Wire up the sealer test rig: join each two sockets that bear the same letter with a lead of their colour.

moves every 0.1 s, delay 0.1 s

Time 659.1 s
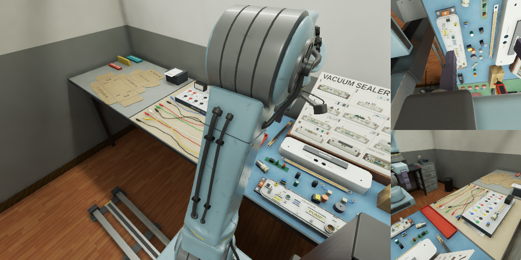C542 R564594367500600500563500578072e515520306 E449542

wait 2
R499500500
B500500499
B501500498
R499500501500499500500 B501500497
R498500501 B501500497
R498500501500499500500 B500500496
R498500501 B501500495
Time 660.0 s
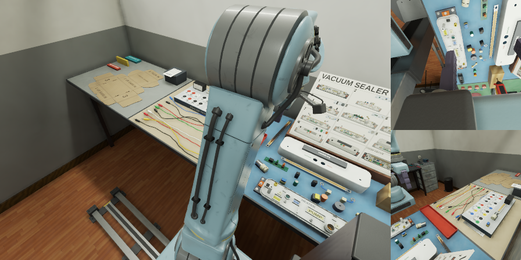C542 R564594367500600500562500578072e515520306 E449542

R498500501500499500500 B501500495
R497500501500499500500 B501500495
R497500501500499500500 B501500494
R497500501500498500500 B502500493
R496500502 B502500492
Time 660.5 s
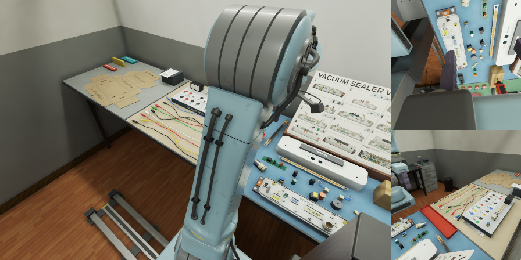C542 R562594368500600500561500580072e515520306 E449542

R496500502500499500500 B502500492
R496500501500498500500 B502500492
R496500501500498500500 B502500491
R496500502500498500500 B502500490
R496500502500498500500 B502500489
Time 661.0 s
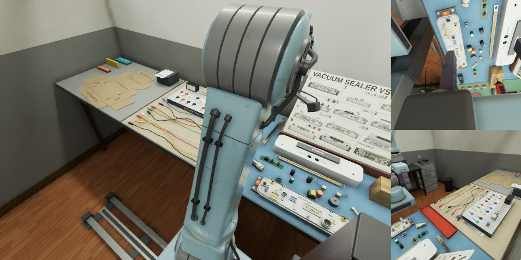C542 R560594369500600500558500582072e514519306 E449542

R495500502500498500500 B503500489
R495500502500498500500 B503500489
R494500502500497500500 B503501488
R494500502500497500500 B503501487
R494500501500498500500 B503500487
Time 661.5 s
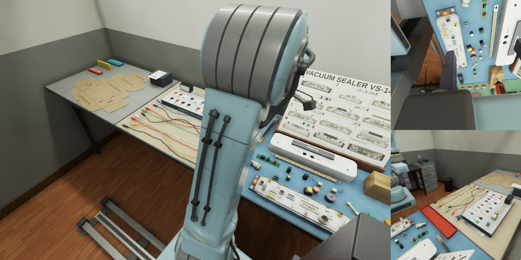C542 R557594370500600500554500584072e513519305 E449542

R494501503500497500500 B503500487
R494500502500497500500 B503500486
R493499502500497500500 B504500485
R493500502500497500500 B504501485
R493500502500497500500 B504501484
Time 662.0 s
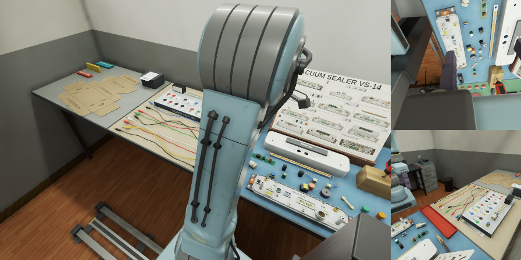C542 R553594371501600500549500587072e512519305 E449542

R493500502500497500500 B504500484
R493500503500497500500 B504501483
R492500501500497500500 B504501483
R493500501500496500500 B505501482
R493501504500496500500 B505501482
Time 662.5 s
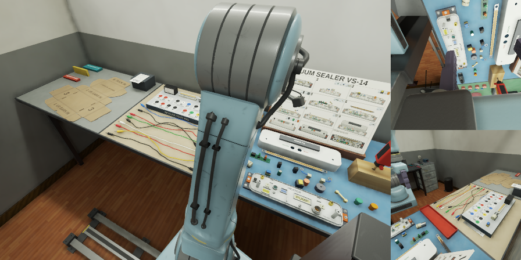C542 R549594372500600499543500590072e511519304 E449542

R491499502500496500500 B505501482
R492500503500496500500 B505501481
R492500502500496500500 B505501480
R492500502500497500500 B505502480
R492500501500497500500 B505502480
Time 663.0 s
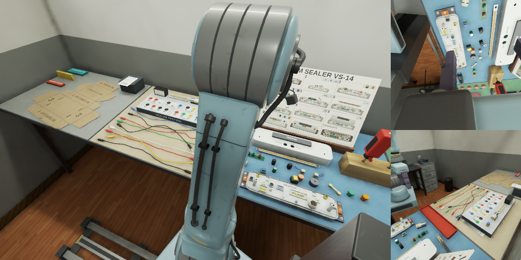C542 R545594373501600500537500593072e511519304 E449542

R491500502500496500500 B506501480
R491500503500495500500 B506501479
R491500502500495500500 B506502479
R491500501500496500500 B506503479
R491500502500496500500 B506503478
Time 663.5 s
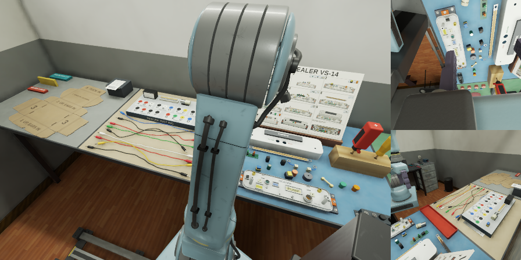C542 R540594375501600500529500596072e509519303 E449542

R491500502500496500500 B506502477
R491500502500496500500 B506502477
R490500502500495500500 B506503477
R490499501500495500500 B506503477
R491500502500495500500 B506503477
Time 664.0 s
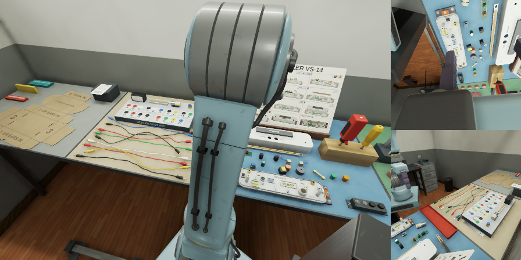C542 R535594376501600500521500598072e508518303 E449542

R491500502500496500500 B506503477
R491500501500496500500 B506503477
R491500502500495501500 B507503476
R490500502500495501500 B507504475
R490500502500495500500 B506504475
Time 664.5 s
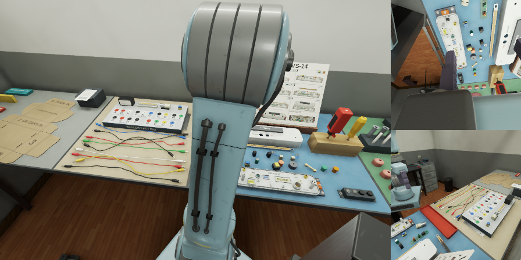C542 R531594377500600500513500599072e508518302 E449542

R490500500500495500500 B506504476
R491501502500495500500 B506504476
R490500501500495500500 B507504475
R490500502500495500500 B507504475
R490500501500495500500 B506505475
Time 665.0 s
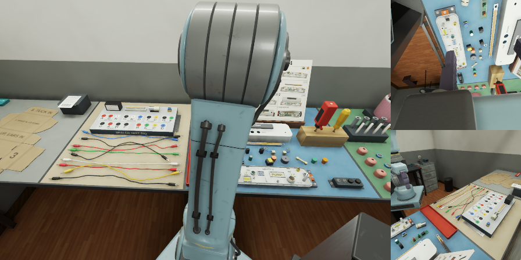C542 R525594378500600500502500600072e507518302 E449542

R490500501500495500500 B506505474
R490500501500495500500 B506505474
R490501503500495500500 B506505475
R490500500500495500500 B506505475
R490500502500495500500 B506505475
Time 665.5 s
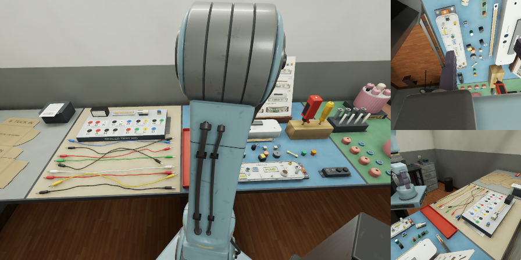C542 R519594378501600500493500600072e506518302 E449542

R490499501500495500500 B506505474
R490500501500495500500 B506506475
R490500500500495500500 B506506474
R489500501500495500500 B506506475
R490500502500495500500 B505506475
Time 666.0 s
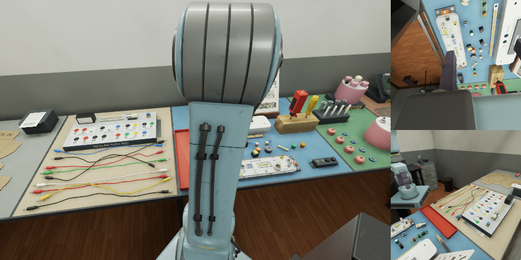C542 R514594379501600500484500599072e505518302 E449542

R490500501500495500500 B505506475
R490500501500495500500 B505505475
R489500501500495500500 B505506474
R489500500500495500500 B505506475
R490500500500495500500 B505506475
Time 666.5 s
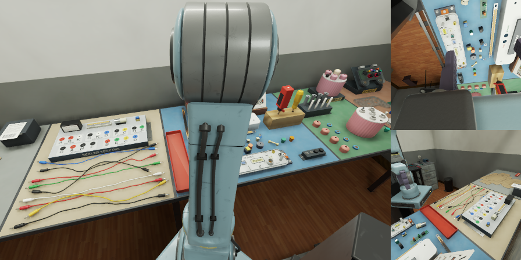C542 R508594379501600500474500597072e504518302 E449542

R490501502500495500500 B504506475
R490500500500495500500 B504506475
R489500500500495500500 B504507475
R489500501500495500500 B504507476
R490499500500496500500 B504506476
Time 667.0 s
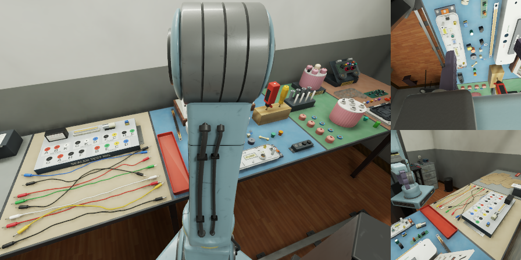C542 R503594380501600500465500594072e504518302 E449542

R490500501500496500500 B504506476
R490500500500495500500 B504506476
R489500500500495500500 B503506477
R489500500500495500500 B503506477
R490500500500496500500 B503506477
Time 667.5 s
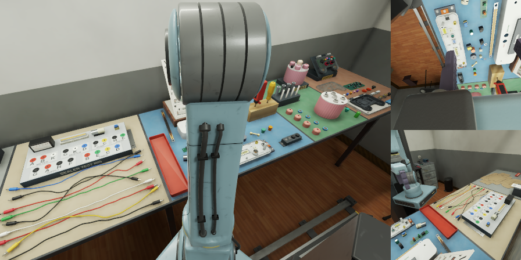C542 R497594380501600500457500590072e503518302 E449542

R489501501500496500500 B503506477
R490500499500495500500 B503506477
R489500500500495500500 B502506478
R490500499500496500500 B502506479
R491500500500496501500 B503506479
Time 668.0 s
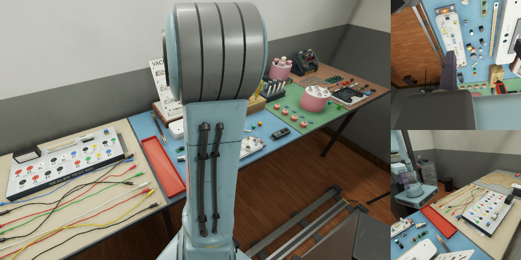C542 R491594380501600500449500586072e502518303 E449542

R490500499500496501500 B503505479
R490500499500496500500 B502505479
R490500499500496500500 B501505480
R490500499500496500500 B501506480
R490500499500496500500 B502505480
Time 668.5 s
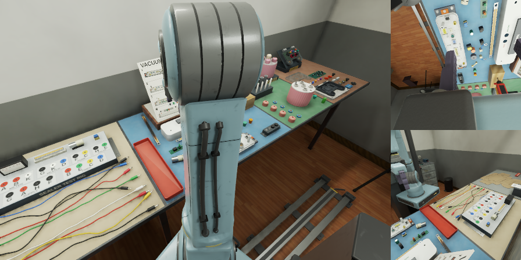C542 R486594379500600500443500582072e501518303 E449542

R491500499500496500500 B502505481
R491500500500496500500 B501505481
R491499498500497500500 B501505482
R490500499500497500500 B501504482
R491500499500497500500 B501504483
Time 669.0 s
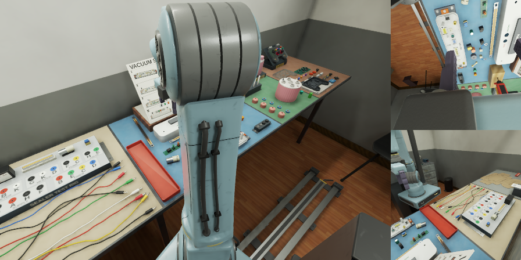C542 R480594379500600500437500578072e500518304 E449542

R492500499500496500500 B501504483
R491500498500496500500 B501505483
R492500498500497500500 B501504484
R492500498500497500500 B501504484
R492500499500497500500 B500504485
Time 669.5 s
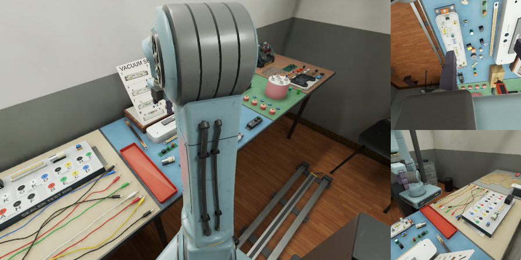C542 R475594378501600500432500573072e499519304 E449542

R493500498500497500500 B500504486
R493500498500497500500 B501503486
R492501499500497500500 B501503486
R493500499500498500500 B500503487
R494499498500498500500 B500503488
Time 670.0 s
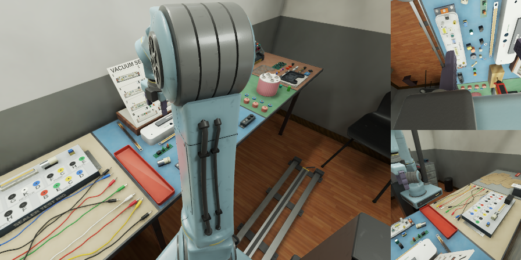C542 R471594377501600500428500570072e498519304 E449542

R494500499500498500500 B500503488
R494501499500498500500 B500503489
R494500498500498500500 B501502489
R494500498500498500500 B500502490
R495500499500498500500 B500502490
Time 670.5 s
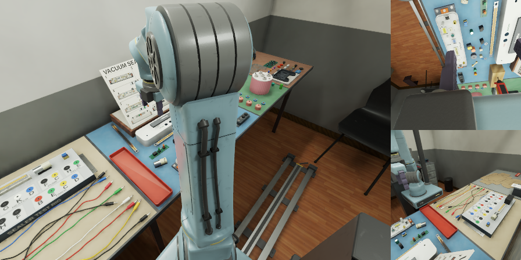C542 R468594376501600500426500567072e498519304 E449542

R496499498500498500500 B501502491
R494501500500498500500 B500502492
R497500498 B499502492
R497500498500499500500 B500502493
R496500499500498500500 B501502494
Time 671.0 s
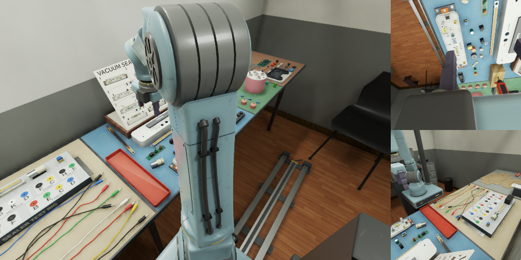C542 R466594376500600500424500565072e497519305 E449542

R496500500 B500501494
R498500499 B499501494
R498500499500499500500 B500501495
R497500499 B501501496
R497500500 B500501497
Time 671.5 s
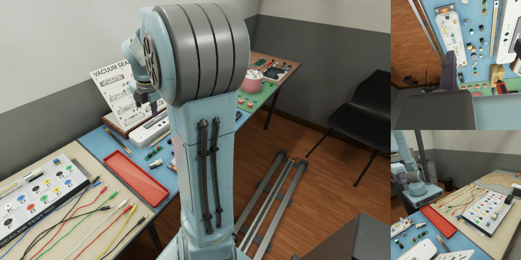C542 R464594375501600501422500563072e497519305 E449542

B499501497
R499500499500499500500 B500500497
hold
R499500500
hold
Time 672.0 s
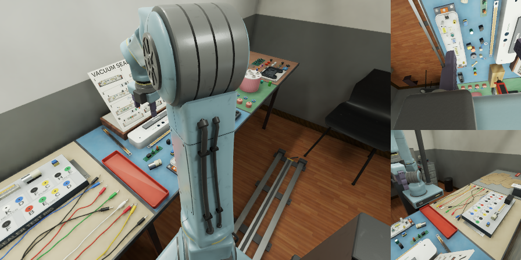C542 R464594375501600500422500562072e497519305 E449542

hold
hold
hold
E506501
E526505
E557511
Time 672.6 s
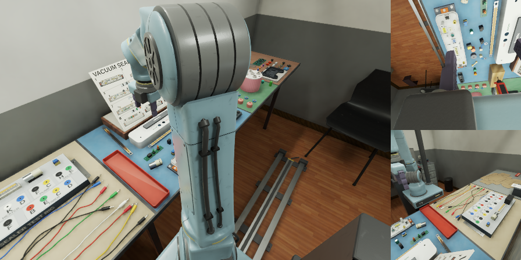C542 R465594376501600500422500563072e498519305 E450542

E591517
E618522
E635526
E637526
E626524
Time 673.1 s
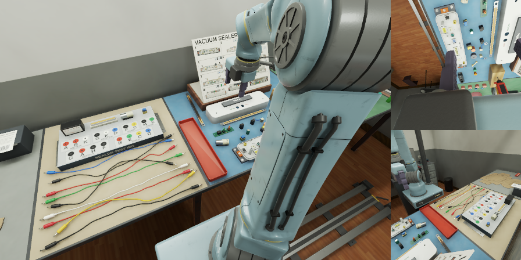C548 R545592372501600500466500594072e536517295 E481548

E602520
E568513
hold
hold
hold
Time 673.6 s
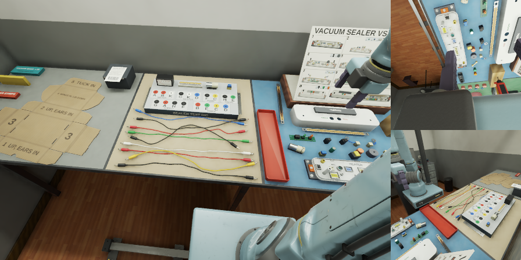C553 R601591339501600500510500600072e560515273 E506553

hold
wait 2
R499500500500500500460
R497501501498501499460
R493504502496502497460
R482510506491504494460
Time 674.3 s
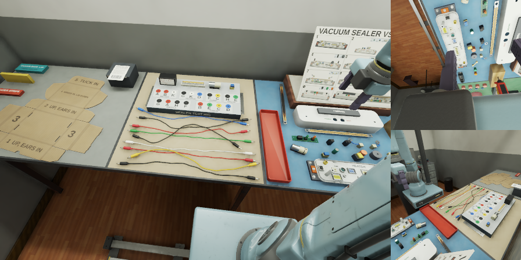C553 R602591339501600499512501599063e560515273 E507553

R470516510486507491467
R458523515483509488500
R449528517483510487500
R445530518485511486500
R444530519487512486500
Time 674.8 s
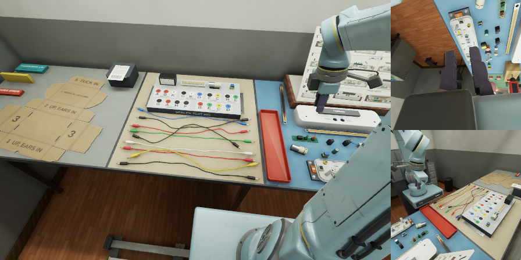C553 R580602346519594470529524593018e561520291 E507553

R445530519489511485500
R444530518491510485500
R443531519493509484500
R444531519494509484500
R445530518496507483500
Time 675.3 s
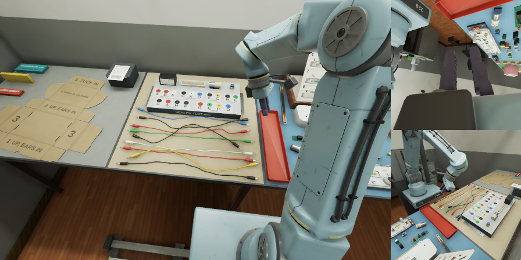C553 R553617355534580451552528581018e553531315 E507553

R447530518497506483500
R454531515498504482500
R465530512499502481500
R478524507500500482500
R489520503500499484500
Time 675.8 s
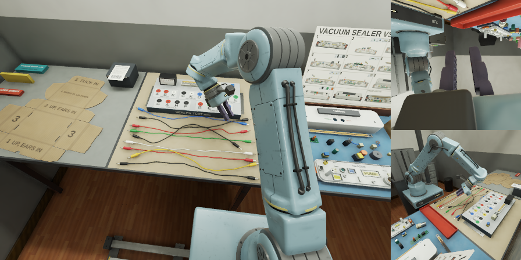C553 R527634364554562443566511574018e531553336 E507553

R497512501499499490500
R500506500499499495500
R501502500500499498500
hold
hold
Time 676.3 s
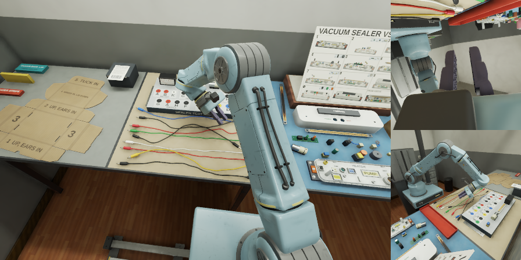C553 R524640365565551444566500575018e522561340 E507553

R501502499
R502505498
R506513495
R510520493e510506507
R511523492e511508508
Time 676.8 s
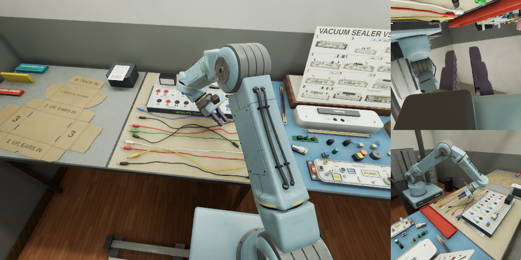C553 R525642364565551444566500575018e523562341 E507553

R510521493
R507515495
R504508497
R502503499
hold
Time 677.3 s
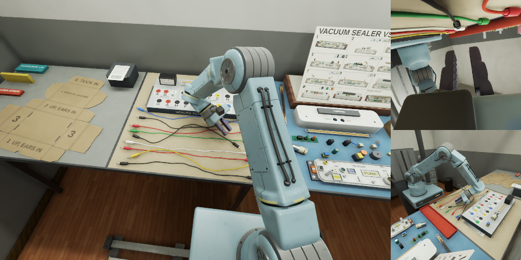C553 R530652361565551443566500575018e526565344 E507553

R500500500
hold
hold
R502501498
R504502495
R509506490500501500500
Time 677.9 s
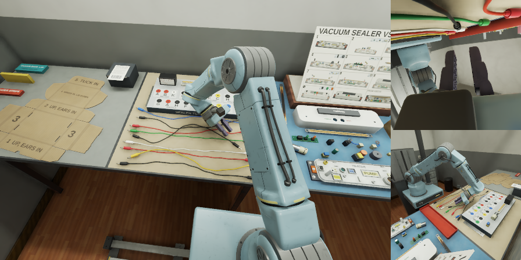C553 R531652360565551444566500575018e527565344 E507553

R514511485
R517516483
R515517486
R509516491
R504513496
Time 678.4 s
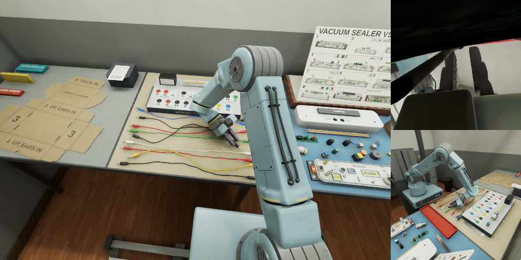C553 R538660353564551443566500575018e532566345 E507553

R501508499
R501504500
R501505500
hold
hold
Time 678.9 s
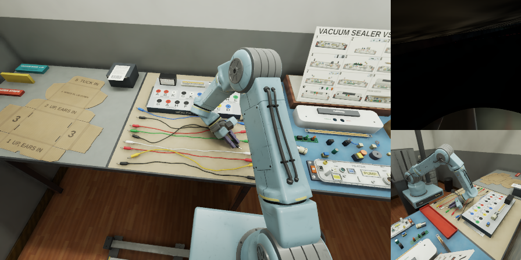C553 R538662353564551443566500575018e531567346 E507553

R501503500500500501491
R501501500500500501491
R501501500501500501491
R499501499500501500495
R499501499500501500495
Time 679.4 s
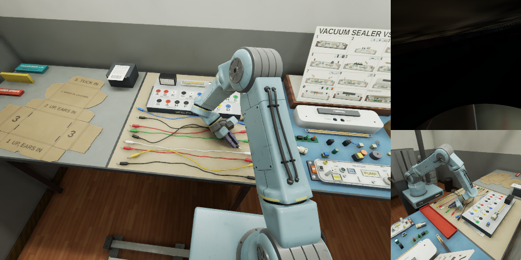C553 R538661353564551443566500575010e532567346 E507553

R500501499500500501495
hold
hold
R499498500
R499492500
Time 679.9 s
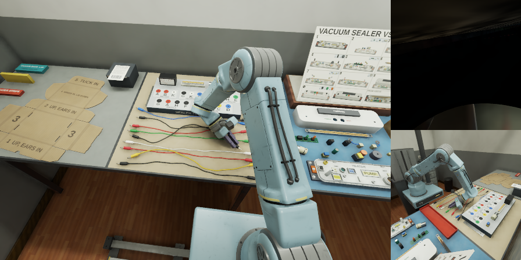C553 R538661352564552443566500575010e532567346 E507553

R499478501504500501500
R497465502509500503500e510465479
R491454506519500506500
R484448511528500509500
R474448517535502510500
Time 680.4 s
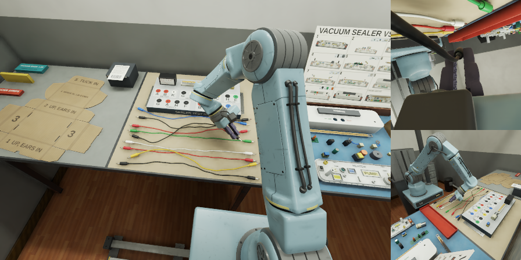C553 R534641355559571460567485573010e536545330 E507553

R466455524538505510500
R460467529538507510500
R458481530537509510500
R458491532533512510500
R458495531530513510500
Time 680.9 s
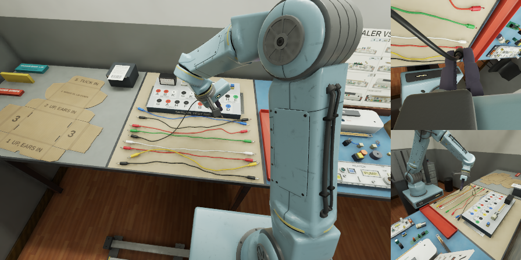C553 R514625370542590510581458541010e533531314 E507553

R458498531527514512500e486504503
R459499532524515514500
R461500532521515516500
R462501530518514519500
R469506525515512521500
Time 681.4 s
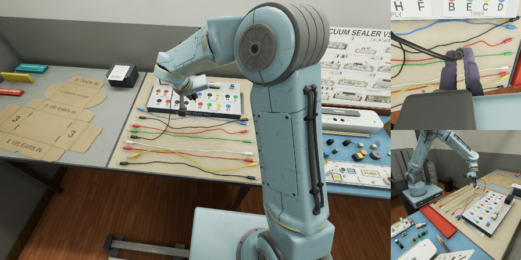C553 R493624386526589538595470504010e527534315 E507553

R478512520512509521500
R487519512509506517500
R496525506505503510500
R500525502502501504500
R501522501
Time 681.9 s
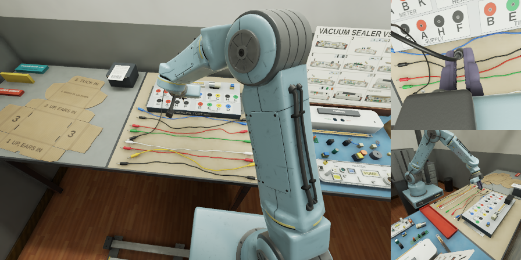C553 R485633393506586551599499489010e524537319 E507553

R500515500e498507507
R501508500500500500500
R501504500
hold
R500500500
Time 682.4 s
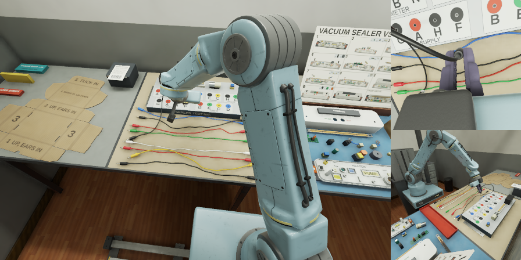C553 R485638393506586551599500489010e522540322 E507553

hold
hold
R500500501
R500502504
R501505509
R502508515
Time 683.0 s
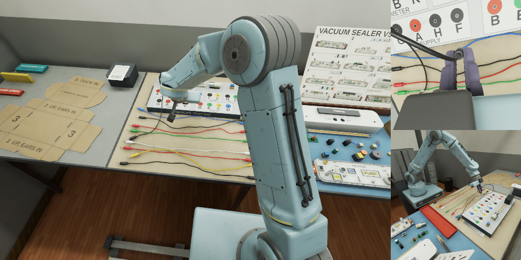C553 R485639394506586551599500489010e522541322 E507553

R503510520
R504512523
R503511521
R502509518
R501505511
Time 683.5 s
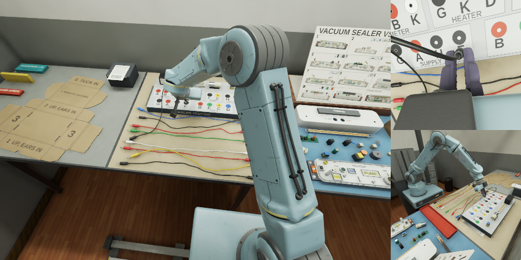C553 R486644404506586551599500489010e522548330 E507553

R501503505
hold
R500500501
hold
hold
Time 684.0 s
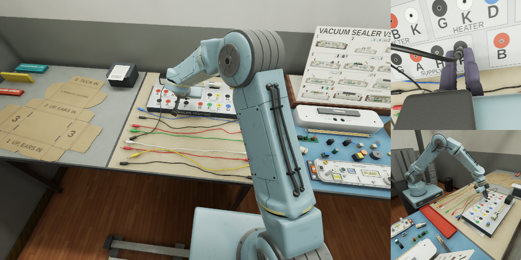C553 R487646407506586551599500489010e522550332 E507553

hold
hold
R500502500
R500504500
R500507500
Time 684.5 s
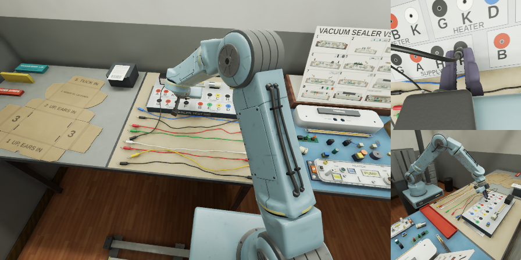C553 R487646407506586551599500489010e522550332 E507553

R500508500
R499508500
R499505500
R500503500
hold
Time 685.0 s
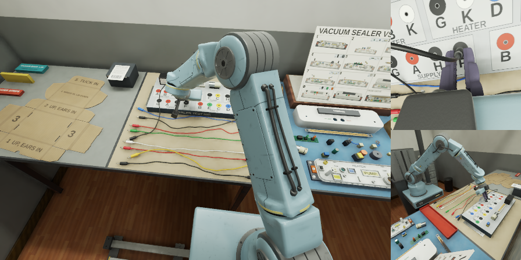C553 R486649408506586552599500489010e521552333 E507553

hold
R500504500
R500506500
R500509500
R500512500
R500511500
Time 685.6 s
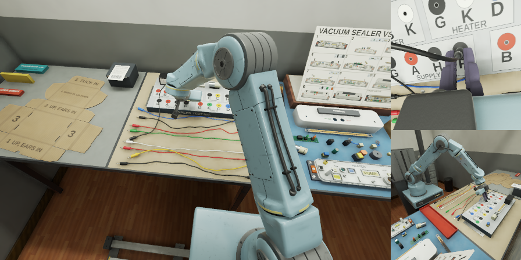C553 R486650408506585552599500489010e520552333 E507553

R500511500
hold
hold
R500512500
R500513500
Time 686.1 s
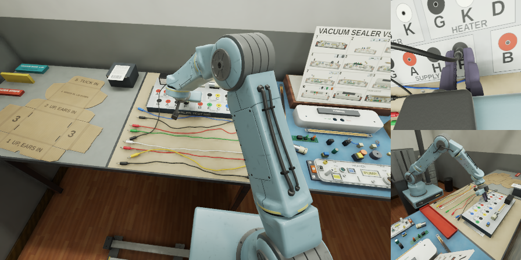C553 R486651408506585553599500489010e519553333 E507553

R500514500
R500514500
R500513500
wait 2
R500509500
R500506500
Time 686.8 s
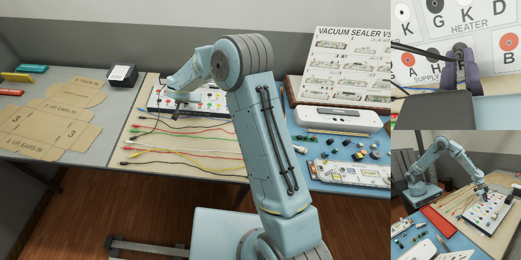C553 R486652408506585553599500489010e519553334 E507553

R500502500
R500500500
R500499500
hold
hold
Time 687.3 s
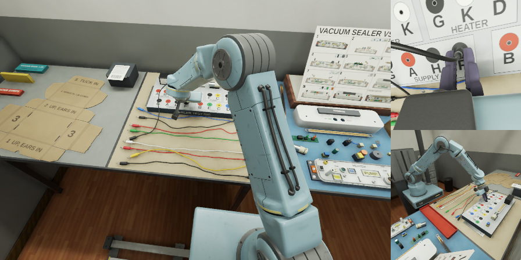C553 R487652407506586551599500489010e520553333 E507553

R500499500500500500510
R500499500500500500507
hold
hold
hold
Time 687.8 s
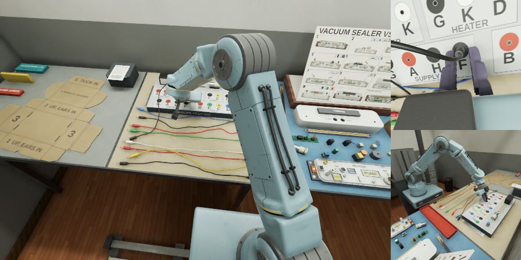C553 R486652407506586551599500489017e520553333 E507553

hold
R500497499
R499493497
R498483494
R498473490
R498463485499501501500
R497457482498502502500e517475481
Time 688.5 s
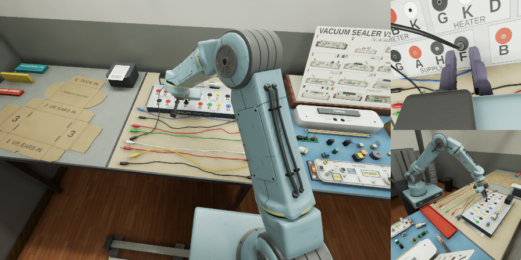C553 R486642404506586551599500489017e523545327 E507553

R493460480493505506500e520480486
R487466479487508510500
R479477478481511514500
R474488478478514517500
R472496479476515518500
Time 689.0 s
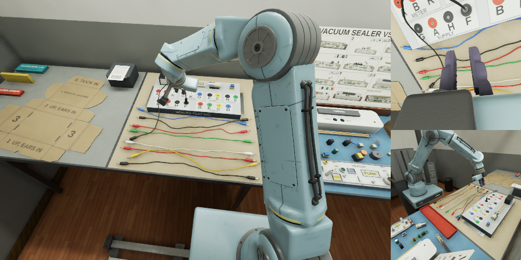C553 R479625393496595531595513473017e532540325 E507553

R470497479476515518500
R470498480476515519500
R471499480476515519500
R472499481476515518500e514519519
R471500481477515518500e515521519
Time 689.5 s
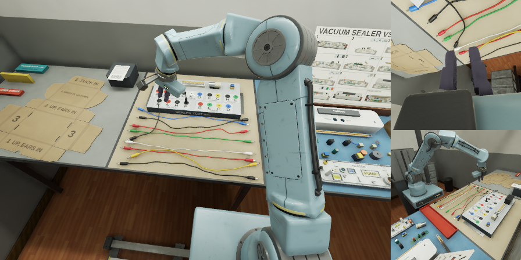C553 R465623382470595497578523442017e536546332 E507553

R472504482477516518500
R473509481476516519500
R475520483476515519500
R479530487477515518500
R486538492480513515500
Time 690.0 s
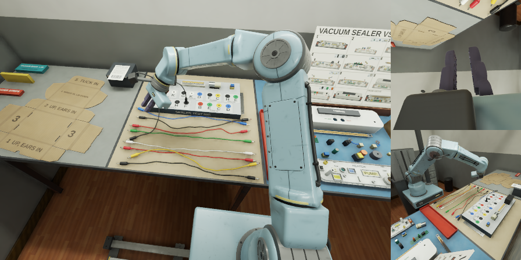C553 R450627372436573474551514415017e544559343 E507553

R493541496484511513500
R497538499490507508500
R499531500495503504500
R500520499
R501510501e503510503
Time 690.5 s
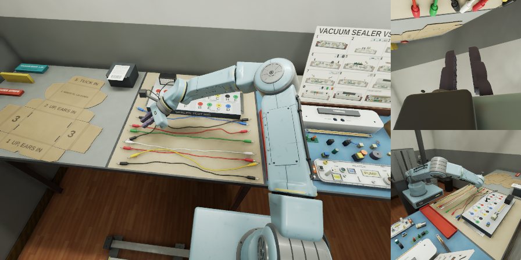C553 R445646370420552470535500406017e552582354 E507553

R500504500e502506502
R500502500
hold
hold
R497501500
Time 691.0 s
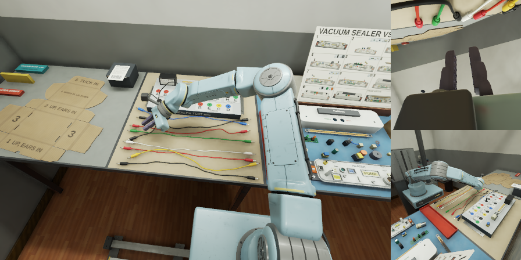C553 R445649370419551470535500406017e552586355 E507553

R493503499500499500500
R484508496500498500500
R476514494500497500500
R474520492500497500500
R478521492500498500500
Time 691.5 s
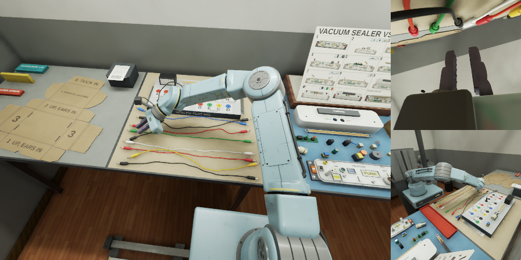C553 R438654368421551467538500408017e546589356 E507553

R486519494
R494516497
R499511500
R500505500
hold
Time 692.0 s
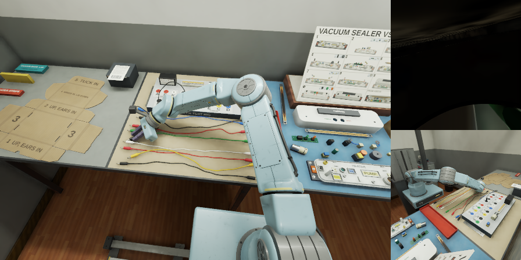C553 R432662366421551466539500408017e539597357 E507553

hold
hold
R500500500500500500483
hold
hold
hold
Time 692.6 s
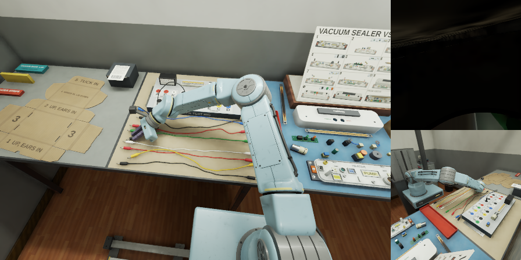C553 R432662366421551466539500408011e539597357 E507553

hold
hold
hold
hold
R500498500
R500493500
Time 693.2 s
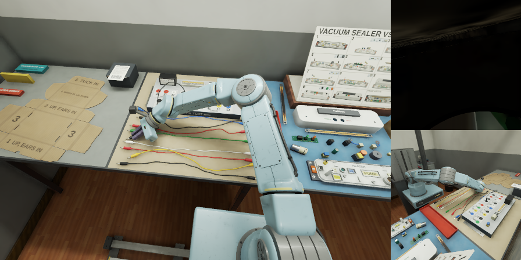C553 R432662366421551466539500408010e539596357 E507553

R501481500502500498500
R503468502505499496500e500467492
R508458505511499492500e499449485
R514453509516499489500
R522451513521498486500
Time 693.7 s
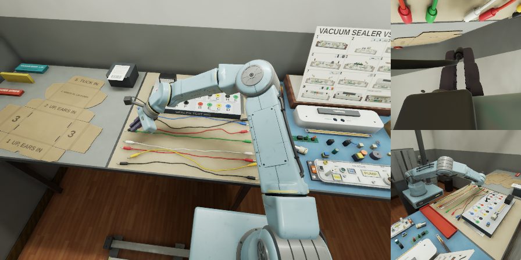C553 R436644368428564475541510409010e539574350 E507553

R532455521524497485500
R540460527526496484500
R547471530527495484500
R549482532526493485500
R550491534525491486500
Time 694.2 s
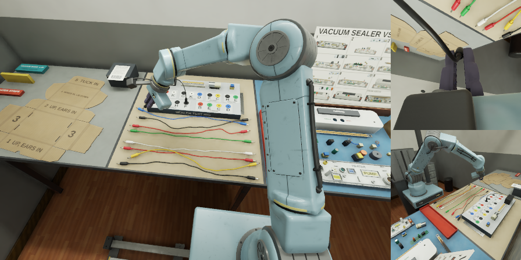C553 R455626380448585503553535422010e539548334 E507553

R550496534523490486500e511487487
R549498533520488486500
R550499534518487486500
R548498533516487486500
R548499533514487485500
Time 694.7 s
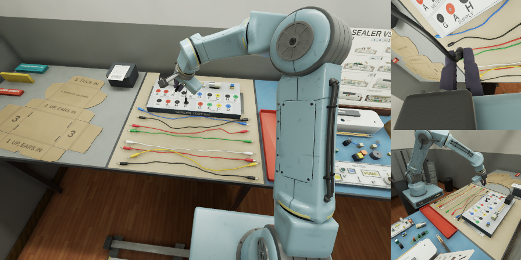C553 R485623400469590530579542456010e546541327 E507553

R548500534512487483500
R547501534510487482500
R544504533508488480500
R538510528506489480500
R527520521504491481500
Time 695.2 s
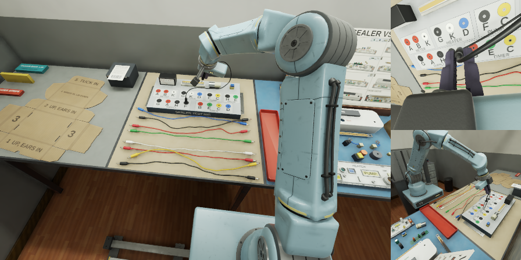C553 R508624416490591540596519481010e548543330 E507553

R517529514503494484500e487515514
R507537507502497490500
R502537502501500496500
R499532500500500499500
R499524499
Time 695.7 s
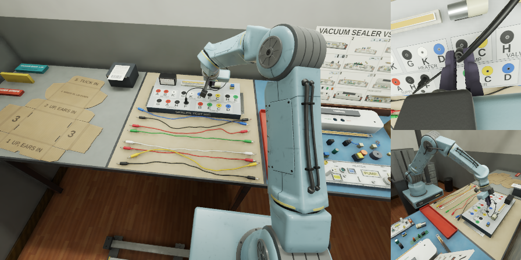C553 R515640421504590543599500489010e543551336 E507553

R499514499
R499506499
R500502500
hold
hold
hold
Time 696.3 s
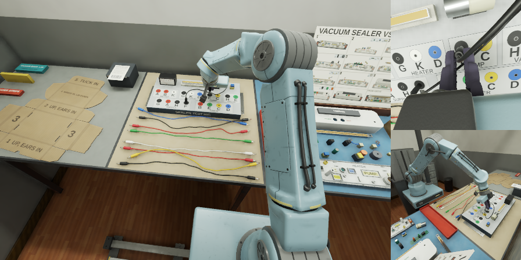C553 R514646421504590543599500489010e541554338 E507553

hold
R501501499
R501504499
R500506499
R500507499
R500506499
hold
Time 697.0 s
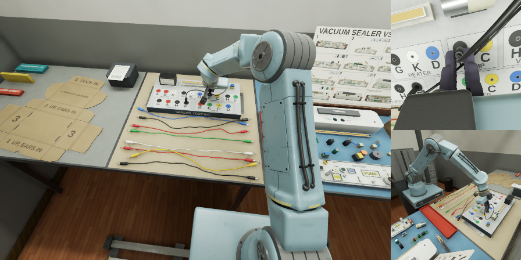C553 R515648421504590543599500489010e541554339 E507553

R500503499
hold
hold
R500504500
R500507500
R500512500
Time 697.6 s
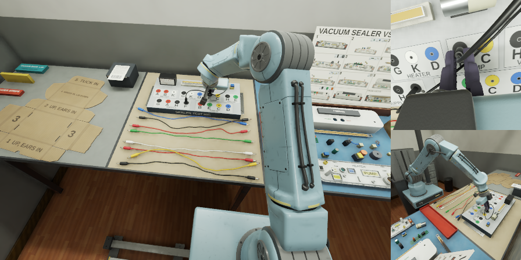C553 R515649421504590543599500489010e541555339 E507553

R500516500
R500516500
R500516500
R500513500
hold
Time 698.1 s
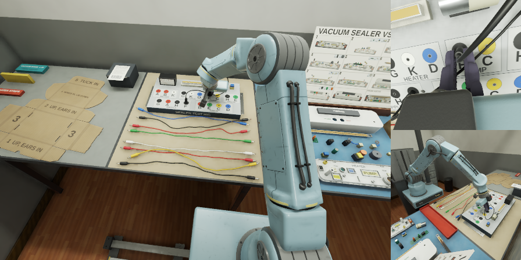C553 R514651421505589545599500489010e539556340 E507553

hold
R500510500
R500506500
R500503500
R500499500
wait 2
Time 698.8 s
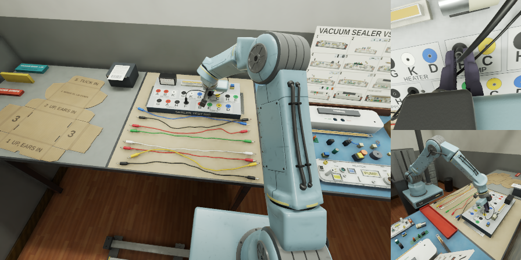C553 R515651421505590543599500489010e540556340 E507553

R500499500500500500510
R500499500500500500507
hold
hold
hold
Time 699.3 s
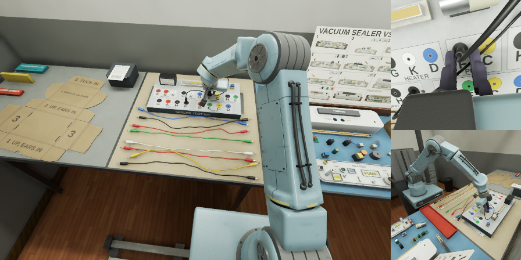C553 R514651421504590543599500489017e540556340 E507553

hold
R499497499500500500520
R498493498
R498481494
R499470489
R501458484499500499500e510474480
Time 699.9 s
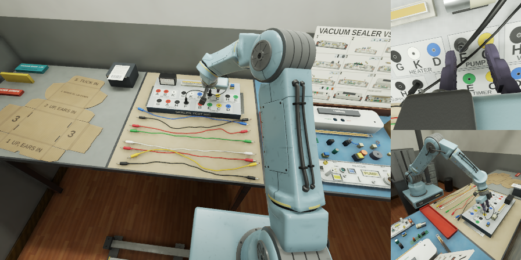C553 R514645419504590543599500489037e540553338 E507553

R503453480498499498500
R515456474495497495500
R527464466491494492500
R542477460488491491500
R553489455486488492500
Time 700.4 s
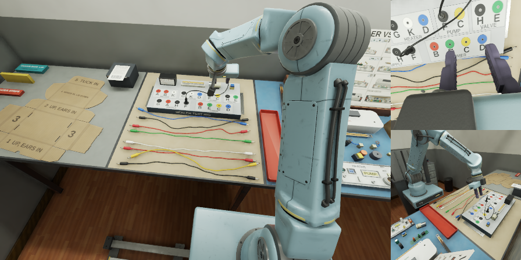C553 R525623402511594533599489498037e549535321 E507553

R557500455485485495500
R554510459484484499500
R542523469484484503500
R528534480484485506500
R515543490487489506500e529525523
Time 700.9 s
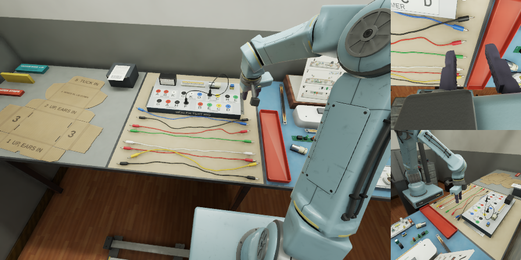C553 R549631383505600508595493529037e568534315 E507553

R505546496492493504500e521528526
R501541499496497502500e511523523
R500533500
R500521501
R500511500
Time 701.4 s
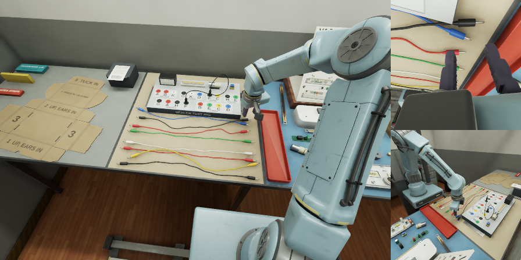C553 R551650382500600500593500536037e574545326 E507553

hold
R500501500
hold
hold
R499501501500503500500
R499503503500506500500
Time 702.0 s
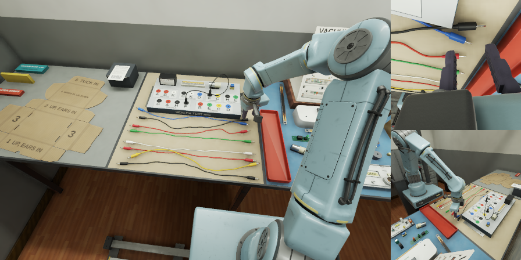C553 R550651382500600500594500535037e573545327 E507553

R498507507500512500500
R498511509500517500500
R498515507500514500500
R499517504500509500500
R500516502
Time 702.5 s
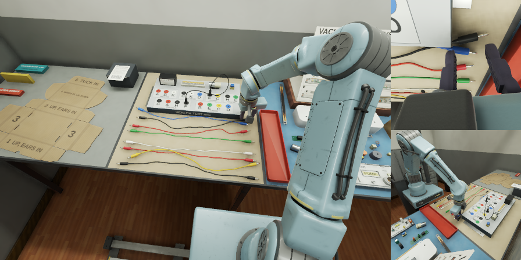C553 R550658386500600500599500512037e570550332 E507553

R499512501
R500508500
R501504500
R501502500
hold
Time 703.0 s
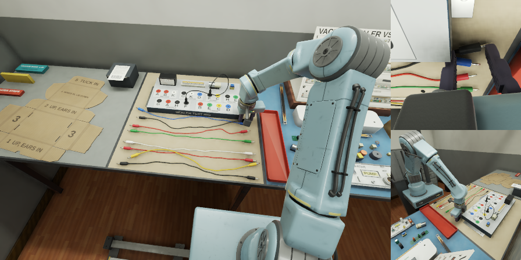C553 R549661386500600500599500511037e570552334 E507553

hold
hold
R503501500500500500490
R505501500500500500490
R505501500500500500485
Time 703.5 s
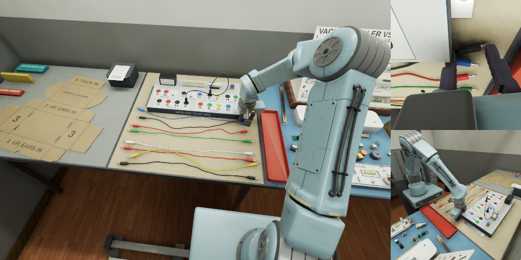C553 R550661386500600500599500511032e570552333 E507553

hold
hold
hold
R501502500500500500493
R501502500500500500504
hold
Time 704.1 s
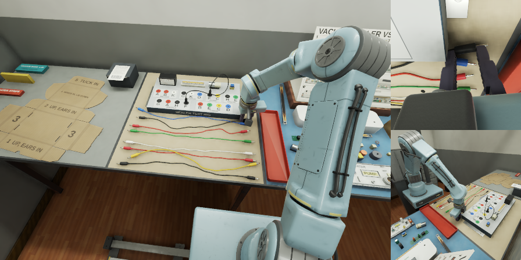C553 R551661386500600501599500511026e571551333 E507553

hold
R502501500499499500500
R503500500499497500500
R506500499500494500500
R508500498500490500500
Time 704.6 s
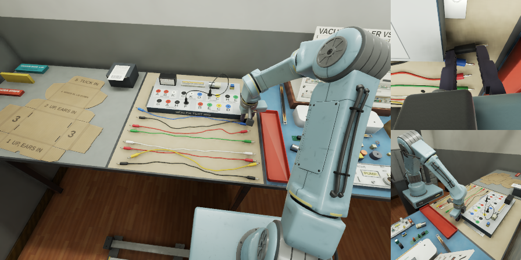C553 R552661386500600500599500514026e572552333 E507553

R510500497500488500500
R510500497500489500500
R507500498500492500500
R504500499500496500500
R501500500
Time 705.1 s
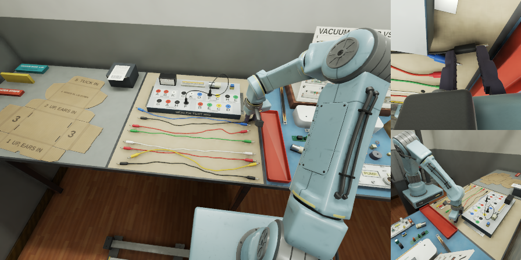C553 R556661385500600500595501532026e576552332 E507553

hold
hold
hold
R498500500500499500510
R497500499500499500506
hold
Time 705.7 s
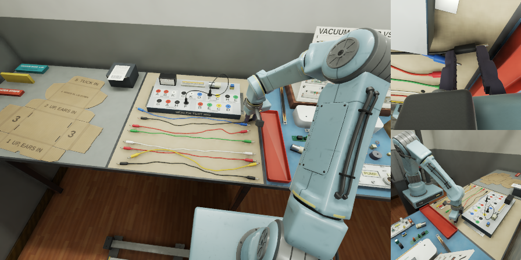C553 R555661385500600500594500533032e576552332 E507553

hold
hold
hold
hold
R500499500
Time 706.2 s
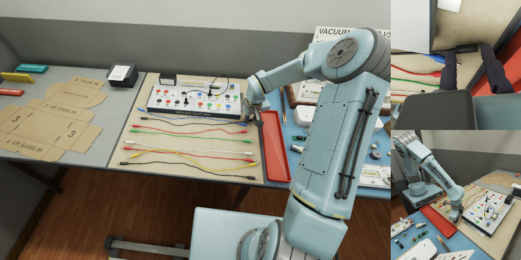C553 R555661385500600500594500533032e576552331 E507553

R500497500
R500492500
R500486500500499499500
R500481499499494497500
R499478499498487494500
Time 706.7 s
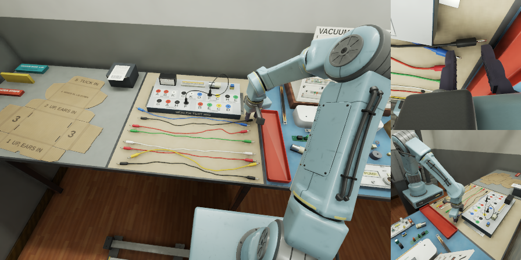C553 R555655384502600499593499536032e575548329 E507553

R499478499496478490500
R499480498495471487500e484492497
R499486497494468486500
R499492496494468486500
R497496497494467485500
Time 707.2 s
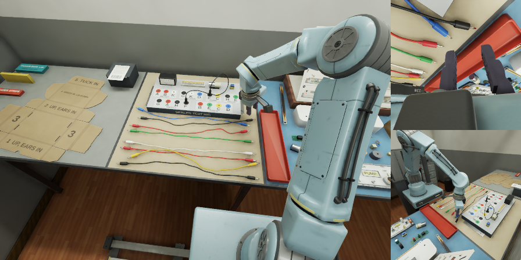C553 R555646383523597497565487575032e568544327 E507553

R497498497494467485500
R497500498494467485500
R497502498494467486500
R497504497494467485500
R497505497494468485500e484499501
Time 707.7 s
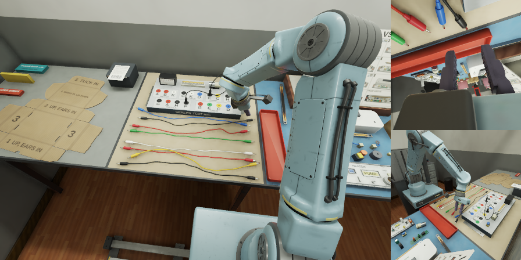C553 R553646382548587509505488599032e556542328 E507553

R497506498495470487500
R498507499496474489500
R497506499497483492500
R498505500498492496500
R500503500499497499500
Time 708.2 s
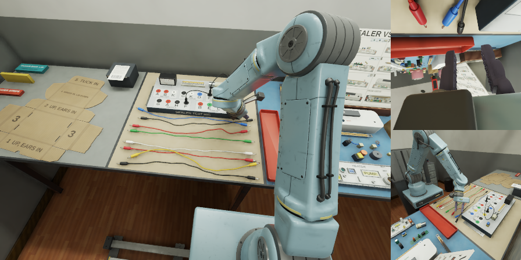C553 R552649381557578526459500591032e548542329 E507553

hold
R500501500
hold
hold
hold
R502501501500500500487
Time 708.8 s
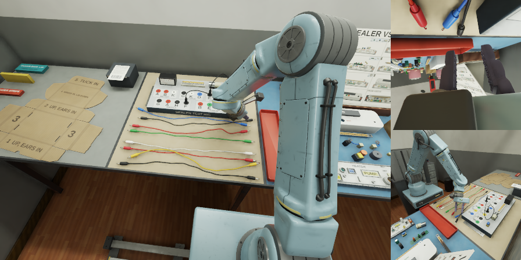C553 R552650381557578526458500591032e548543329 E507553

R504503502501501499500
R509508505501503499500
R513514507501504498500
R515519507500504498500
R513521505500504498500
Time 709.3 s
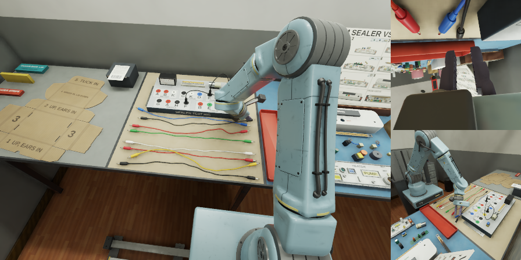C553 R557656384560576524463500593019e549548334 E507553

R509519504
R504516501
R500510500
R500505500
R499505500
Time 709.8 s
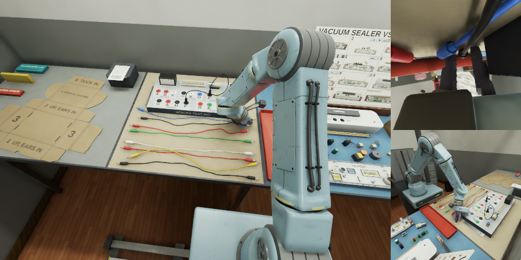C553 R559662385562575523465500594019e549553338 E507553

hold
hold
R499503500500500501481
R499501500
hold
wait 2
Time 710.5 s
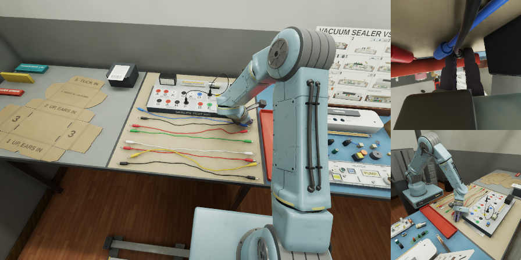C553 R560662385562575523465500594010e549553338 E507553

hold
hold
R499498500
R499493500
R499481500501501501500
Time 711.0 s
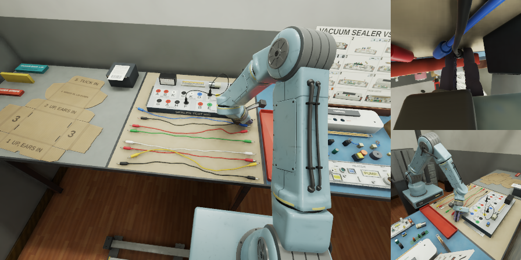C553 R559661385561576523465500594010e549552337 E507553

R496468501502503503500e507479482
R487455504506509508500e508473475
R476448508510514513500e505472472
R462450511512518516500e500477476
R452457514514520518500
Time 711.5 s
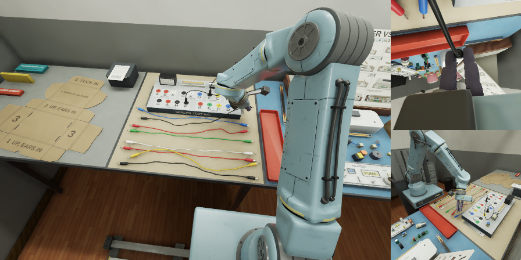C553 R552640387554581523481484597010e551541327 E507553

R445470515514520519500
R443481515515520520500
R444491516515521520500
R445495515514521519500
R446496514514520519500e486508508
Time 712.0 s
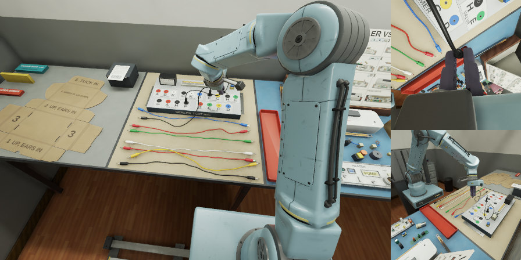C553 R519627396530590532534459585010e544538324 E507553

R446496514515520519500e485507507
R447497514515521519500
R446497513515521519500
R448497513515521519500
R448496513515521520500
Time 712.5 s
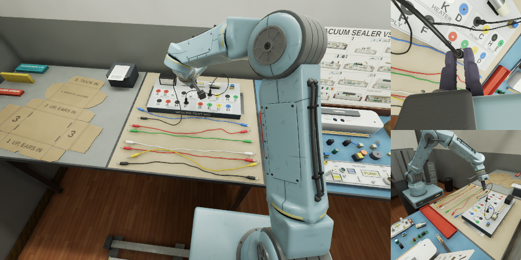C553 R490625404514586548576459551010e532542327 E507553

R448496512515521520500e470511503
R448498511515521519500e467513502
R451501510515521519500e464515501
R454505508515521519500
R464514506513519518500
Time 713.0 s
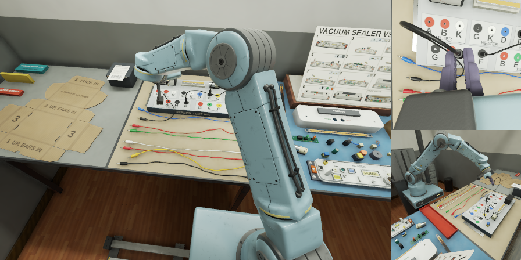C553 R465625409508575566597480511010e517548328 E507553

R475524504511516515500
R488533503508511510500
R496536501504505505500
R500534500502502502500
R500526500
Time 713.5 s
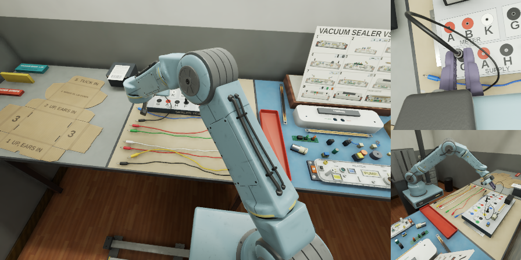C553 R455641411508565575599500489010e502560331 E507553

R499516499
R501509500
R501503500
hold
hold
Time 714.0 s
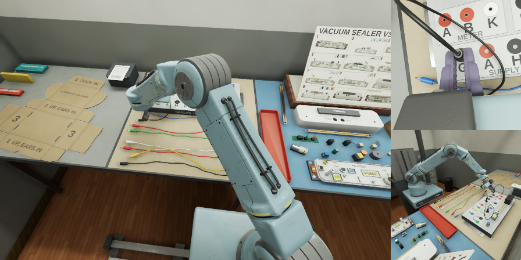C553 R455646411508565575599500489010e501563332 E507553

hold
hold
hold
hold
R499501501
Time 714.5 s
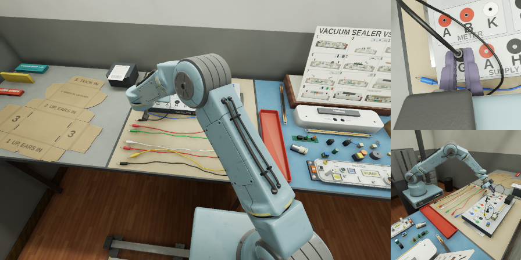C553 R455646411508565575599500489010e501563332 E507553

hold
R499504501
R499506501
R499507500
R500506500
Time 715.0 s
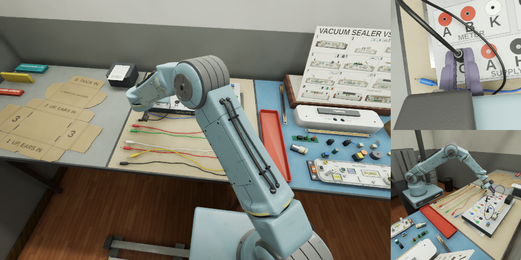C553 R455648412509565575599500489010e500564332 E507553

R500505500
R500503500
hold
hold
hold
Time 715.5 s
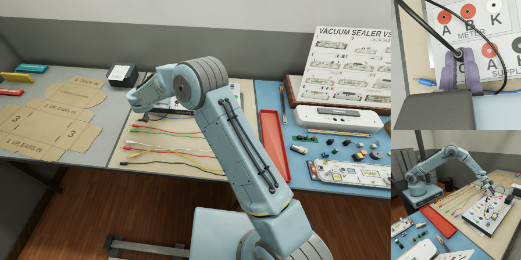C553 R455649412508565576599500489010e499565333 E507553

R500505500
R500508500
R500513500
R500516501
R500517501
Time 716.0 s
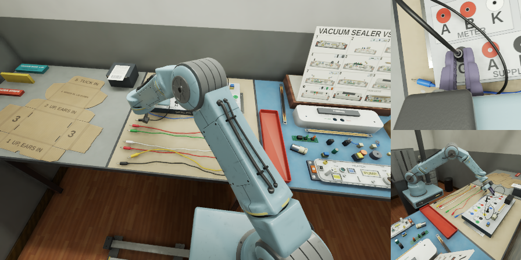C553 R454650412509565576599500489010e499566333 E507553

R500519501e501511507
hold
R500519500
hold
hold
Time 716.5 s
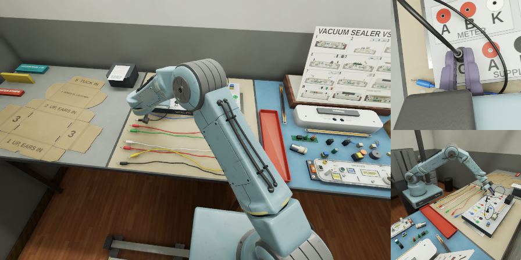C553 R454651412509563577599500489010e499567334 E507553

hold
hold
R500519500
R500520500
R500521500
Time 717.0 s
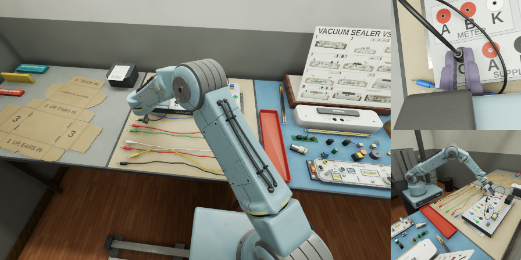C553 R454651412509563577599500489010e499567334 E507553

R500522500
R500522500
hold
hold
hold
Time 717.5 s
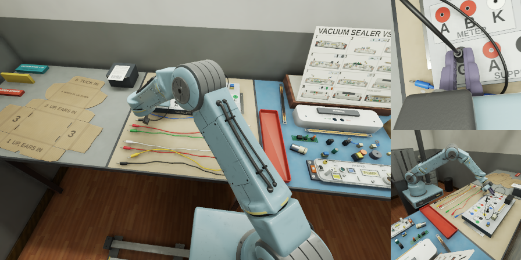C553 R454652412509563577599500489010e498568334 E507553

R500513499
R500508499
R500503499
R500499499
hold
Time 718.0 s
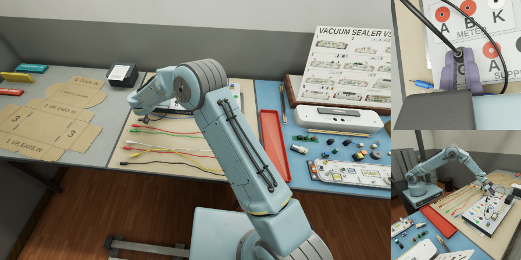C553 R455652412509565576599500489010e499567333 E507553

R500498499
hold
hold
R500498499500500500510
R500498499500500500507
hold
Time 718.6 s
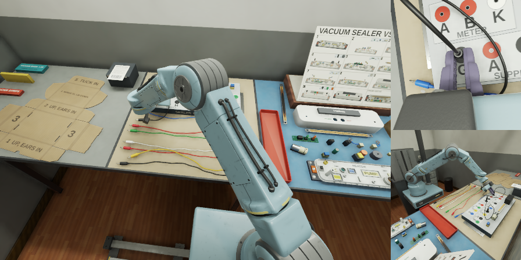C553 R455652412508565575599500489013e500567334 E507553

hold
R500501500
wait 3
R499498499
R498493498
R497481494
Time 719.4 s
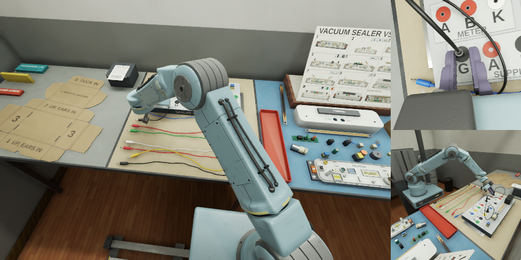C553 R454651411508565575599500489017e500566333 E507553

R498470489
R499459485498501501500
R499453483496502503500
R499456483489504508500
R498464483481507514500
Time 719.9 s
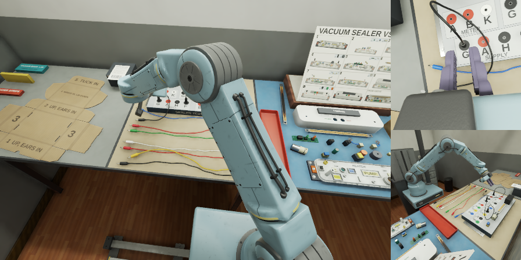C553 R453629403507572570599505486017e507551326 E507553

R498476487475510519500
R497486489472512523500
R498494492472513525500e536511525
R498497493473512526500
R499498494474512526500
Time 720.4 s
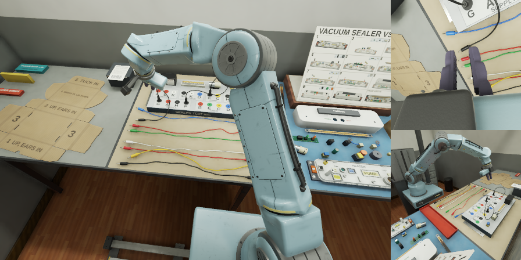C553 R452621398486593534587528460017e520551332 E507553

R498499493476513526500
R499499494478514525500
R499499494479514523500
R499499494480515522500
R499499494481515521500
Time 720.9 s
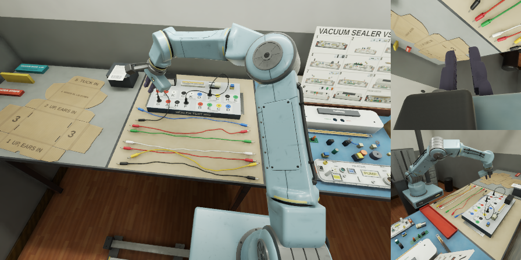C553 R451620394448585504556538427017e539559342 E507553

R500499494481516520500e534520511
R500500495482517518500
R500504495482517517500
R500510495482516515500
R501523497483515512500
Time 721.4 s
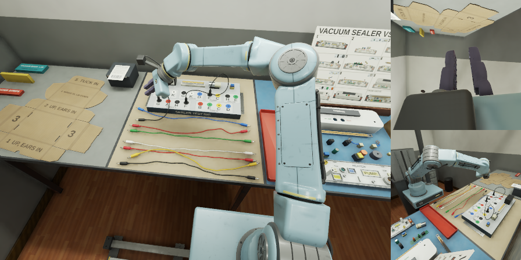C553 R451622390420561500515519403017e558570348 E507553

R500534498484514510500
R500543500487511507500
R501546501492506504500
R500542500496503502500
R500534500499501500500
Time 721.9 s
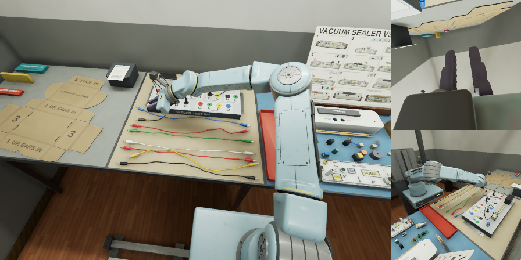C553 R451641390414551503497500400017e562584353 E507553

R500521499
R500511500
hold
hold
hold
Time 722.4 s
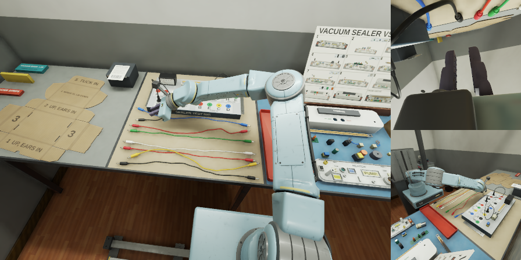C553 R451649390414552503497500400017e562591355 E507553

R498501500
R493503500500499500500e495508503
R484509501500497500500
R477514501500497500500
R474518500500497500500
R477520499500497500500
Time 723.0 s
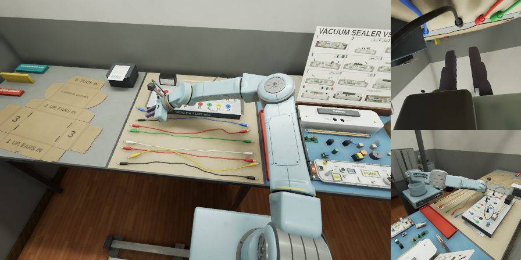C553 R443654390414552500501500400017e553598357 E507553

R486520500
R494516500
R499510500
R500504500
R500502500
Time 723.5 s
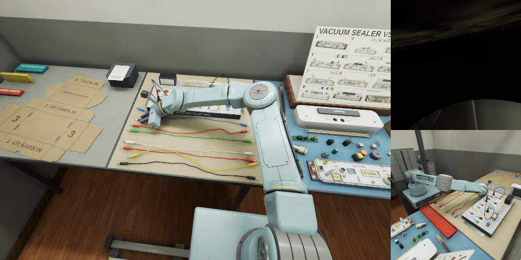C553 R438662390414552498503500400017e549604358 E507553

hold
hold
R500501500500500500483
hold
hold
hold
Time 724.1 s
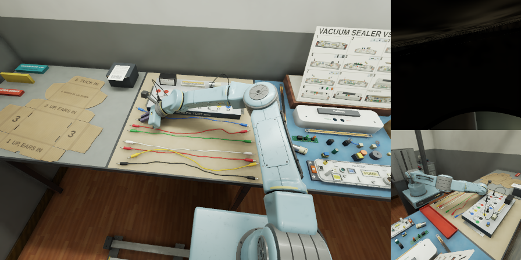C553 R438662390414551498503500400011e549605359 E507553

hold
hold
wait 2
R500498500
R500493500
R501479500502500497500
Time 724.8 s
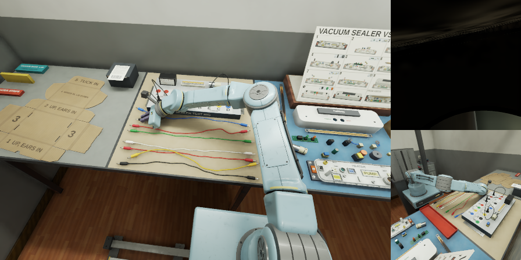C553 R438662390414551498503500400010e549604358 E507553

R502465502505499494500
R505456504510498488500e488441487
R509456506514497484500e483433480
R512455508517496481500e478431473
R519455514522494477500
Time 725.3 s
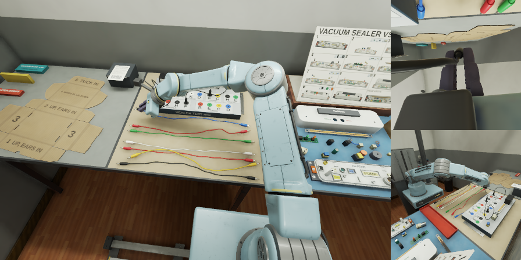C553 R440644392424564504507514401010e545580353 E507553

R526458519526492475500
R530470521527490475500
R531484523526488476500
R530493523524485478500
R530496522522483479500
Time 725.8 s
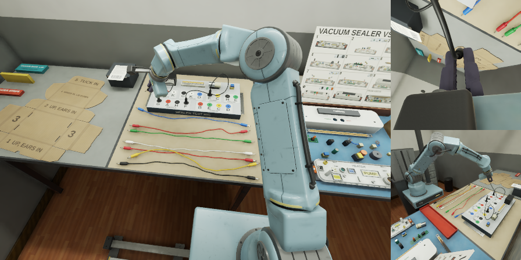C553 R454625401454584529536547419010e534552337 E507553

R531498523519483479500
R530499523517482479500
R530499523514481478500
R530499523511481477500e504505505
R528502522508482476500
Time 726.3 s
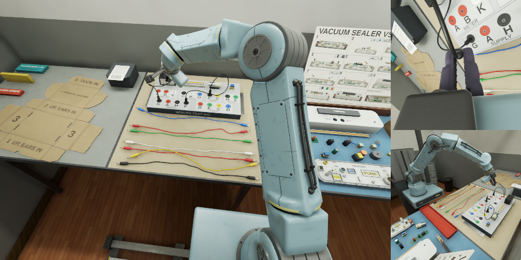C553 R472623415477585547581544460010e534550334 E507553

R526507521506483475500
R519515517504486475500
R512525512502489477500
R505535506501493484500
R502539502501497491500
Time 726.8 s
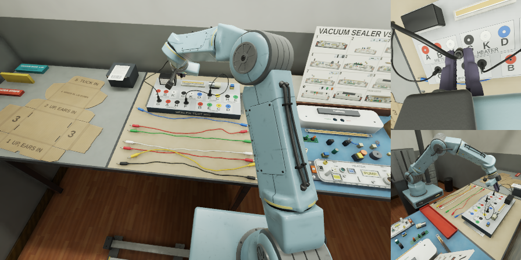C553 R483631424502586551599505487010e527557338 E507553

R500536500
R499529500
R500517500
R500509499
hold
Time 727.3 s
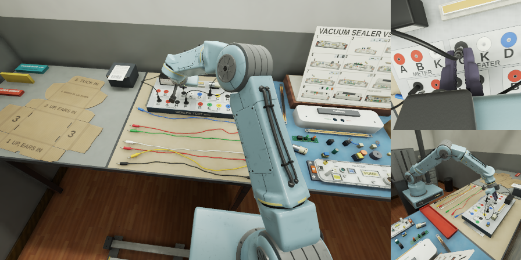C553 R483646424506586551599500489010e523562341 E507553

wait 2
R500500500
R500501500
R500504500e502504503
R500506500
R500507500
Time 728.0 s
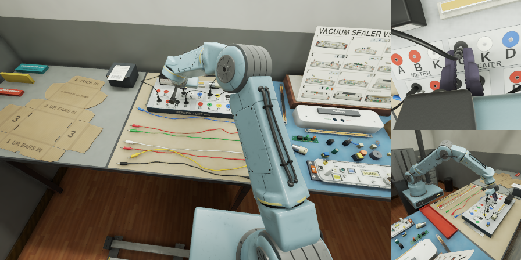C553 R483647424506586551599500489010e524563342 E507553

R500506500
R500506500
R500506499
R500503499
hold
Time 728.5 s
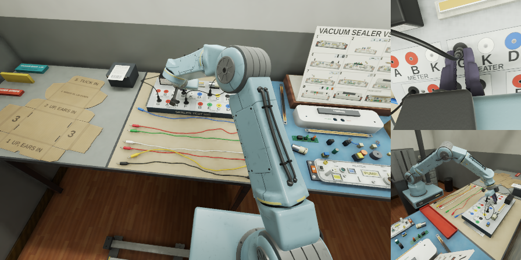C553 R483649424505585552599501489010e523564342 E507553

hold
R500505500
R500508501
R500514501
R500517500
R500519500
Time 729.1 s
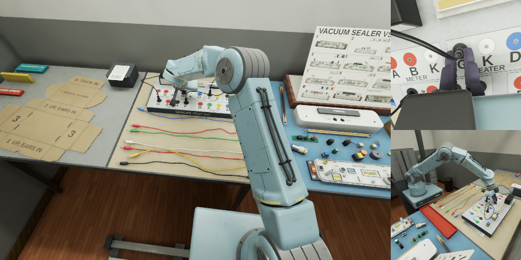C553 R483650425506585552599500489010e523565343 E507553

R500519501
hold
hold
R501512501
R501508501
R500503501
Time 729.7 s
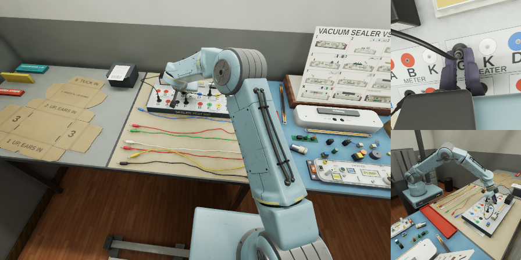C553 R483652425506585553599500489010e522566343 E507553

R500500500
R500499500
hold
hold
R500499500499500500510
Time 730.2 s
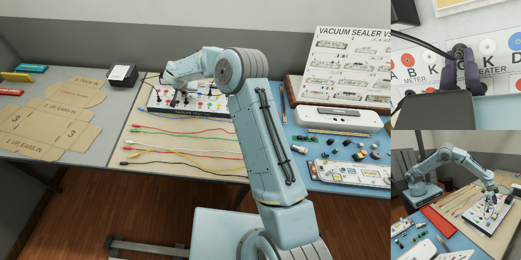C553 R483652425506585552599500489010e523565343 E507553

R500499500499500500507
R501499500
hold
hold
hold
R500498500500500500520
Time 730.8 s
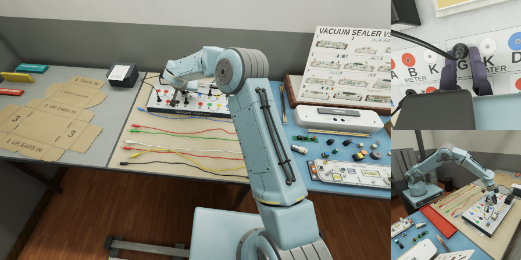C553 R483651425506586551599500489017e523566343 E507553

R499493498
R498483494
R498473490
R497463487
R496455484499501501500
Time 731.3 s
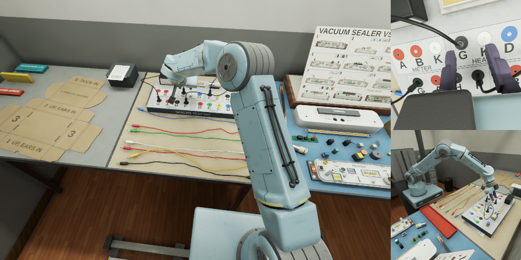C553 R483642422506586551599500489037e524561340 E507553

R486456481497501504500e508477485
R474462481494501507500
R457474481490503509500
R443484480488506511500
R435493482487507509500
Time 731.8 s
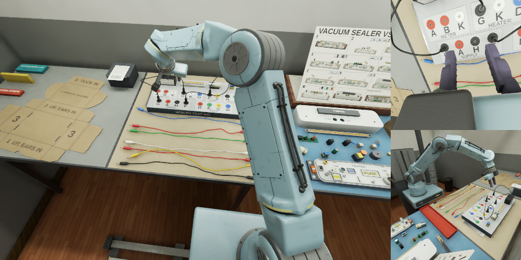C553 R468623411497591541598510484037e524552334 E507553

R437498484487507506500
R448504487488507504500
R463507491491506502500
R473508495492505500500
R473508494492505500500
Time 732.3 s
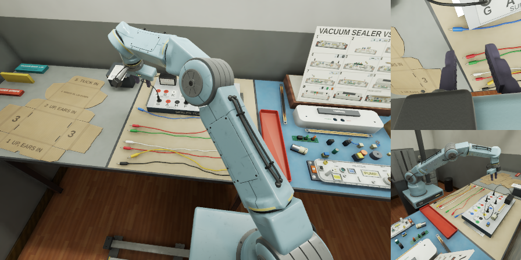C553 R439624404494598520594513468037e500571336 E507553

R479509495493504500500
R490509498495503499500
R496509501496502499500
R495511500497502499500
R497508499498502499500e481535497
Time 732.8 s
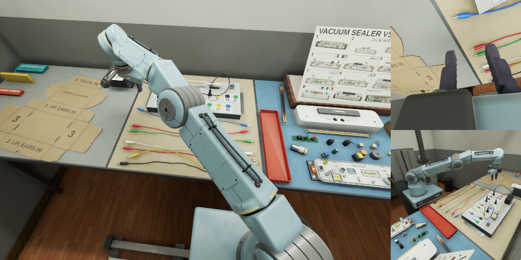C553 R432629403496599511592508461037e487589335 E507553

Re488523497
R499501499
hold
hold
hold
hold
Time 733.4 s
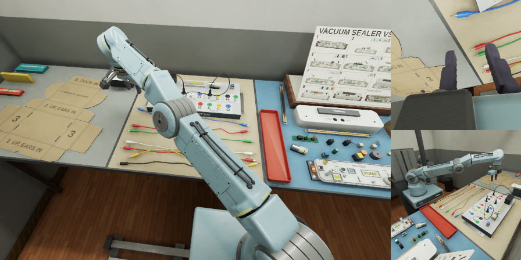C553 R432630402497599510591507460037e483595335 E507553

R500502501501500499500e507487500
R499505500504500497500e512474502
R498513499509501495500e511469500
R495521498513502492500
R495530498516503489500
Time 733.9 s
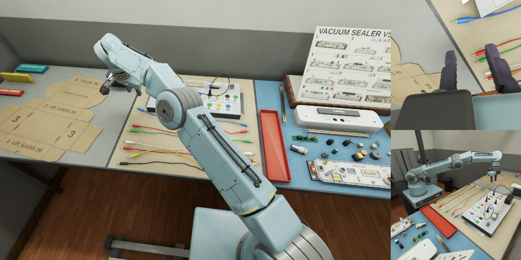C553 R431635402504597522591505459037e487585334 E507553

R494536498519503488500
R494535498517502489500
R495529498513502492500
R496519499508502495500
R498510499
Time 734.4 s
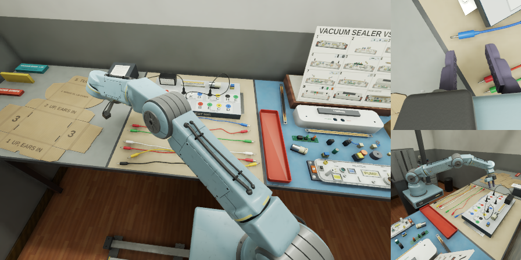C553 R428651401522586546590500456037e479588328 E507553

R499504499
hold
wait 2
R501501501
R501502502
R502506504500499500500
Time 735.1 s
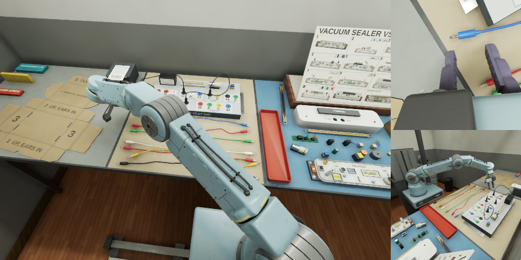C553 R428652401522586546590500456037e478589328 E507553

R502509505
R503513507
R504515508
R504514508
R503510506
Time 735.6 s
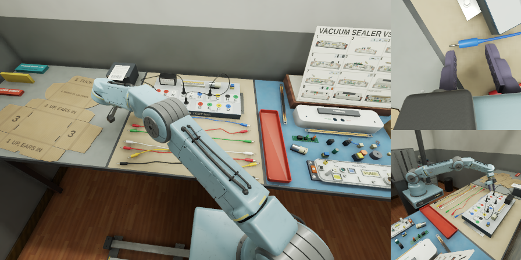C553 R430659405522586546590500457037e479594330 E507553

R502507503
R501504502
hold
hold
hold
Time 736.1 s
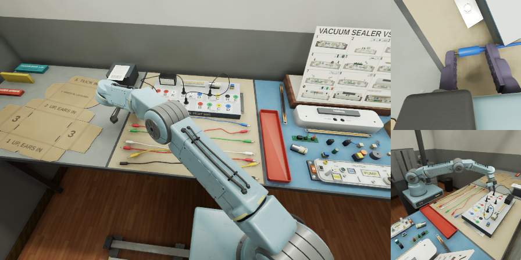C553 R431661406522586547590500457037e479596331 E507553

hold
R502501499500499500490
R503501498500499500490
R503501498500500501490
R501501499500500500495
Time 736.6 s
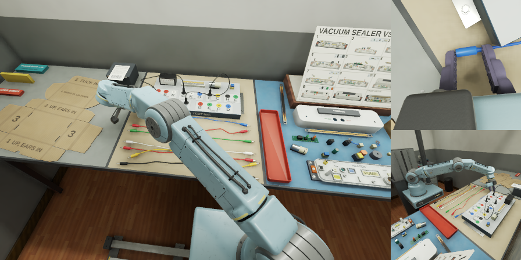C553 R431661406522586547591500458027e480593331 E507553

R501502500500500500493
R500501500
hold
hold
R500501499
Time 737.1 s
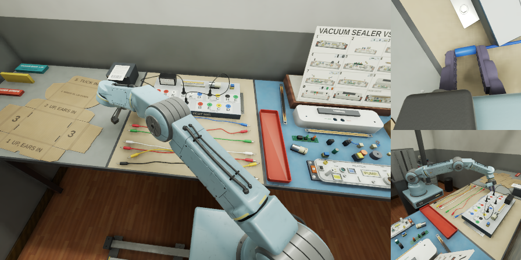C553 R432661406522586547591500458026e480593331 E507553

R499500496
R499500488
R498500482e503485499
R498500480e502485498
R498500482e500486495
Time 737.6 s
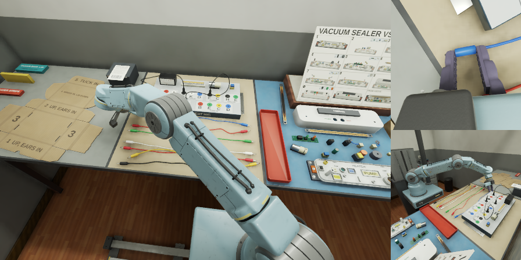C553 R431661400522586547591500458026e481589330 E507553

R498500486
R499500493
hold
hold
R500500500
hold
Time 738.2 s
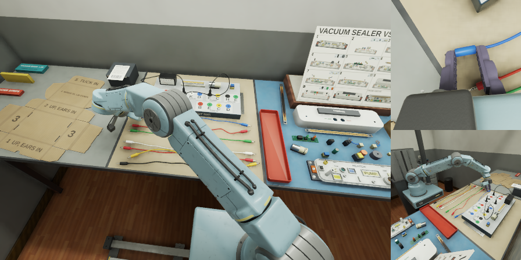C553 R430661395521586547591500458026e481584328 E507553

R500500500500500500510
R499500501500500500507
R497500501
hold
hold
hold
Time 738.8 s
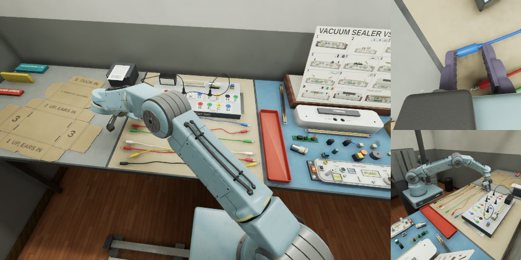C553 R430661395521586547591500458033e480585328 E507553

hold
hold
hold
R500499500
R500497500
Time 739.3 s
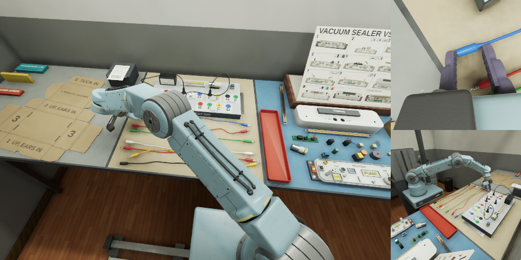C553 R430661395521586547591500458033e480585328 E507553

R500492500499501500500
R500487500498502501500
R501482500493506505500
R503479499487511510500
R506478498480517517500
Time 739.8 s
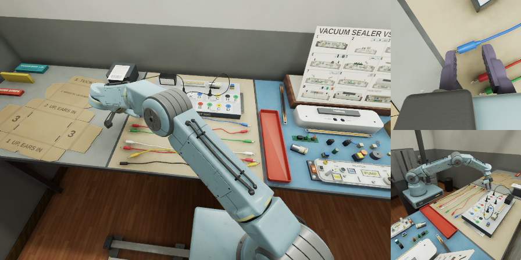C553 R430654395520590539587502451033e483582330 E507553

R507480497475521523500
R509484498474522527500
R510489497476521529500
R511494497480520529500
R512496497483520530500
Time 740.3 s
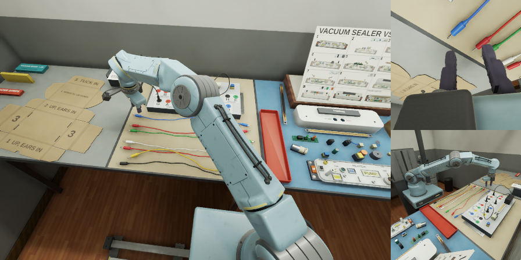C553 R434646394481598496560509421033e506578343 E507553

R512497497487521530500e572494523
R512498497490521528500
R512500497492522527500
R512502497494524524500e558507510
R511503496495525520500
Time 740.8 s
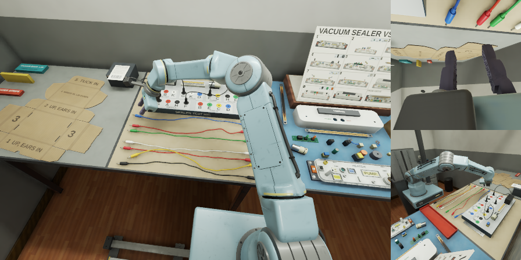C553 R440645392436577495523512403033e535577351 E507553

R510504496496525518500
R510505497497526515500
R510506498496527512500
R507506499496524509500
R504506500497515505500
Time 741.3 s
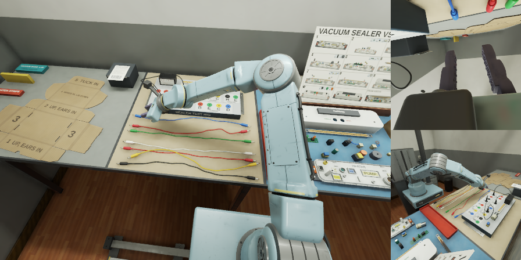C553 R445648391420554526472504404033e550577351 E507553

R502504500499507502500
R501502500500503501500
hold
hold
hold
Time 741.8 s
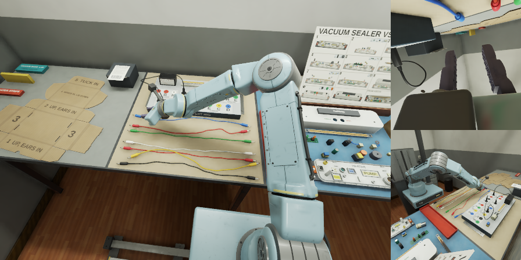C553 R447649390422551537457500410033e549576351 E507553

R497502502500498500484
R493504504500497500500
R485508508500493500500
R478513510500490500500
R475519510500490500500
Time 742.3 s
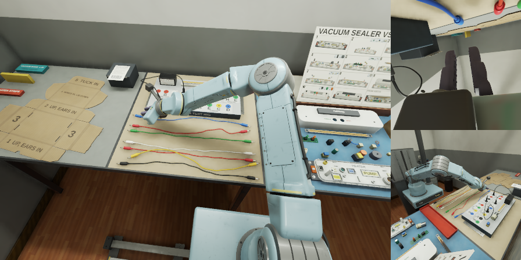C553 R442652393420551531464500407017e548580353 E507553

R476521507500492500500
R485519505500495500500
R494516502
R499510500
R499505500
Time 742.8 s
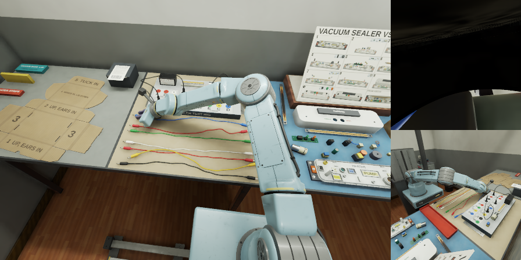C553 R434662396417551522474500403017e542596357 E507553

hold
hold
R500502500500500500483
hold
hold
hold
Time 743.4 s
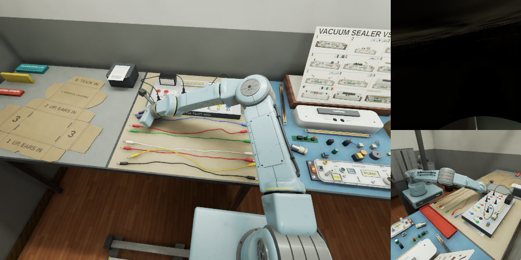C553 R434662396417551523474500403011e542597357 E507553

hold
hold
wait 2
R500499500
R500494500500500499500
R500480501500499497500
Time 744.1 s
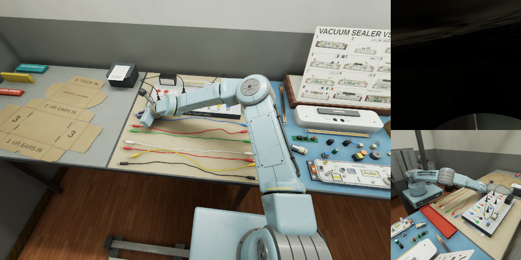C553 R434662396417551522474500403010e542597357 E507553

R502466501502497494500
R508454504505493487500e489446483
R515448507507489480500e485439476
R524447511510486474500
R531450514513484471500
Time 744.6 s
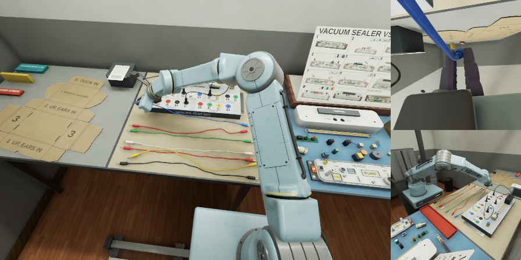C553 R440637399432571517492516402010e536568347 E507553

R538461517514483470500
R540476517515483471500
R541488517516482472500
R540493516516482474500
R540497516516481476500e500490492
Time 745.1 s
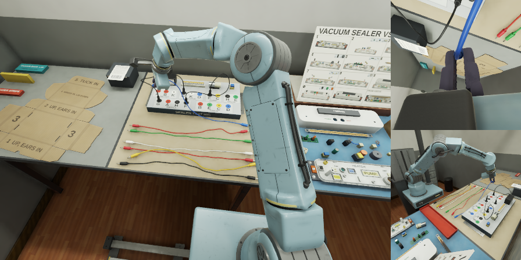C553 R461624408469592524537536414010e530554337 E507553

R540498515515481477500e504490493
R541499516515480479500
R540499515514479480500
R540500514512479481500
R541499514510479481500
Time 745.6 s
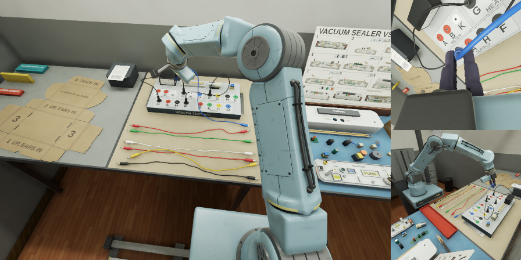C553 R481623415490591540575533443010e533550334 E507553

R539501514508479482500
R538505514506479482500
R531514511504481483500
R523523508503483485500
R512531504502488489500
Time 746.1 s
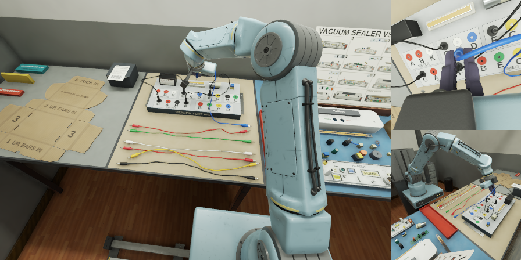C553 R500627421503587549598508480010e539548334 E507553

R504536502501494494500e496515511
R501536500500498497500
R501530501500499499500
R500519500
R499511499
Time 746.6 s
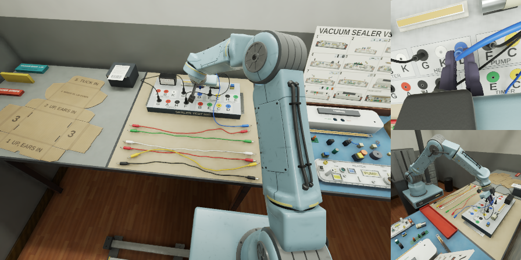C553 R503645422505586551599500489010e537556339 E507553

hold
R500501500
hold
hold
hold
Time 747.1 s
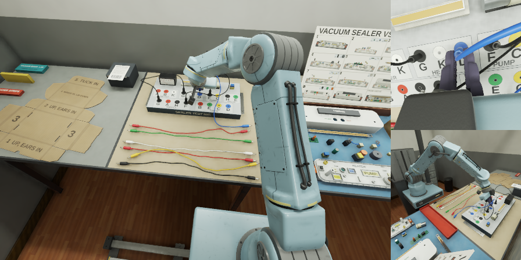C553 R502646422505586551599500489010e536556340 E507553

hold
hold
R501501500
R501504500
R500506500
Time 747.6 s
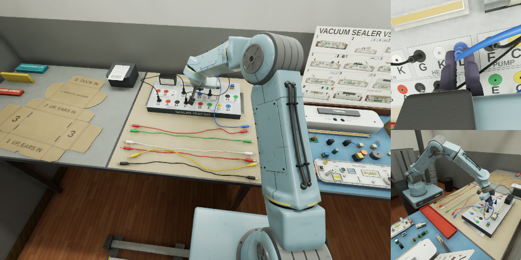C553 R503647422505586551599500489010e536557340 E507553

R499507500
R500506500
R501505500
hold
hold
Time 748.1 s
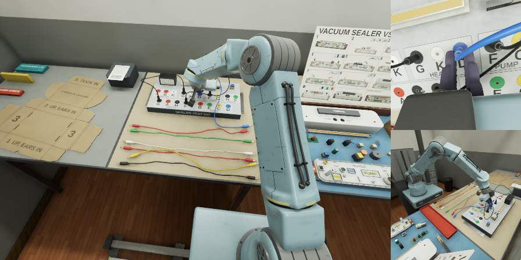C553 R502649422505586551599500489010e536557341 E507553

R500503501
hold
hold
hold
R500505500
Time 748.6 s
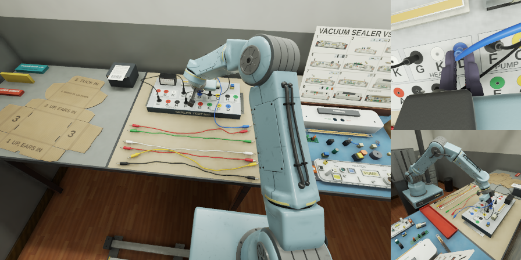C553 R502649422505586551599500489010e535558341 E507553

R500508500
R500514501
R500517501
R500518501
R500517501
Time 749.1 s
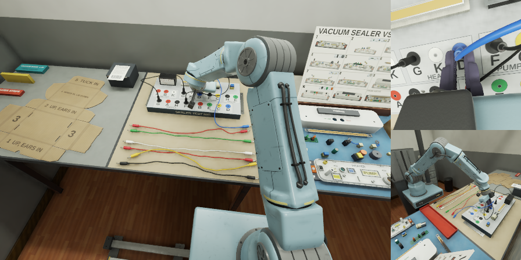C553 R502652423506585552599500489010e534559342 E507553

R500517501
hold
hold
R500518501
R500519501
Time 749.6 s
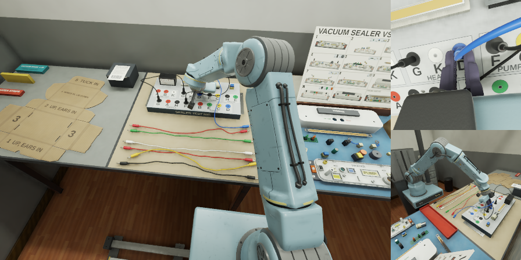C553 R502652423506585553599500489010e533559342 E507553

R500520501
R500521501
hold
hold
R500515500
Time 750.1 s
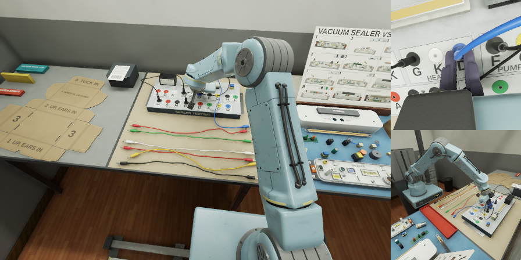C553 R502652423506585553599500489010e533559342 E507553

R500510500
R500504500
R500500500
R500499500
hold
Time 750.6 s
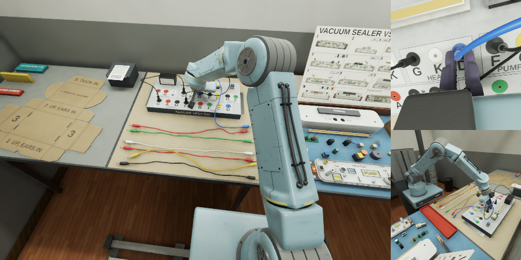C553 R502651422506586551599500489010e534558341 E507553

R500498500
hold
R500498500500500500510
R500498500500500500507
hold
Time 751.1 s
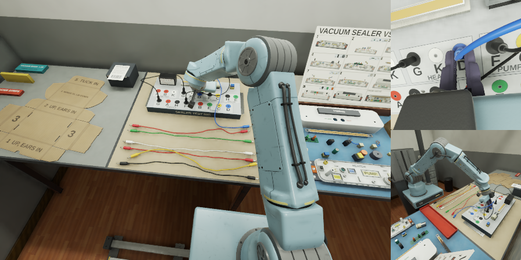C553 R502651422505586551599500489017e535558341 E507553

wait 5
R501502500
hold
hold
hold
R500499499
R499494498
R498482494
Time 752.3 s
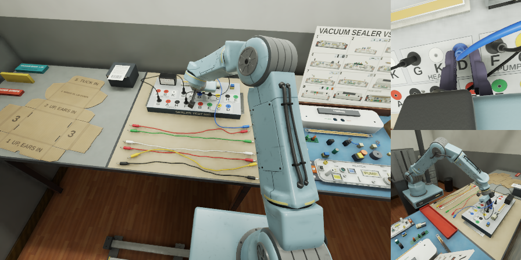C553 R502651422505586551599500489017e535558341 E507553

R498471490e507481488
R499460486500500499500e510475482
R502454483498499497500
R505455479495495492500
R511464477492491485500
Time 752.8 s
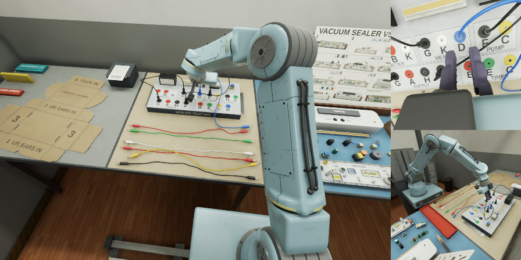C553 R502634416507586550599498490017e538548333 E507553

R518476476489486479500
R522487475487482476500
R526495476487480475500
R528498476487479475500
R528499477487478477500
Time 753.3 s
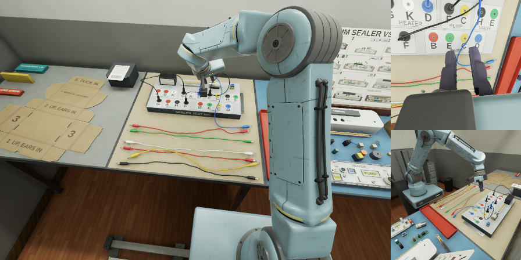C553 R512622403528588537591463520017e538539324 E507553

R527499478488477480500
R527499477487477481500
R526499477486477482500
R526499477484477483500
R527498477483477484500
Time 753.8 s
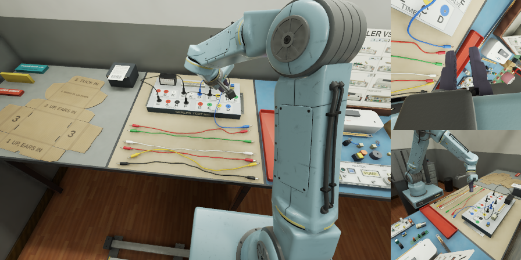C553 R528621389548582532548445568017e540532316 E507553

R526499478482478486500
R525501478481479486500
R524505480479480486500
R521511482478481486500
R515523488478484486500e499512518
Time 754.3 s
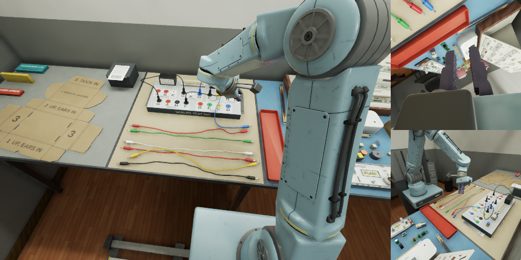C553 R542622377558578524503469595017e542529312 E507553

R509534492479486486500e494521530
R504542497484491489500e491526534
R501543499490495493500
R500539500495497497500
R500531500499499499500
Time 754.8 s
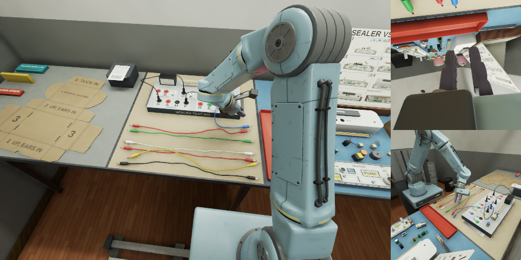C553 R545640374569571514482499598017e539540326 E507553

R499519500
R499510500
R500503500
hold
hold
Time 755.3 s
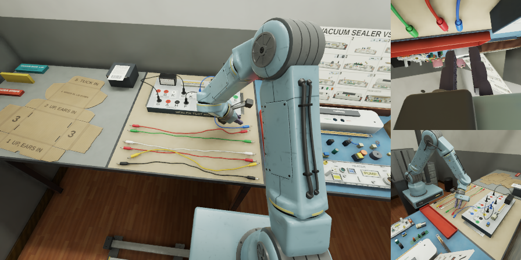C553 R545649374569571514481500598017e538546331 E507553

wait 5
R502501501
R504503501
R510508502500501500500
R515513503500502500500
R516518504
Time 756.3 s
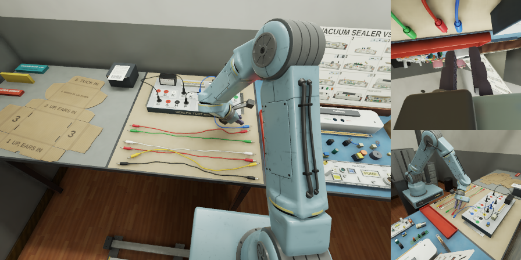C553 R547651375569571513482500598017e539547332 E507553

R514520503500501500500
R509519502
R504515501
R500509500
R500505500
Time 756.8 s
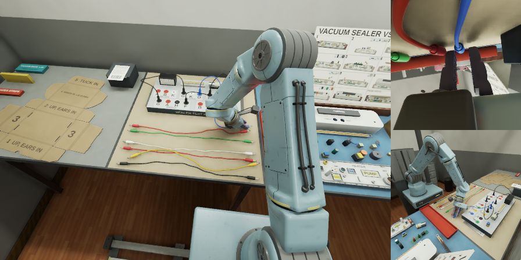C553 R553661376570571512483500599017e541553338 E507553

hold
R500501500
hold
hold
R500501500500500500483
hold
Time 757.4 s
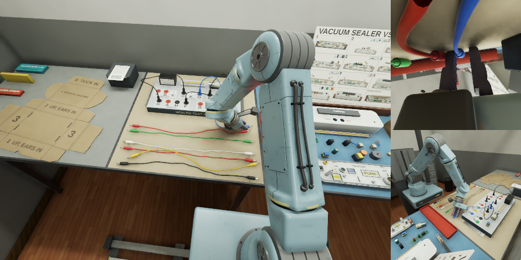C553 R553662376570571512483500599017e540554339 E507553

hold
hold
hold
hold
hold
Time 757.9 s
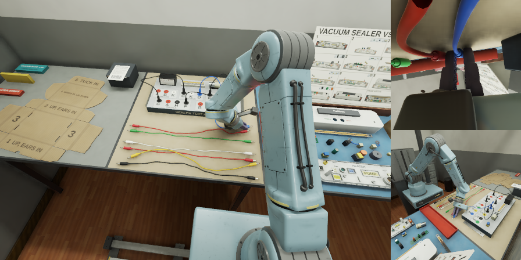C553 R553662376570571512483500599010e540554339 E507553

hold
R500498500
R500493500e506495497
R500479501500502503500e510486489
R499465503501506506500e513475480
R496451506503513514500e523468471
R493443511505520522500
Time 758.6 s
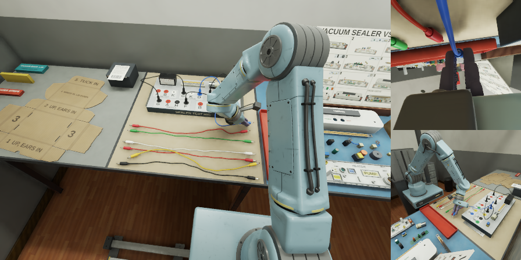C553 R553651377565575508490498599010e547544330 E507553

R492445514507523528500
R490453517510523530500
R490468518512522530500
R490481518513522529500
R491490517515521527500
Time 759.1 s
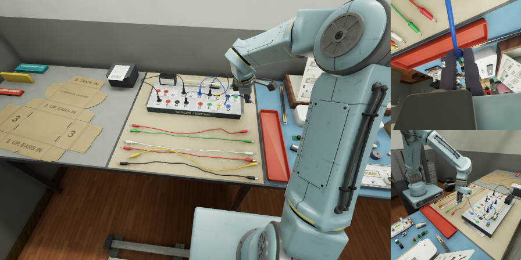C553 R548627384526596505530487594010e560534318 E507553

R491494515516521525500
R490496514517521522500
R490497514518521520500
R491498513518522518500
R491498511517522515500
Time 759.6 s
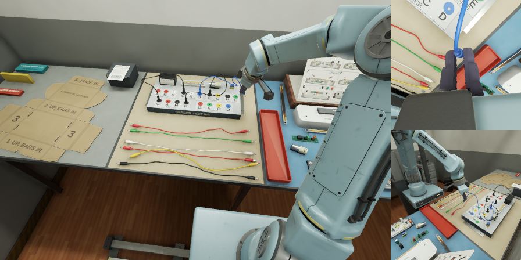C553 R543624392490594532570484570010e570532311 E507553

R491499510513519511500
R492499508510516508500
R495500507509514506500
R494500506508514506500
R494501506506514505500
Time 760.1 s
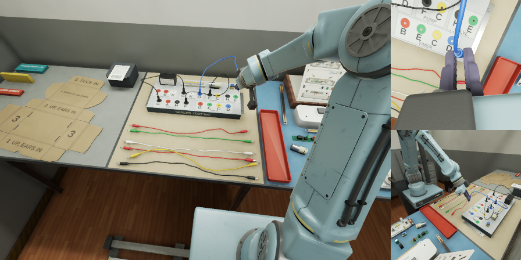C553 R539623398488580559593487536010e554527308 E507553

R495502506505513504500
R495502506505513504500
R496505506504514505500
R496512506504517505500
R496520505504519505500e458514512
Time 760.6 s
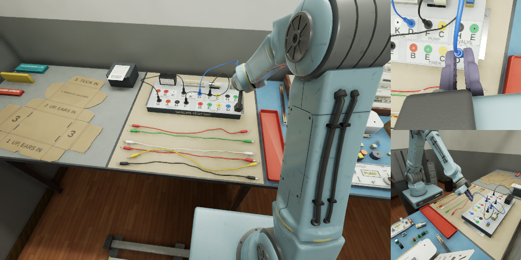C553 R536625401498573568599495509010e534529311 E507553

R497528504503516504500e466518518
R501536502501510503500e477521523
R500537501e487521523
R499531500500501500500e494518519
R500520499
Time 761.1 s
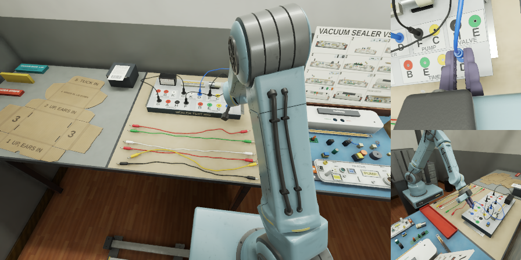C553 R535642403507571570599500489010e523540321 E507553

R500511499
hold
R500501500
hold
hold
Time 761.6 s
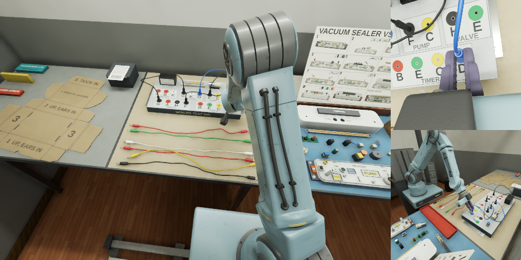C553 R535646403508571570599500489010e523541323 E507553

R500501499
R499502499
R499503499
R499505499
R500507500
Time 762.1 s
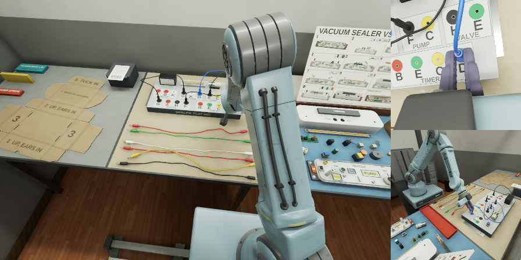C553 R535647402508571570599500489010e522542324 E507553

R500507500
hold
R500503500
hold
hold
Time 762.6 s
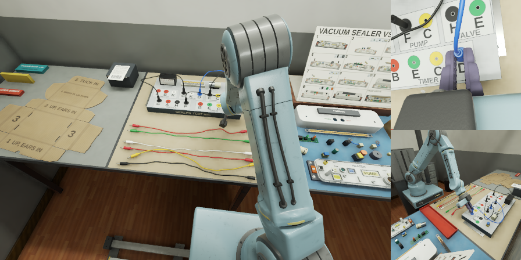C553 R534649402508571570599500489010e522543325 E507553

hold
R501504500
R501507500
R501512500
R500516500
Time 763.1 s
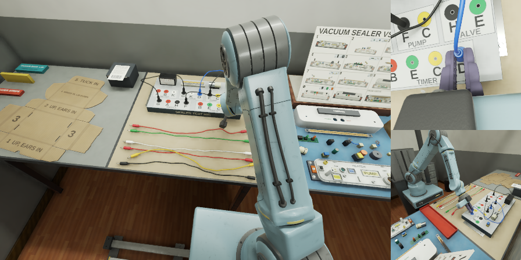C553 R535650402507570571599500489010e522544326 E507553

R500518501
R501516501
R501517501
hold
hold
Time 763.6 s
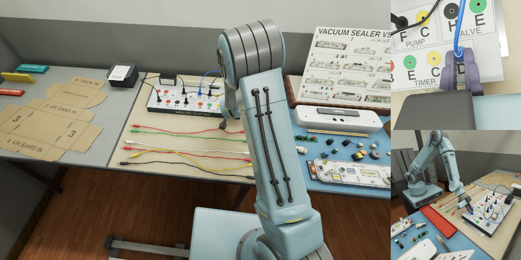C553 R534651403508568573599500489010e521545328 E507553

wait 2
R501512501
R501508501
R501504501
R501500501
hold
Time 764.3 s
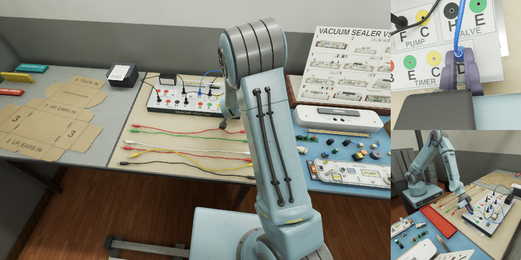C553 R534651402508570571599500489010e522544326 E507553

hold
R500500500500500500510
R500500500500500500507
hold
hold
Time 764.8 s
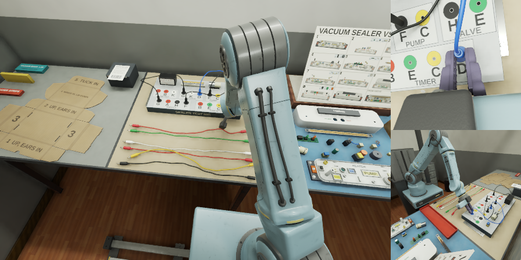C553 R534651402507571571599500489016e522544326 E507553

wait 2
R500497500
R499493498
R498483494
R498473490
R499462486
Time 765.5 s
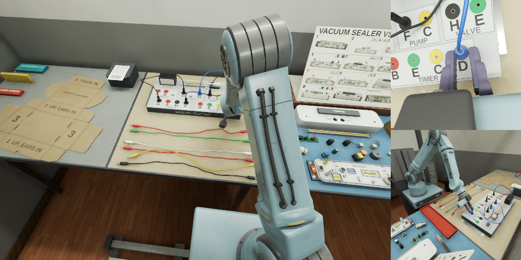C553 R534647401507571570599500489017e522541323 E507553

R499456483498499498500
R500457482494495494500
R501465482490491489500
R503476483486487485500
R502487484484484482500
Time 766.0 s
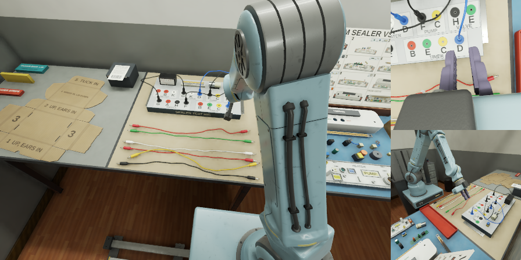C553 R534626392509575565600491497017e523527304 E507553

R503494485482483480500
R503497485482483480500
R503499486482483480500
R503499487482483480500
R502499487481483480500
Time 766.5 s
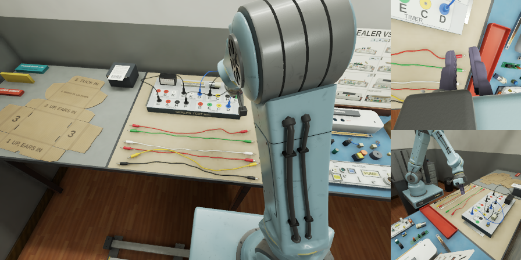C553 R536622383524588540583460539017e518526298 E507553

R503499486481483480500
R503499486482483480500
R502499487482483480500
R502499488482483480500
R502499487482483480500
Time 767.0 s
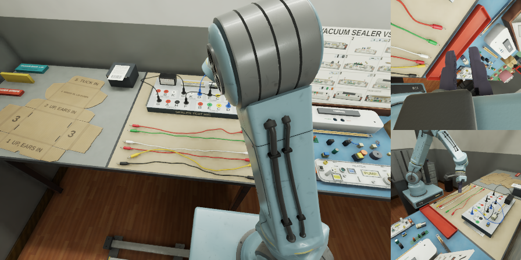C553 R537621375548585521547455576017e512529299 E507553

R502499486482483480500
R501500487482483479500
R501505489482484480500
R500512490482484480500
R500523493483484481500
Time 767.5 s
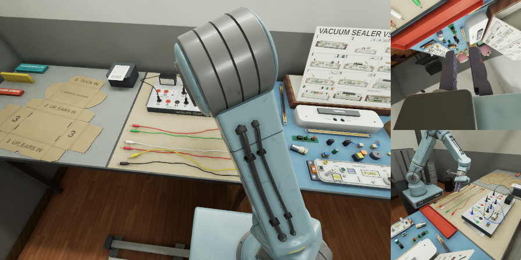C553 R538621369570570513509473596017e504533300 E507553

R499534496484485483500
R500541498488489487500
R500543499493493492500
R500538500
R500532500
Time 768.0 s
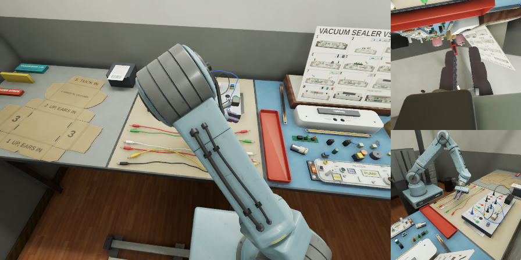C553 R538641367584552516481500598017e487551310 E507553

R500520500
R500509500
R500503500
hold
hold
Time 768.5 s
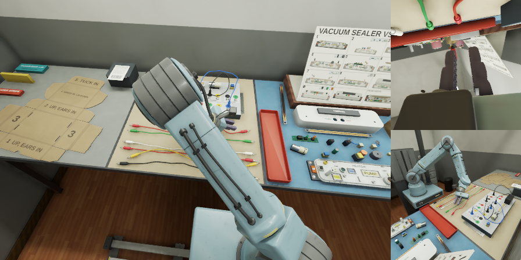C553 R538649367584552516481500598017e486555313 E507553

hold
R503501500
R507503501
R515508503
R523513504500499500500
R526518505e498517514
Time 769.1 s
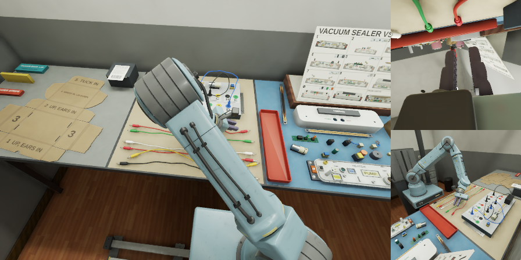C553 R541651368584552516481500598017e486557315 E507553

R522520504e497520515
R513519503
R507515501
R502510500
R500505500
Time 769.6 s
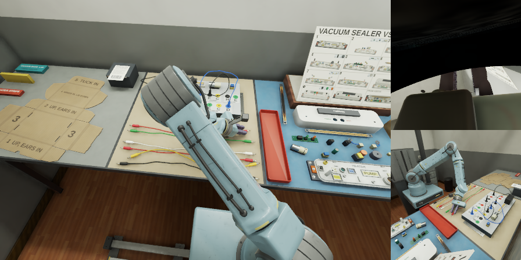C553 R551660369584552517480500598017e485566322 E507553

hold
hold
R500502500500500500483
hold
hold
hold
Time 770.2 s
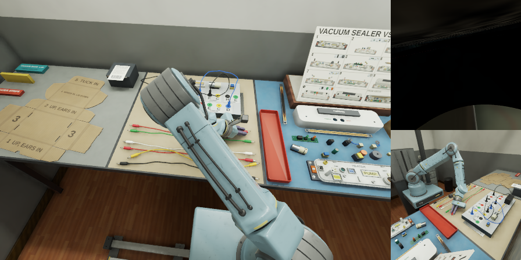C553 R551661369584551517480500598010e485567322 E507553

hold
hold
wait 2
R500499500
R500494501500500501500
R499480501502500503500
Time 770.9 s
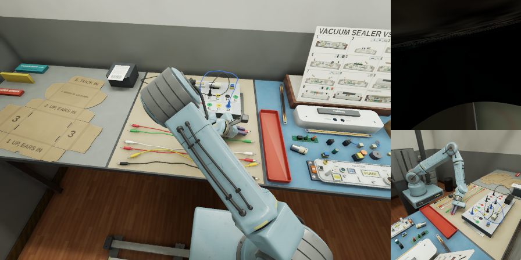C553 R551660369584552517480500598010e485565322 E507553

R495465502504501507500
R486454508510504514500e524450474
R477448514515507520500
R463450521519509524500
R452456527522511526500
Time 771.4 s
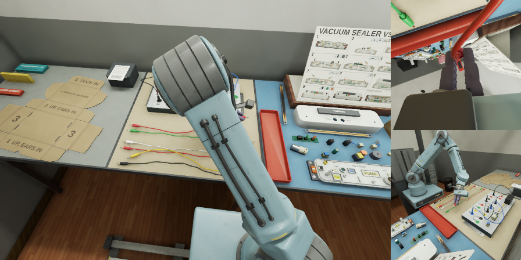C553 R543639374571567522490478597010e496545312 E507553

R445470531524512524500
R443484532524514523500
R441493534522516522500
R442496533521518520500
R442498533520519519500
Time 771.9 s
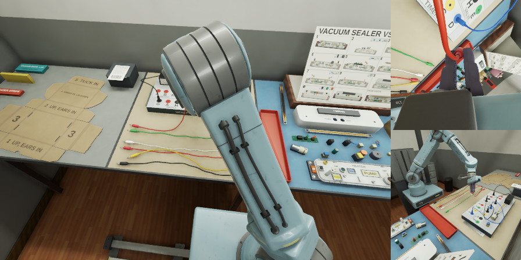C553 R513627391546579540532443576010e500538305 E507553

R442498533518520519500
R443497534516521520500
R444498533514521520500
R447498532512521520500
R449498531509520520500
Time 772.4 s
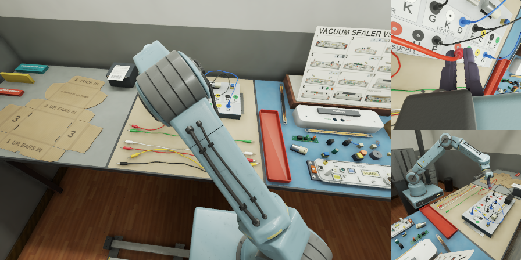C553 R479625411534580549579447531010e487555314 E507553

R452498529507519521500
R456499527506517521500
R460503525505516522500
R467512522504515523500
R476522518504512523500
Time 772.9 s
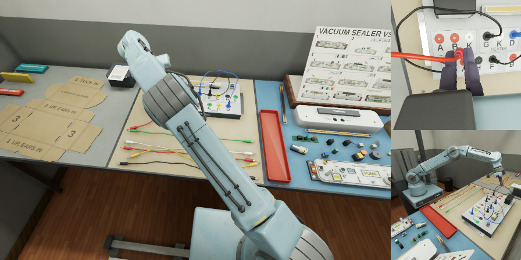C553 R456627425517585550598483497010e484575327 E507553

R486532511503508517500
R495537505501504510500
R499535501
R501527500
R501518500
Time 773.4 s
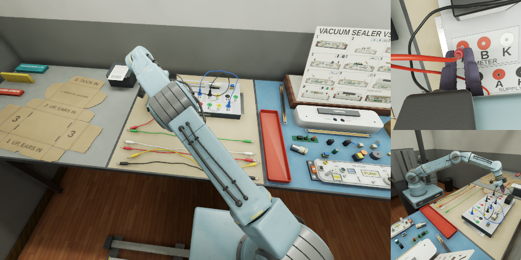C553 R452643428505586551599500489010e484581330 E507553

R501508500
R501502500
hold
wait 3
R500502500
R501504501
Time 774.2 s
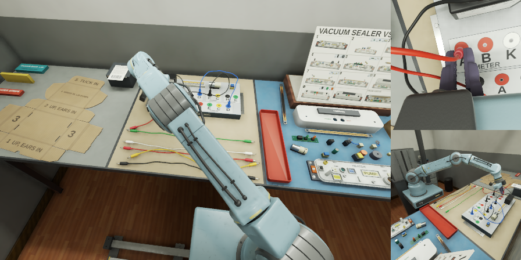C553 R452646428505586551599500489010e484583331 E507553

R501506501
R500507500
R500507500
R500506500
hold
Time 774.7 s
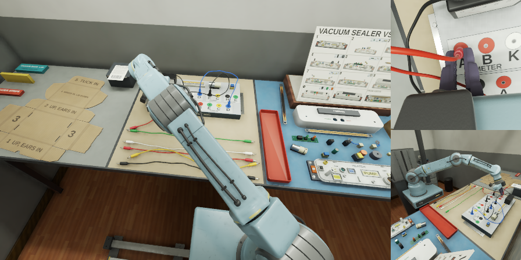C553 R452649428505586551599500489010e484584331 E507553

R500504500500501500500
hold
hold
hold
R500506500
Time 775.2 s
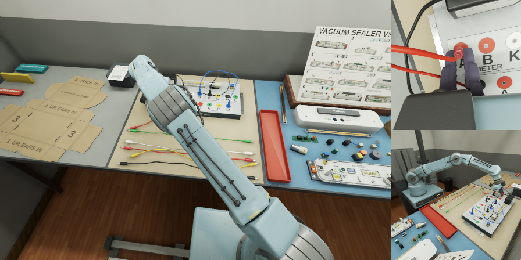C553 R452649428506586551599500489010e483584331 E507553

R500509500
R500515500
R500518500
R500520500
R500520501
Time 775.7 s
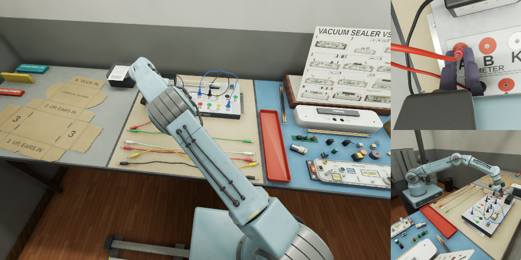C553 R452651429506585553599500489010e482585331 E507553

R500517501
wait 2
R500513501
R500508501
R500504500
R500500500
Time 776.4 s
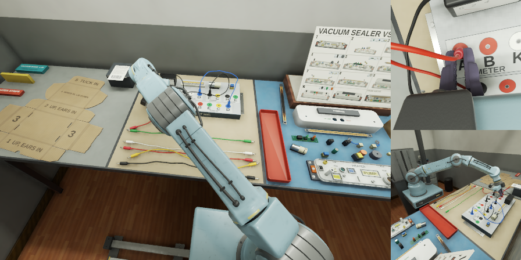C553 R452652428506585552599500489010e483586331 E507553

R500499500
hold
hold
hold
R500499500500500500510
R500499500500500500507
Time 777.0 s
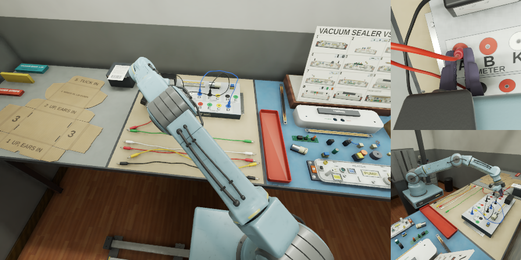C553 R452652428506586551599500489010e483586331 E507553

hold
hold
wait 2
R499497499
R498493498
R498483494
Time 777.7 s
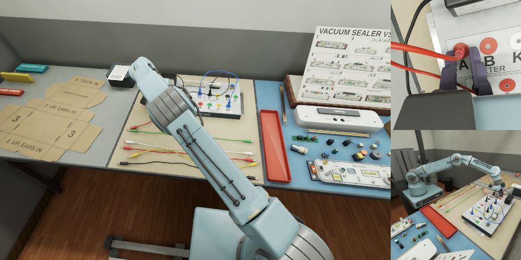C553 R452651428506586551599500489017e483585331 E507553

R498472490
R499460486500500501500
R499455483498500503500e503465483
R499456480494502509500
R497462477490504516500
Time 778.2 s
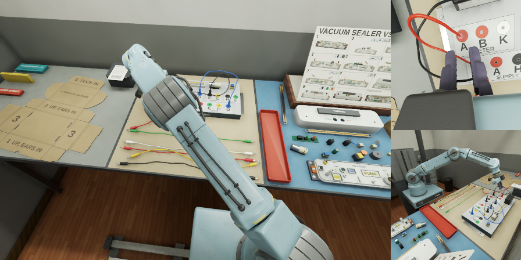C553 R451634422504586550599502488017e483572325 E507553

R497474475486508522500
R495484473483510526500
R494493473482512526500
R495497474481514526500
R494499474480515524500
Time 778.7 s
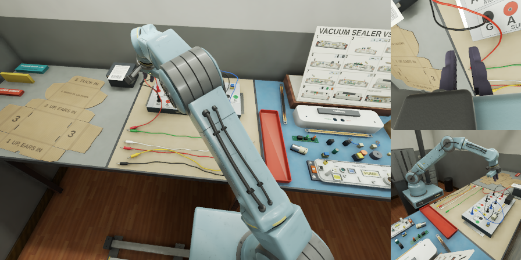C553 R449621408473592529588536469017e496554322 E507553

R495499475480515521500
R495499474478515519500
R495498475477515518500
R496499476476514516500
R496500476475513515500
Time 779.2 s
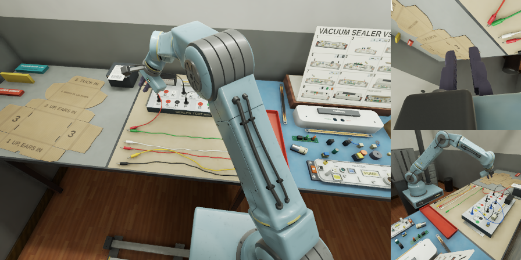C553 R445620393441581506553544427017e509547323 E507553

R496506477474512514500
R497513480473509514500
R498525486473506513500
R499535493475504512500
R500543497482502509500
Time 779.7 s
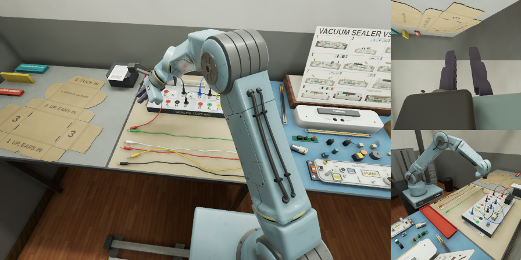C553 R444626383424563485531516406017e514550329 E507553

R501544500489501506500
R500539500
R500531500498500500500
R500520500
R500510501500500500500
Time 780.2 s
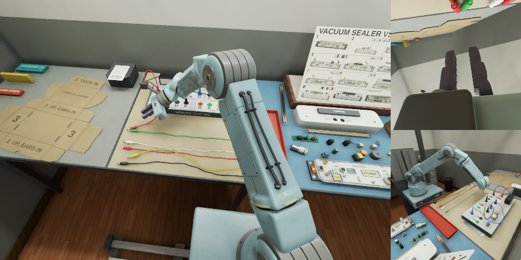C553 R444647382418551476528500404017e515566341 E507553

hold
hold
R500500500
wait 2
R498501500500499500500
R495504499500498500500
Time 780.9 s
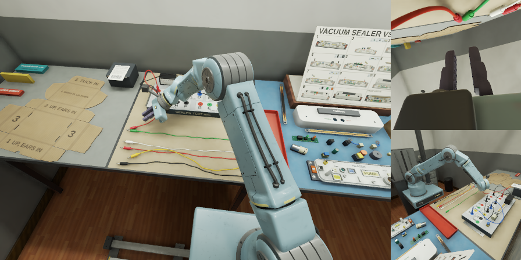C553 R444649382418551476528500404017e515568342 E507553

R488511498500496500500
R482516497500493500500
R481521496500493500500
R485522495500495500500
R490518496500497500500
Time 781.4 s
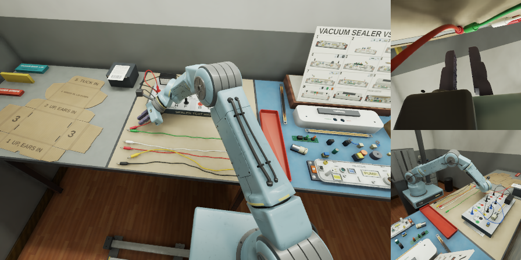C553 R437656381420551468537500407017e510577344 E507553

R495512498
R498506499
R498503499
R495501497
R492500496
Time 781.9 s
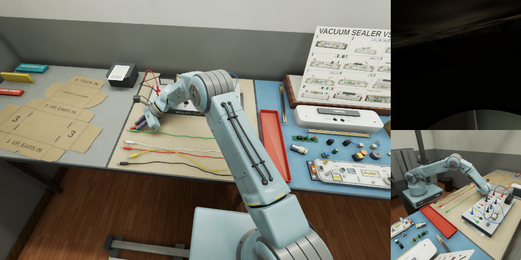C553 R433662380421551466539500408017e507582345 E507553

R491501496
R492502496
R495502498
hold
hold
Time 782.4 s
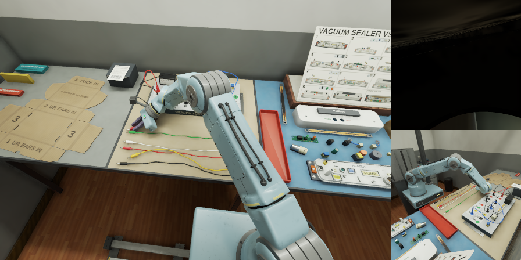C553 R430662378421551466539500408017e506582345 E507553

hold
R498502499500500500483
hold
hold
hold
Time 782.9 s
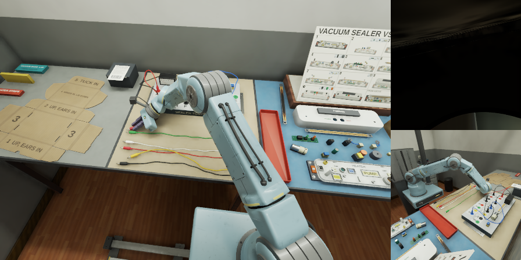C553 R430662378421551466539500408011e506582345 E507553

hold
hold
hold
hold
hold
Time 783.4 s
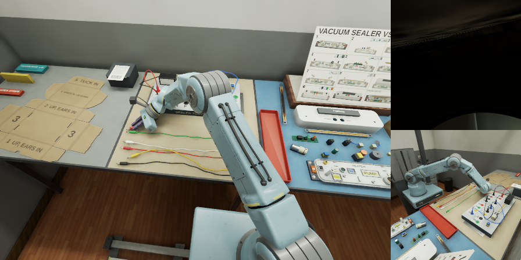C553 R430662378421551466539500408010e506582345 E507553

R498500499
R498495499
R499482500502500499500
R502468502505500498500e499472487
R506454505512499495500e499457479
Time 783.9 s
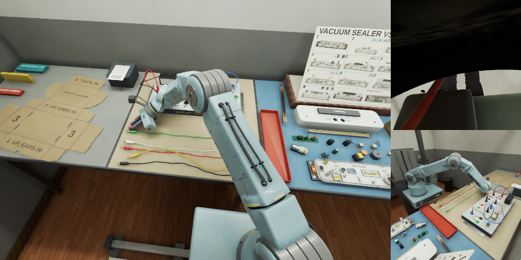C553 R430657378422553467539501408010e505576342 E507553

R511445509519498492500e501448471
R518445514525496490500
R523453519527494489500
R525465522527492489500
R526477524527491488500
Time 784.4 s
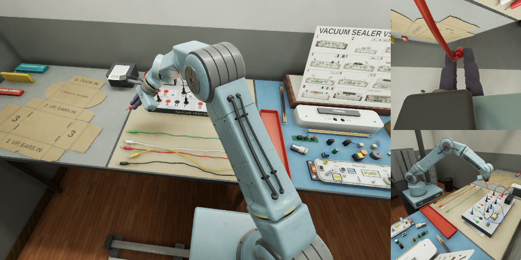C553 R439630386434574488548531418010e507552327 E507553

R525488524526489486500
R525494523524487485500
R525496523522487484500
R524497522521487482500
R524497522521486479500
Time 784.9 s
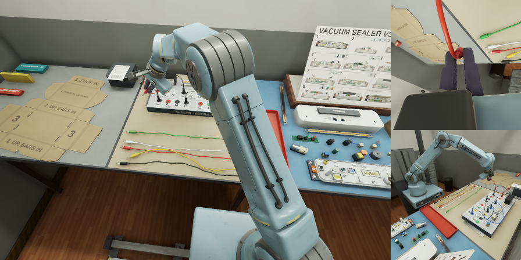C553 R453624398456589513575544451010e506548322 E507553

R522498521520487478500
R521502520520488476500
R519508517519489474500
R513519513517492475500
R507528508515495478500
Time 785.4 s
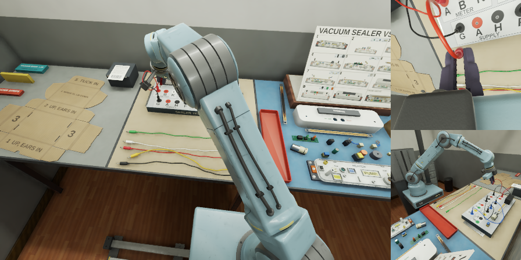C553 R465625409491591540597517484010e495550317 E507553

R502535503510497486500
R501538500505499493500
R501535500502500497500
R499526499
R500517499
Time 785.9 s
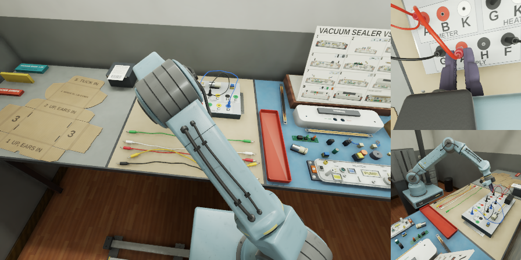C553 R466642410505585552599500489010e484560316 E507553

R500509500
hold
hold
hold
hold
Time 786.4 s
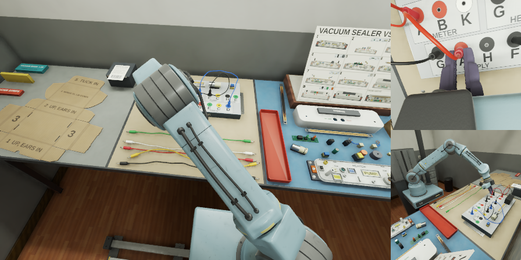C553 R466645410505586552599500489010e484561316 E507553

R500501500
R500502500
R500504499
R500506499
R500507500
R500506500
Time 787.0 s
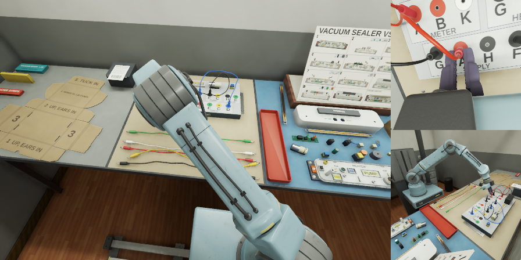C553 R466647410505586551599500489010e484561317 E507553

R500504500
R500505500
hold
hold
R500506500
R500508500
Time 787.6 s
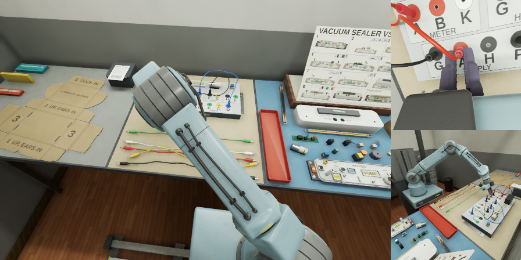C553 R465648410505585552599500489010e483562317 E507553

R500514500
R500518500
R500520501
R500520501
R501517500
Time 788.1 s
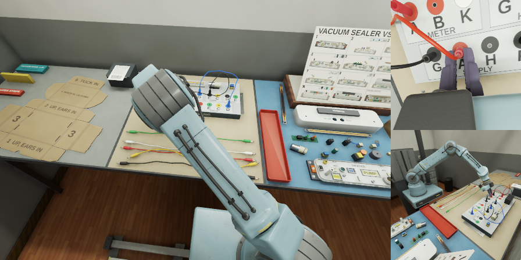C553 R465651411505585553599500489010e482564318 E507553

hold
hold
R501513500
R501509500
R501504500
R501501500
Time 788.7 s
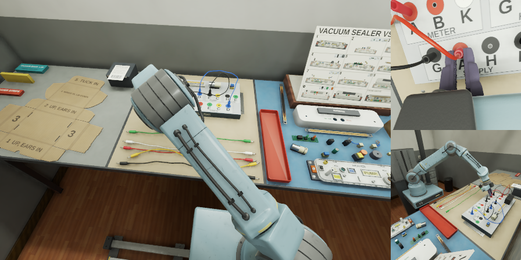C553 R465651410505585553599500489010e482563317 E507553

R501500500
hold
hold
R501500500499500500510
R501500500499500500507
hold
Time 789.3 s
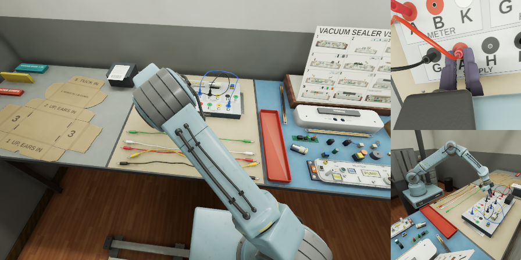C553 R466651410505585552599500489013e483563318 E507553

hold
hold
hold
R500497499
R499493498
R498484494
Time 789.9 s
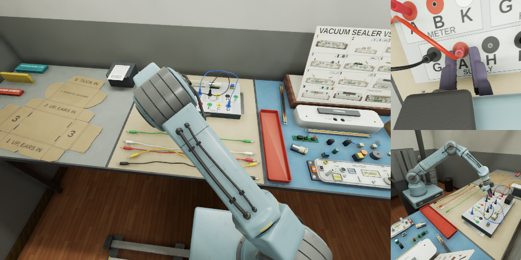C553 R465649410505586551599500489017e483562317 E507553

R498475490
R500464485500500499500
R502460482498499497500
R510461479493496491500
R519468476488493484500
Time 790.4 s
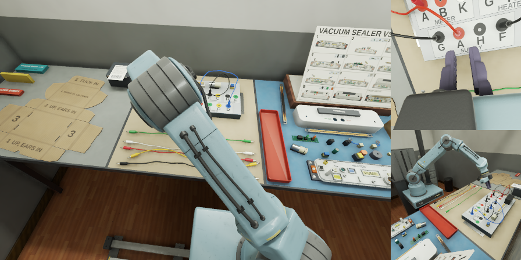C553 R467631401509587548599494492017e486550308 E507553

R530479475485489478500
R539489474482486474500
R545496474481484473500e503493495
R546498474481483475500e503493494
R547499473481482477500
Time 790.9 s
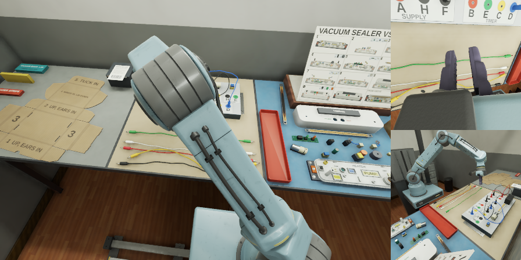C553 R487625387540588526585454525017e490544304 E507553

R547499474480481479500
R547499474480480480500
R546500475479481482500
R546500475478481483500
R545500476478482485500
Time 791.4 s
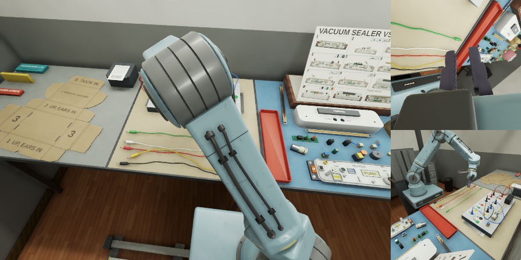C553 R510624374561578513554447565017e495539302 E507553

R545503475476484486500
R545509476475485486500
R541519478474487487500
R535528481474489487500e489519519
R524535487476491488500
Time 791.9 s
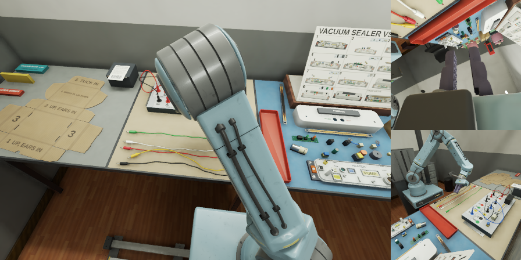C553 R533630362577564500520476595017e499538304 E507553

R514539492480494490500
R507535497488497493500
R502528499495499497500
R500517500
R499508500500500500500
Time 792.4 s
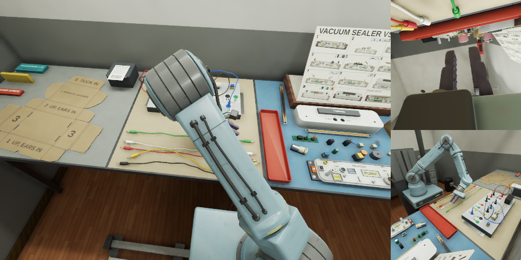C553 R539648358585552491511500599017e490555317 E507553

R499503500
hold
hold
hold
R502501500
R506503499
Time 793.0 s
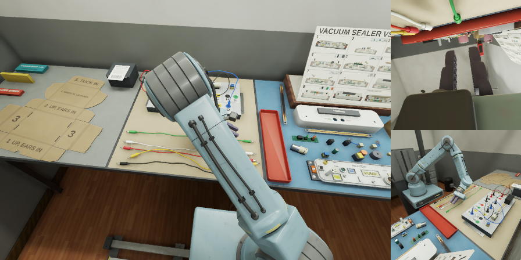C553 R539649358585552491511500599017e490555317 E507553

R514508497
R521513496
R523518497
R521521497
R513519498
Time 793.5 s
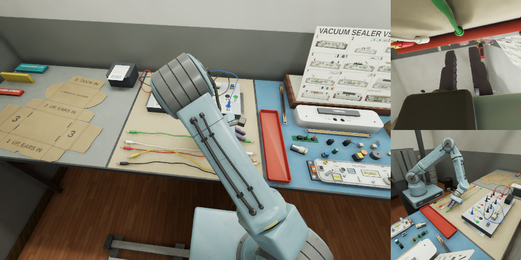C553 R548655357585552491511500599017e491558321 E507553

R506515499
R501510500
R500505500
hold
hold
R500502500500500500483
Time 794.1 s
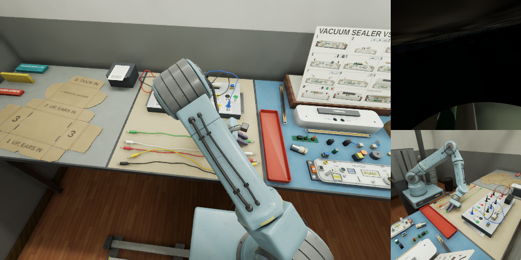C553 R551661357585552491511500599017e491563325 E507553

hold
hold
hold
hold
hold
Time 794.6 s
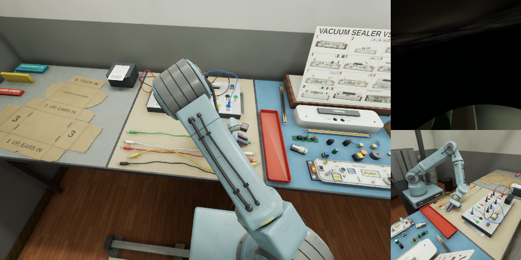C553 R551661357585551491511500599010e490564325 E507553

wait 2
R500499500
R500494500500500501500
R500482500502501502500
R499469501504501505500e509470482
R495458506511502510500e516455471
R491450511518504515500e529446464
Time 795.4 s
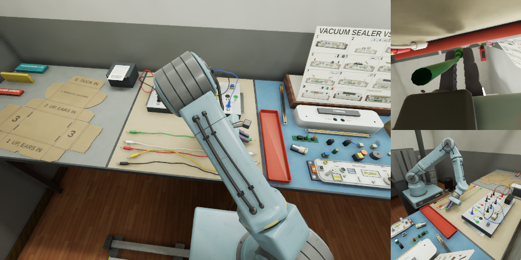C553 R551654357583555492512497599010e493556321 E507553

R487449516523507520500e537446461
R482453522527508521500
R478464526528510520500
R477478527527512519500
R476488529526513518500
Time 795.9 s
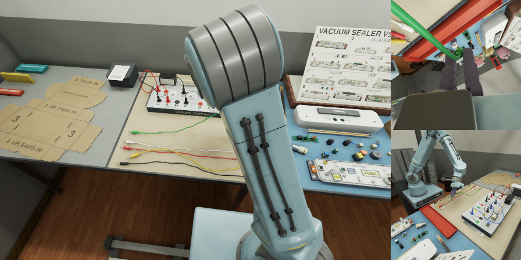C553 R542629367560579513531462587010e509531302 E507553

R476494528525515516500
R477497529523517516500
R477498529521517516500
R477497529519518517500
R477497528516519517500
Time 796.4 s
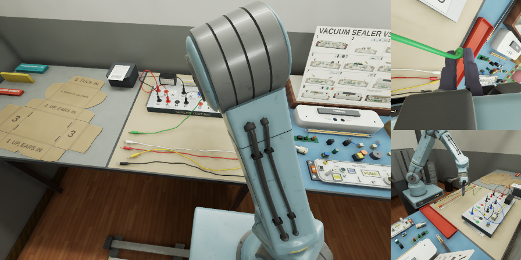C553 R528625384540583538570445546010e507532301 E507553

R479497529514520519500
R479498529512519520500
R480500527510518522500
R482504525509517524500
R487512521507514524500
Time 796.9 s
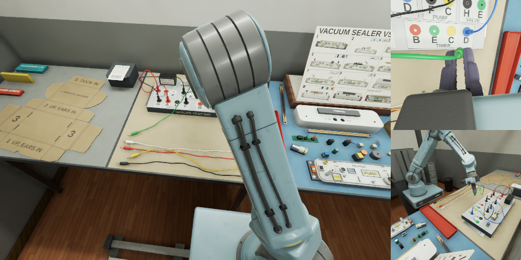C553 R518624398526585546594467508010e507535306 E507553

R492522514506510521500
R496531508504507515500
R499536502502503508500
R500534500500501504500
R500528499500500501500
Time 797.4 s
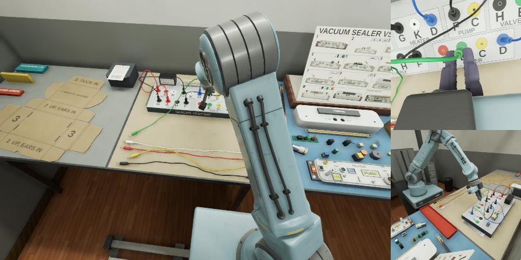C553 R514639405506586551599500489010e513541319 E507553

R500518499
R500509499
R501503500
hold
hold
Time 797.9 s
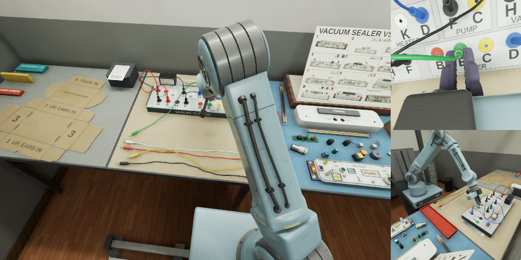C553 R514646405506586551599500489010e512544321 E507553

R499501499
R499502498
R499504498
R500505499
R500506500
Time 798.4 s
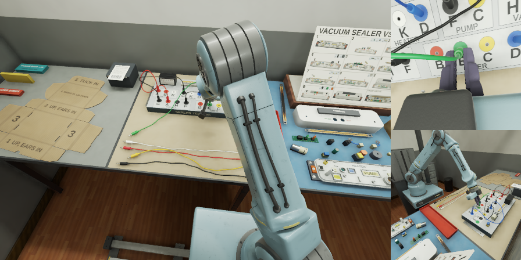C553 R513647404506586551599500489010e512544322 E507553

R500506500
R500505500
hold
hold
R500506500
R500509500
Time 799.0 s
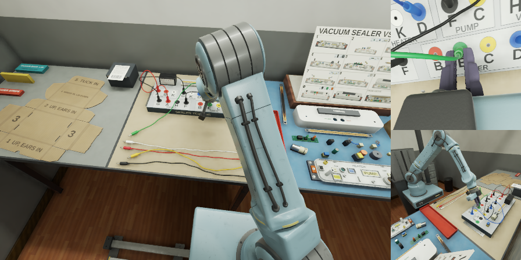C553 R513648404506585552599500489010e511545322 E507553

R500514500
R500518500
R500520500
R500520500
R500517500
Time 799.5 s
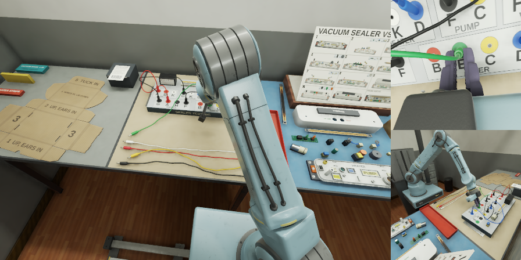C553 R513651405506585553599500489010e510547324 E507553

hold
hold
R500512500
R500508500
R500504499
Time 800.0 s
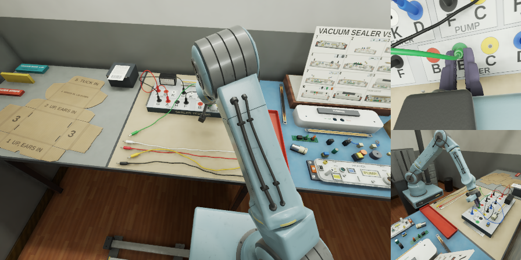C553 R513651405506584553599500489010e510547324 E507553

R500500499
R500499499
hold
hold
R500499499499500500510
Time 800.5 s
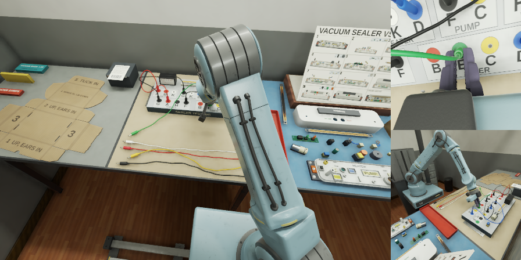C553 R513651404506585552599500489010e511546323 E507553

R500499499499500500508
hold
hold
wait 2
R499497500
R498493498
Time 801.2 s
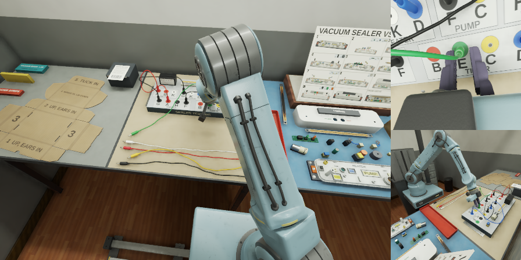C553 R513651404506586551599500489018e511546323 E507553

R498482494
R498470489
R498459485500500501500
R495454482498501504500
R487456482492502510500
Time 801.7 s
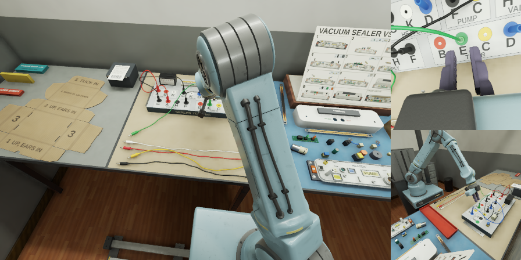C553 R512638400505586551599501489018e512538315 E507553

R476464482486503517500
R463476483481506523500
R451487484478508526500
R445494486477510526500
R444497487476512524500
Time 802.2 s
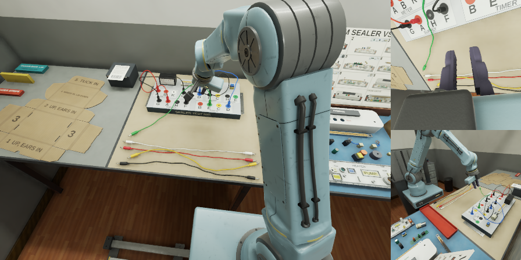C553 R497622390479594528593528476018e526530310 E507553

R444498486475512521500
R444499487474512519500
R445499488473512516500
R445500488471512514500
R448504488470510512500
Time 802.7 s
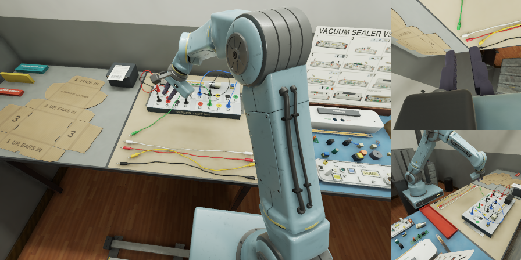C553 R464620382446583491567537436018e521541322 E507553

R453510490469507511500
R464522493469505510500
R476534496470503509500
R488543499477501507500
R496547501485500505500
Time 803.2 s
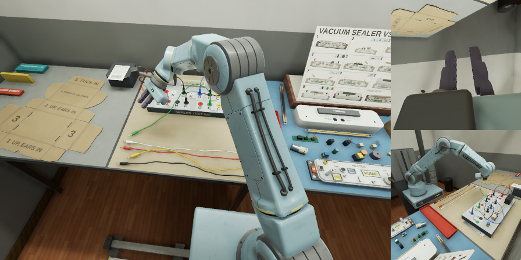C553 R445628378431561461555509417018e515558336 E507553

R500542500493499503500
R500534500
R500521500
R500511500500501500500
hold
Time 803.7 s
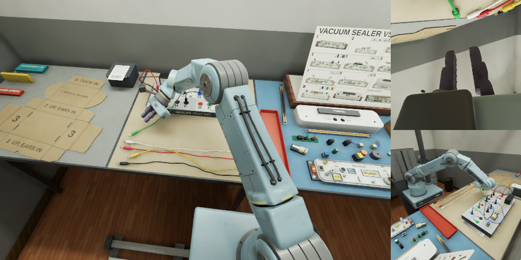C553 R444648378429551452556500417018e514575345 E507553

hold
hold
R498502499
R494504497500499499500
R486509492501499499500e485504496
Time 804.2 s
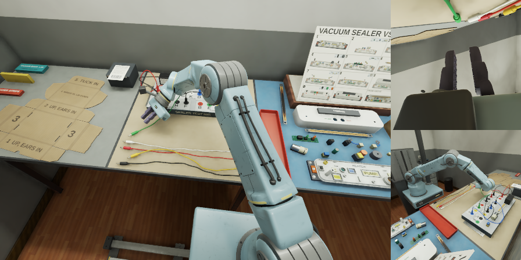C553 R443650378429552452556500417018e513576345 E507553

R479514488501499498500e481505494
R477518486501499498500
R480520488
R488520491
R495517496
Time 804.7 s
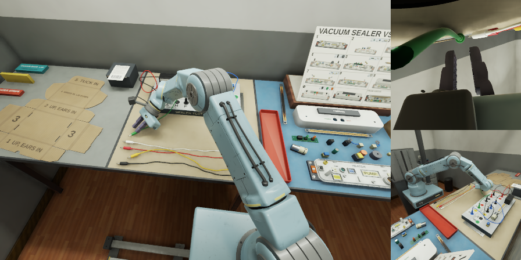C553 R433658372431554452557500418018e506580344 E507553

R499510499501500499500
R499505500
R499502500500500500500
hold
hold
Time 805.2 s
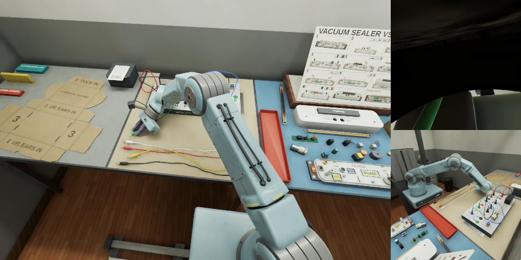C553 R433662372431554452557500418018e504583344 E507553

R499502500500500500482
hold
hold
hold
hold
hold
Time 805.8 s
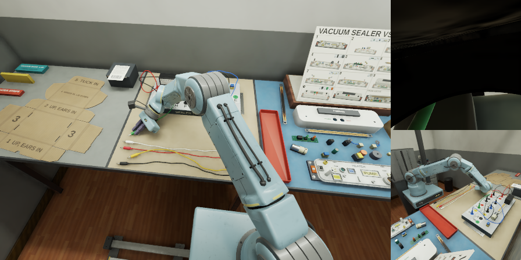C553 R433662372431554452557500418010e504583344 E507553

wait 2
R499499500
R499494500
R501479500502500499500
R505464501505500499500
R515451506511500497500
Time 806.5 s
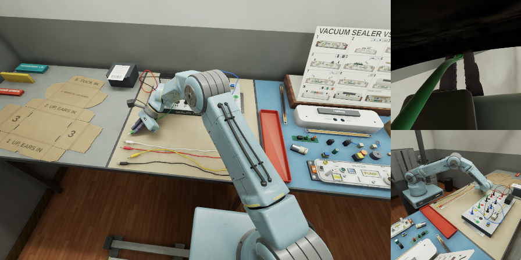C553 R433658371431555453557501418010e505579343 E507553

R527444511516500495500
R541445517520499495500
R552454522522498494500
R557471525522497493500
R558483525522495493500
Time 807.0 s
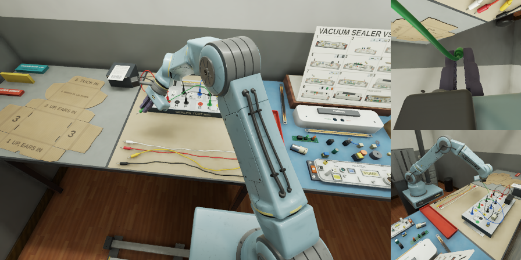C553 R450631379436572472559521422010e515552331 E507553

R558492525521494493500
R559495526521494492500
R559496525520493491500
R558497525519492490500
R557498525518491489500
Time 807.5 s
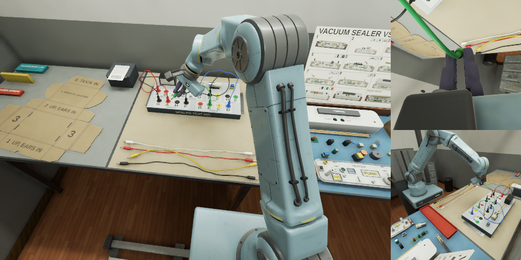C553 R485625393451587500573540444010e530540325 E507553

R557497525518491488500
R556497524517492487500
R556498523517492486500
R556498523517492485500
R555498523516493483500
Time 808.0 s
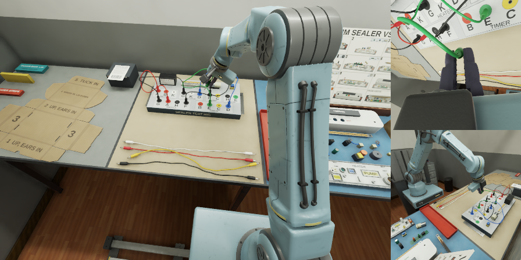C553 R514624405469593520588536469010e537538323 E507553

R554501523516494482500
R550505521516495481500
R541515516515497482500
R528525511514497483500
R515534506509499488500
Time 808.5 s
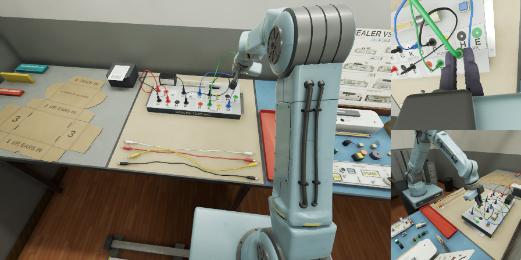C553 R541626416496589545598511487010e540538324 E507553

R505538502505500494500
R500536500
R499529499501500499500
R499518500
R499509500
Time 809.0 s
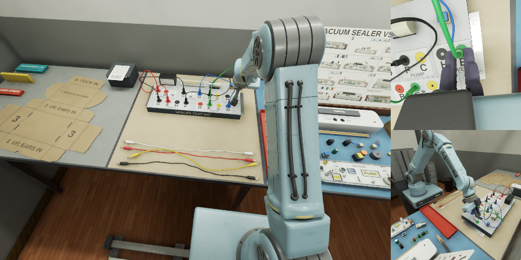C553 R545643418506584554599500489010e537545331 E507553

R500504500
hold
R500500500
hold
hold
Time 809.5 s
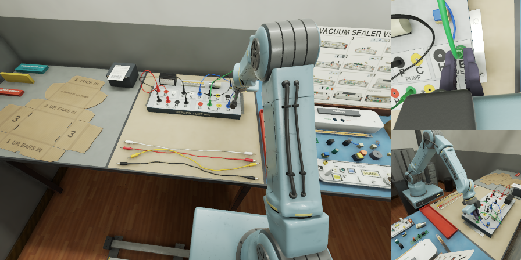C553 R545646418506584554599500489010e537546332 E507553

R500501499
R500502497
R500503497
R501505498
R501506499
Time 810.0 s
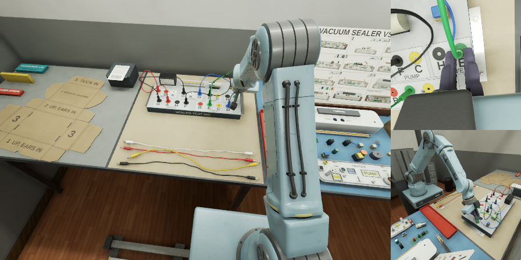C553 R545647417506584554599500489010e537546332 E507553

R500506500
R500505500
hold
R500503500
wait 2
R500505500
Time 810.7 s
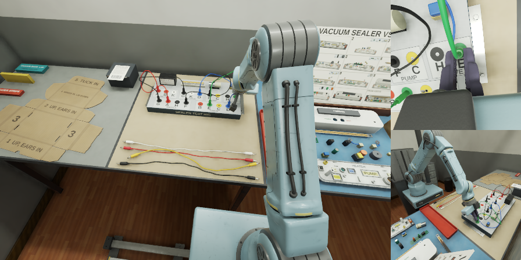C553 R545649417506584554599500489010e537547333 E507553

R500508500
R500514500
R500517500
R500518500
R500519500
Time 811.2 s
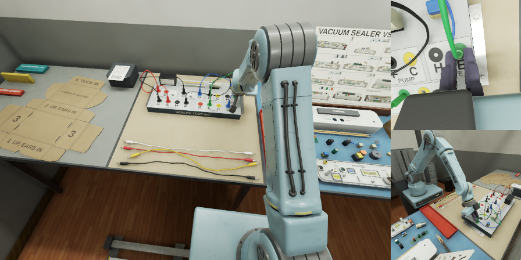C553 R545651417506583556599500489010e538548334 E507553

hold
hold
R501512500
R501508500
R501503500
R501500500
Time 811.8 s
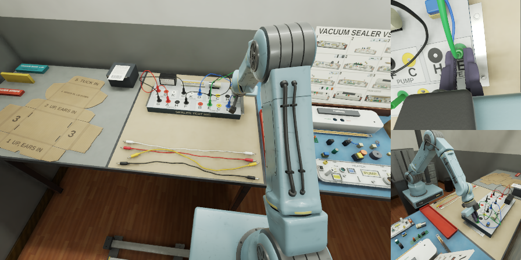C553 R545651417506583555599500489010e538549334 E507553

R501499499
hold
hold
R501499499499500500510
R501499499499500500507
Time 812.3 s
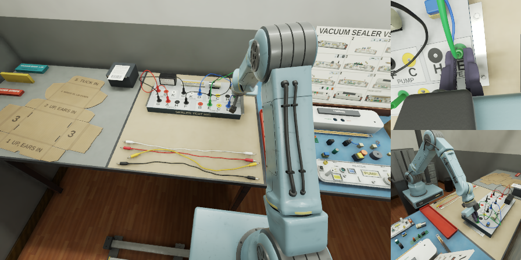C553 R545651417506584554599500489010e538548334 E507553

hold
hold
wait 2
R500497499
R499494498
R498486494
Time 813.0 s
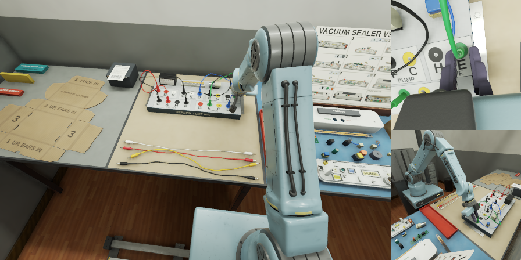C553 R545651417506584554599500489017e538548334 E507553

R498478490
R499470486
R499465483499499499500
R499466477494495495500
R499471473489491491500
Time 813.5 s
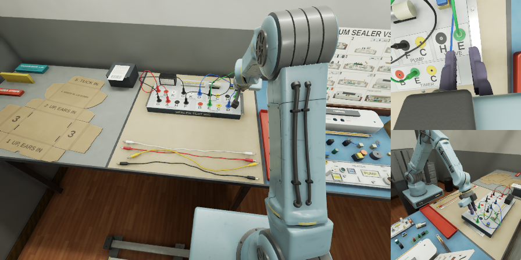C553 R544634408507586551600497492017e535536321 E507553

R498481469485487488500
R497489465482484485500
R497495464480482484500
R497498464479481483500
R497500463478481483500e482498491
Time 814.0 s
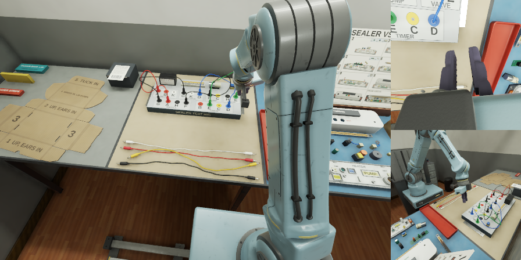C553 R543628391518594528594476522017e530531312 E507553

R496499463479482483500
R496499464479482483500
R497499464479482483500
R496500464479481483500
R496500464479481483500
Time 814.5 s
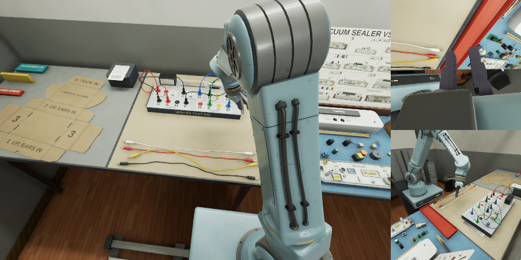C553 R541627370545589499567466566017e519530306 E507553

R496504464479482483500
R496510466480482483500
R495519466479481483500
R495527467479482483500
R496532472480483484500
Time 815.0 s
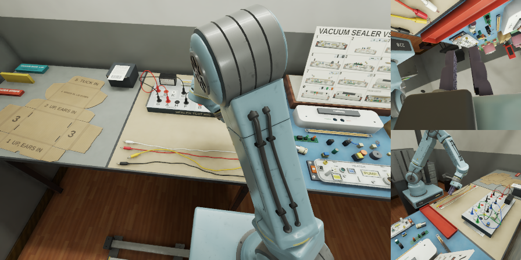C553 R539633353570570489533480592017e510533305 E507553

R497533478482484486500
R498529487487489490500
R499523494493494494500
R499515498497497497500
R499507499
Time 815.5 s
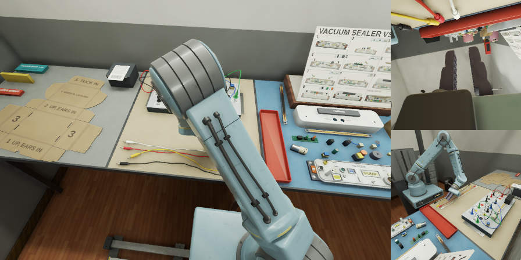C553 R538648344585552491511500599017e494547312 E507553

R500503500
hold
R500500500
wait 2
R503501499
R507503499e498503501
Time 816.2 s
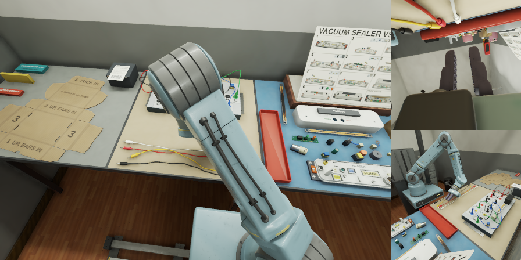C553 R537649344585552491511500599017e493549313 E507553

R515508498
R522513496
R526518496500499500500
R522521497
R514519499
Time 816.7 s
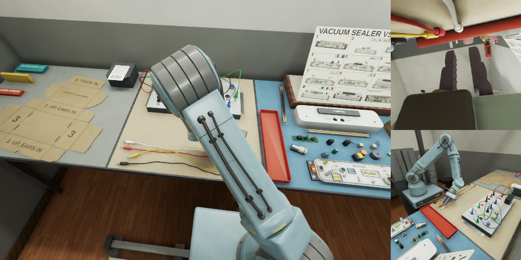C553 R548655343585552492510500600017e493554319 E507553

R507515500
R501509500
R499505500
hold
R500501500
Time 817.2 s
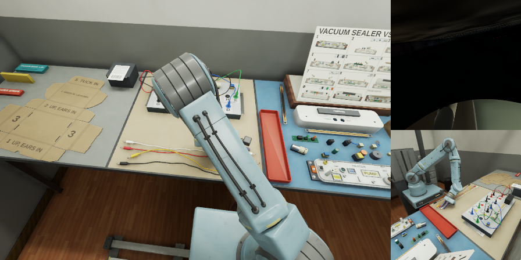C553 R550661342585552492510500600017e492558322 E507553

hold
hold
R500501500500500500483
hold
hold
hold
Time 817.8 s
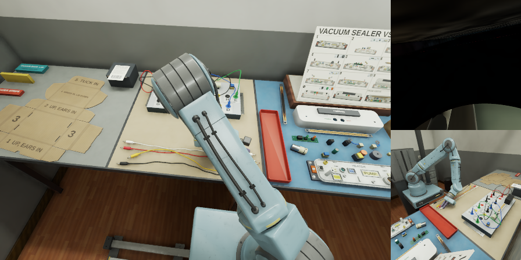C553 R550661342585551492510500600010e491559322 E507553

hold
hold
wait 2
R500498500
R500493500500500501500
R499479501502501502500
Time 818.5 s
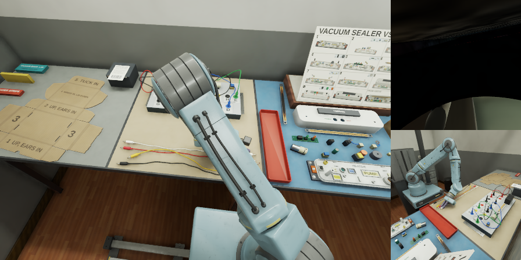C553 R550660342585552492510500600010e492557321 E507553

R497465504506502505500
R490455511513504510500e522452464
R482449518519506515500
R471450529525508517500
R463456539528510518500
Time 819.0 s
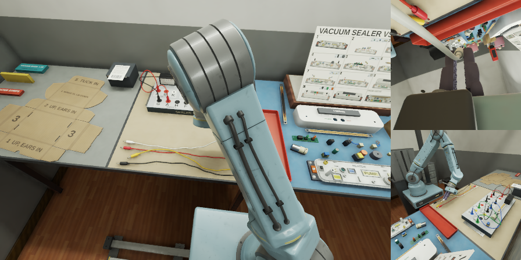C553 R542636351572570503521475594010e506533303 E507553

R456470545529512517500
R454482547529514516500
R453492548528515514500
R453496548527516513500
R454498548524518513500
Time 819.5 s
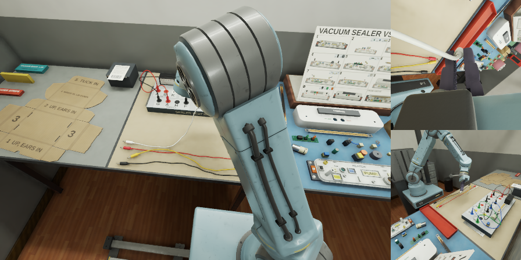C553 R520626373555580525551444565010e506532299 E507553

R454499548522520514500
R454499548521521514500
R454498548519521515500
R455498548517521517500
R456498548516521518500
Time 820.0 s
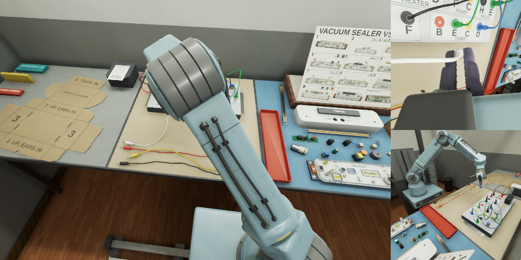C553 R495624400546581538583446515010e494545309 E507553

R457499546514520520500
R459502546513520523500
R467510539511518524500
R475519530510515524500
R485529519508510519500
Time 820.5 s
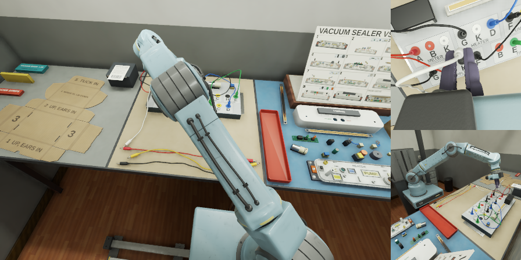C553 R474626423527585544595484473010e490564325 E507553

R494538509505506511500
R499538502503502505500
R500533500
R500522500
R500513500
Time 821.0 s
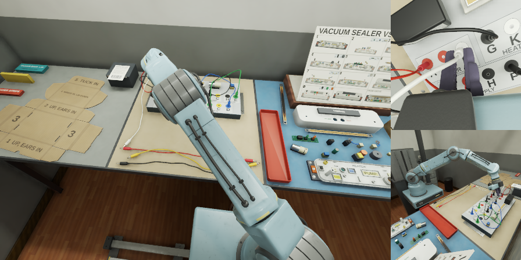C553 R471644427518585549594500465010e489572329 E507553

R501505499
hold
hold
hold
R500501499
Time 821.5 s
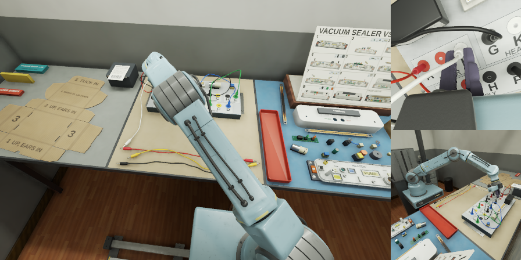C553 R471646426518586549594500465010e488574330 E507553

R500504499
R499506500
R500506500
R500506500
hold
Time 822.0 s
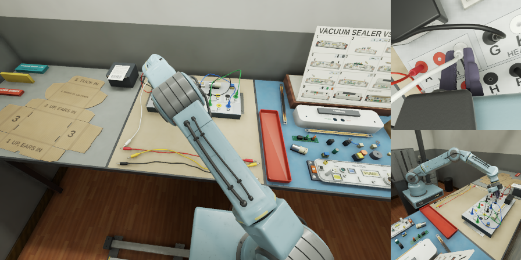C553 R471649426518585549594500465010e488575330 E507553

R500504500
hold
hold
hold
R500505500
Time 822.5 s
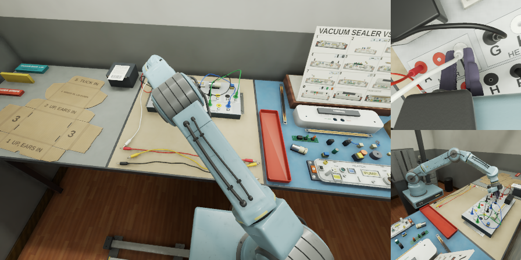C553 R471649426518585549594500465010e487575330 E507553

R500508500
R500514500
R500519501
R500519500
R500519501
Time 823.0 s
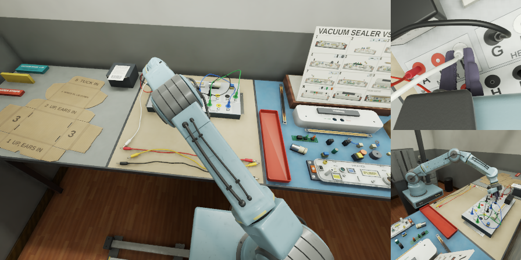C553 R471652427518585550594500465010e486577330 E507553

R500516500
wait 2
R500512501
R500508500
R500503500
R500499500
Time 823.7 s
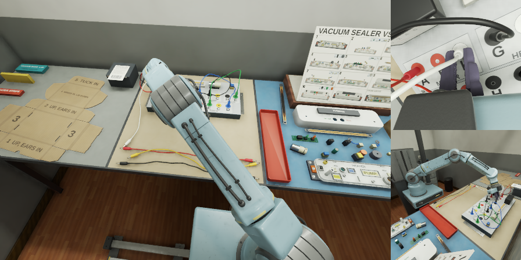C553 R471651426518585550594500465010e486577330 E507553

R500498500
hold
hold
R500498500
R500498500500500500510
R500498500500500500507
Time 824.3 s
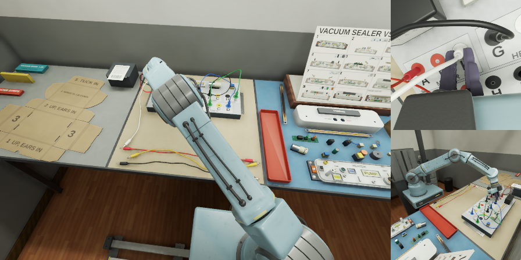C553 R471651426518586549594500465010e487576330 E507553

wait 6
R501502500
hold
hold
hold
R500499499
R499495498
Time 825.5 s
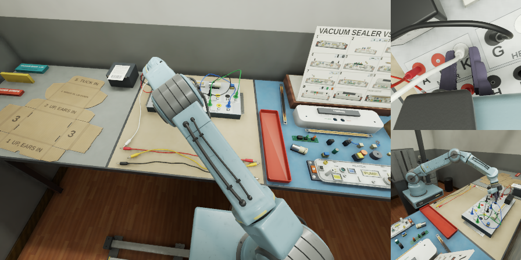C553 R471651426518585549594500465017e487576330 E507553

R498484494
R498472490
R498464485
R498459481498501501500
R493460475496501502500
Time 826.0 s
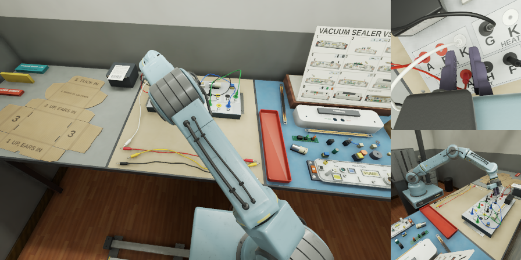C553 R470638421518586548594500465017e488564323 E507553

R487467471493501504500
R479479466488501506500
R473488462483502507500
R469494460479502509500
R468498460476502511500
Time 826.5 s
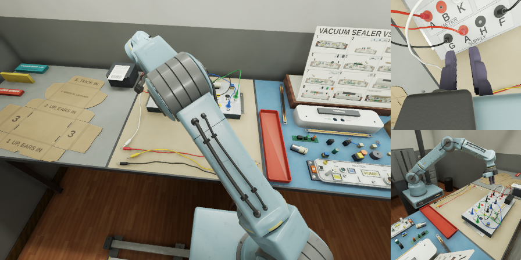C553 R462625405511594533593502462017e490555318 E507553

R469499460473502512500
R469500460471502513500
R469504461467502515500
R470509463464502516500
R473520466461501517500
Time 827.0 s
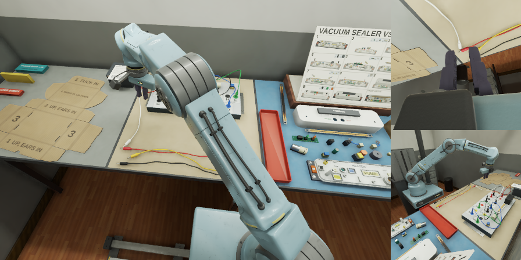C553 R445624384489598483590503457017e493560324 E507553

R477529471460501519500
R485537482463502518500
R492540492468502515500
R497536497480501510500
R500530499491500505500
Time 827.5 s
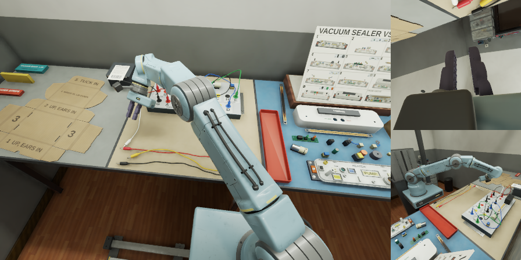C553 R434642370461556426588500453017e497592343 E507553

R500518499
R500511501
R500503500
hold
hold
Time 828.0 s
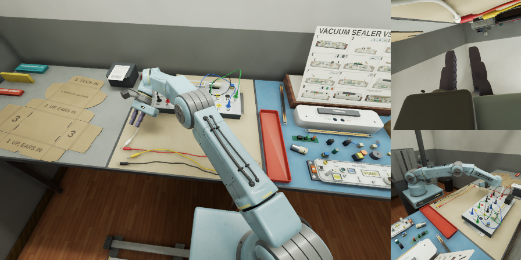C553 R434649371460551424589500454017e497597344 E507553

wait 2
R498501498
R496503494500501500500
R491508486
R488513479500502500500
R486518477
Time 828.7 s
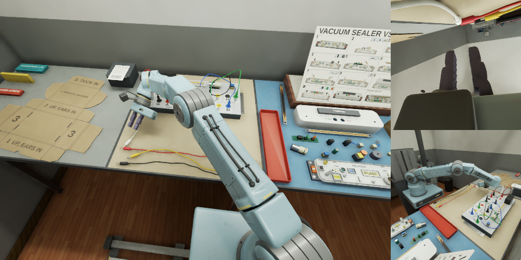C553 R432651367459551424588500453017e496595343 E507553

R488521480500501500500
R492520487500501500500e491503495
R497516494
R500510498
R500505500
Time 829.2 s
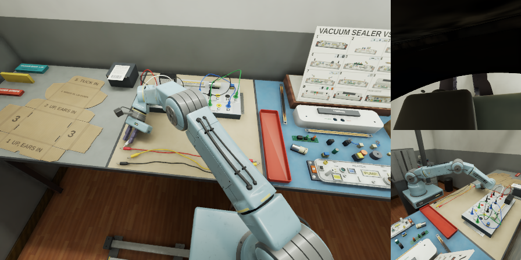C553 R427661359457551425587500451017e491595340 E507553

hold
hold
R500502500500500500483
hold
hold
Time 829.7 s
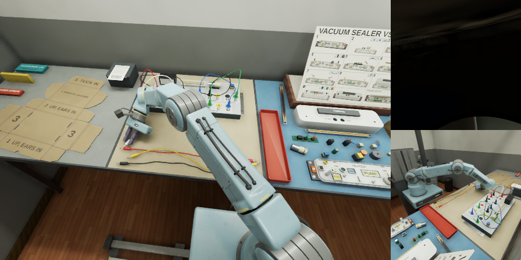C553 R427662359457551425587500451017e491595341 E507553

R499502501501500500500
hold
hold
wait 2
R499499501
R499493501501500500500
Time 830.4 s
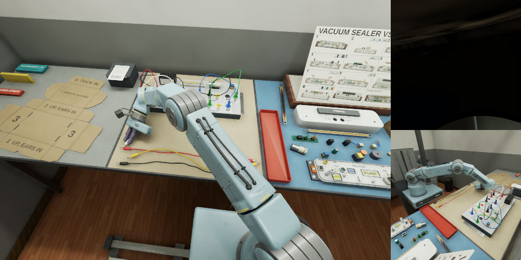C553 R427662359458551425587500451010e491595341 E507553

R500479501503500499500
R503465503507499497500
R510450510517497494500
R518442519526495491500
R529443529532494490500
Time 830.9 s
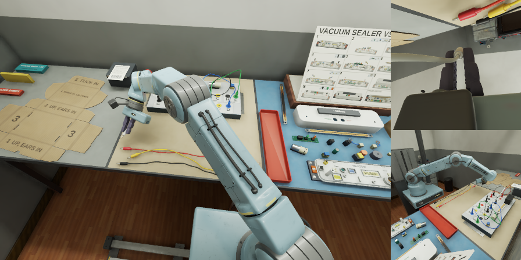C553 R430644362463567435588504454010e492580336 E507553

R537453538534494489500
R541468542533494490500
R543480543533494490500
R544491543531494491500
R544496543529494492500
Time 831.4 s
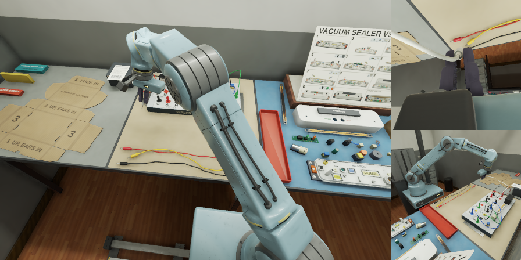C553 R453624385485598489595511471010e499552322 E507553

R544499543526494493500
R544499543524494494500
R544500543522493494500
R544501543520493494500
R543503543518493494500
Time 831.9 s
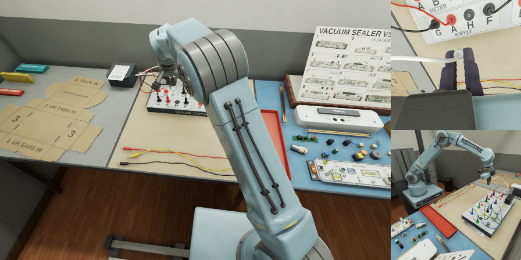C553 R477623408495595531599509488010e506546320 E507553

R541507540516493494500
R533517533513493494500
R524527524510494495500
R513536514507497497500
R506540505504499498500
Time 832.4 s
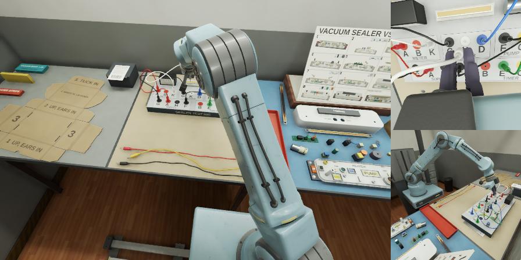C553 R492631423499587550600501500010e510549326 E507553

R502536501501499499500
R500529500
R500519500
R500509500
hold
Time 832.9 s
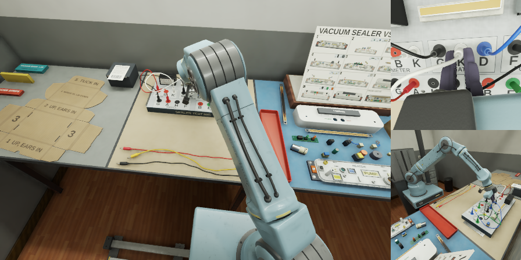C553 R493646424499586551600500501010e507557331 E507553

R500501500
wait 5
R500499500
hold
hold
hold
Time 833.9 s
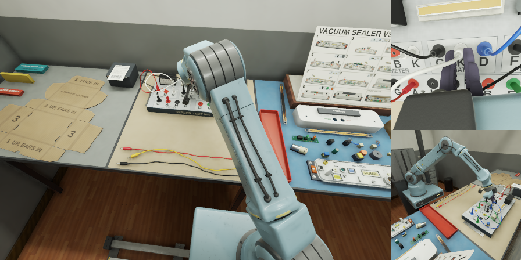C553 R493646424499586551600500501010e507557331 E507553

R499501499
R499502499
R500504499
R500505499
R500506500
R500506500
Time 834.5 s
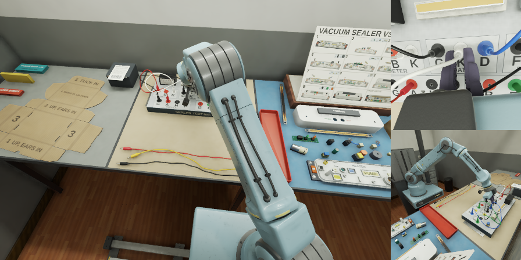C553 R493648423499586551600500501010e507557331 E507553

R500504500
R500503500
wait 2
R500505500
R500508500
R500514500
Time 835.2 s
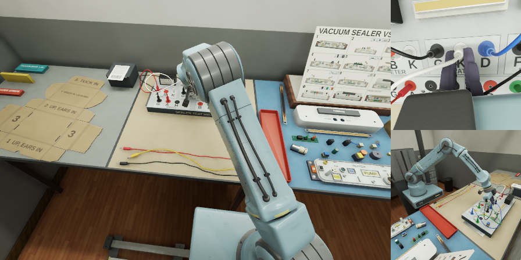C553 R493649423499586551600500501010e506558332 E507553

R500519500
R500518500
R500519500
R500517501
hold
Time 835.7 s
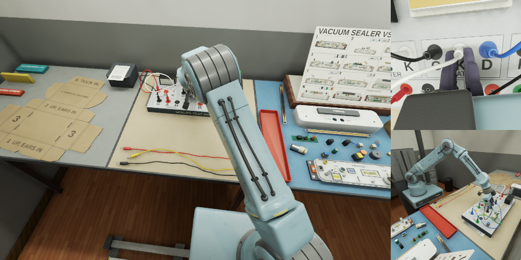C553 R493652424499585553600500501010e505560333 E507553

hold
R500512500
R500508500
R500504500
R500500500
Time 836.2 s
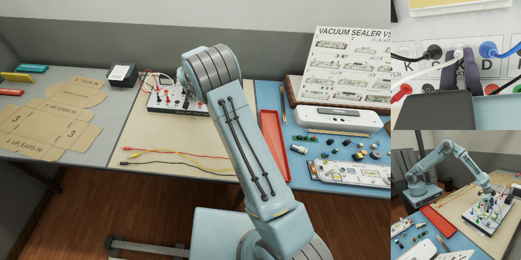C553 R493652423499585552600500501010e506559332 E507553

R500499500
hold
hold
R500499500500500500510
R500499500500500500507
hold
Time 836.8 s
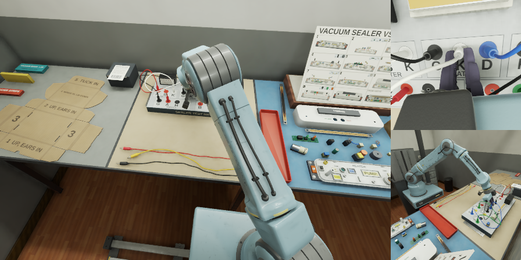C553 R493651423499586551600500501017e506559332 E507553

hold
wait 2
R499498499
R498495498
R498486494
R499477489
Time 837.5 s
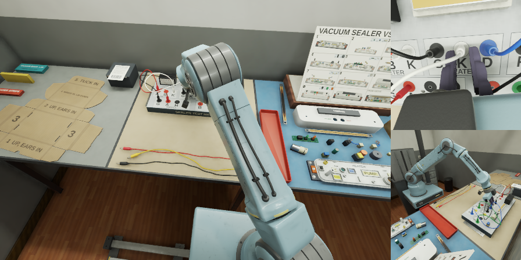C553 R492649422499586551600500501017e506557330 E507553

R499467484500500499500
R501463480498499497500
R506465474495495490500
R512471467492492482500
R518481460489488475500
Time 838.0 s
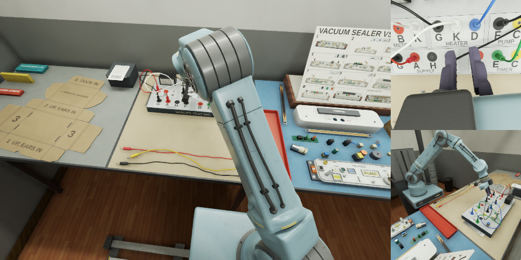C553 R494632411506588547599490506017e506546320 E507553

R524490455488485472500
R528496453487483471500e486488471
R528499452487482472500e486489471
R528500452487480473500
R529499451486479475500
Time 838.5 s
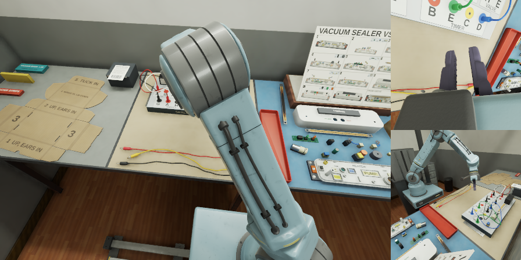C553 R509627384541585534572447545017e500536301 E507553

R528499451485480476500
R528499453485480478500
R528499452484480479500
R527499453483480480500
R527503454481481481500
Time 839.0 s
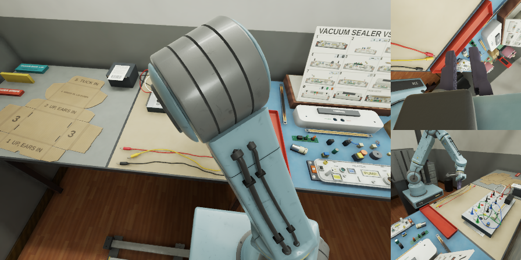C553 R524627358561573531525445580017e501529288 E507553

R527508453479483481500
R526517454479485481500
R524525456478486482500
R521532462478488482500
R517534470480490483500e457534516
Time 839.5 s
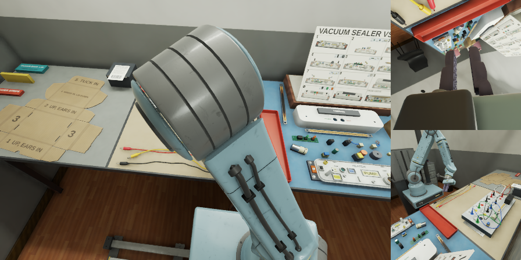C553 R536635336575562524488477597017e498530285 E507553

R510531481485494487500e461536516
R505525489490497491500
R501516496495499496500
R500508499
R500503500500500500500
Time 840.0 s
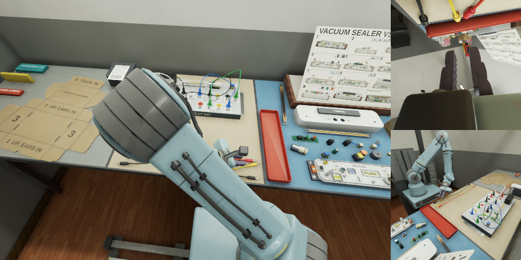C553 R540648328584552519478500597017e481546292 E507553

hold
hold
hold
R502501500
R504503500
R508508500
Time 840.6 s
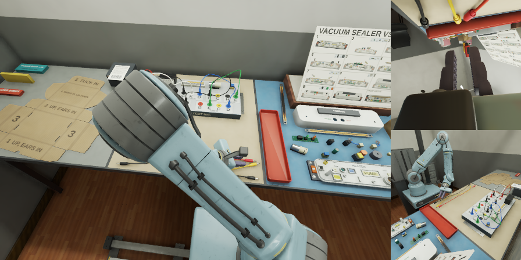C553 R541649328584552519478500597017e480547293 E507553

R511514499500499500500
R513519500
R512520501
R509518502
R504513501
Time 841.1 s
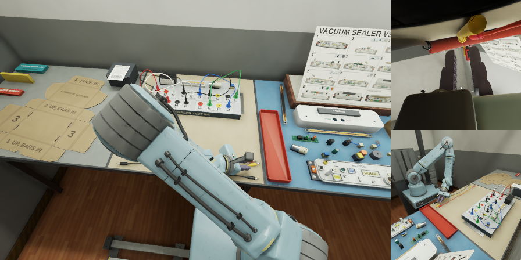C553 R547659328583551520477500597017e473559300 E507553

R501508501
hold
R499501502
R499500503
R502500502
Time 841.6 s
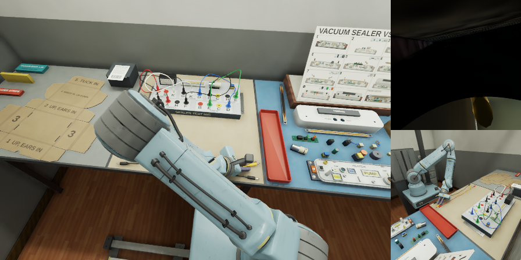C553 R547661329583552520477500597017e471562301 E507553

R505500502
R508500502
R511500503
R511500503
R509501502
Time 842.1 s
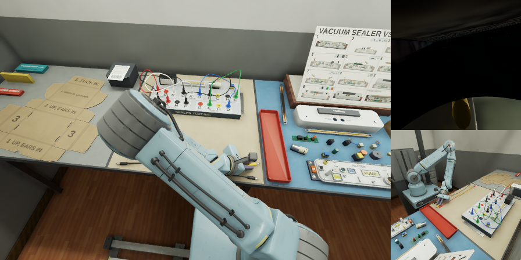C553 R551661330583552520477500597017e471564303 E507553

R505501501
hold
R501501500
hold
hold
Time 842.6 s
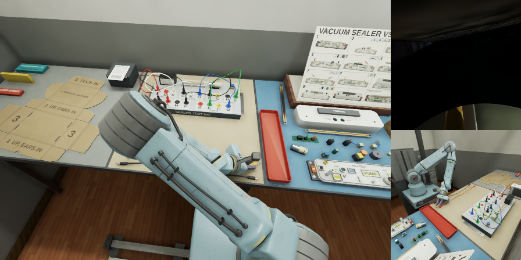C553 R553661331583552520477500597017e471565304 E507553

R500501500500499500483
hold
hold
hold
hold
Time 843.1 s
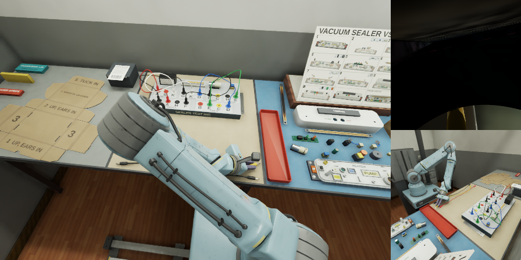C553 R553661331583551521476500597010e470565303 E507553

hold
hold
hold
R499498503
R497492506500501501500
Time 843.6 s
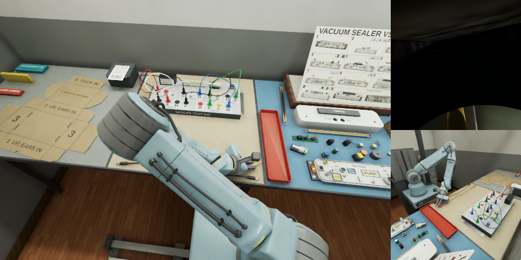C553 R553661331583551520476500597010e471565303 E507553

R495479509502501502500
R494466512505502504500e524457483
R493453515511505509500e527449467
R492447517517508514500e529448457
R489451524522511516500e535453464
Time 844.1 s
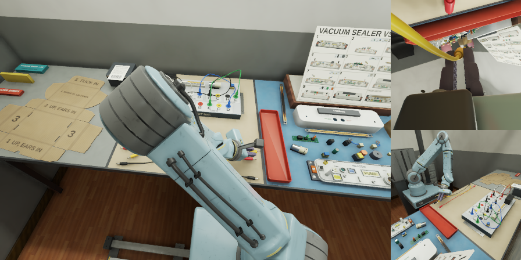C553 R550644337579558522483486598010e481547296 E507553

R486460532523514517500e537465479
R484474537523516517500e527480494
R483486538522517517500
R482494541521518517500
R482496542520520517500
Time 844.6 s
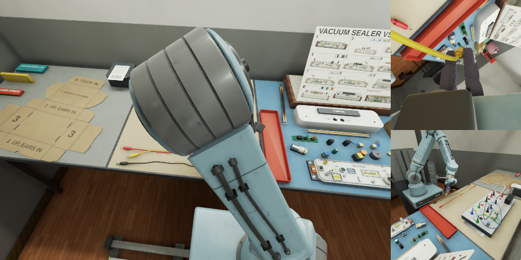C553 R541628358564571529525444579010e497531289 E507553

R482496541518520518500
R482496542517521519500
R484496542516521521500
R484496542516521522500
R485495541515521524500
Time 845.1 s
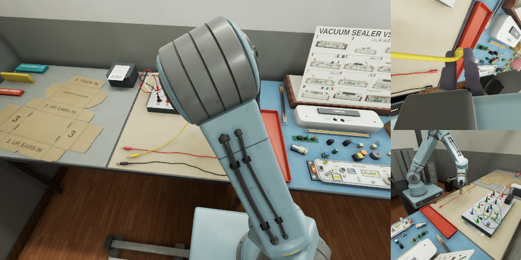C553 R532626380548582531571443540010e502534300 E507553

R484496541515520525500
R486498539515519526500
R488501536515517527500
R492510529515515528500
R495520521513513526500
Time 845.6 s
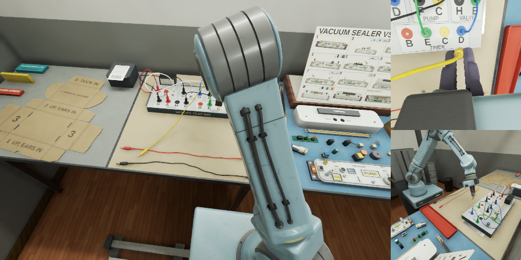C553 R525626399521588542597476502010e511535309 E507553

R498531511510509518500
R500537504506505510500
R500536500
R500531499500500501500
R499519499
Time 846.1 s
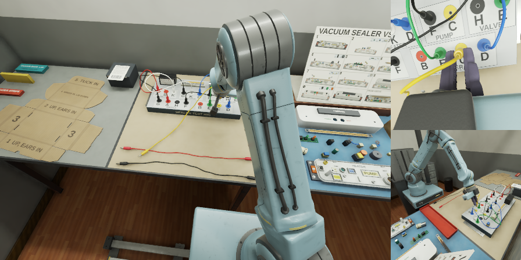C553 R524642404506586551599500488010e519539320 E507553

R500509499
R500503499
hold
hold
hold
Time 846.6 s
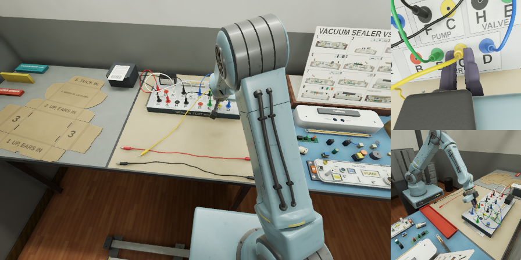C553 R524646404506586551599500489010e519542323 E507553

hold
R500501499
R500502499
R500504499
R500506499
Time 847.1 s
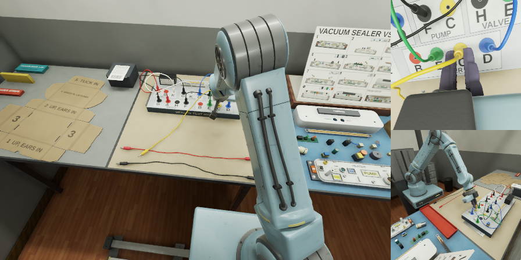C553 R524647403506586551599500489010e519542323 E507553

R500507499
R500506499
R500505500
R500504500
R500504500
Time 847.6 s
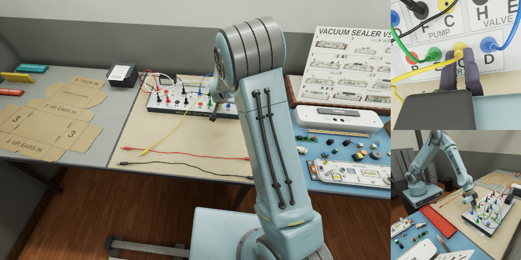C553 R524649403506585552599500489010e519543324 E507553

hold
hold
R500506500
R500509500
R500514500
R500518500
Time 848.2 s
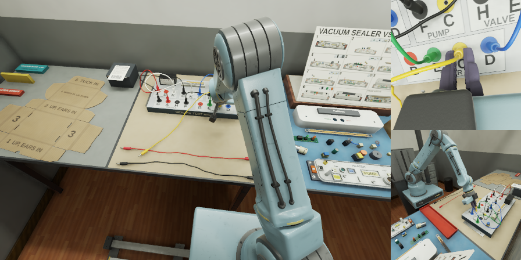C553 R524651403506585552599500489010e519544325 E507553

R500520500
R500519500
hold
hold
R500513499497500501500
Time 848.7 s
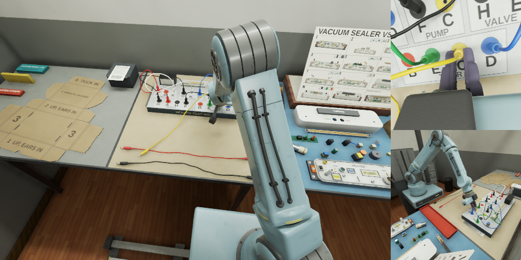C553 R524652404506584553599500489010e518545326 E507553

R500509499
R500504499
R500501499
R500500499
hold
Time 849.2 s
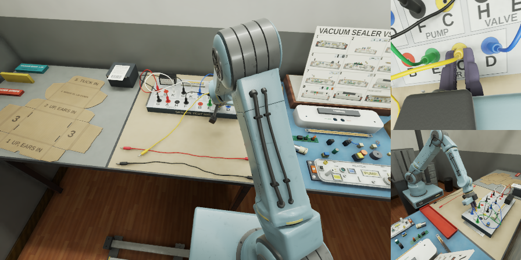C553 R524652403506585552599500489010e518544325 E507553

hold
R500500499499500500510
R500500499499500500508
hold
hold
hold
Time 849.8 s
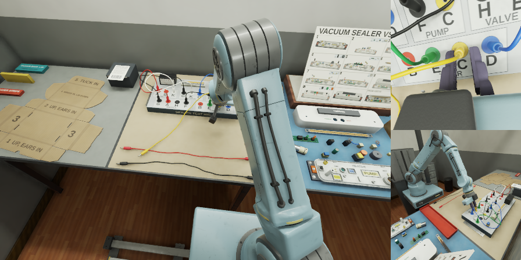C553 R524652403506586551599500489018e519544325 E507553

hold
R499497500
R498494498
R498486494
R498477490
R498468485499500501500
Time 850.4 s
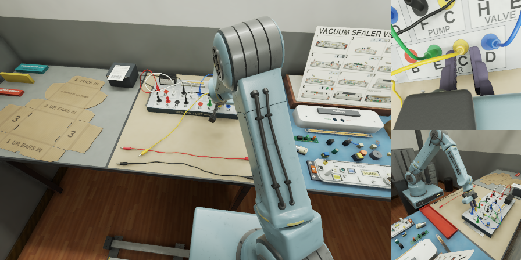C553 R523649402506586551599500489018e519542323 E507553

R496463482498500503500
R489465479493501509500
R478470475486502516500
R467480473481505522500
R457488471477507525500e520495499
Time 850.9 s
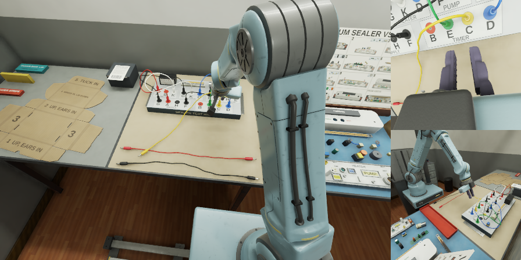C553 R518631391495591542598512486018e527530310 E507553

R452494472475508524500
R450496472475509522500
R450498472474511520500
R451499473473511517500
R450503473472511514500
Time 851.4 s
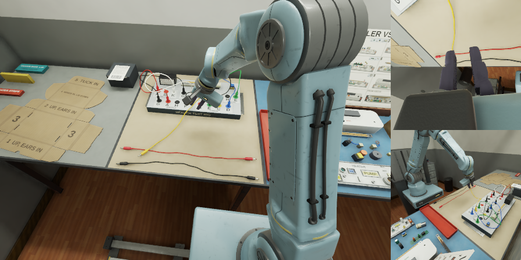C553 R490627374457590501580539454018e531531313 E507553

R450508473471510512500
R451518473469508511500
R453527475468505509500
R460533479469503508500
R469535483471501507500
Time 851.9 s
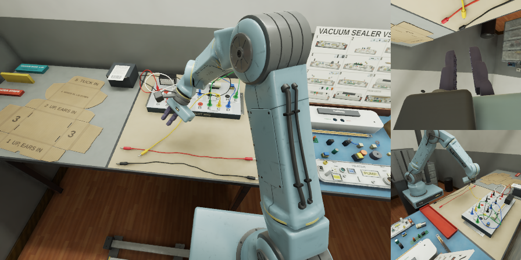C553 R464636360439570463565518426018e523546329 E507553

R481532490477500505500
R490526495486499503500
R497516498493499502500
R499509500
hold
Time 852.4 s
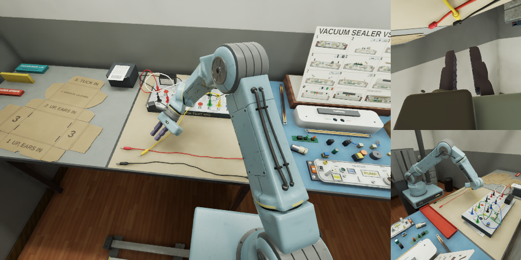C553 R457649356435551444565500424018e520562340 E507553

hold
hold
R499502499
R496504497
R491510493500499500500
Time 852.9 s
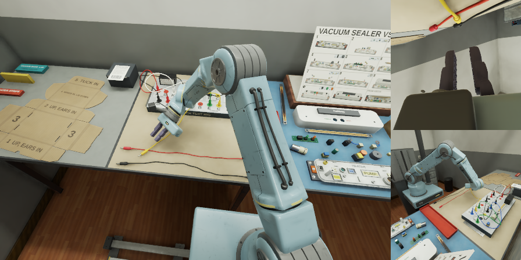C553 R456650356435551444565500424018e520562340 E507553

R486516490
R485521490500499500500
R488522490
R492518493
R497512497
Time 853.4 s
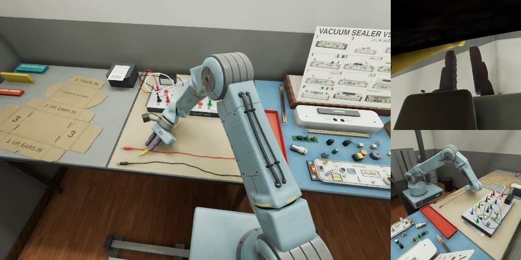C553 R450660351436551443566500425018e514569342 E507553

R498506499
R498502498
R496500496
R494500494
R493501493
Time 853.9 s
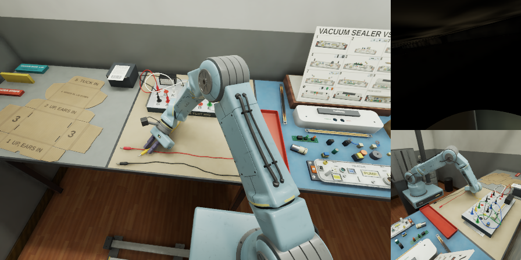C553 R448662349436551443566500425018e513570342 E507553

R494501495
R496501497
R498502498
hold
hold
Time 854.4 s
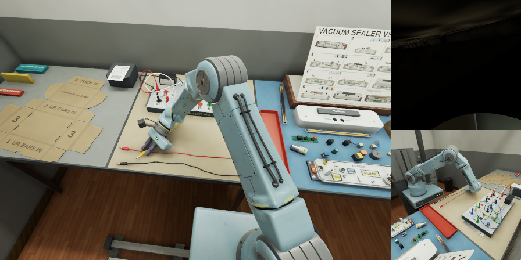C553 R446662348435551443566500425018e512570342 E507553

hold
R499502499500500500491
R499502499500500500491
R499502499500500500492
R499502499500500500489
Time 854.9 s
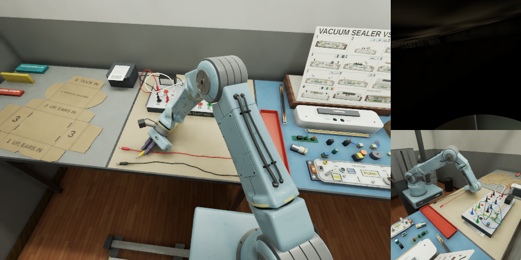C553 R446662348435551443566500425011e512570342 E507553

hold
hold
hold
hold
R499499499
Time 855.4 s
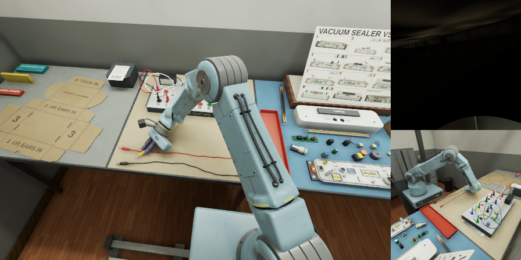C553 R446662348435551443566500425010e512570342 E507553

R499496500
R499494506
R500493513
R500496518
R500500521
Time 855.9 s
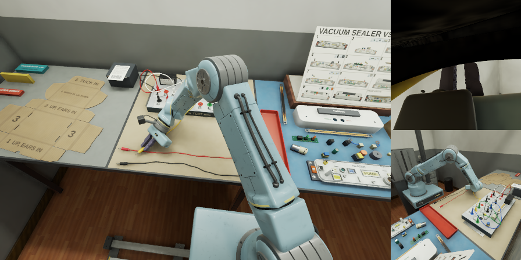C553 R446659352435551443566500425010e512570342 E507553

R500505517
R500507511
R499506505
R500504502
R500502500
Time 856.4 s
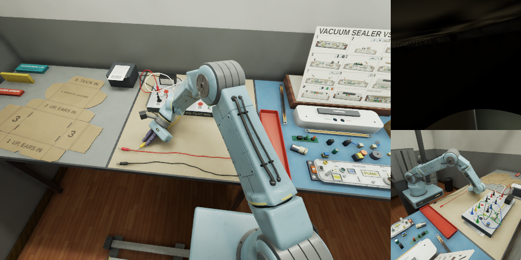C553 R446662357435551443566500425010e512574344 E507553

hold
hold
R500501501500499500510
R499501501500499500505
R499501500
R499501497
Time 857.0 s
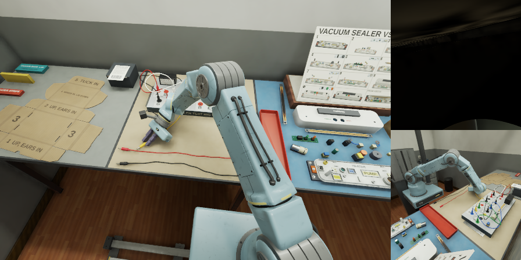C553 R446662358436551443566500425015e512575344 E507553

R496501496
R494501494
R494501494
R496501496
hold
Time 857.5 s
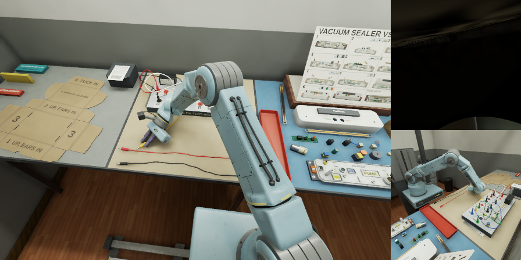C553 R444662357436551443567500425015e511575344 E507553

R498501498
hold
hold
R498501499500500500492
R498501499500500500485
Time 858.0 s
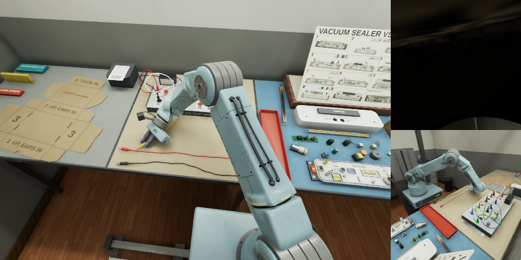C553 R444662356436551443566500425015e511575344 E507553

hold
hold
hold
hold
R499498500
R500493500501500499500
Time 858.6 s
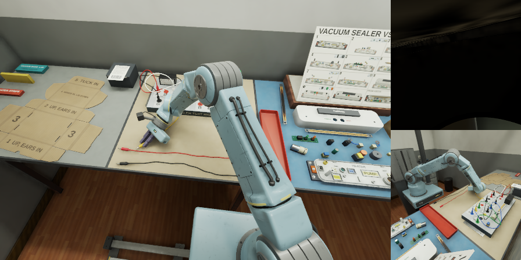C553 R444662356436551443566500425010e511574343 E507553

R501480501503500498500
R503466503506499496500
R510452509513496491500
R519443516520494487500
R530444525525493484500
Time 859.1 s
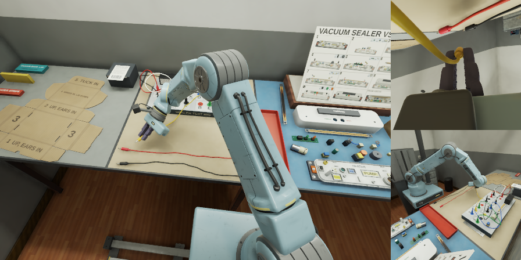C553 R447645359444565449569504428010e511555332 E507553

R539452533527493483500
R544466537527493483500
R546479538527493484500
R547489538526492485500
R547495538524492487500
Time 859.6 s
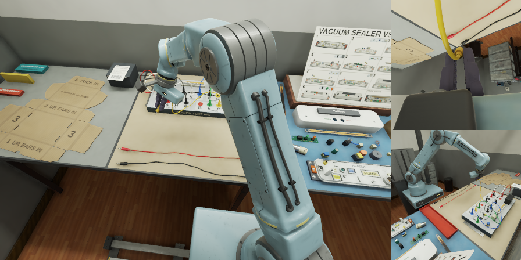C553 R469624377473595485581514443010e514540318 E507553

R547498538523492488500
R548498538523492488500
R548498537521492489500
R548500538519491490500
R549501539517491490500
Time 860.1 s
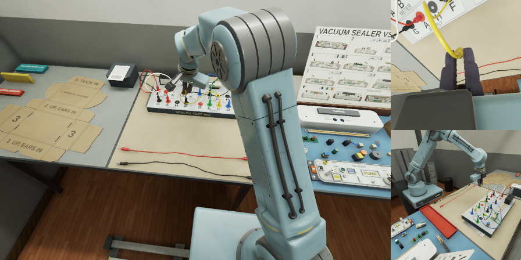C553 R494623397493597522592515463010e519536316 E507553

R548501538516491490500
R547503537514491491500
R545508535512491491500
R536518529510492492500
R525527520507493493500
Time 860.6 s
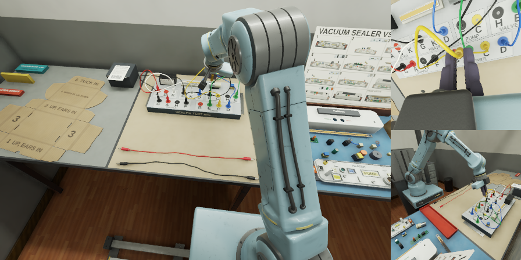C553 R517624414502590544598507481010e525539321 E507553

R514535511504495495500
R506539504502497497500
R501535501
R501528500
R501518500
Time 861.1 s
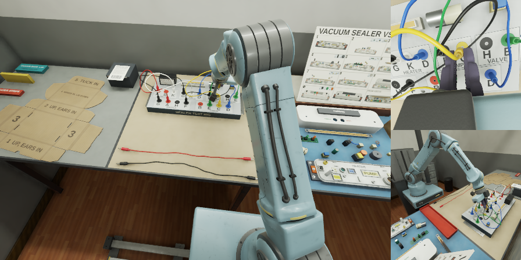C553 R524641420505586550599500489010e525547330 E507553

R500508500
hold
R500501500
hold
hold
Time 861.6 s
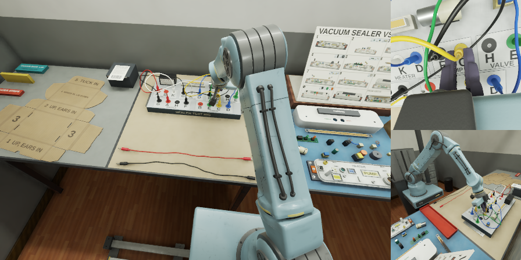C553 R524646420505586550599500489010e524549332 E507553

hold
hold
hold
hold
hold
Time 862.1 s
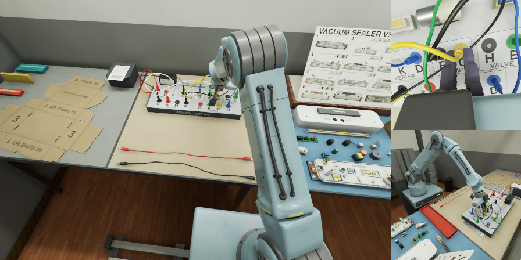C553 R524646420505586550599500489010e524549332 E507553

R500501499
R500502498
R500503496
R500503495
R503502492
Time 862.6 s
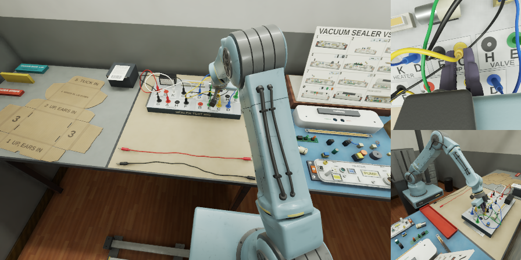C553 R524647419505586550599500489010e524549331 E507553

R507501489
R509500487
R507500489
R503500496
R498500504
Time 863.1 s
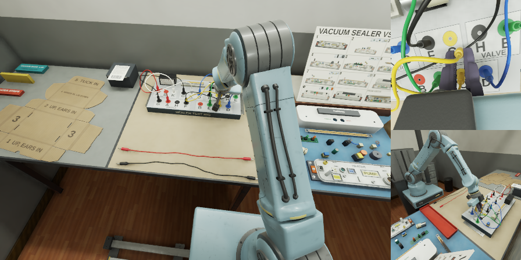C553 R527647414505586551599501489010e526546329 E507553

R494499511
R492499514
R493499512
R495499507501500500500
hold
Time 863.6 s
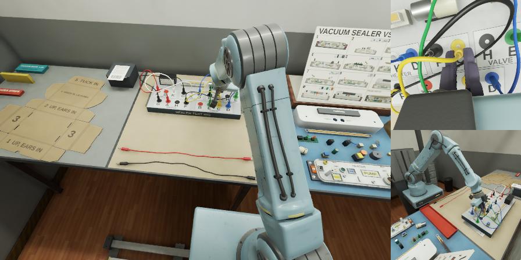C553 R525647419505586550599500489010e524549331 E507553

hold
hold
R500501500
R500502501
R500503501
R500504500
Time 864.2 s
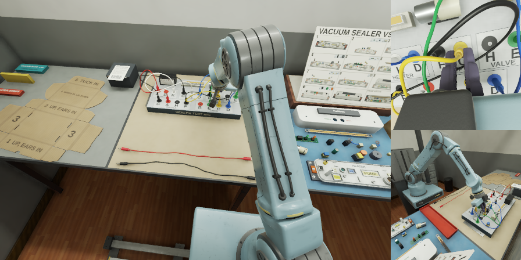C553 R524647419505586551599501489010e524550332 E507553

R500505500
R500505500
R500504500
hold
hold
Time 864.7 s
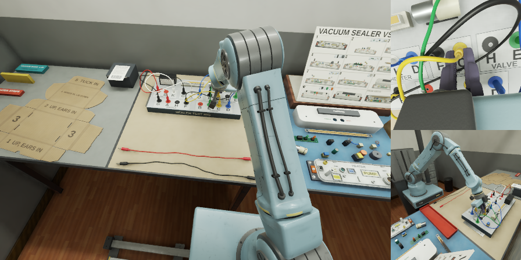C553 R524648420505586551599501489010e523550333 E507553

R500506500
R500509500
R500515500
R500519501
R500519500
R500520500
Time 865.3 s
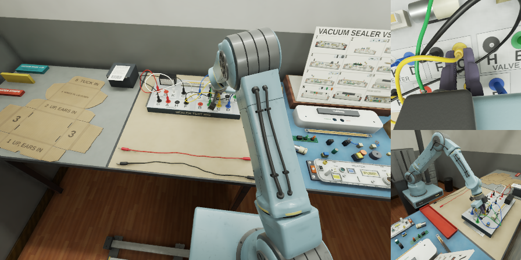C553 R524651420505585553599501489010e522552334 E507553

R500519500
hold
hold
R501512500
R501508500
R501504500
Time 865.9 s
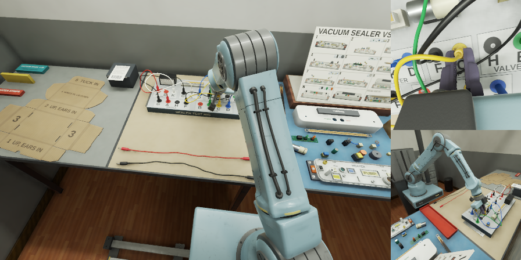C553 R524651420505585553599500489010e522552334 E507553

R500500500
R500499500
hold
hold
R501499500499500500510
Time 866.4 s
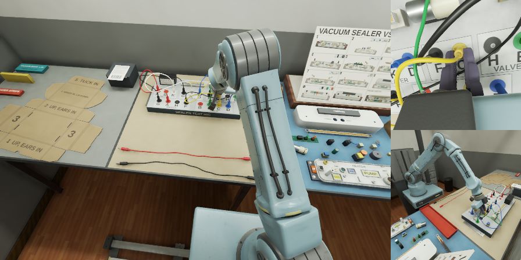C553 R524651420505586551599500489010e523552333 E507553

R501499500500500500507
hold
hold
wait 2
R500498499
R499495498
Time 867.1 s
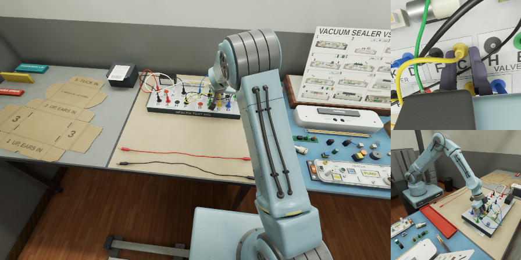C553 R524651420505586551599501489017e523552333 E507553

R498487494
R498479490
R499470486499500500500
R500466482498499499500
R501467477494495495500
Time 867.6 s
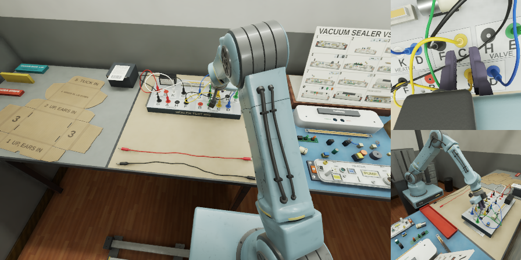C553 R523640414505586550599500489017e524542325 E507553

R503471471490491492500
R506479465486487488500
R507488460482483485500
R507495458480481484500
R508498457479481484500
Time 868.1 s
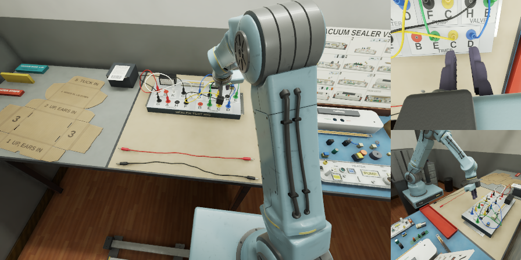C553 R525628399513593534598483510017e526534315 E507553

R508499457479482483500
R508500457479481483500
R508500458479481483500
R508499458480481483500
R507499458479481483500
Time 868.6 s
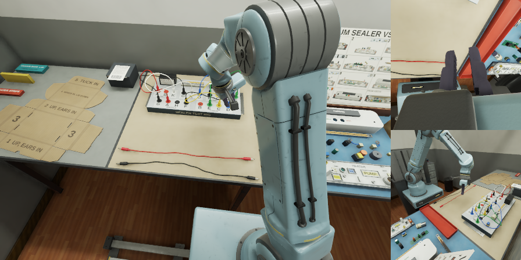C553 R530627376535594506579467551017e524530309 E507553

R507500457479482483500
R507505459480482484500
R507510459480481484500
R507519459479482483500e475510502
R506527461480482483500
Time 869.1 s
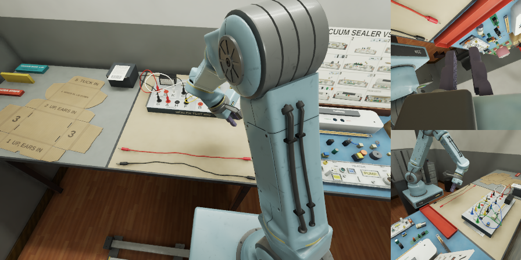C553 R534630351565575490541476588017e514531305 E507553

R505532467481482484500
R504533476483485486500
R502530485487489490500
R501523493492493494500
R501514497
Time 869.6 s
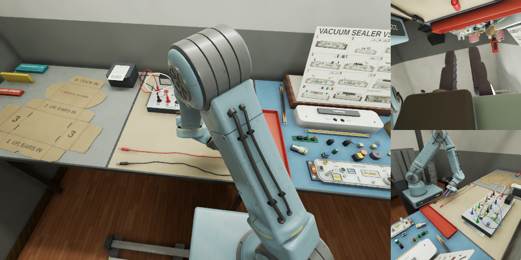C553 R536645337584554490513497599017e501542312 E507553

R499507500
R499502500500500500500
hold
hold
hold
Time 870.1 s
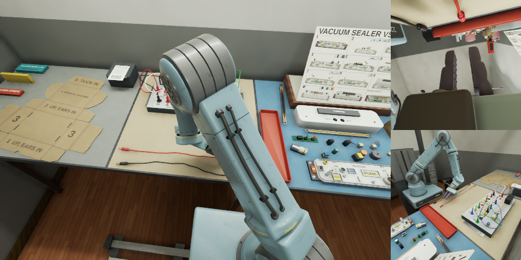C553 R536649337585551491511500599017e498546314 E507553

R503502501
R507504501500499500500
R515508501500498500500
R521513500500497500500
R524518500500497500500
R521520500
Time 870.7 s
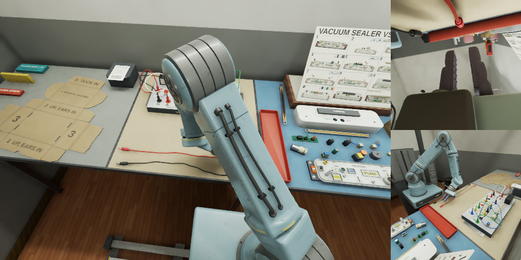C553 R542652337586551493508500600017e498548317 E507553

R513519500500499500500
R506516500
R501510500
R500505500
hold
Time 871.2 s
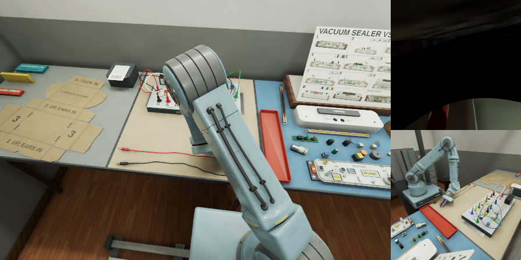C553 R548661337586551495506500600017e497556323 E507553

hold
R500502500500500501483
hold
hold
hold
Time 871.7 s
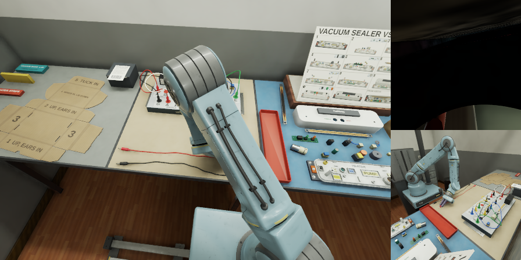C553 R548661337586551495506500600011e497555323 E507553

hold
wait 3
R500499500
R500494500
R499480501502500502500
R497466503505501505500
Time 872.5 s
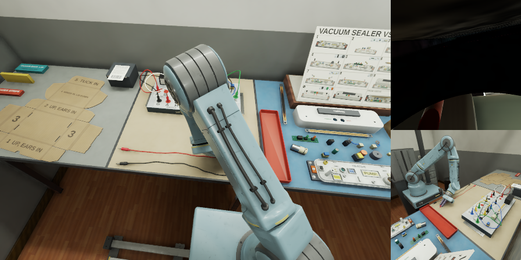C553 R548659337585552495506500600010e499551321 E507553

R490455509510502511500e518453458
R483449517515503516500e517450444
R472451527519504519500e524457449
R463456538522506520500e528469463
R457468544523508520500e518483479
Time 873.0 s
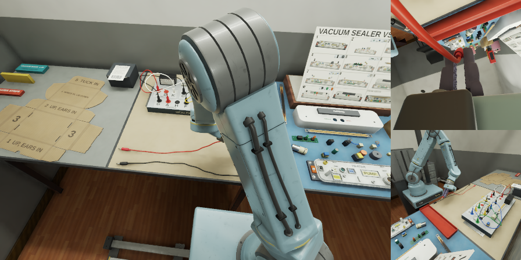C553 R540637344571570505513480597010e508531300 E507553

R454481545524509520500
R455492546522511518500
R454496547521512517500
R455498546520513516500
R454499545519514516500
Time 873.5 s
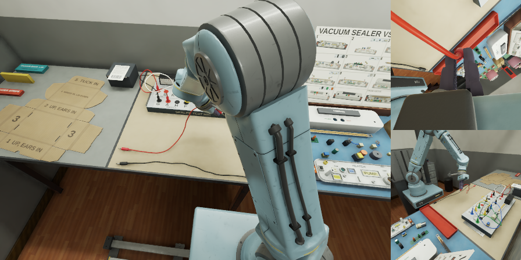C553 R516626369547584528542451577010e511528297 E507553

R455500546517515516500
R455500547516516516500
R455500547514516516500
R455499546511516516500
R456499546509516518500
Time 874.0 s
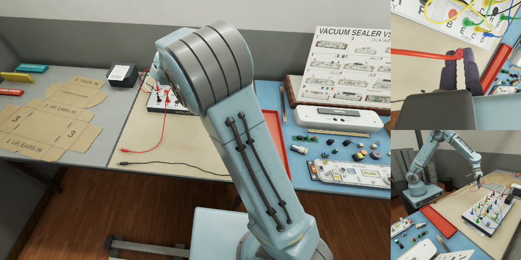C553 R492625394532584544575449543010e500539307 E507553

R457500547508516519500
R458502546507515521500
R459506544506514522500
R468514537504513522500
R477524527503510520500
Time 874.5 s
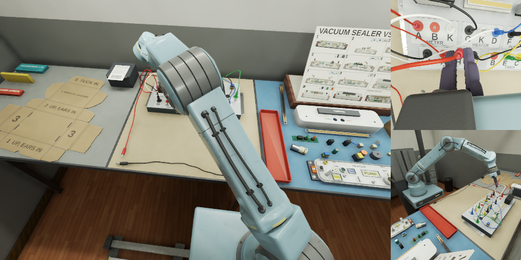C553 R467625421512586550598481510010e494561326 E507553

R488533517502506515500
R495539507501503509500
R500538502500502504500
R501532500
R501521500500500500500
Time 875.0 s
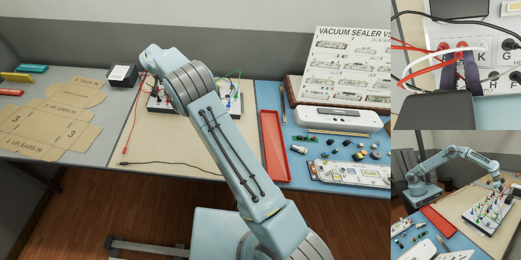C553 R462642427499586551600500501010e494570332 E507553

R500511500
R500505500
hold
hold
R501500499
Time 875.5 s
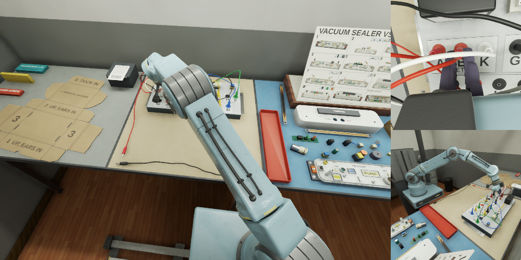C553 R462647427499586551600500501010e493571332 E507553

R500501499
R500504499
R500506499
R500506500
R500506500
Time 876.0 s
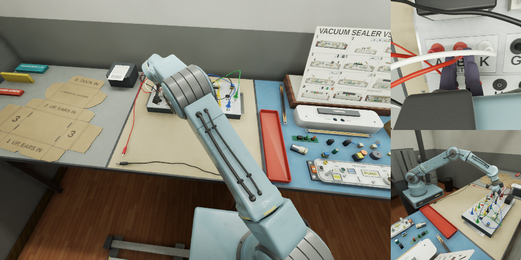C553 R462648427499586551600500501010e493572332 E507553

R500505500
hold
R500503499
hold
hold
R501505499
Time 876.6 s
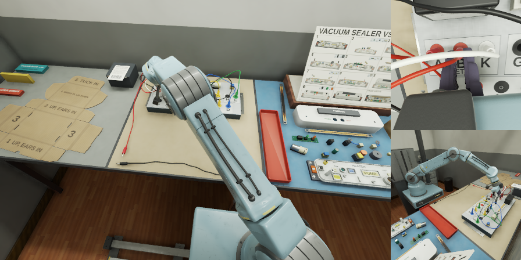C553 R462649427499585552600500501010e493572332 E507553

R501508499
R501514499
R500520499
R501519499
R501520500
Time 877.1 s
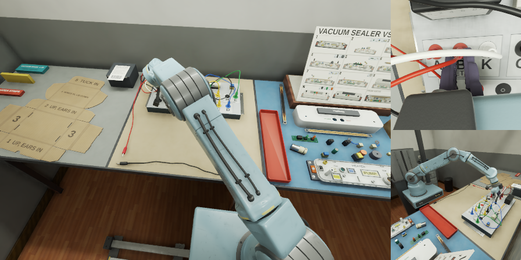C553 R461651427499585553600500501010e492573333 E507553

R501520500
hold
hold
hold
R501512500
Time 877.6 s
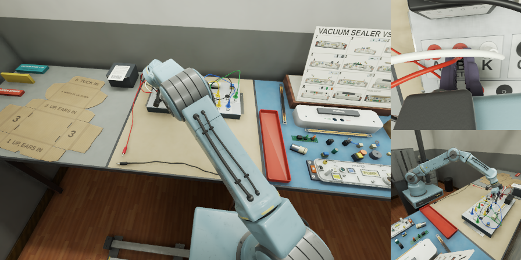C553 R461652427499585553600500501010e492574333 E507553

R501507500
R501503499
R501499499
R501498499
hold
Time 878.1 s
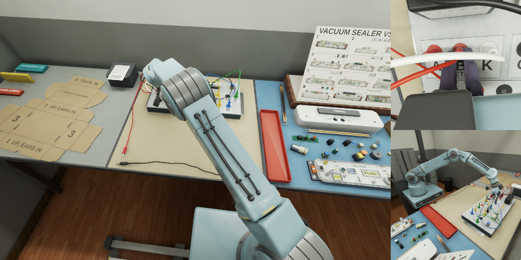C553 R462652427499585552600500501010e492573332 E507553

hold
R501500499
R501503499
R501509499
R501514499
R501517499
R501519500
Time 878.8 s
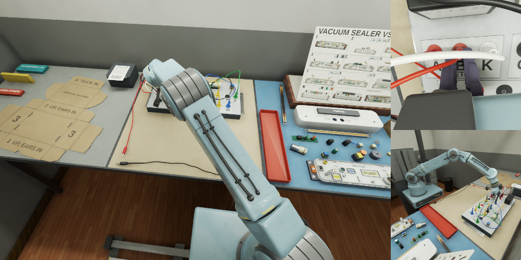C553 R461652427499585553600500501010e492574333 E507553

hold
R501520500
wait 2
R501515500
R501509500
R501504500
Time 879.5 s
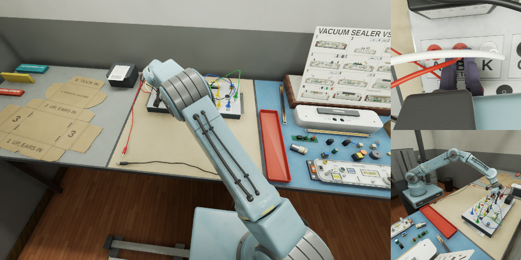C553 R462652427499585553600500501010e492574333 E507553

R501500499
R501499499
hold
hold
R501499499499500500510
R501499499499500500508
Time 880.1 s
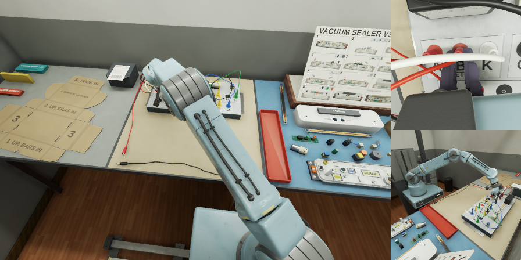C553 R462652427499586552600500501010e492574333 E507553

hold
hold
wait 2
R500497499
R499493497
R499483493
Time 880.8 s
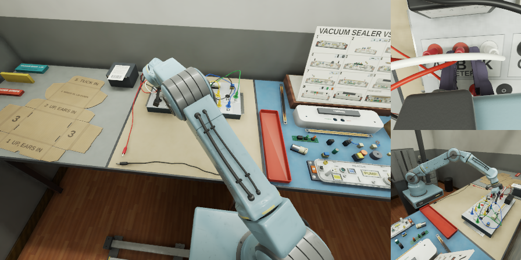C553 R462651426499586551600500501018e492572332 E507553

R498474489
R498465484499500500500
R498461479496500500500
R497464471488500500500
R494472464479501500500
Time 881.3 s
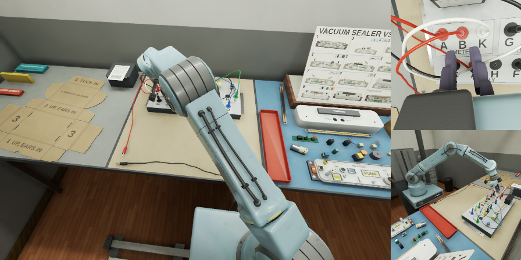C553 R461636419499587549600501501018e494561326 E507553

R492482459472501500500
R490491456469500501500
R490496454468500501500
R490498453467501501500
R489501451466501500500
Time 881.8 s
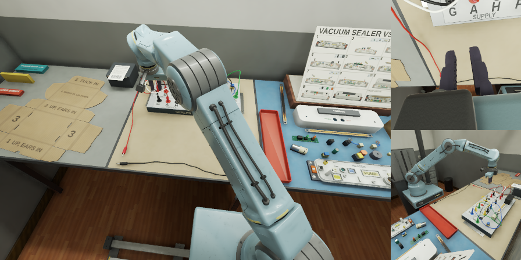C553 R456627395498600497600502499018e498561328 E507553

R489504451465501501500
R488512451465501501500
R489522452465500501500
R490531457465500501500
R492536464466501501500
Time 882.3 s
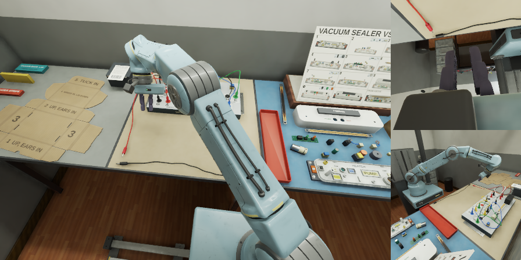C553 R450633368497579439600501496018e496575336 E507553

R494535475473501500500
R497531486482501500500
R499521494490500501500
R500512499
R500505500499500500500
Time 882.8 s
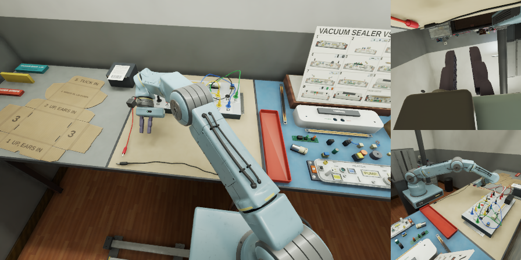C553 R447648359495552415600501495018e495592342 E507553

hold
hold
hold
B500502500
B500512500
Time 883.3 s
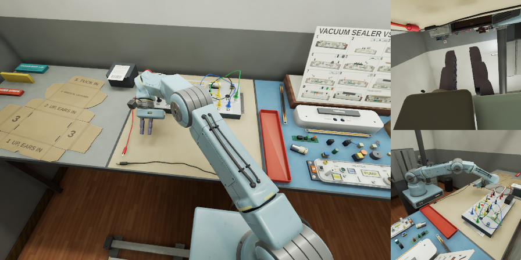C553 R447649359495551414600500494018e495592342 E507553

B500527500
B500539499
B499542499
B499535499
B500520500
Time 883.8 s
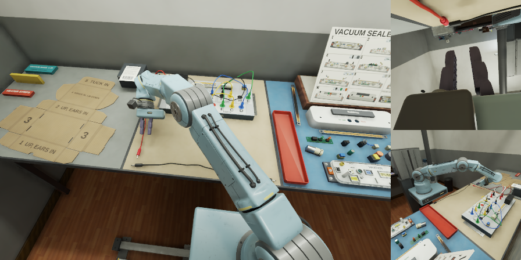C553 R448649359495551414600500494018e495592342 E507553

hold
hold
hold
hold
hold
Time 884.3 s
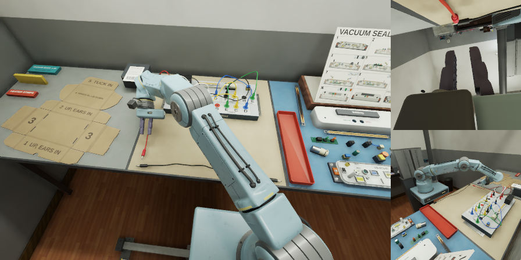C553 R447649359495551414600500494018e495592342 E507553

hold
R499501497
R498503493500501500500
R497509484500502500500
R496514476500503500500
R496519474500503499500
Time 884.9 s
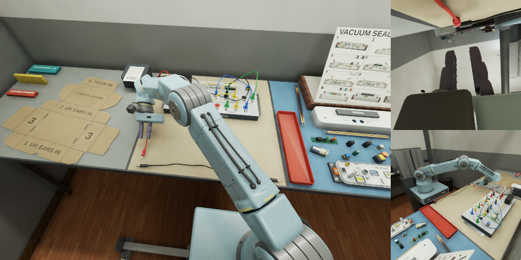C553 R446652354493551414600500492018e494589341 E507553

R497522477500502499500
R498520486500501500500
R500516494
R500510499
R499505500
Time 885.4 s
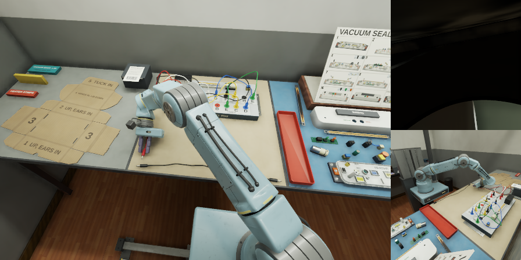C553 R445662346491551414599500490018e491588338 E507553

hold
hold
R499503500501500500491
R499502500501500500491
R499501500501500500491
R499501500500500500495
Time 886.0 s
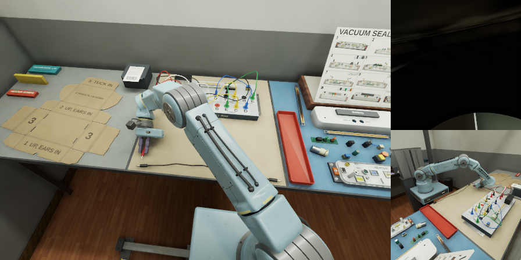C553 R445662346491551415599500490011e491587338 E507553

R499501500500500500495
R499501500500500501495
hold
hold
R499498500
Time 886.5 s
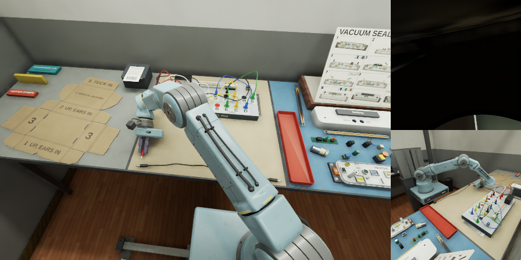C553 R445662346491551414599500490010e491588338 E507553

R500493500501500500500
R501479501503500500500
R504465503505500499500
R512452509511500498500
R522444518518500498500
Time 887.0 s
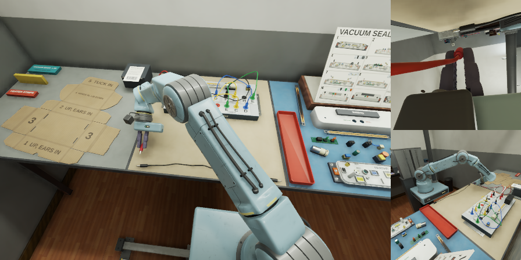C553 R448647347492559420599500489010e494573334 E507553

R535446527523500498500
R544455535525500497500
R548470539525500497500
R550483540525500497500
R550491540526500497500
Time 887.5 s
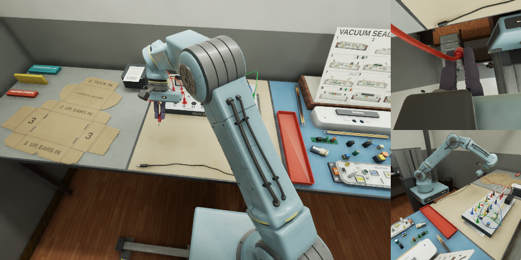C553 R468627364494586450599500489010e504551324 E507553

R550495539526500497500
R550497539526500497500
R551497539526500497500e514482485
R550497538526501497500
R549499537526501497500
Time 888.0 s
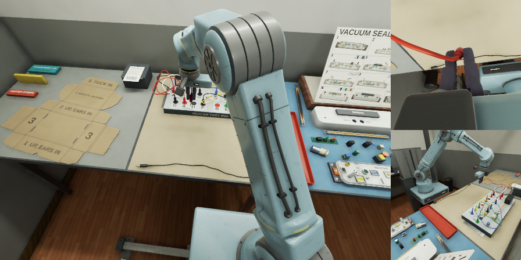C553 R496624385499600496599500489010e515538316 E507553

R549502537527500497500
R547505535526500497500
R538514528524501497500
R528524520522501497500
R515534510515500498500
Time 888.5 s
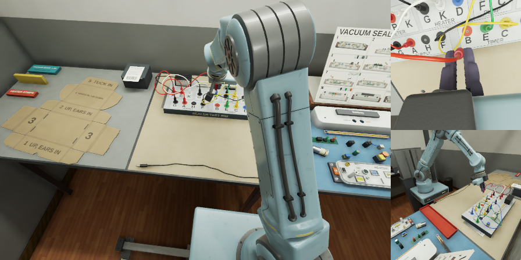C553 R519628402505591541599500489010e521534314 E507553

R506539503508500499500
R501538501
R499530500501500500500
R500519500
R500509499
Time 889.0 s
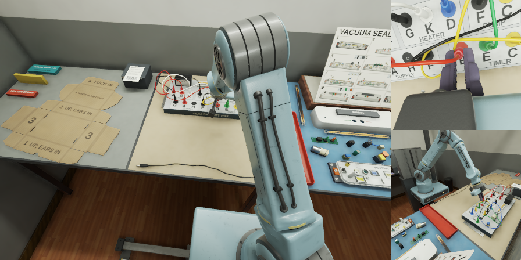C553 R522645403506586551599500489010e519541321 E507553

R500503499
hold
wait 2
R499501500
R499502500
R500504500
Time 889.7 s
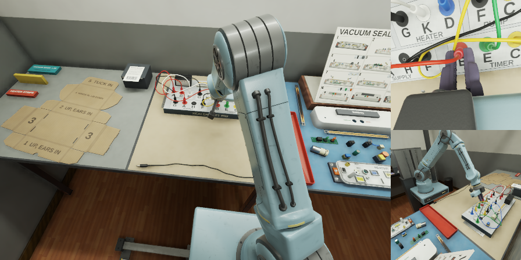C553 R522646403506586551599500489010e518542323 E507553

R500506500
R500507499
R500506499
R500505500
R500504500
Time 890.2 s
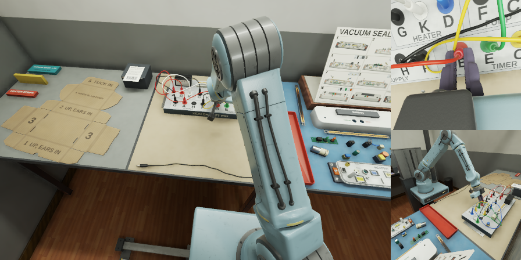C553 R522649403506586551599500489010e518543324 E507553

hold
hold
R500506500
R500509500
R500515500
R500519500
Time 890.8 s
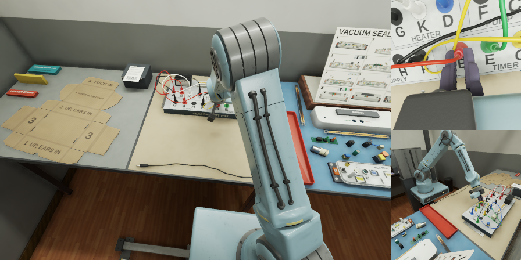C553 R522650403506585552599500489010e517544325 E507553

R500521500
R500519501
hold
hold
R500514500
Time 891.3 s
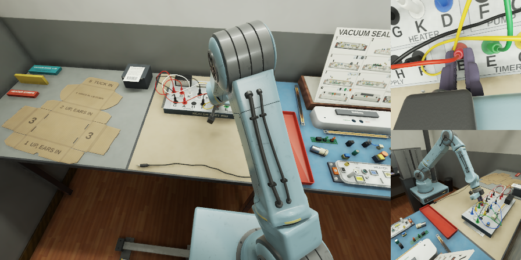C553 R522652404506584553599500489010e517545326 E507553

R500509500
R500504500
R500500500
hold
R500499500
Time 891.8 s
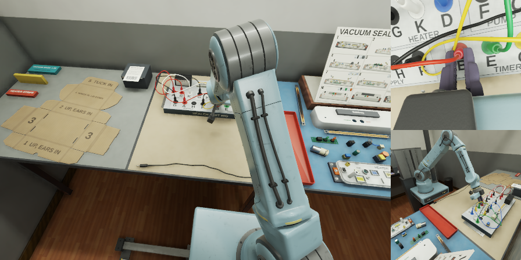C553 R522652403506585552599500489010e517545325 E507553

hold
hold
R500499500500500500510
R500499500500500500507
hold
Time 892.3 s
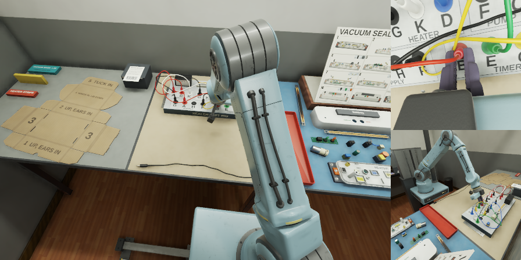C553 R522652403506586551599500489017e518545325 E507553

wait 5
R501501500
hold
hold
R500499499
R499495497
R498484493
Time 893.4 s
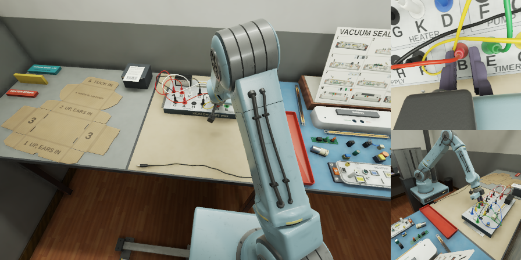C553 R522651403506586551599500489017e518545325 E507553

R498474489
R499466484499499499500
R501462480499498498500
R503465473498493494500
R507473465495488489500
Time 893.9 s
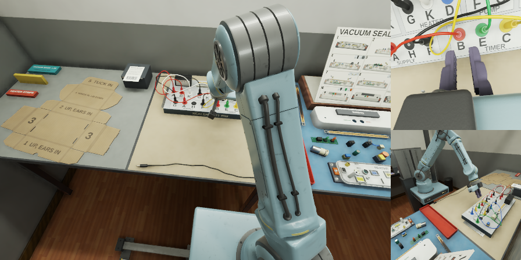C553 R522637396506586551600498490017e518535313 E507553

R511483459492483486500
R514492455489480485500
R516497453487479485500
R516499453485479485500
R515499453482479485500
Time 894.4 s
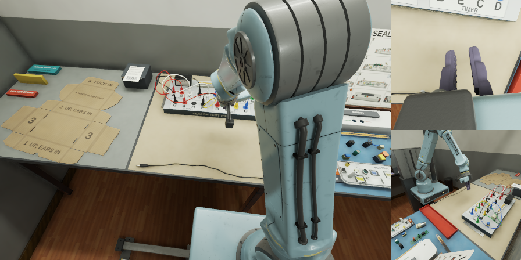C553 R529628371514592538592474528017e524522293 E507553

R515499453480480484500
R515499453479481483500
R515500453477481482500
R515502454476481481500
R515506454475482480500
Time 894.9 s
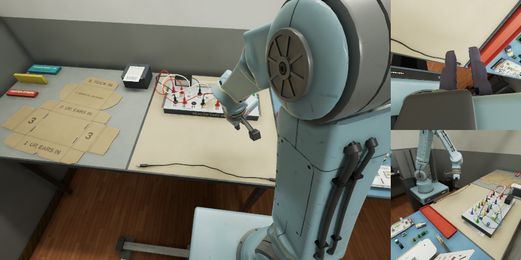C553 R536627348532594513568468566017e527519286 E507553

R514516453474482477500
R513525456473483475500
R511531462474484474500
R508534469477485474500e445540541
R505532480483488479500e453542538
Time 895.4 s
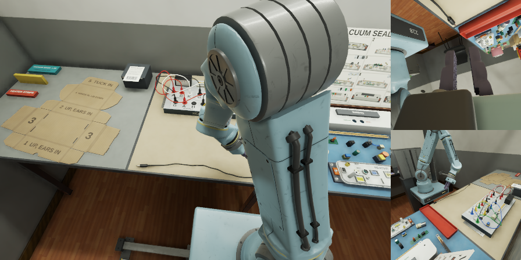C553 R544639323572568487528489595017e505532299 E507553

R503528490488492486500
R501518495494496493500
R500510499
hold
hold
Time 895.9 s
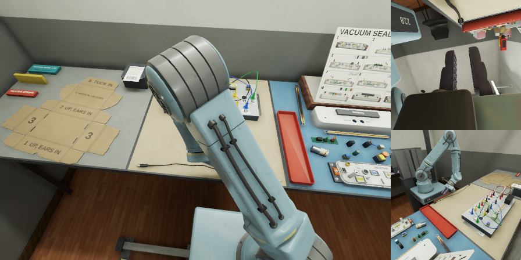C553 R545649319585551486516500599017e494544308 E507553

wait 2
B500499500
B500492500
B500480500
B501472499
B501474499
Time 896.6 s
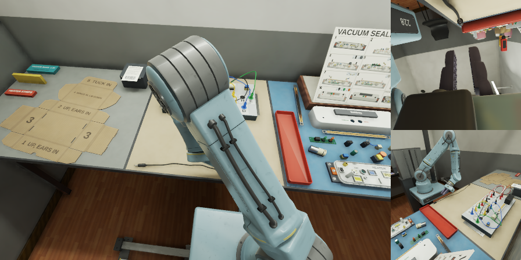C553 R545649319585551486516500599017e495543308 E507553

B500487500
hold
hold
hold
hold
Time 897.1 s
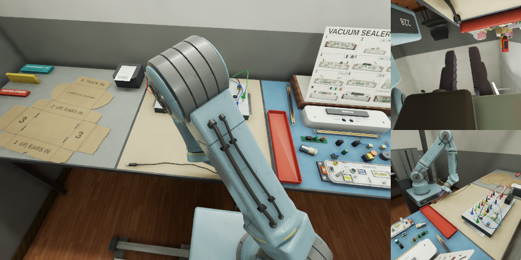C553 R545649319585552486516500599017e494543308 E507553

hold
R503501499
R507503498
R515509497
R523514496
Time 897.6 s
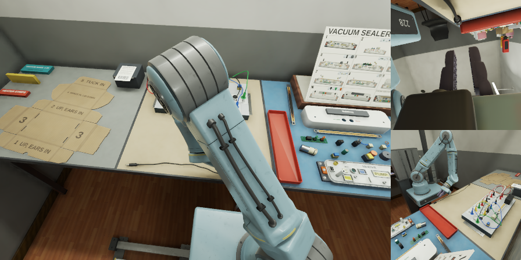C553 R547650318585552486516500599017e494544308 E507553

R525518496
R522521496
R514520498
R506516499
R501510499
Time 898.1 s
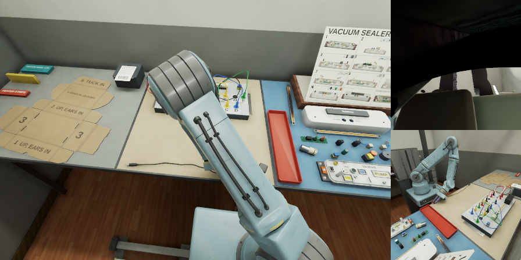C553 R558660316585551486517500599017e491555318 E507553

R500505500
R500505500
hold
hold
R500503500500500501483
R500502500
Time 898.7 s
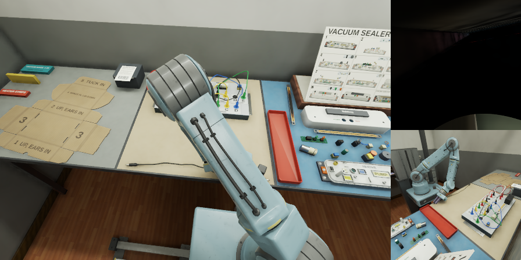C553 R558661316585550486517500599017e490557319 E507553

hold
hold
hold
hold
R498498503
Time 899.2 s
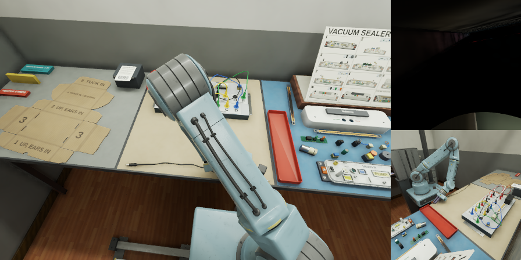C553 R558661316585551486517500599010e490557319 E507553

R497493507500500502500
R495479512502500503500
R494465516506501505500
R496457519513503511500e529446455
R498453522519504515500e529446442
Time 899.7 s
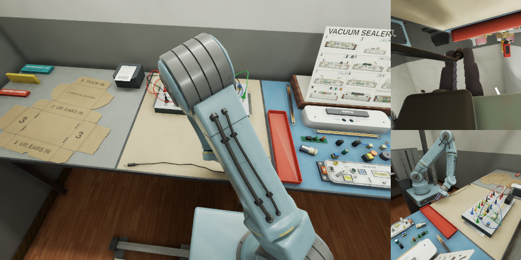C553 R555650322581557489518494598010e498545313 E507553

R497453528523505518500e537451442
R495457541527507519500
R494466552530510520500
R493478558531513519500
R491489560529515517500
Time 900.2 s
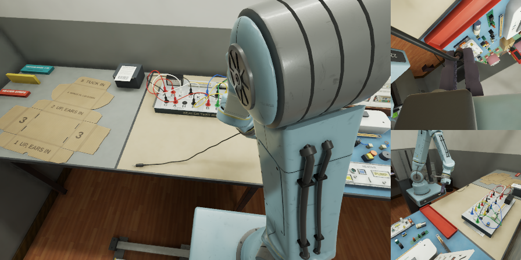C553 R553628343556582514540458582010e518522288 E507553

R489495563526516517500
R490498564524517517500
R490499565522519517500
R490499565519520518500
R490499566517521519500
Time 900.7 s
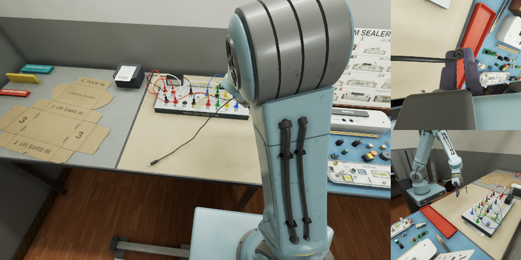C553 R548625377538584537576448539010e519525297 E507553

R491500566514521521500
R491502565512519523500
R494508558510517525500
R496518546508515526500
R498528531506511522500
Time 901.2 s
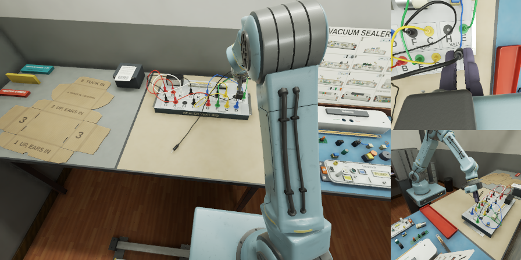C553 R544627413515587548599485495010e532537321 E507553

R499537516504507515500
R499540506502503508500
R499538501
R499528499
R499516499
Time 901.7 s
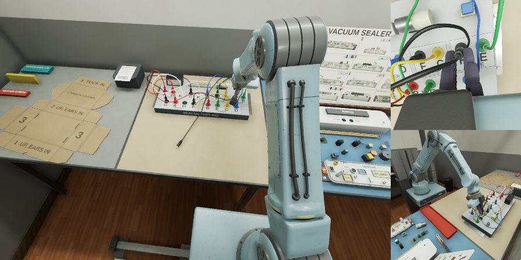C553 R544644417506586551599500489010e538544330 E507553

R500507499
R500503500
hold
R500501500
hold
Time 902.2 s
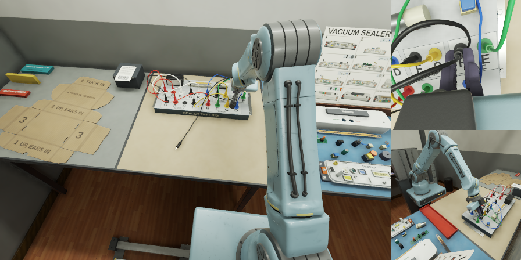C553 R544647417506586551599500489010e538547332 E507553

hold
R500501500
R499502499
R500503499
R501503498
R506502494
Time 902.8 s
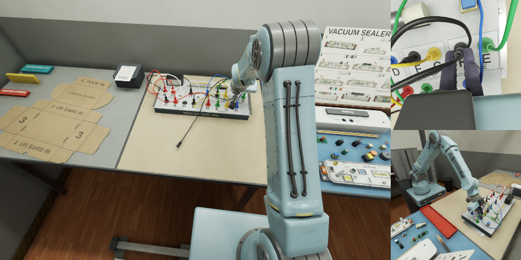C553 R544648417506586550599500489010e538547333 E507553

R510501490
R512501488
R510501490
R505500495
R498500502
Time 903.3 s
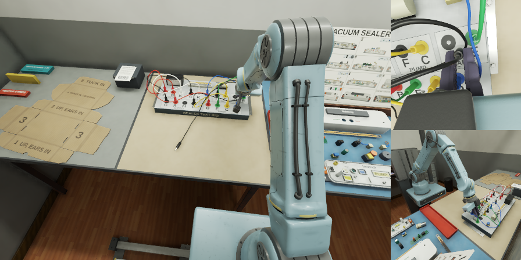C553 R549648412506586551599500489010e542545331 E507553

R492499509
R489498512
R490498510
R494500505
R497500502
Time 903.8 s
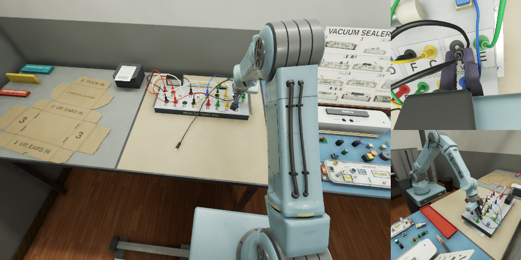C553 R545648416506586550599500489010e538547332 E507553

R499500501
hold
hold
hold
R500501501
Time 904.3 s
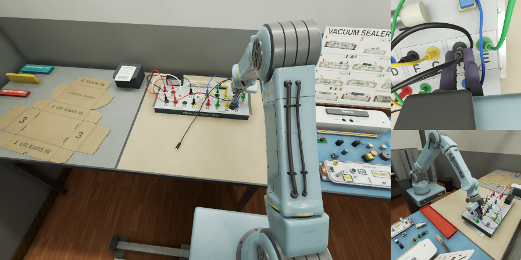C553 R544648417506586550599500489010e538547332 E507553

R500503501
R500504501
R500504500
R500504500
R500504500
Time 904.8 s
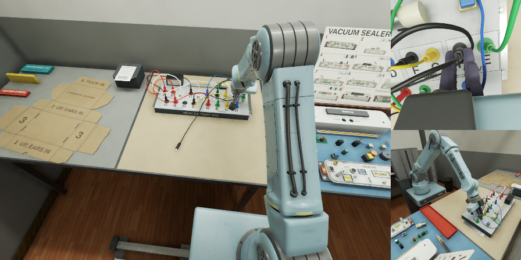C553 R544649417506586551599500489010e538548333 E507553

hold
hold
R500504500
R500506500
R500507501
R500506501
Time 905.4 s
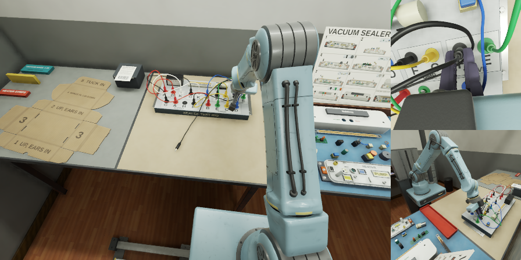C553 R544650417506586551599500489010e538548334 E507553

R500505501
hold
hold
R500506501
R500509501
R500514501
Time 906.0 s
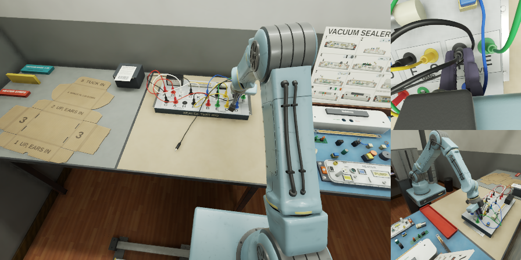C553 R544651417506586551599499489010e538549334 E507553

R500519501
R500520501
R500518501
hold
hold
R500514501497501501500
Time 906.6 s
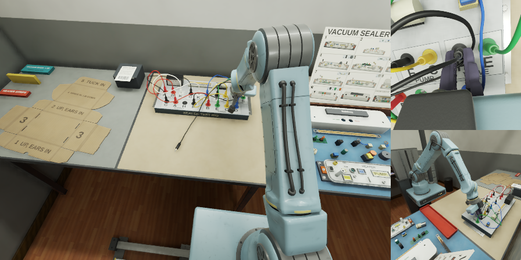C553 R544652418506585552599499489010e537550336 E507553

R500509500
R500504500
R500500500
R500499500
hold
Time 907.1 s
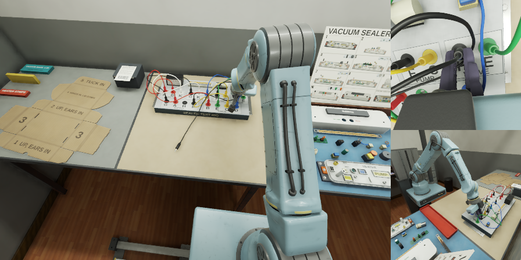C553 R544652417506586551599500489010e537549334 E507553

R500499500
hold
R500499500500500500510
R500499500500500500508
hold
hold
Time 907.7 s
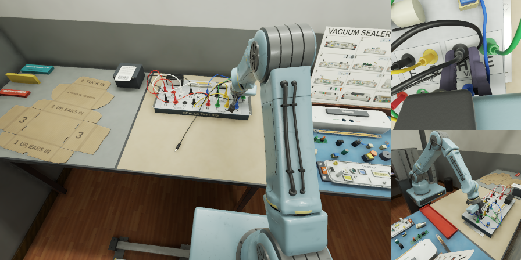C553 R544652417506586550599500489018e538549335 E507553

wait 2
R499498499
R498494498
R498483494
R499473490
R498462485499500500500
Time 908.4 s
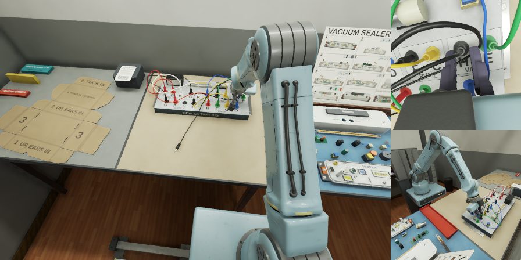C553 R544648416506586550599500489018e537547332 E507553

R496457481497500501500
R488459476491501502500
R478466472483502504500
R466477470477503506500
R460487468474503507500
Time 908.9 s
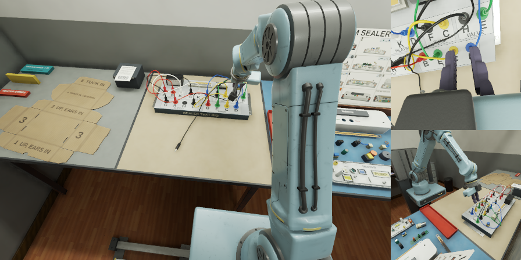C553 R539628405504592538599502487018e536534318 E507553

R455494466471503507500
R452497465470504507500
R449499464469504508500
R448500464468504508500
R448503464468504508500
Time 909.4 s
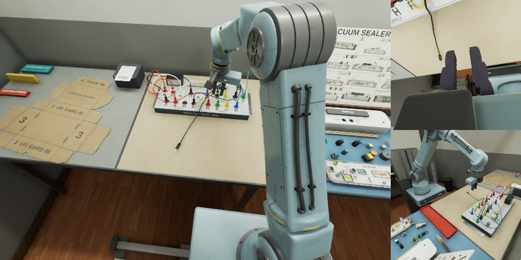C553 R512623384490598482597506476018e529538322 E507553

R448507464468505508500
R452516466467505508500
R460527472468504509500
R471536481471504508500
R484540490477503506500
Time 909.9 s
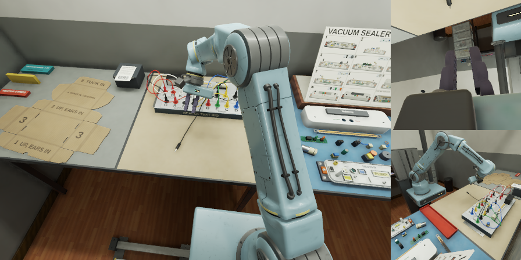C553 R487631367473570433594502465018e524556337 E507553

R493539496485502504500
R498534499493501502500
R499523499498501501500
R499513500
R500506500
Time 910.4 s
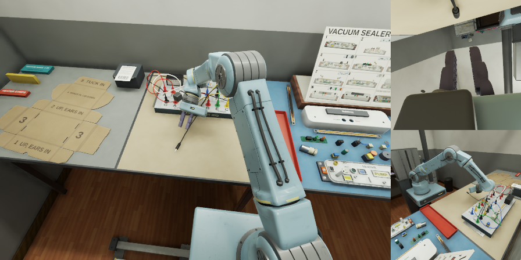C553 R484647365468555422593500462018e523569345 E507553

R500502500
hold
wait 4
R499500500
hold
hold
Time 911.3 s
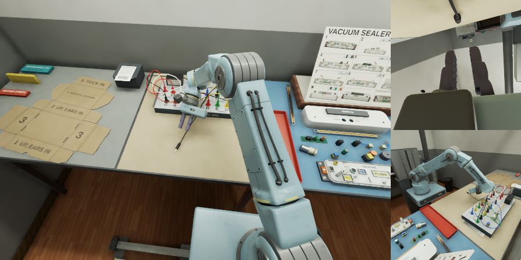C553 R484649365468555423592500462018e523570345 E507553

hold
R499501498
R497503494
R494508486500501500500
R492514479500502500500
R491519478500502500500e488499496
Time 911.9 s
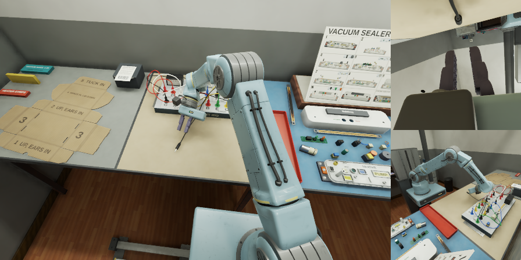C553 R482651361467555423592500461018e521569344 E507553

R492521481
R494520488500501500500
R498516494
R499511498
R499505500
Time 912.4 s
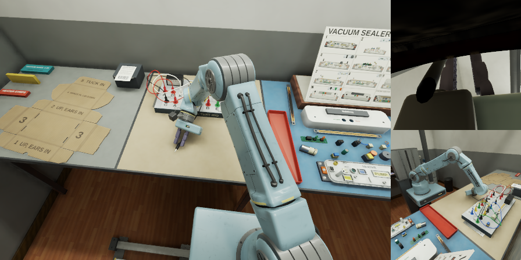C553 R479661354466554423591500459018e517572344 E507553

hold
hold
R500502501500500500491
R500502501500500500491
R500502501501500500491
R500502500501500500495
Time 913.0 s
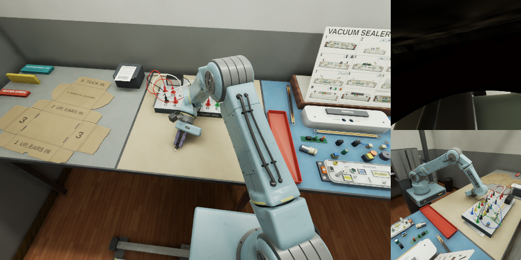C553 R479662354466554423591500459011e517572345 E507553

R500502500501500500495
R500502501500500500495
hold
hold
R500499501
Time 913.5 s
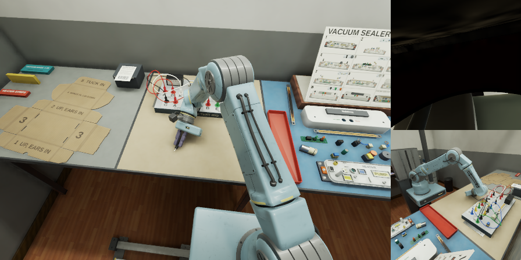C553 R479662354466554423591500459010e517572345 E507553

R500494501502500500500
R500482501504500499500
R500468502507499497500
R500455508517498494500
R501446515527497491500
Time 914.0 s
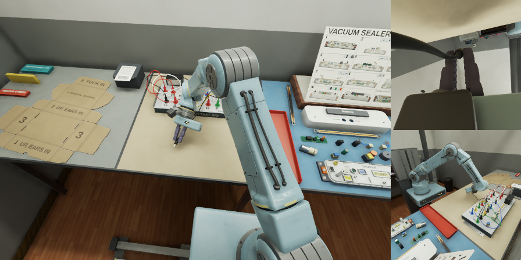C553 R479652355468562428592501460010e517564340 E507553

R502443525535496489500
R503449534538496488500
R504462540538496489500
R504475543537496490500
R504488544533496491500
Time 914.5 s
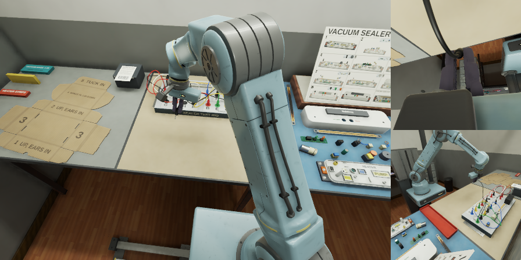C553 R481626372488597481595506469010e514538316 E507553

R504494543531496491500
R505498543528495492500
R505500543526495493500
R506505543523495493500
R505510539519495494500
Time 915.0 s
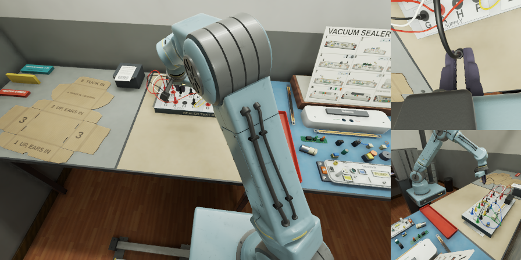C553 R483623395501594533598505481010e507537309 E507553

R503519531515496494500
R503528522512496495500
R501536511507497497500
R502540504
R501536501501500499500
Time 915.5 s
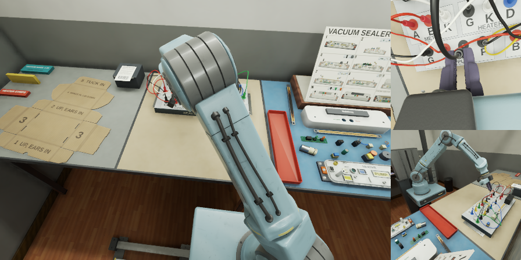C553 R485637407505585553599501489010e497547315 E507553

R500528500
R500518500
R501510500
hold
hold
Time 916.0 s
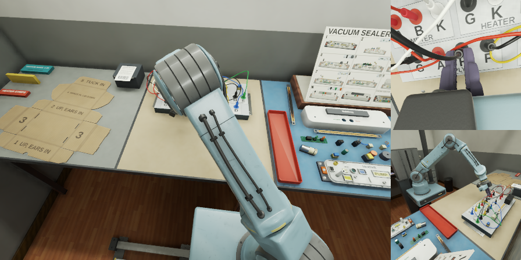C553 R485646407506584554599500489010e494552317 E507553

hold
hold
hold
R500501499
hold
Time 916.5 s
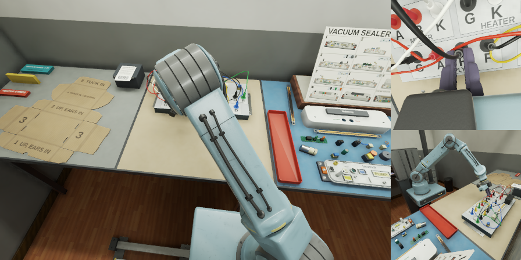C553 R485646407506584554599500489010e494552317 E507553

R500503500
R500506500
R500507500
R500506500
R500506500
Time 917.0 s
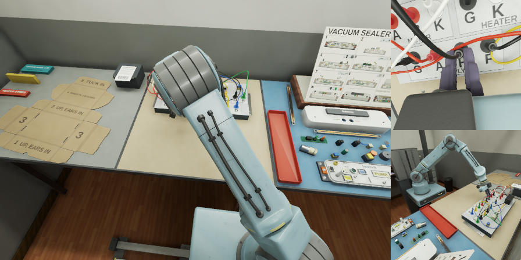C553 R485648408506584554599500489010e493553318 E507553

R500505499
hold
hold
R500506499
R500509500
R500515500
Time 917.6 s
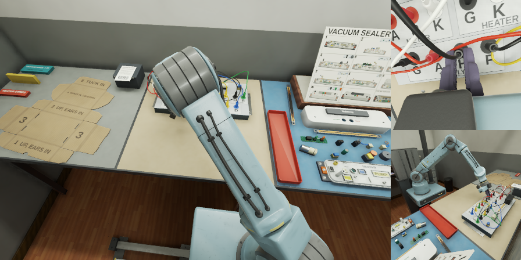C553 R485649408506584554599500489010e493554319 E507553

R500519500
R500521500
R500521500
hold
R500519500
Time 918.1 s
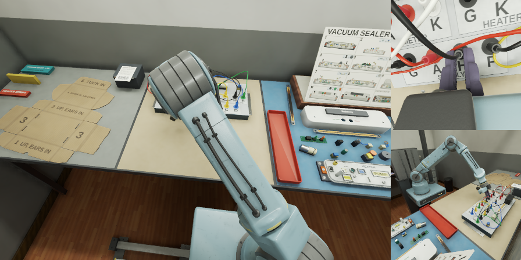C553 R485651408506583556599500489010e491556320 E507553

hold
hold
R500514500
R500509500
R500504500
R500500500
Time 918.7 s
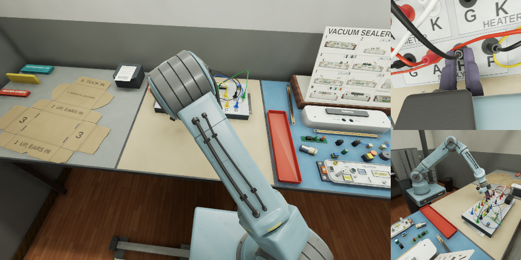C553 R485651408506583555599500489010e492555319 E507553

R500499500
hold
hold
R500499499499500500510
R500499499499500500507
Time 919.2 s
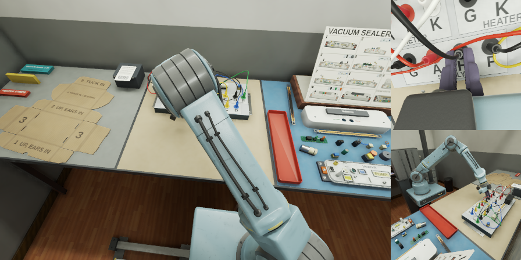C553 R485651408506584554599500489010e492555319 E507553

hold
hold
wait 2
R500498500
R500493499
R500482496
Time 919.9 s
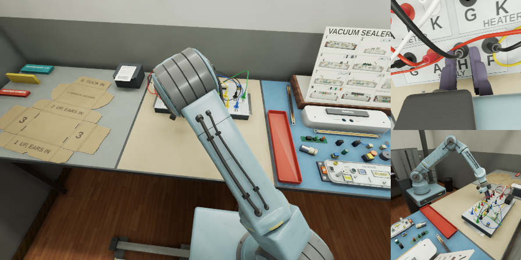C553 R485650407506585553599500489017e493554319 E507553

R499472491
R498462484
R497455478499500500500
R497453474495500501500
R497457474490500501500
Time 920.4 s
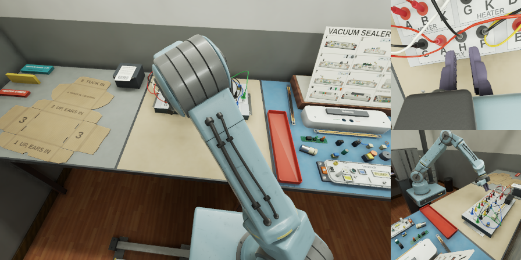C553 R484634401506585553599500489017e497543309 E507553

R498467473485500501500
R497478473481500502500
R497488477480500502500
R497495482481500502500
R498500488487499502500
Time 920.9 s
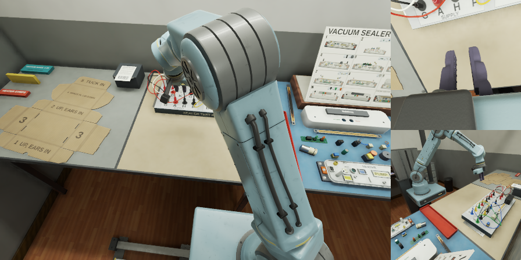C553 R482618386503597525599500488017e508533305 E507553

R499501494493499501500
R500500498497500500500
hold
hold
hold
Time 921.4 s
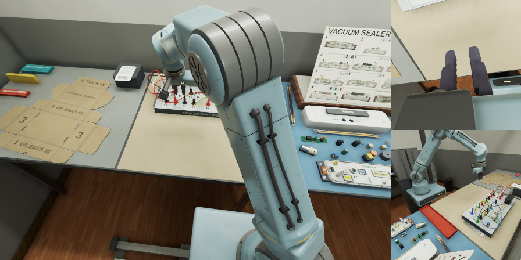C553 R482618383502599515599500489017e509534306 E507553

hold
hold
hold
hold
hold
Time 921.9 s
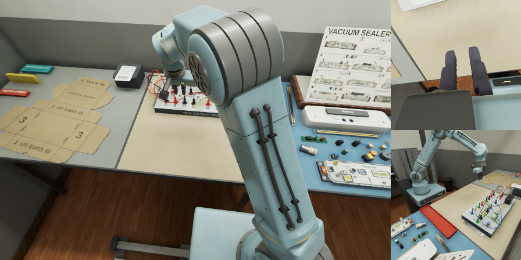C553 R482618383502599515599500489017e509534306 E507553

hold
hold
hold
hold
hold
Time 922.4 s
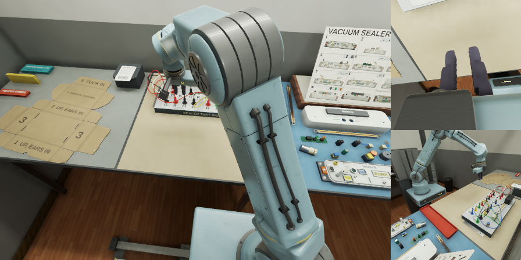C553 R482618383502599515599500489017e509534306 E507553

done
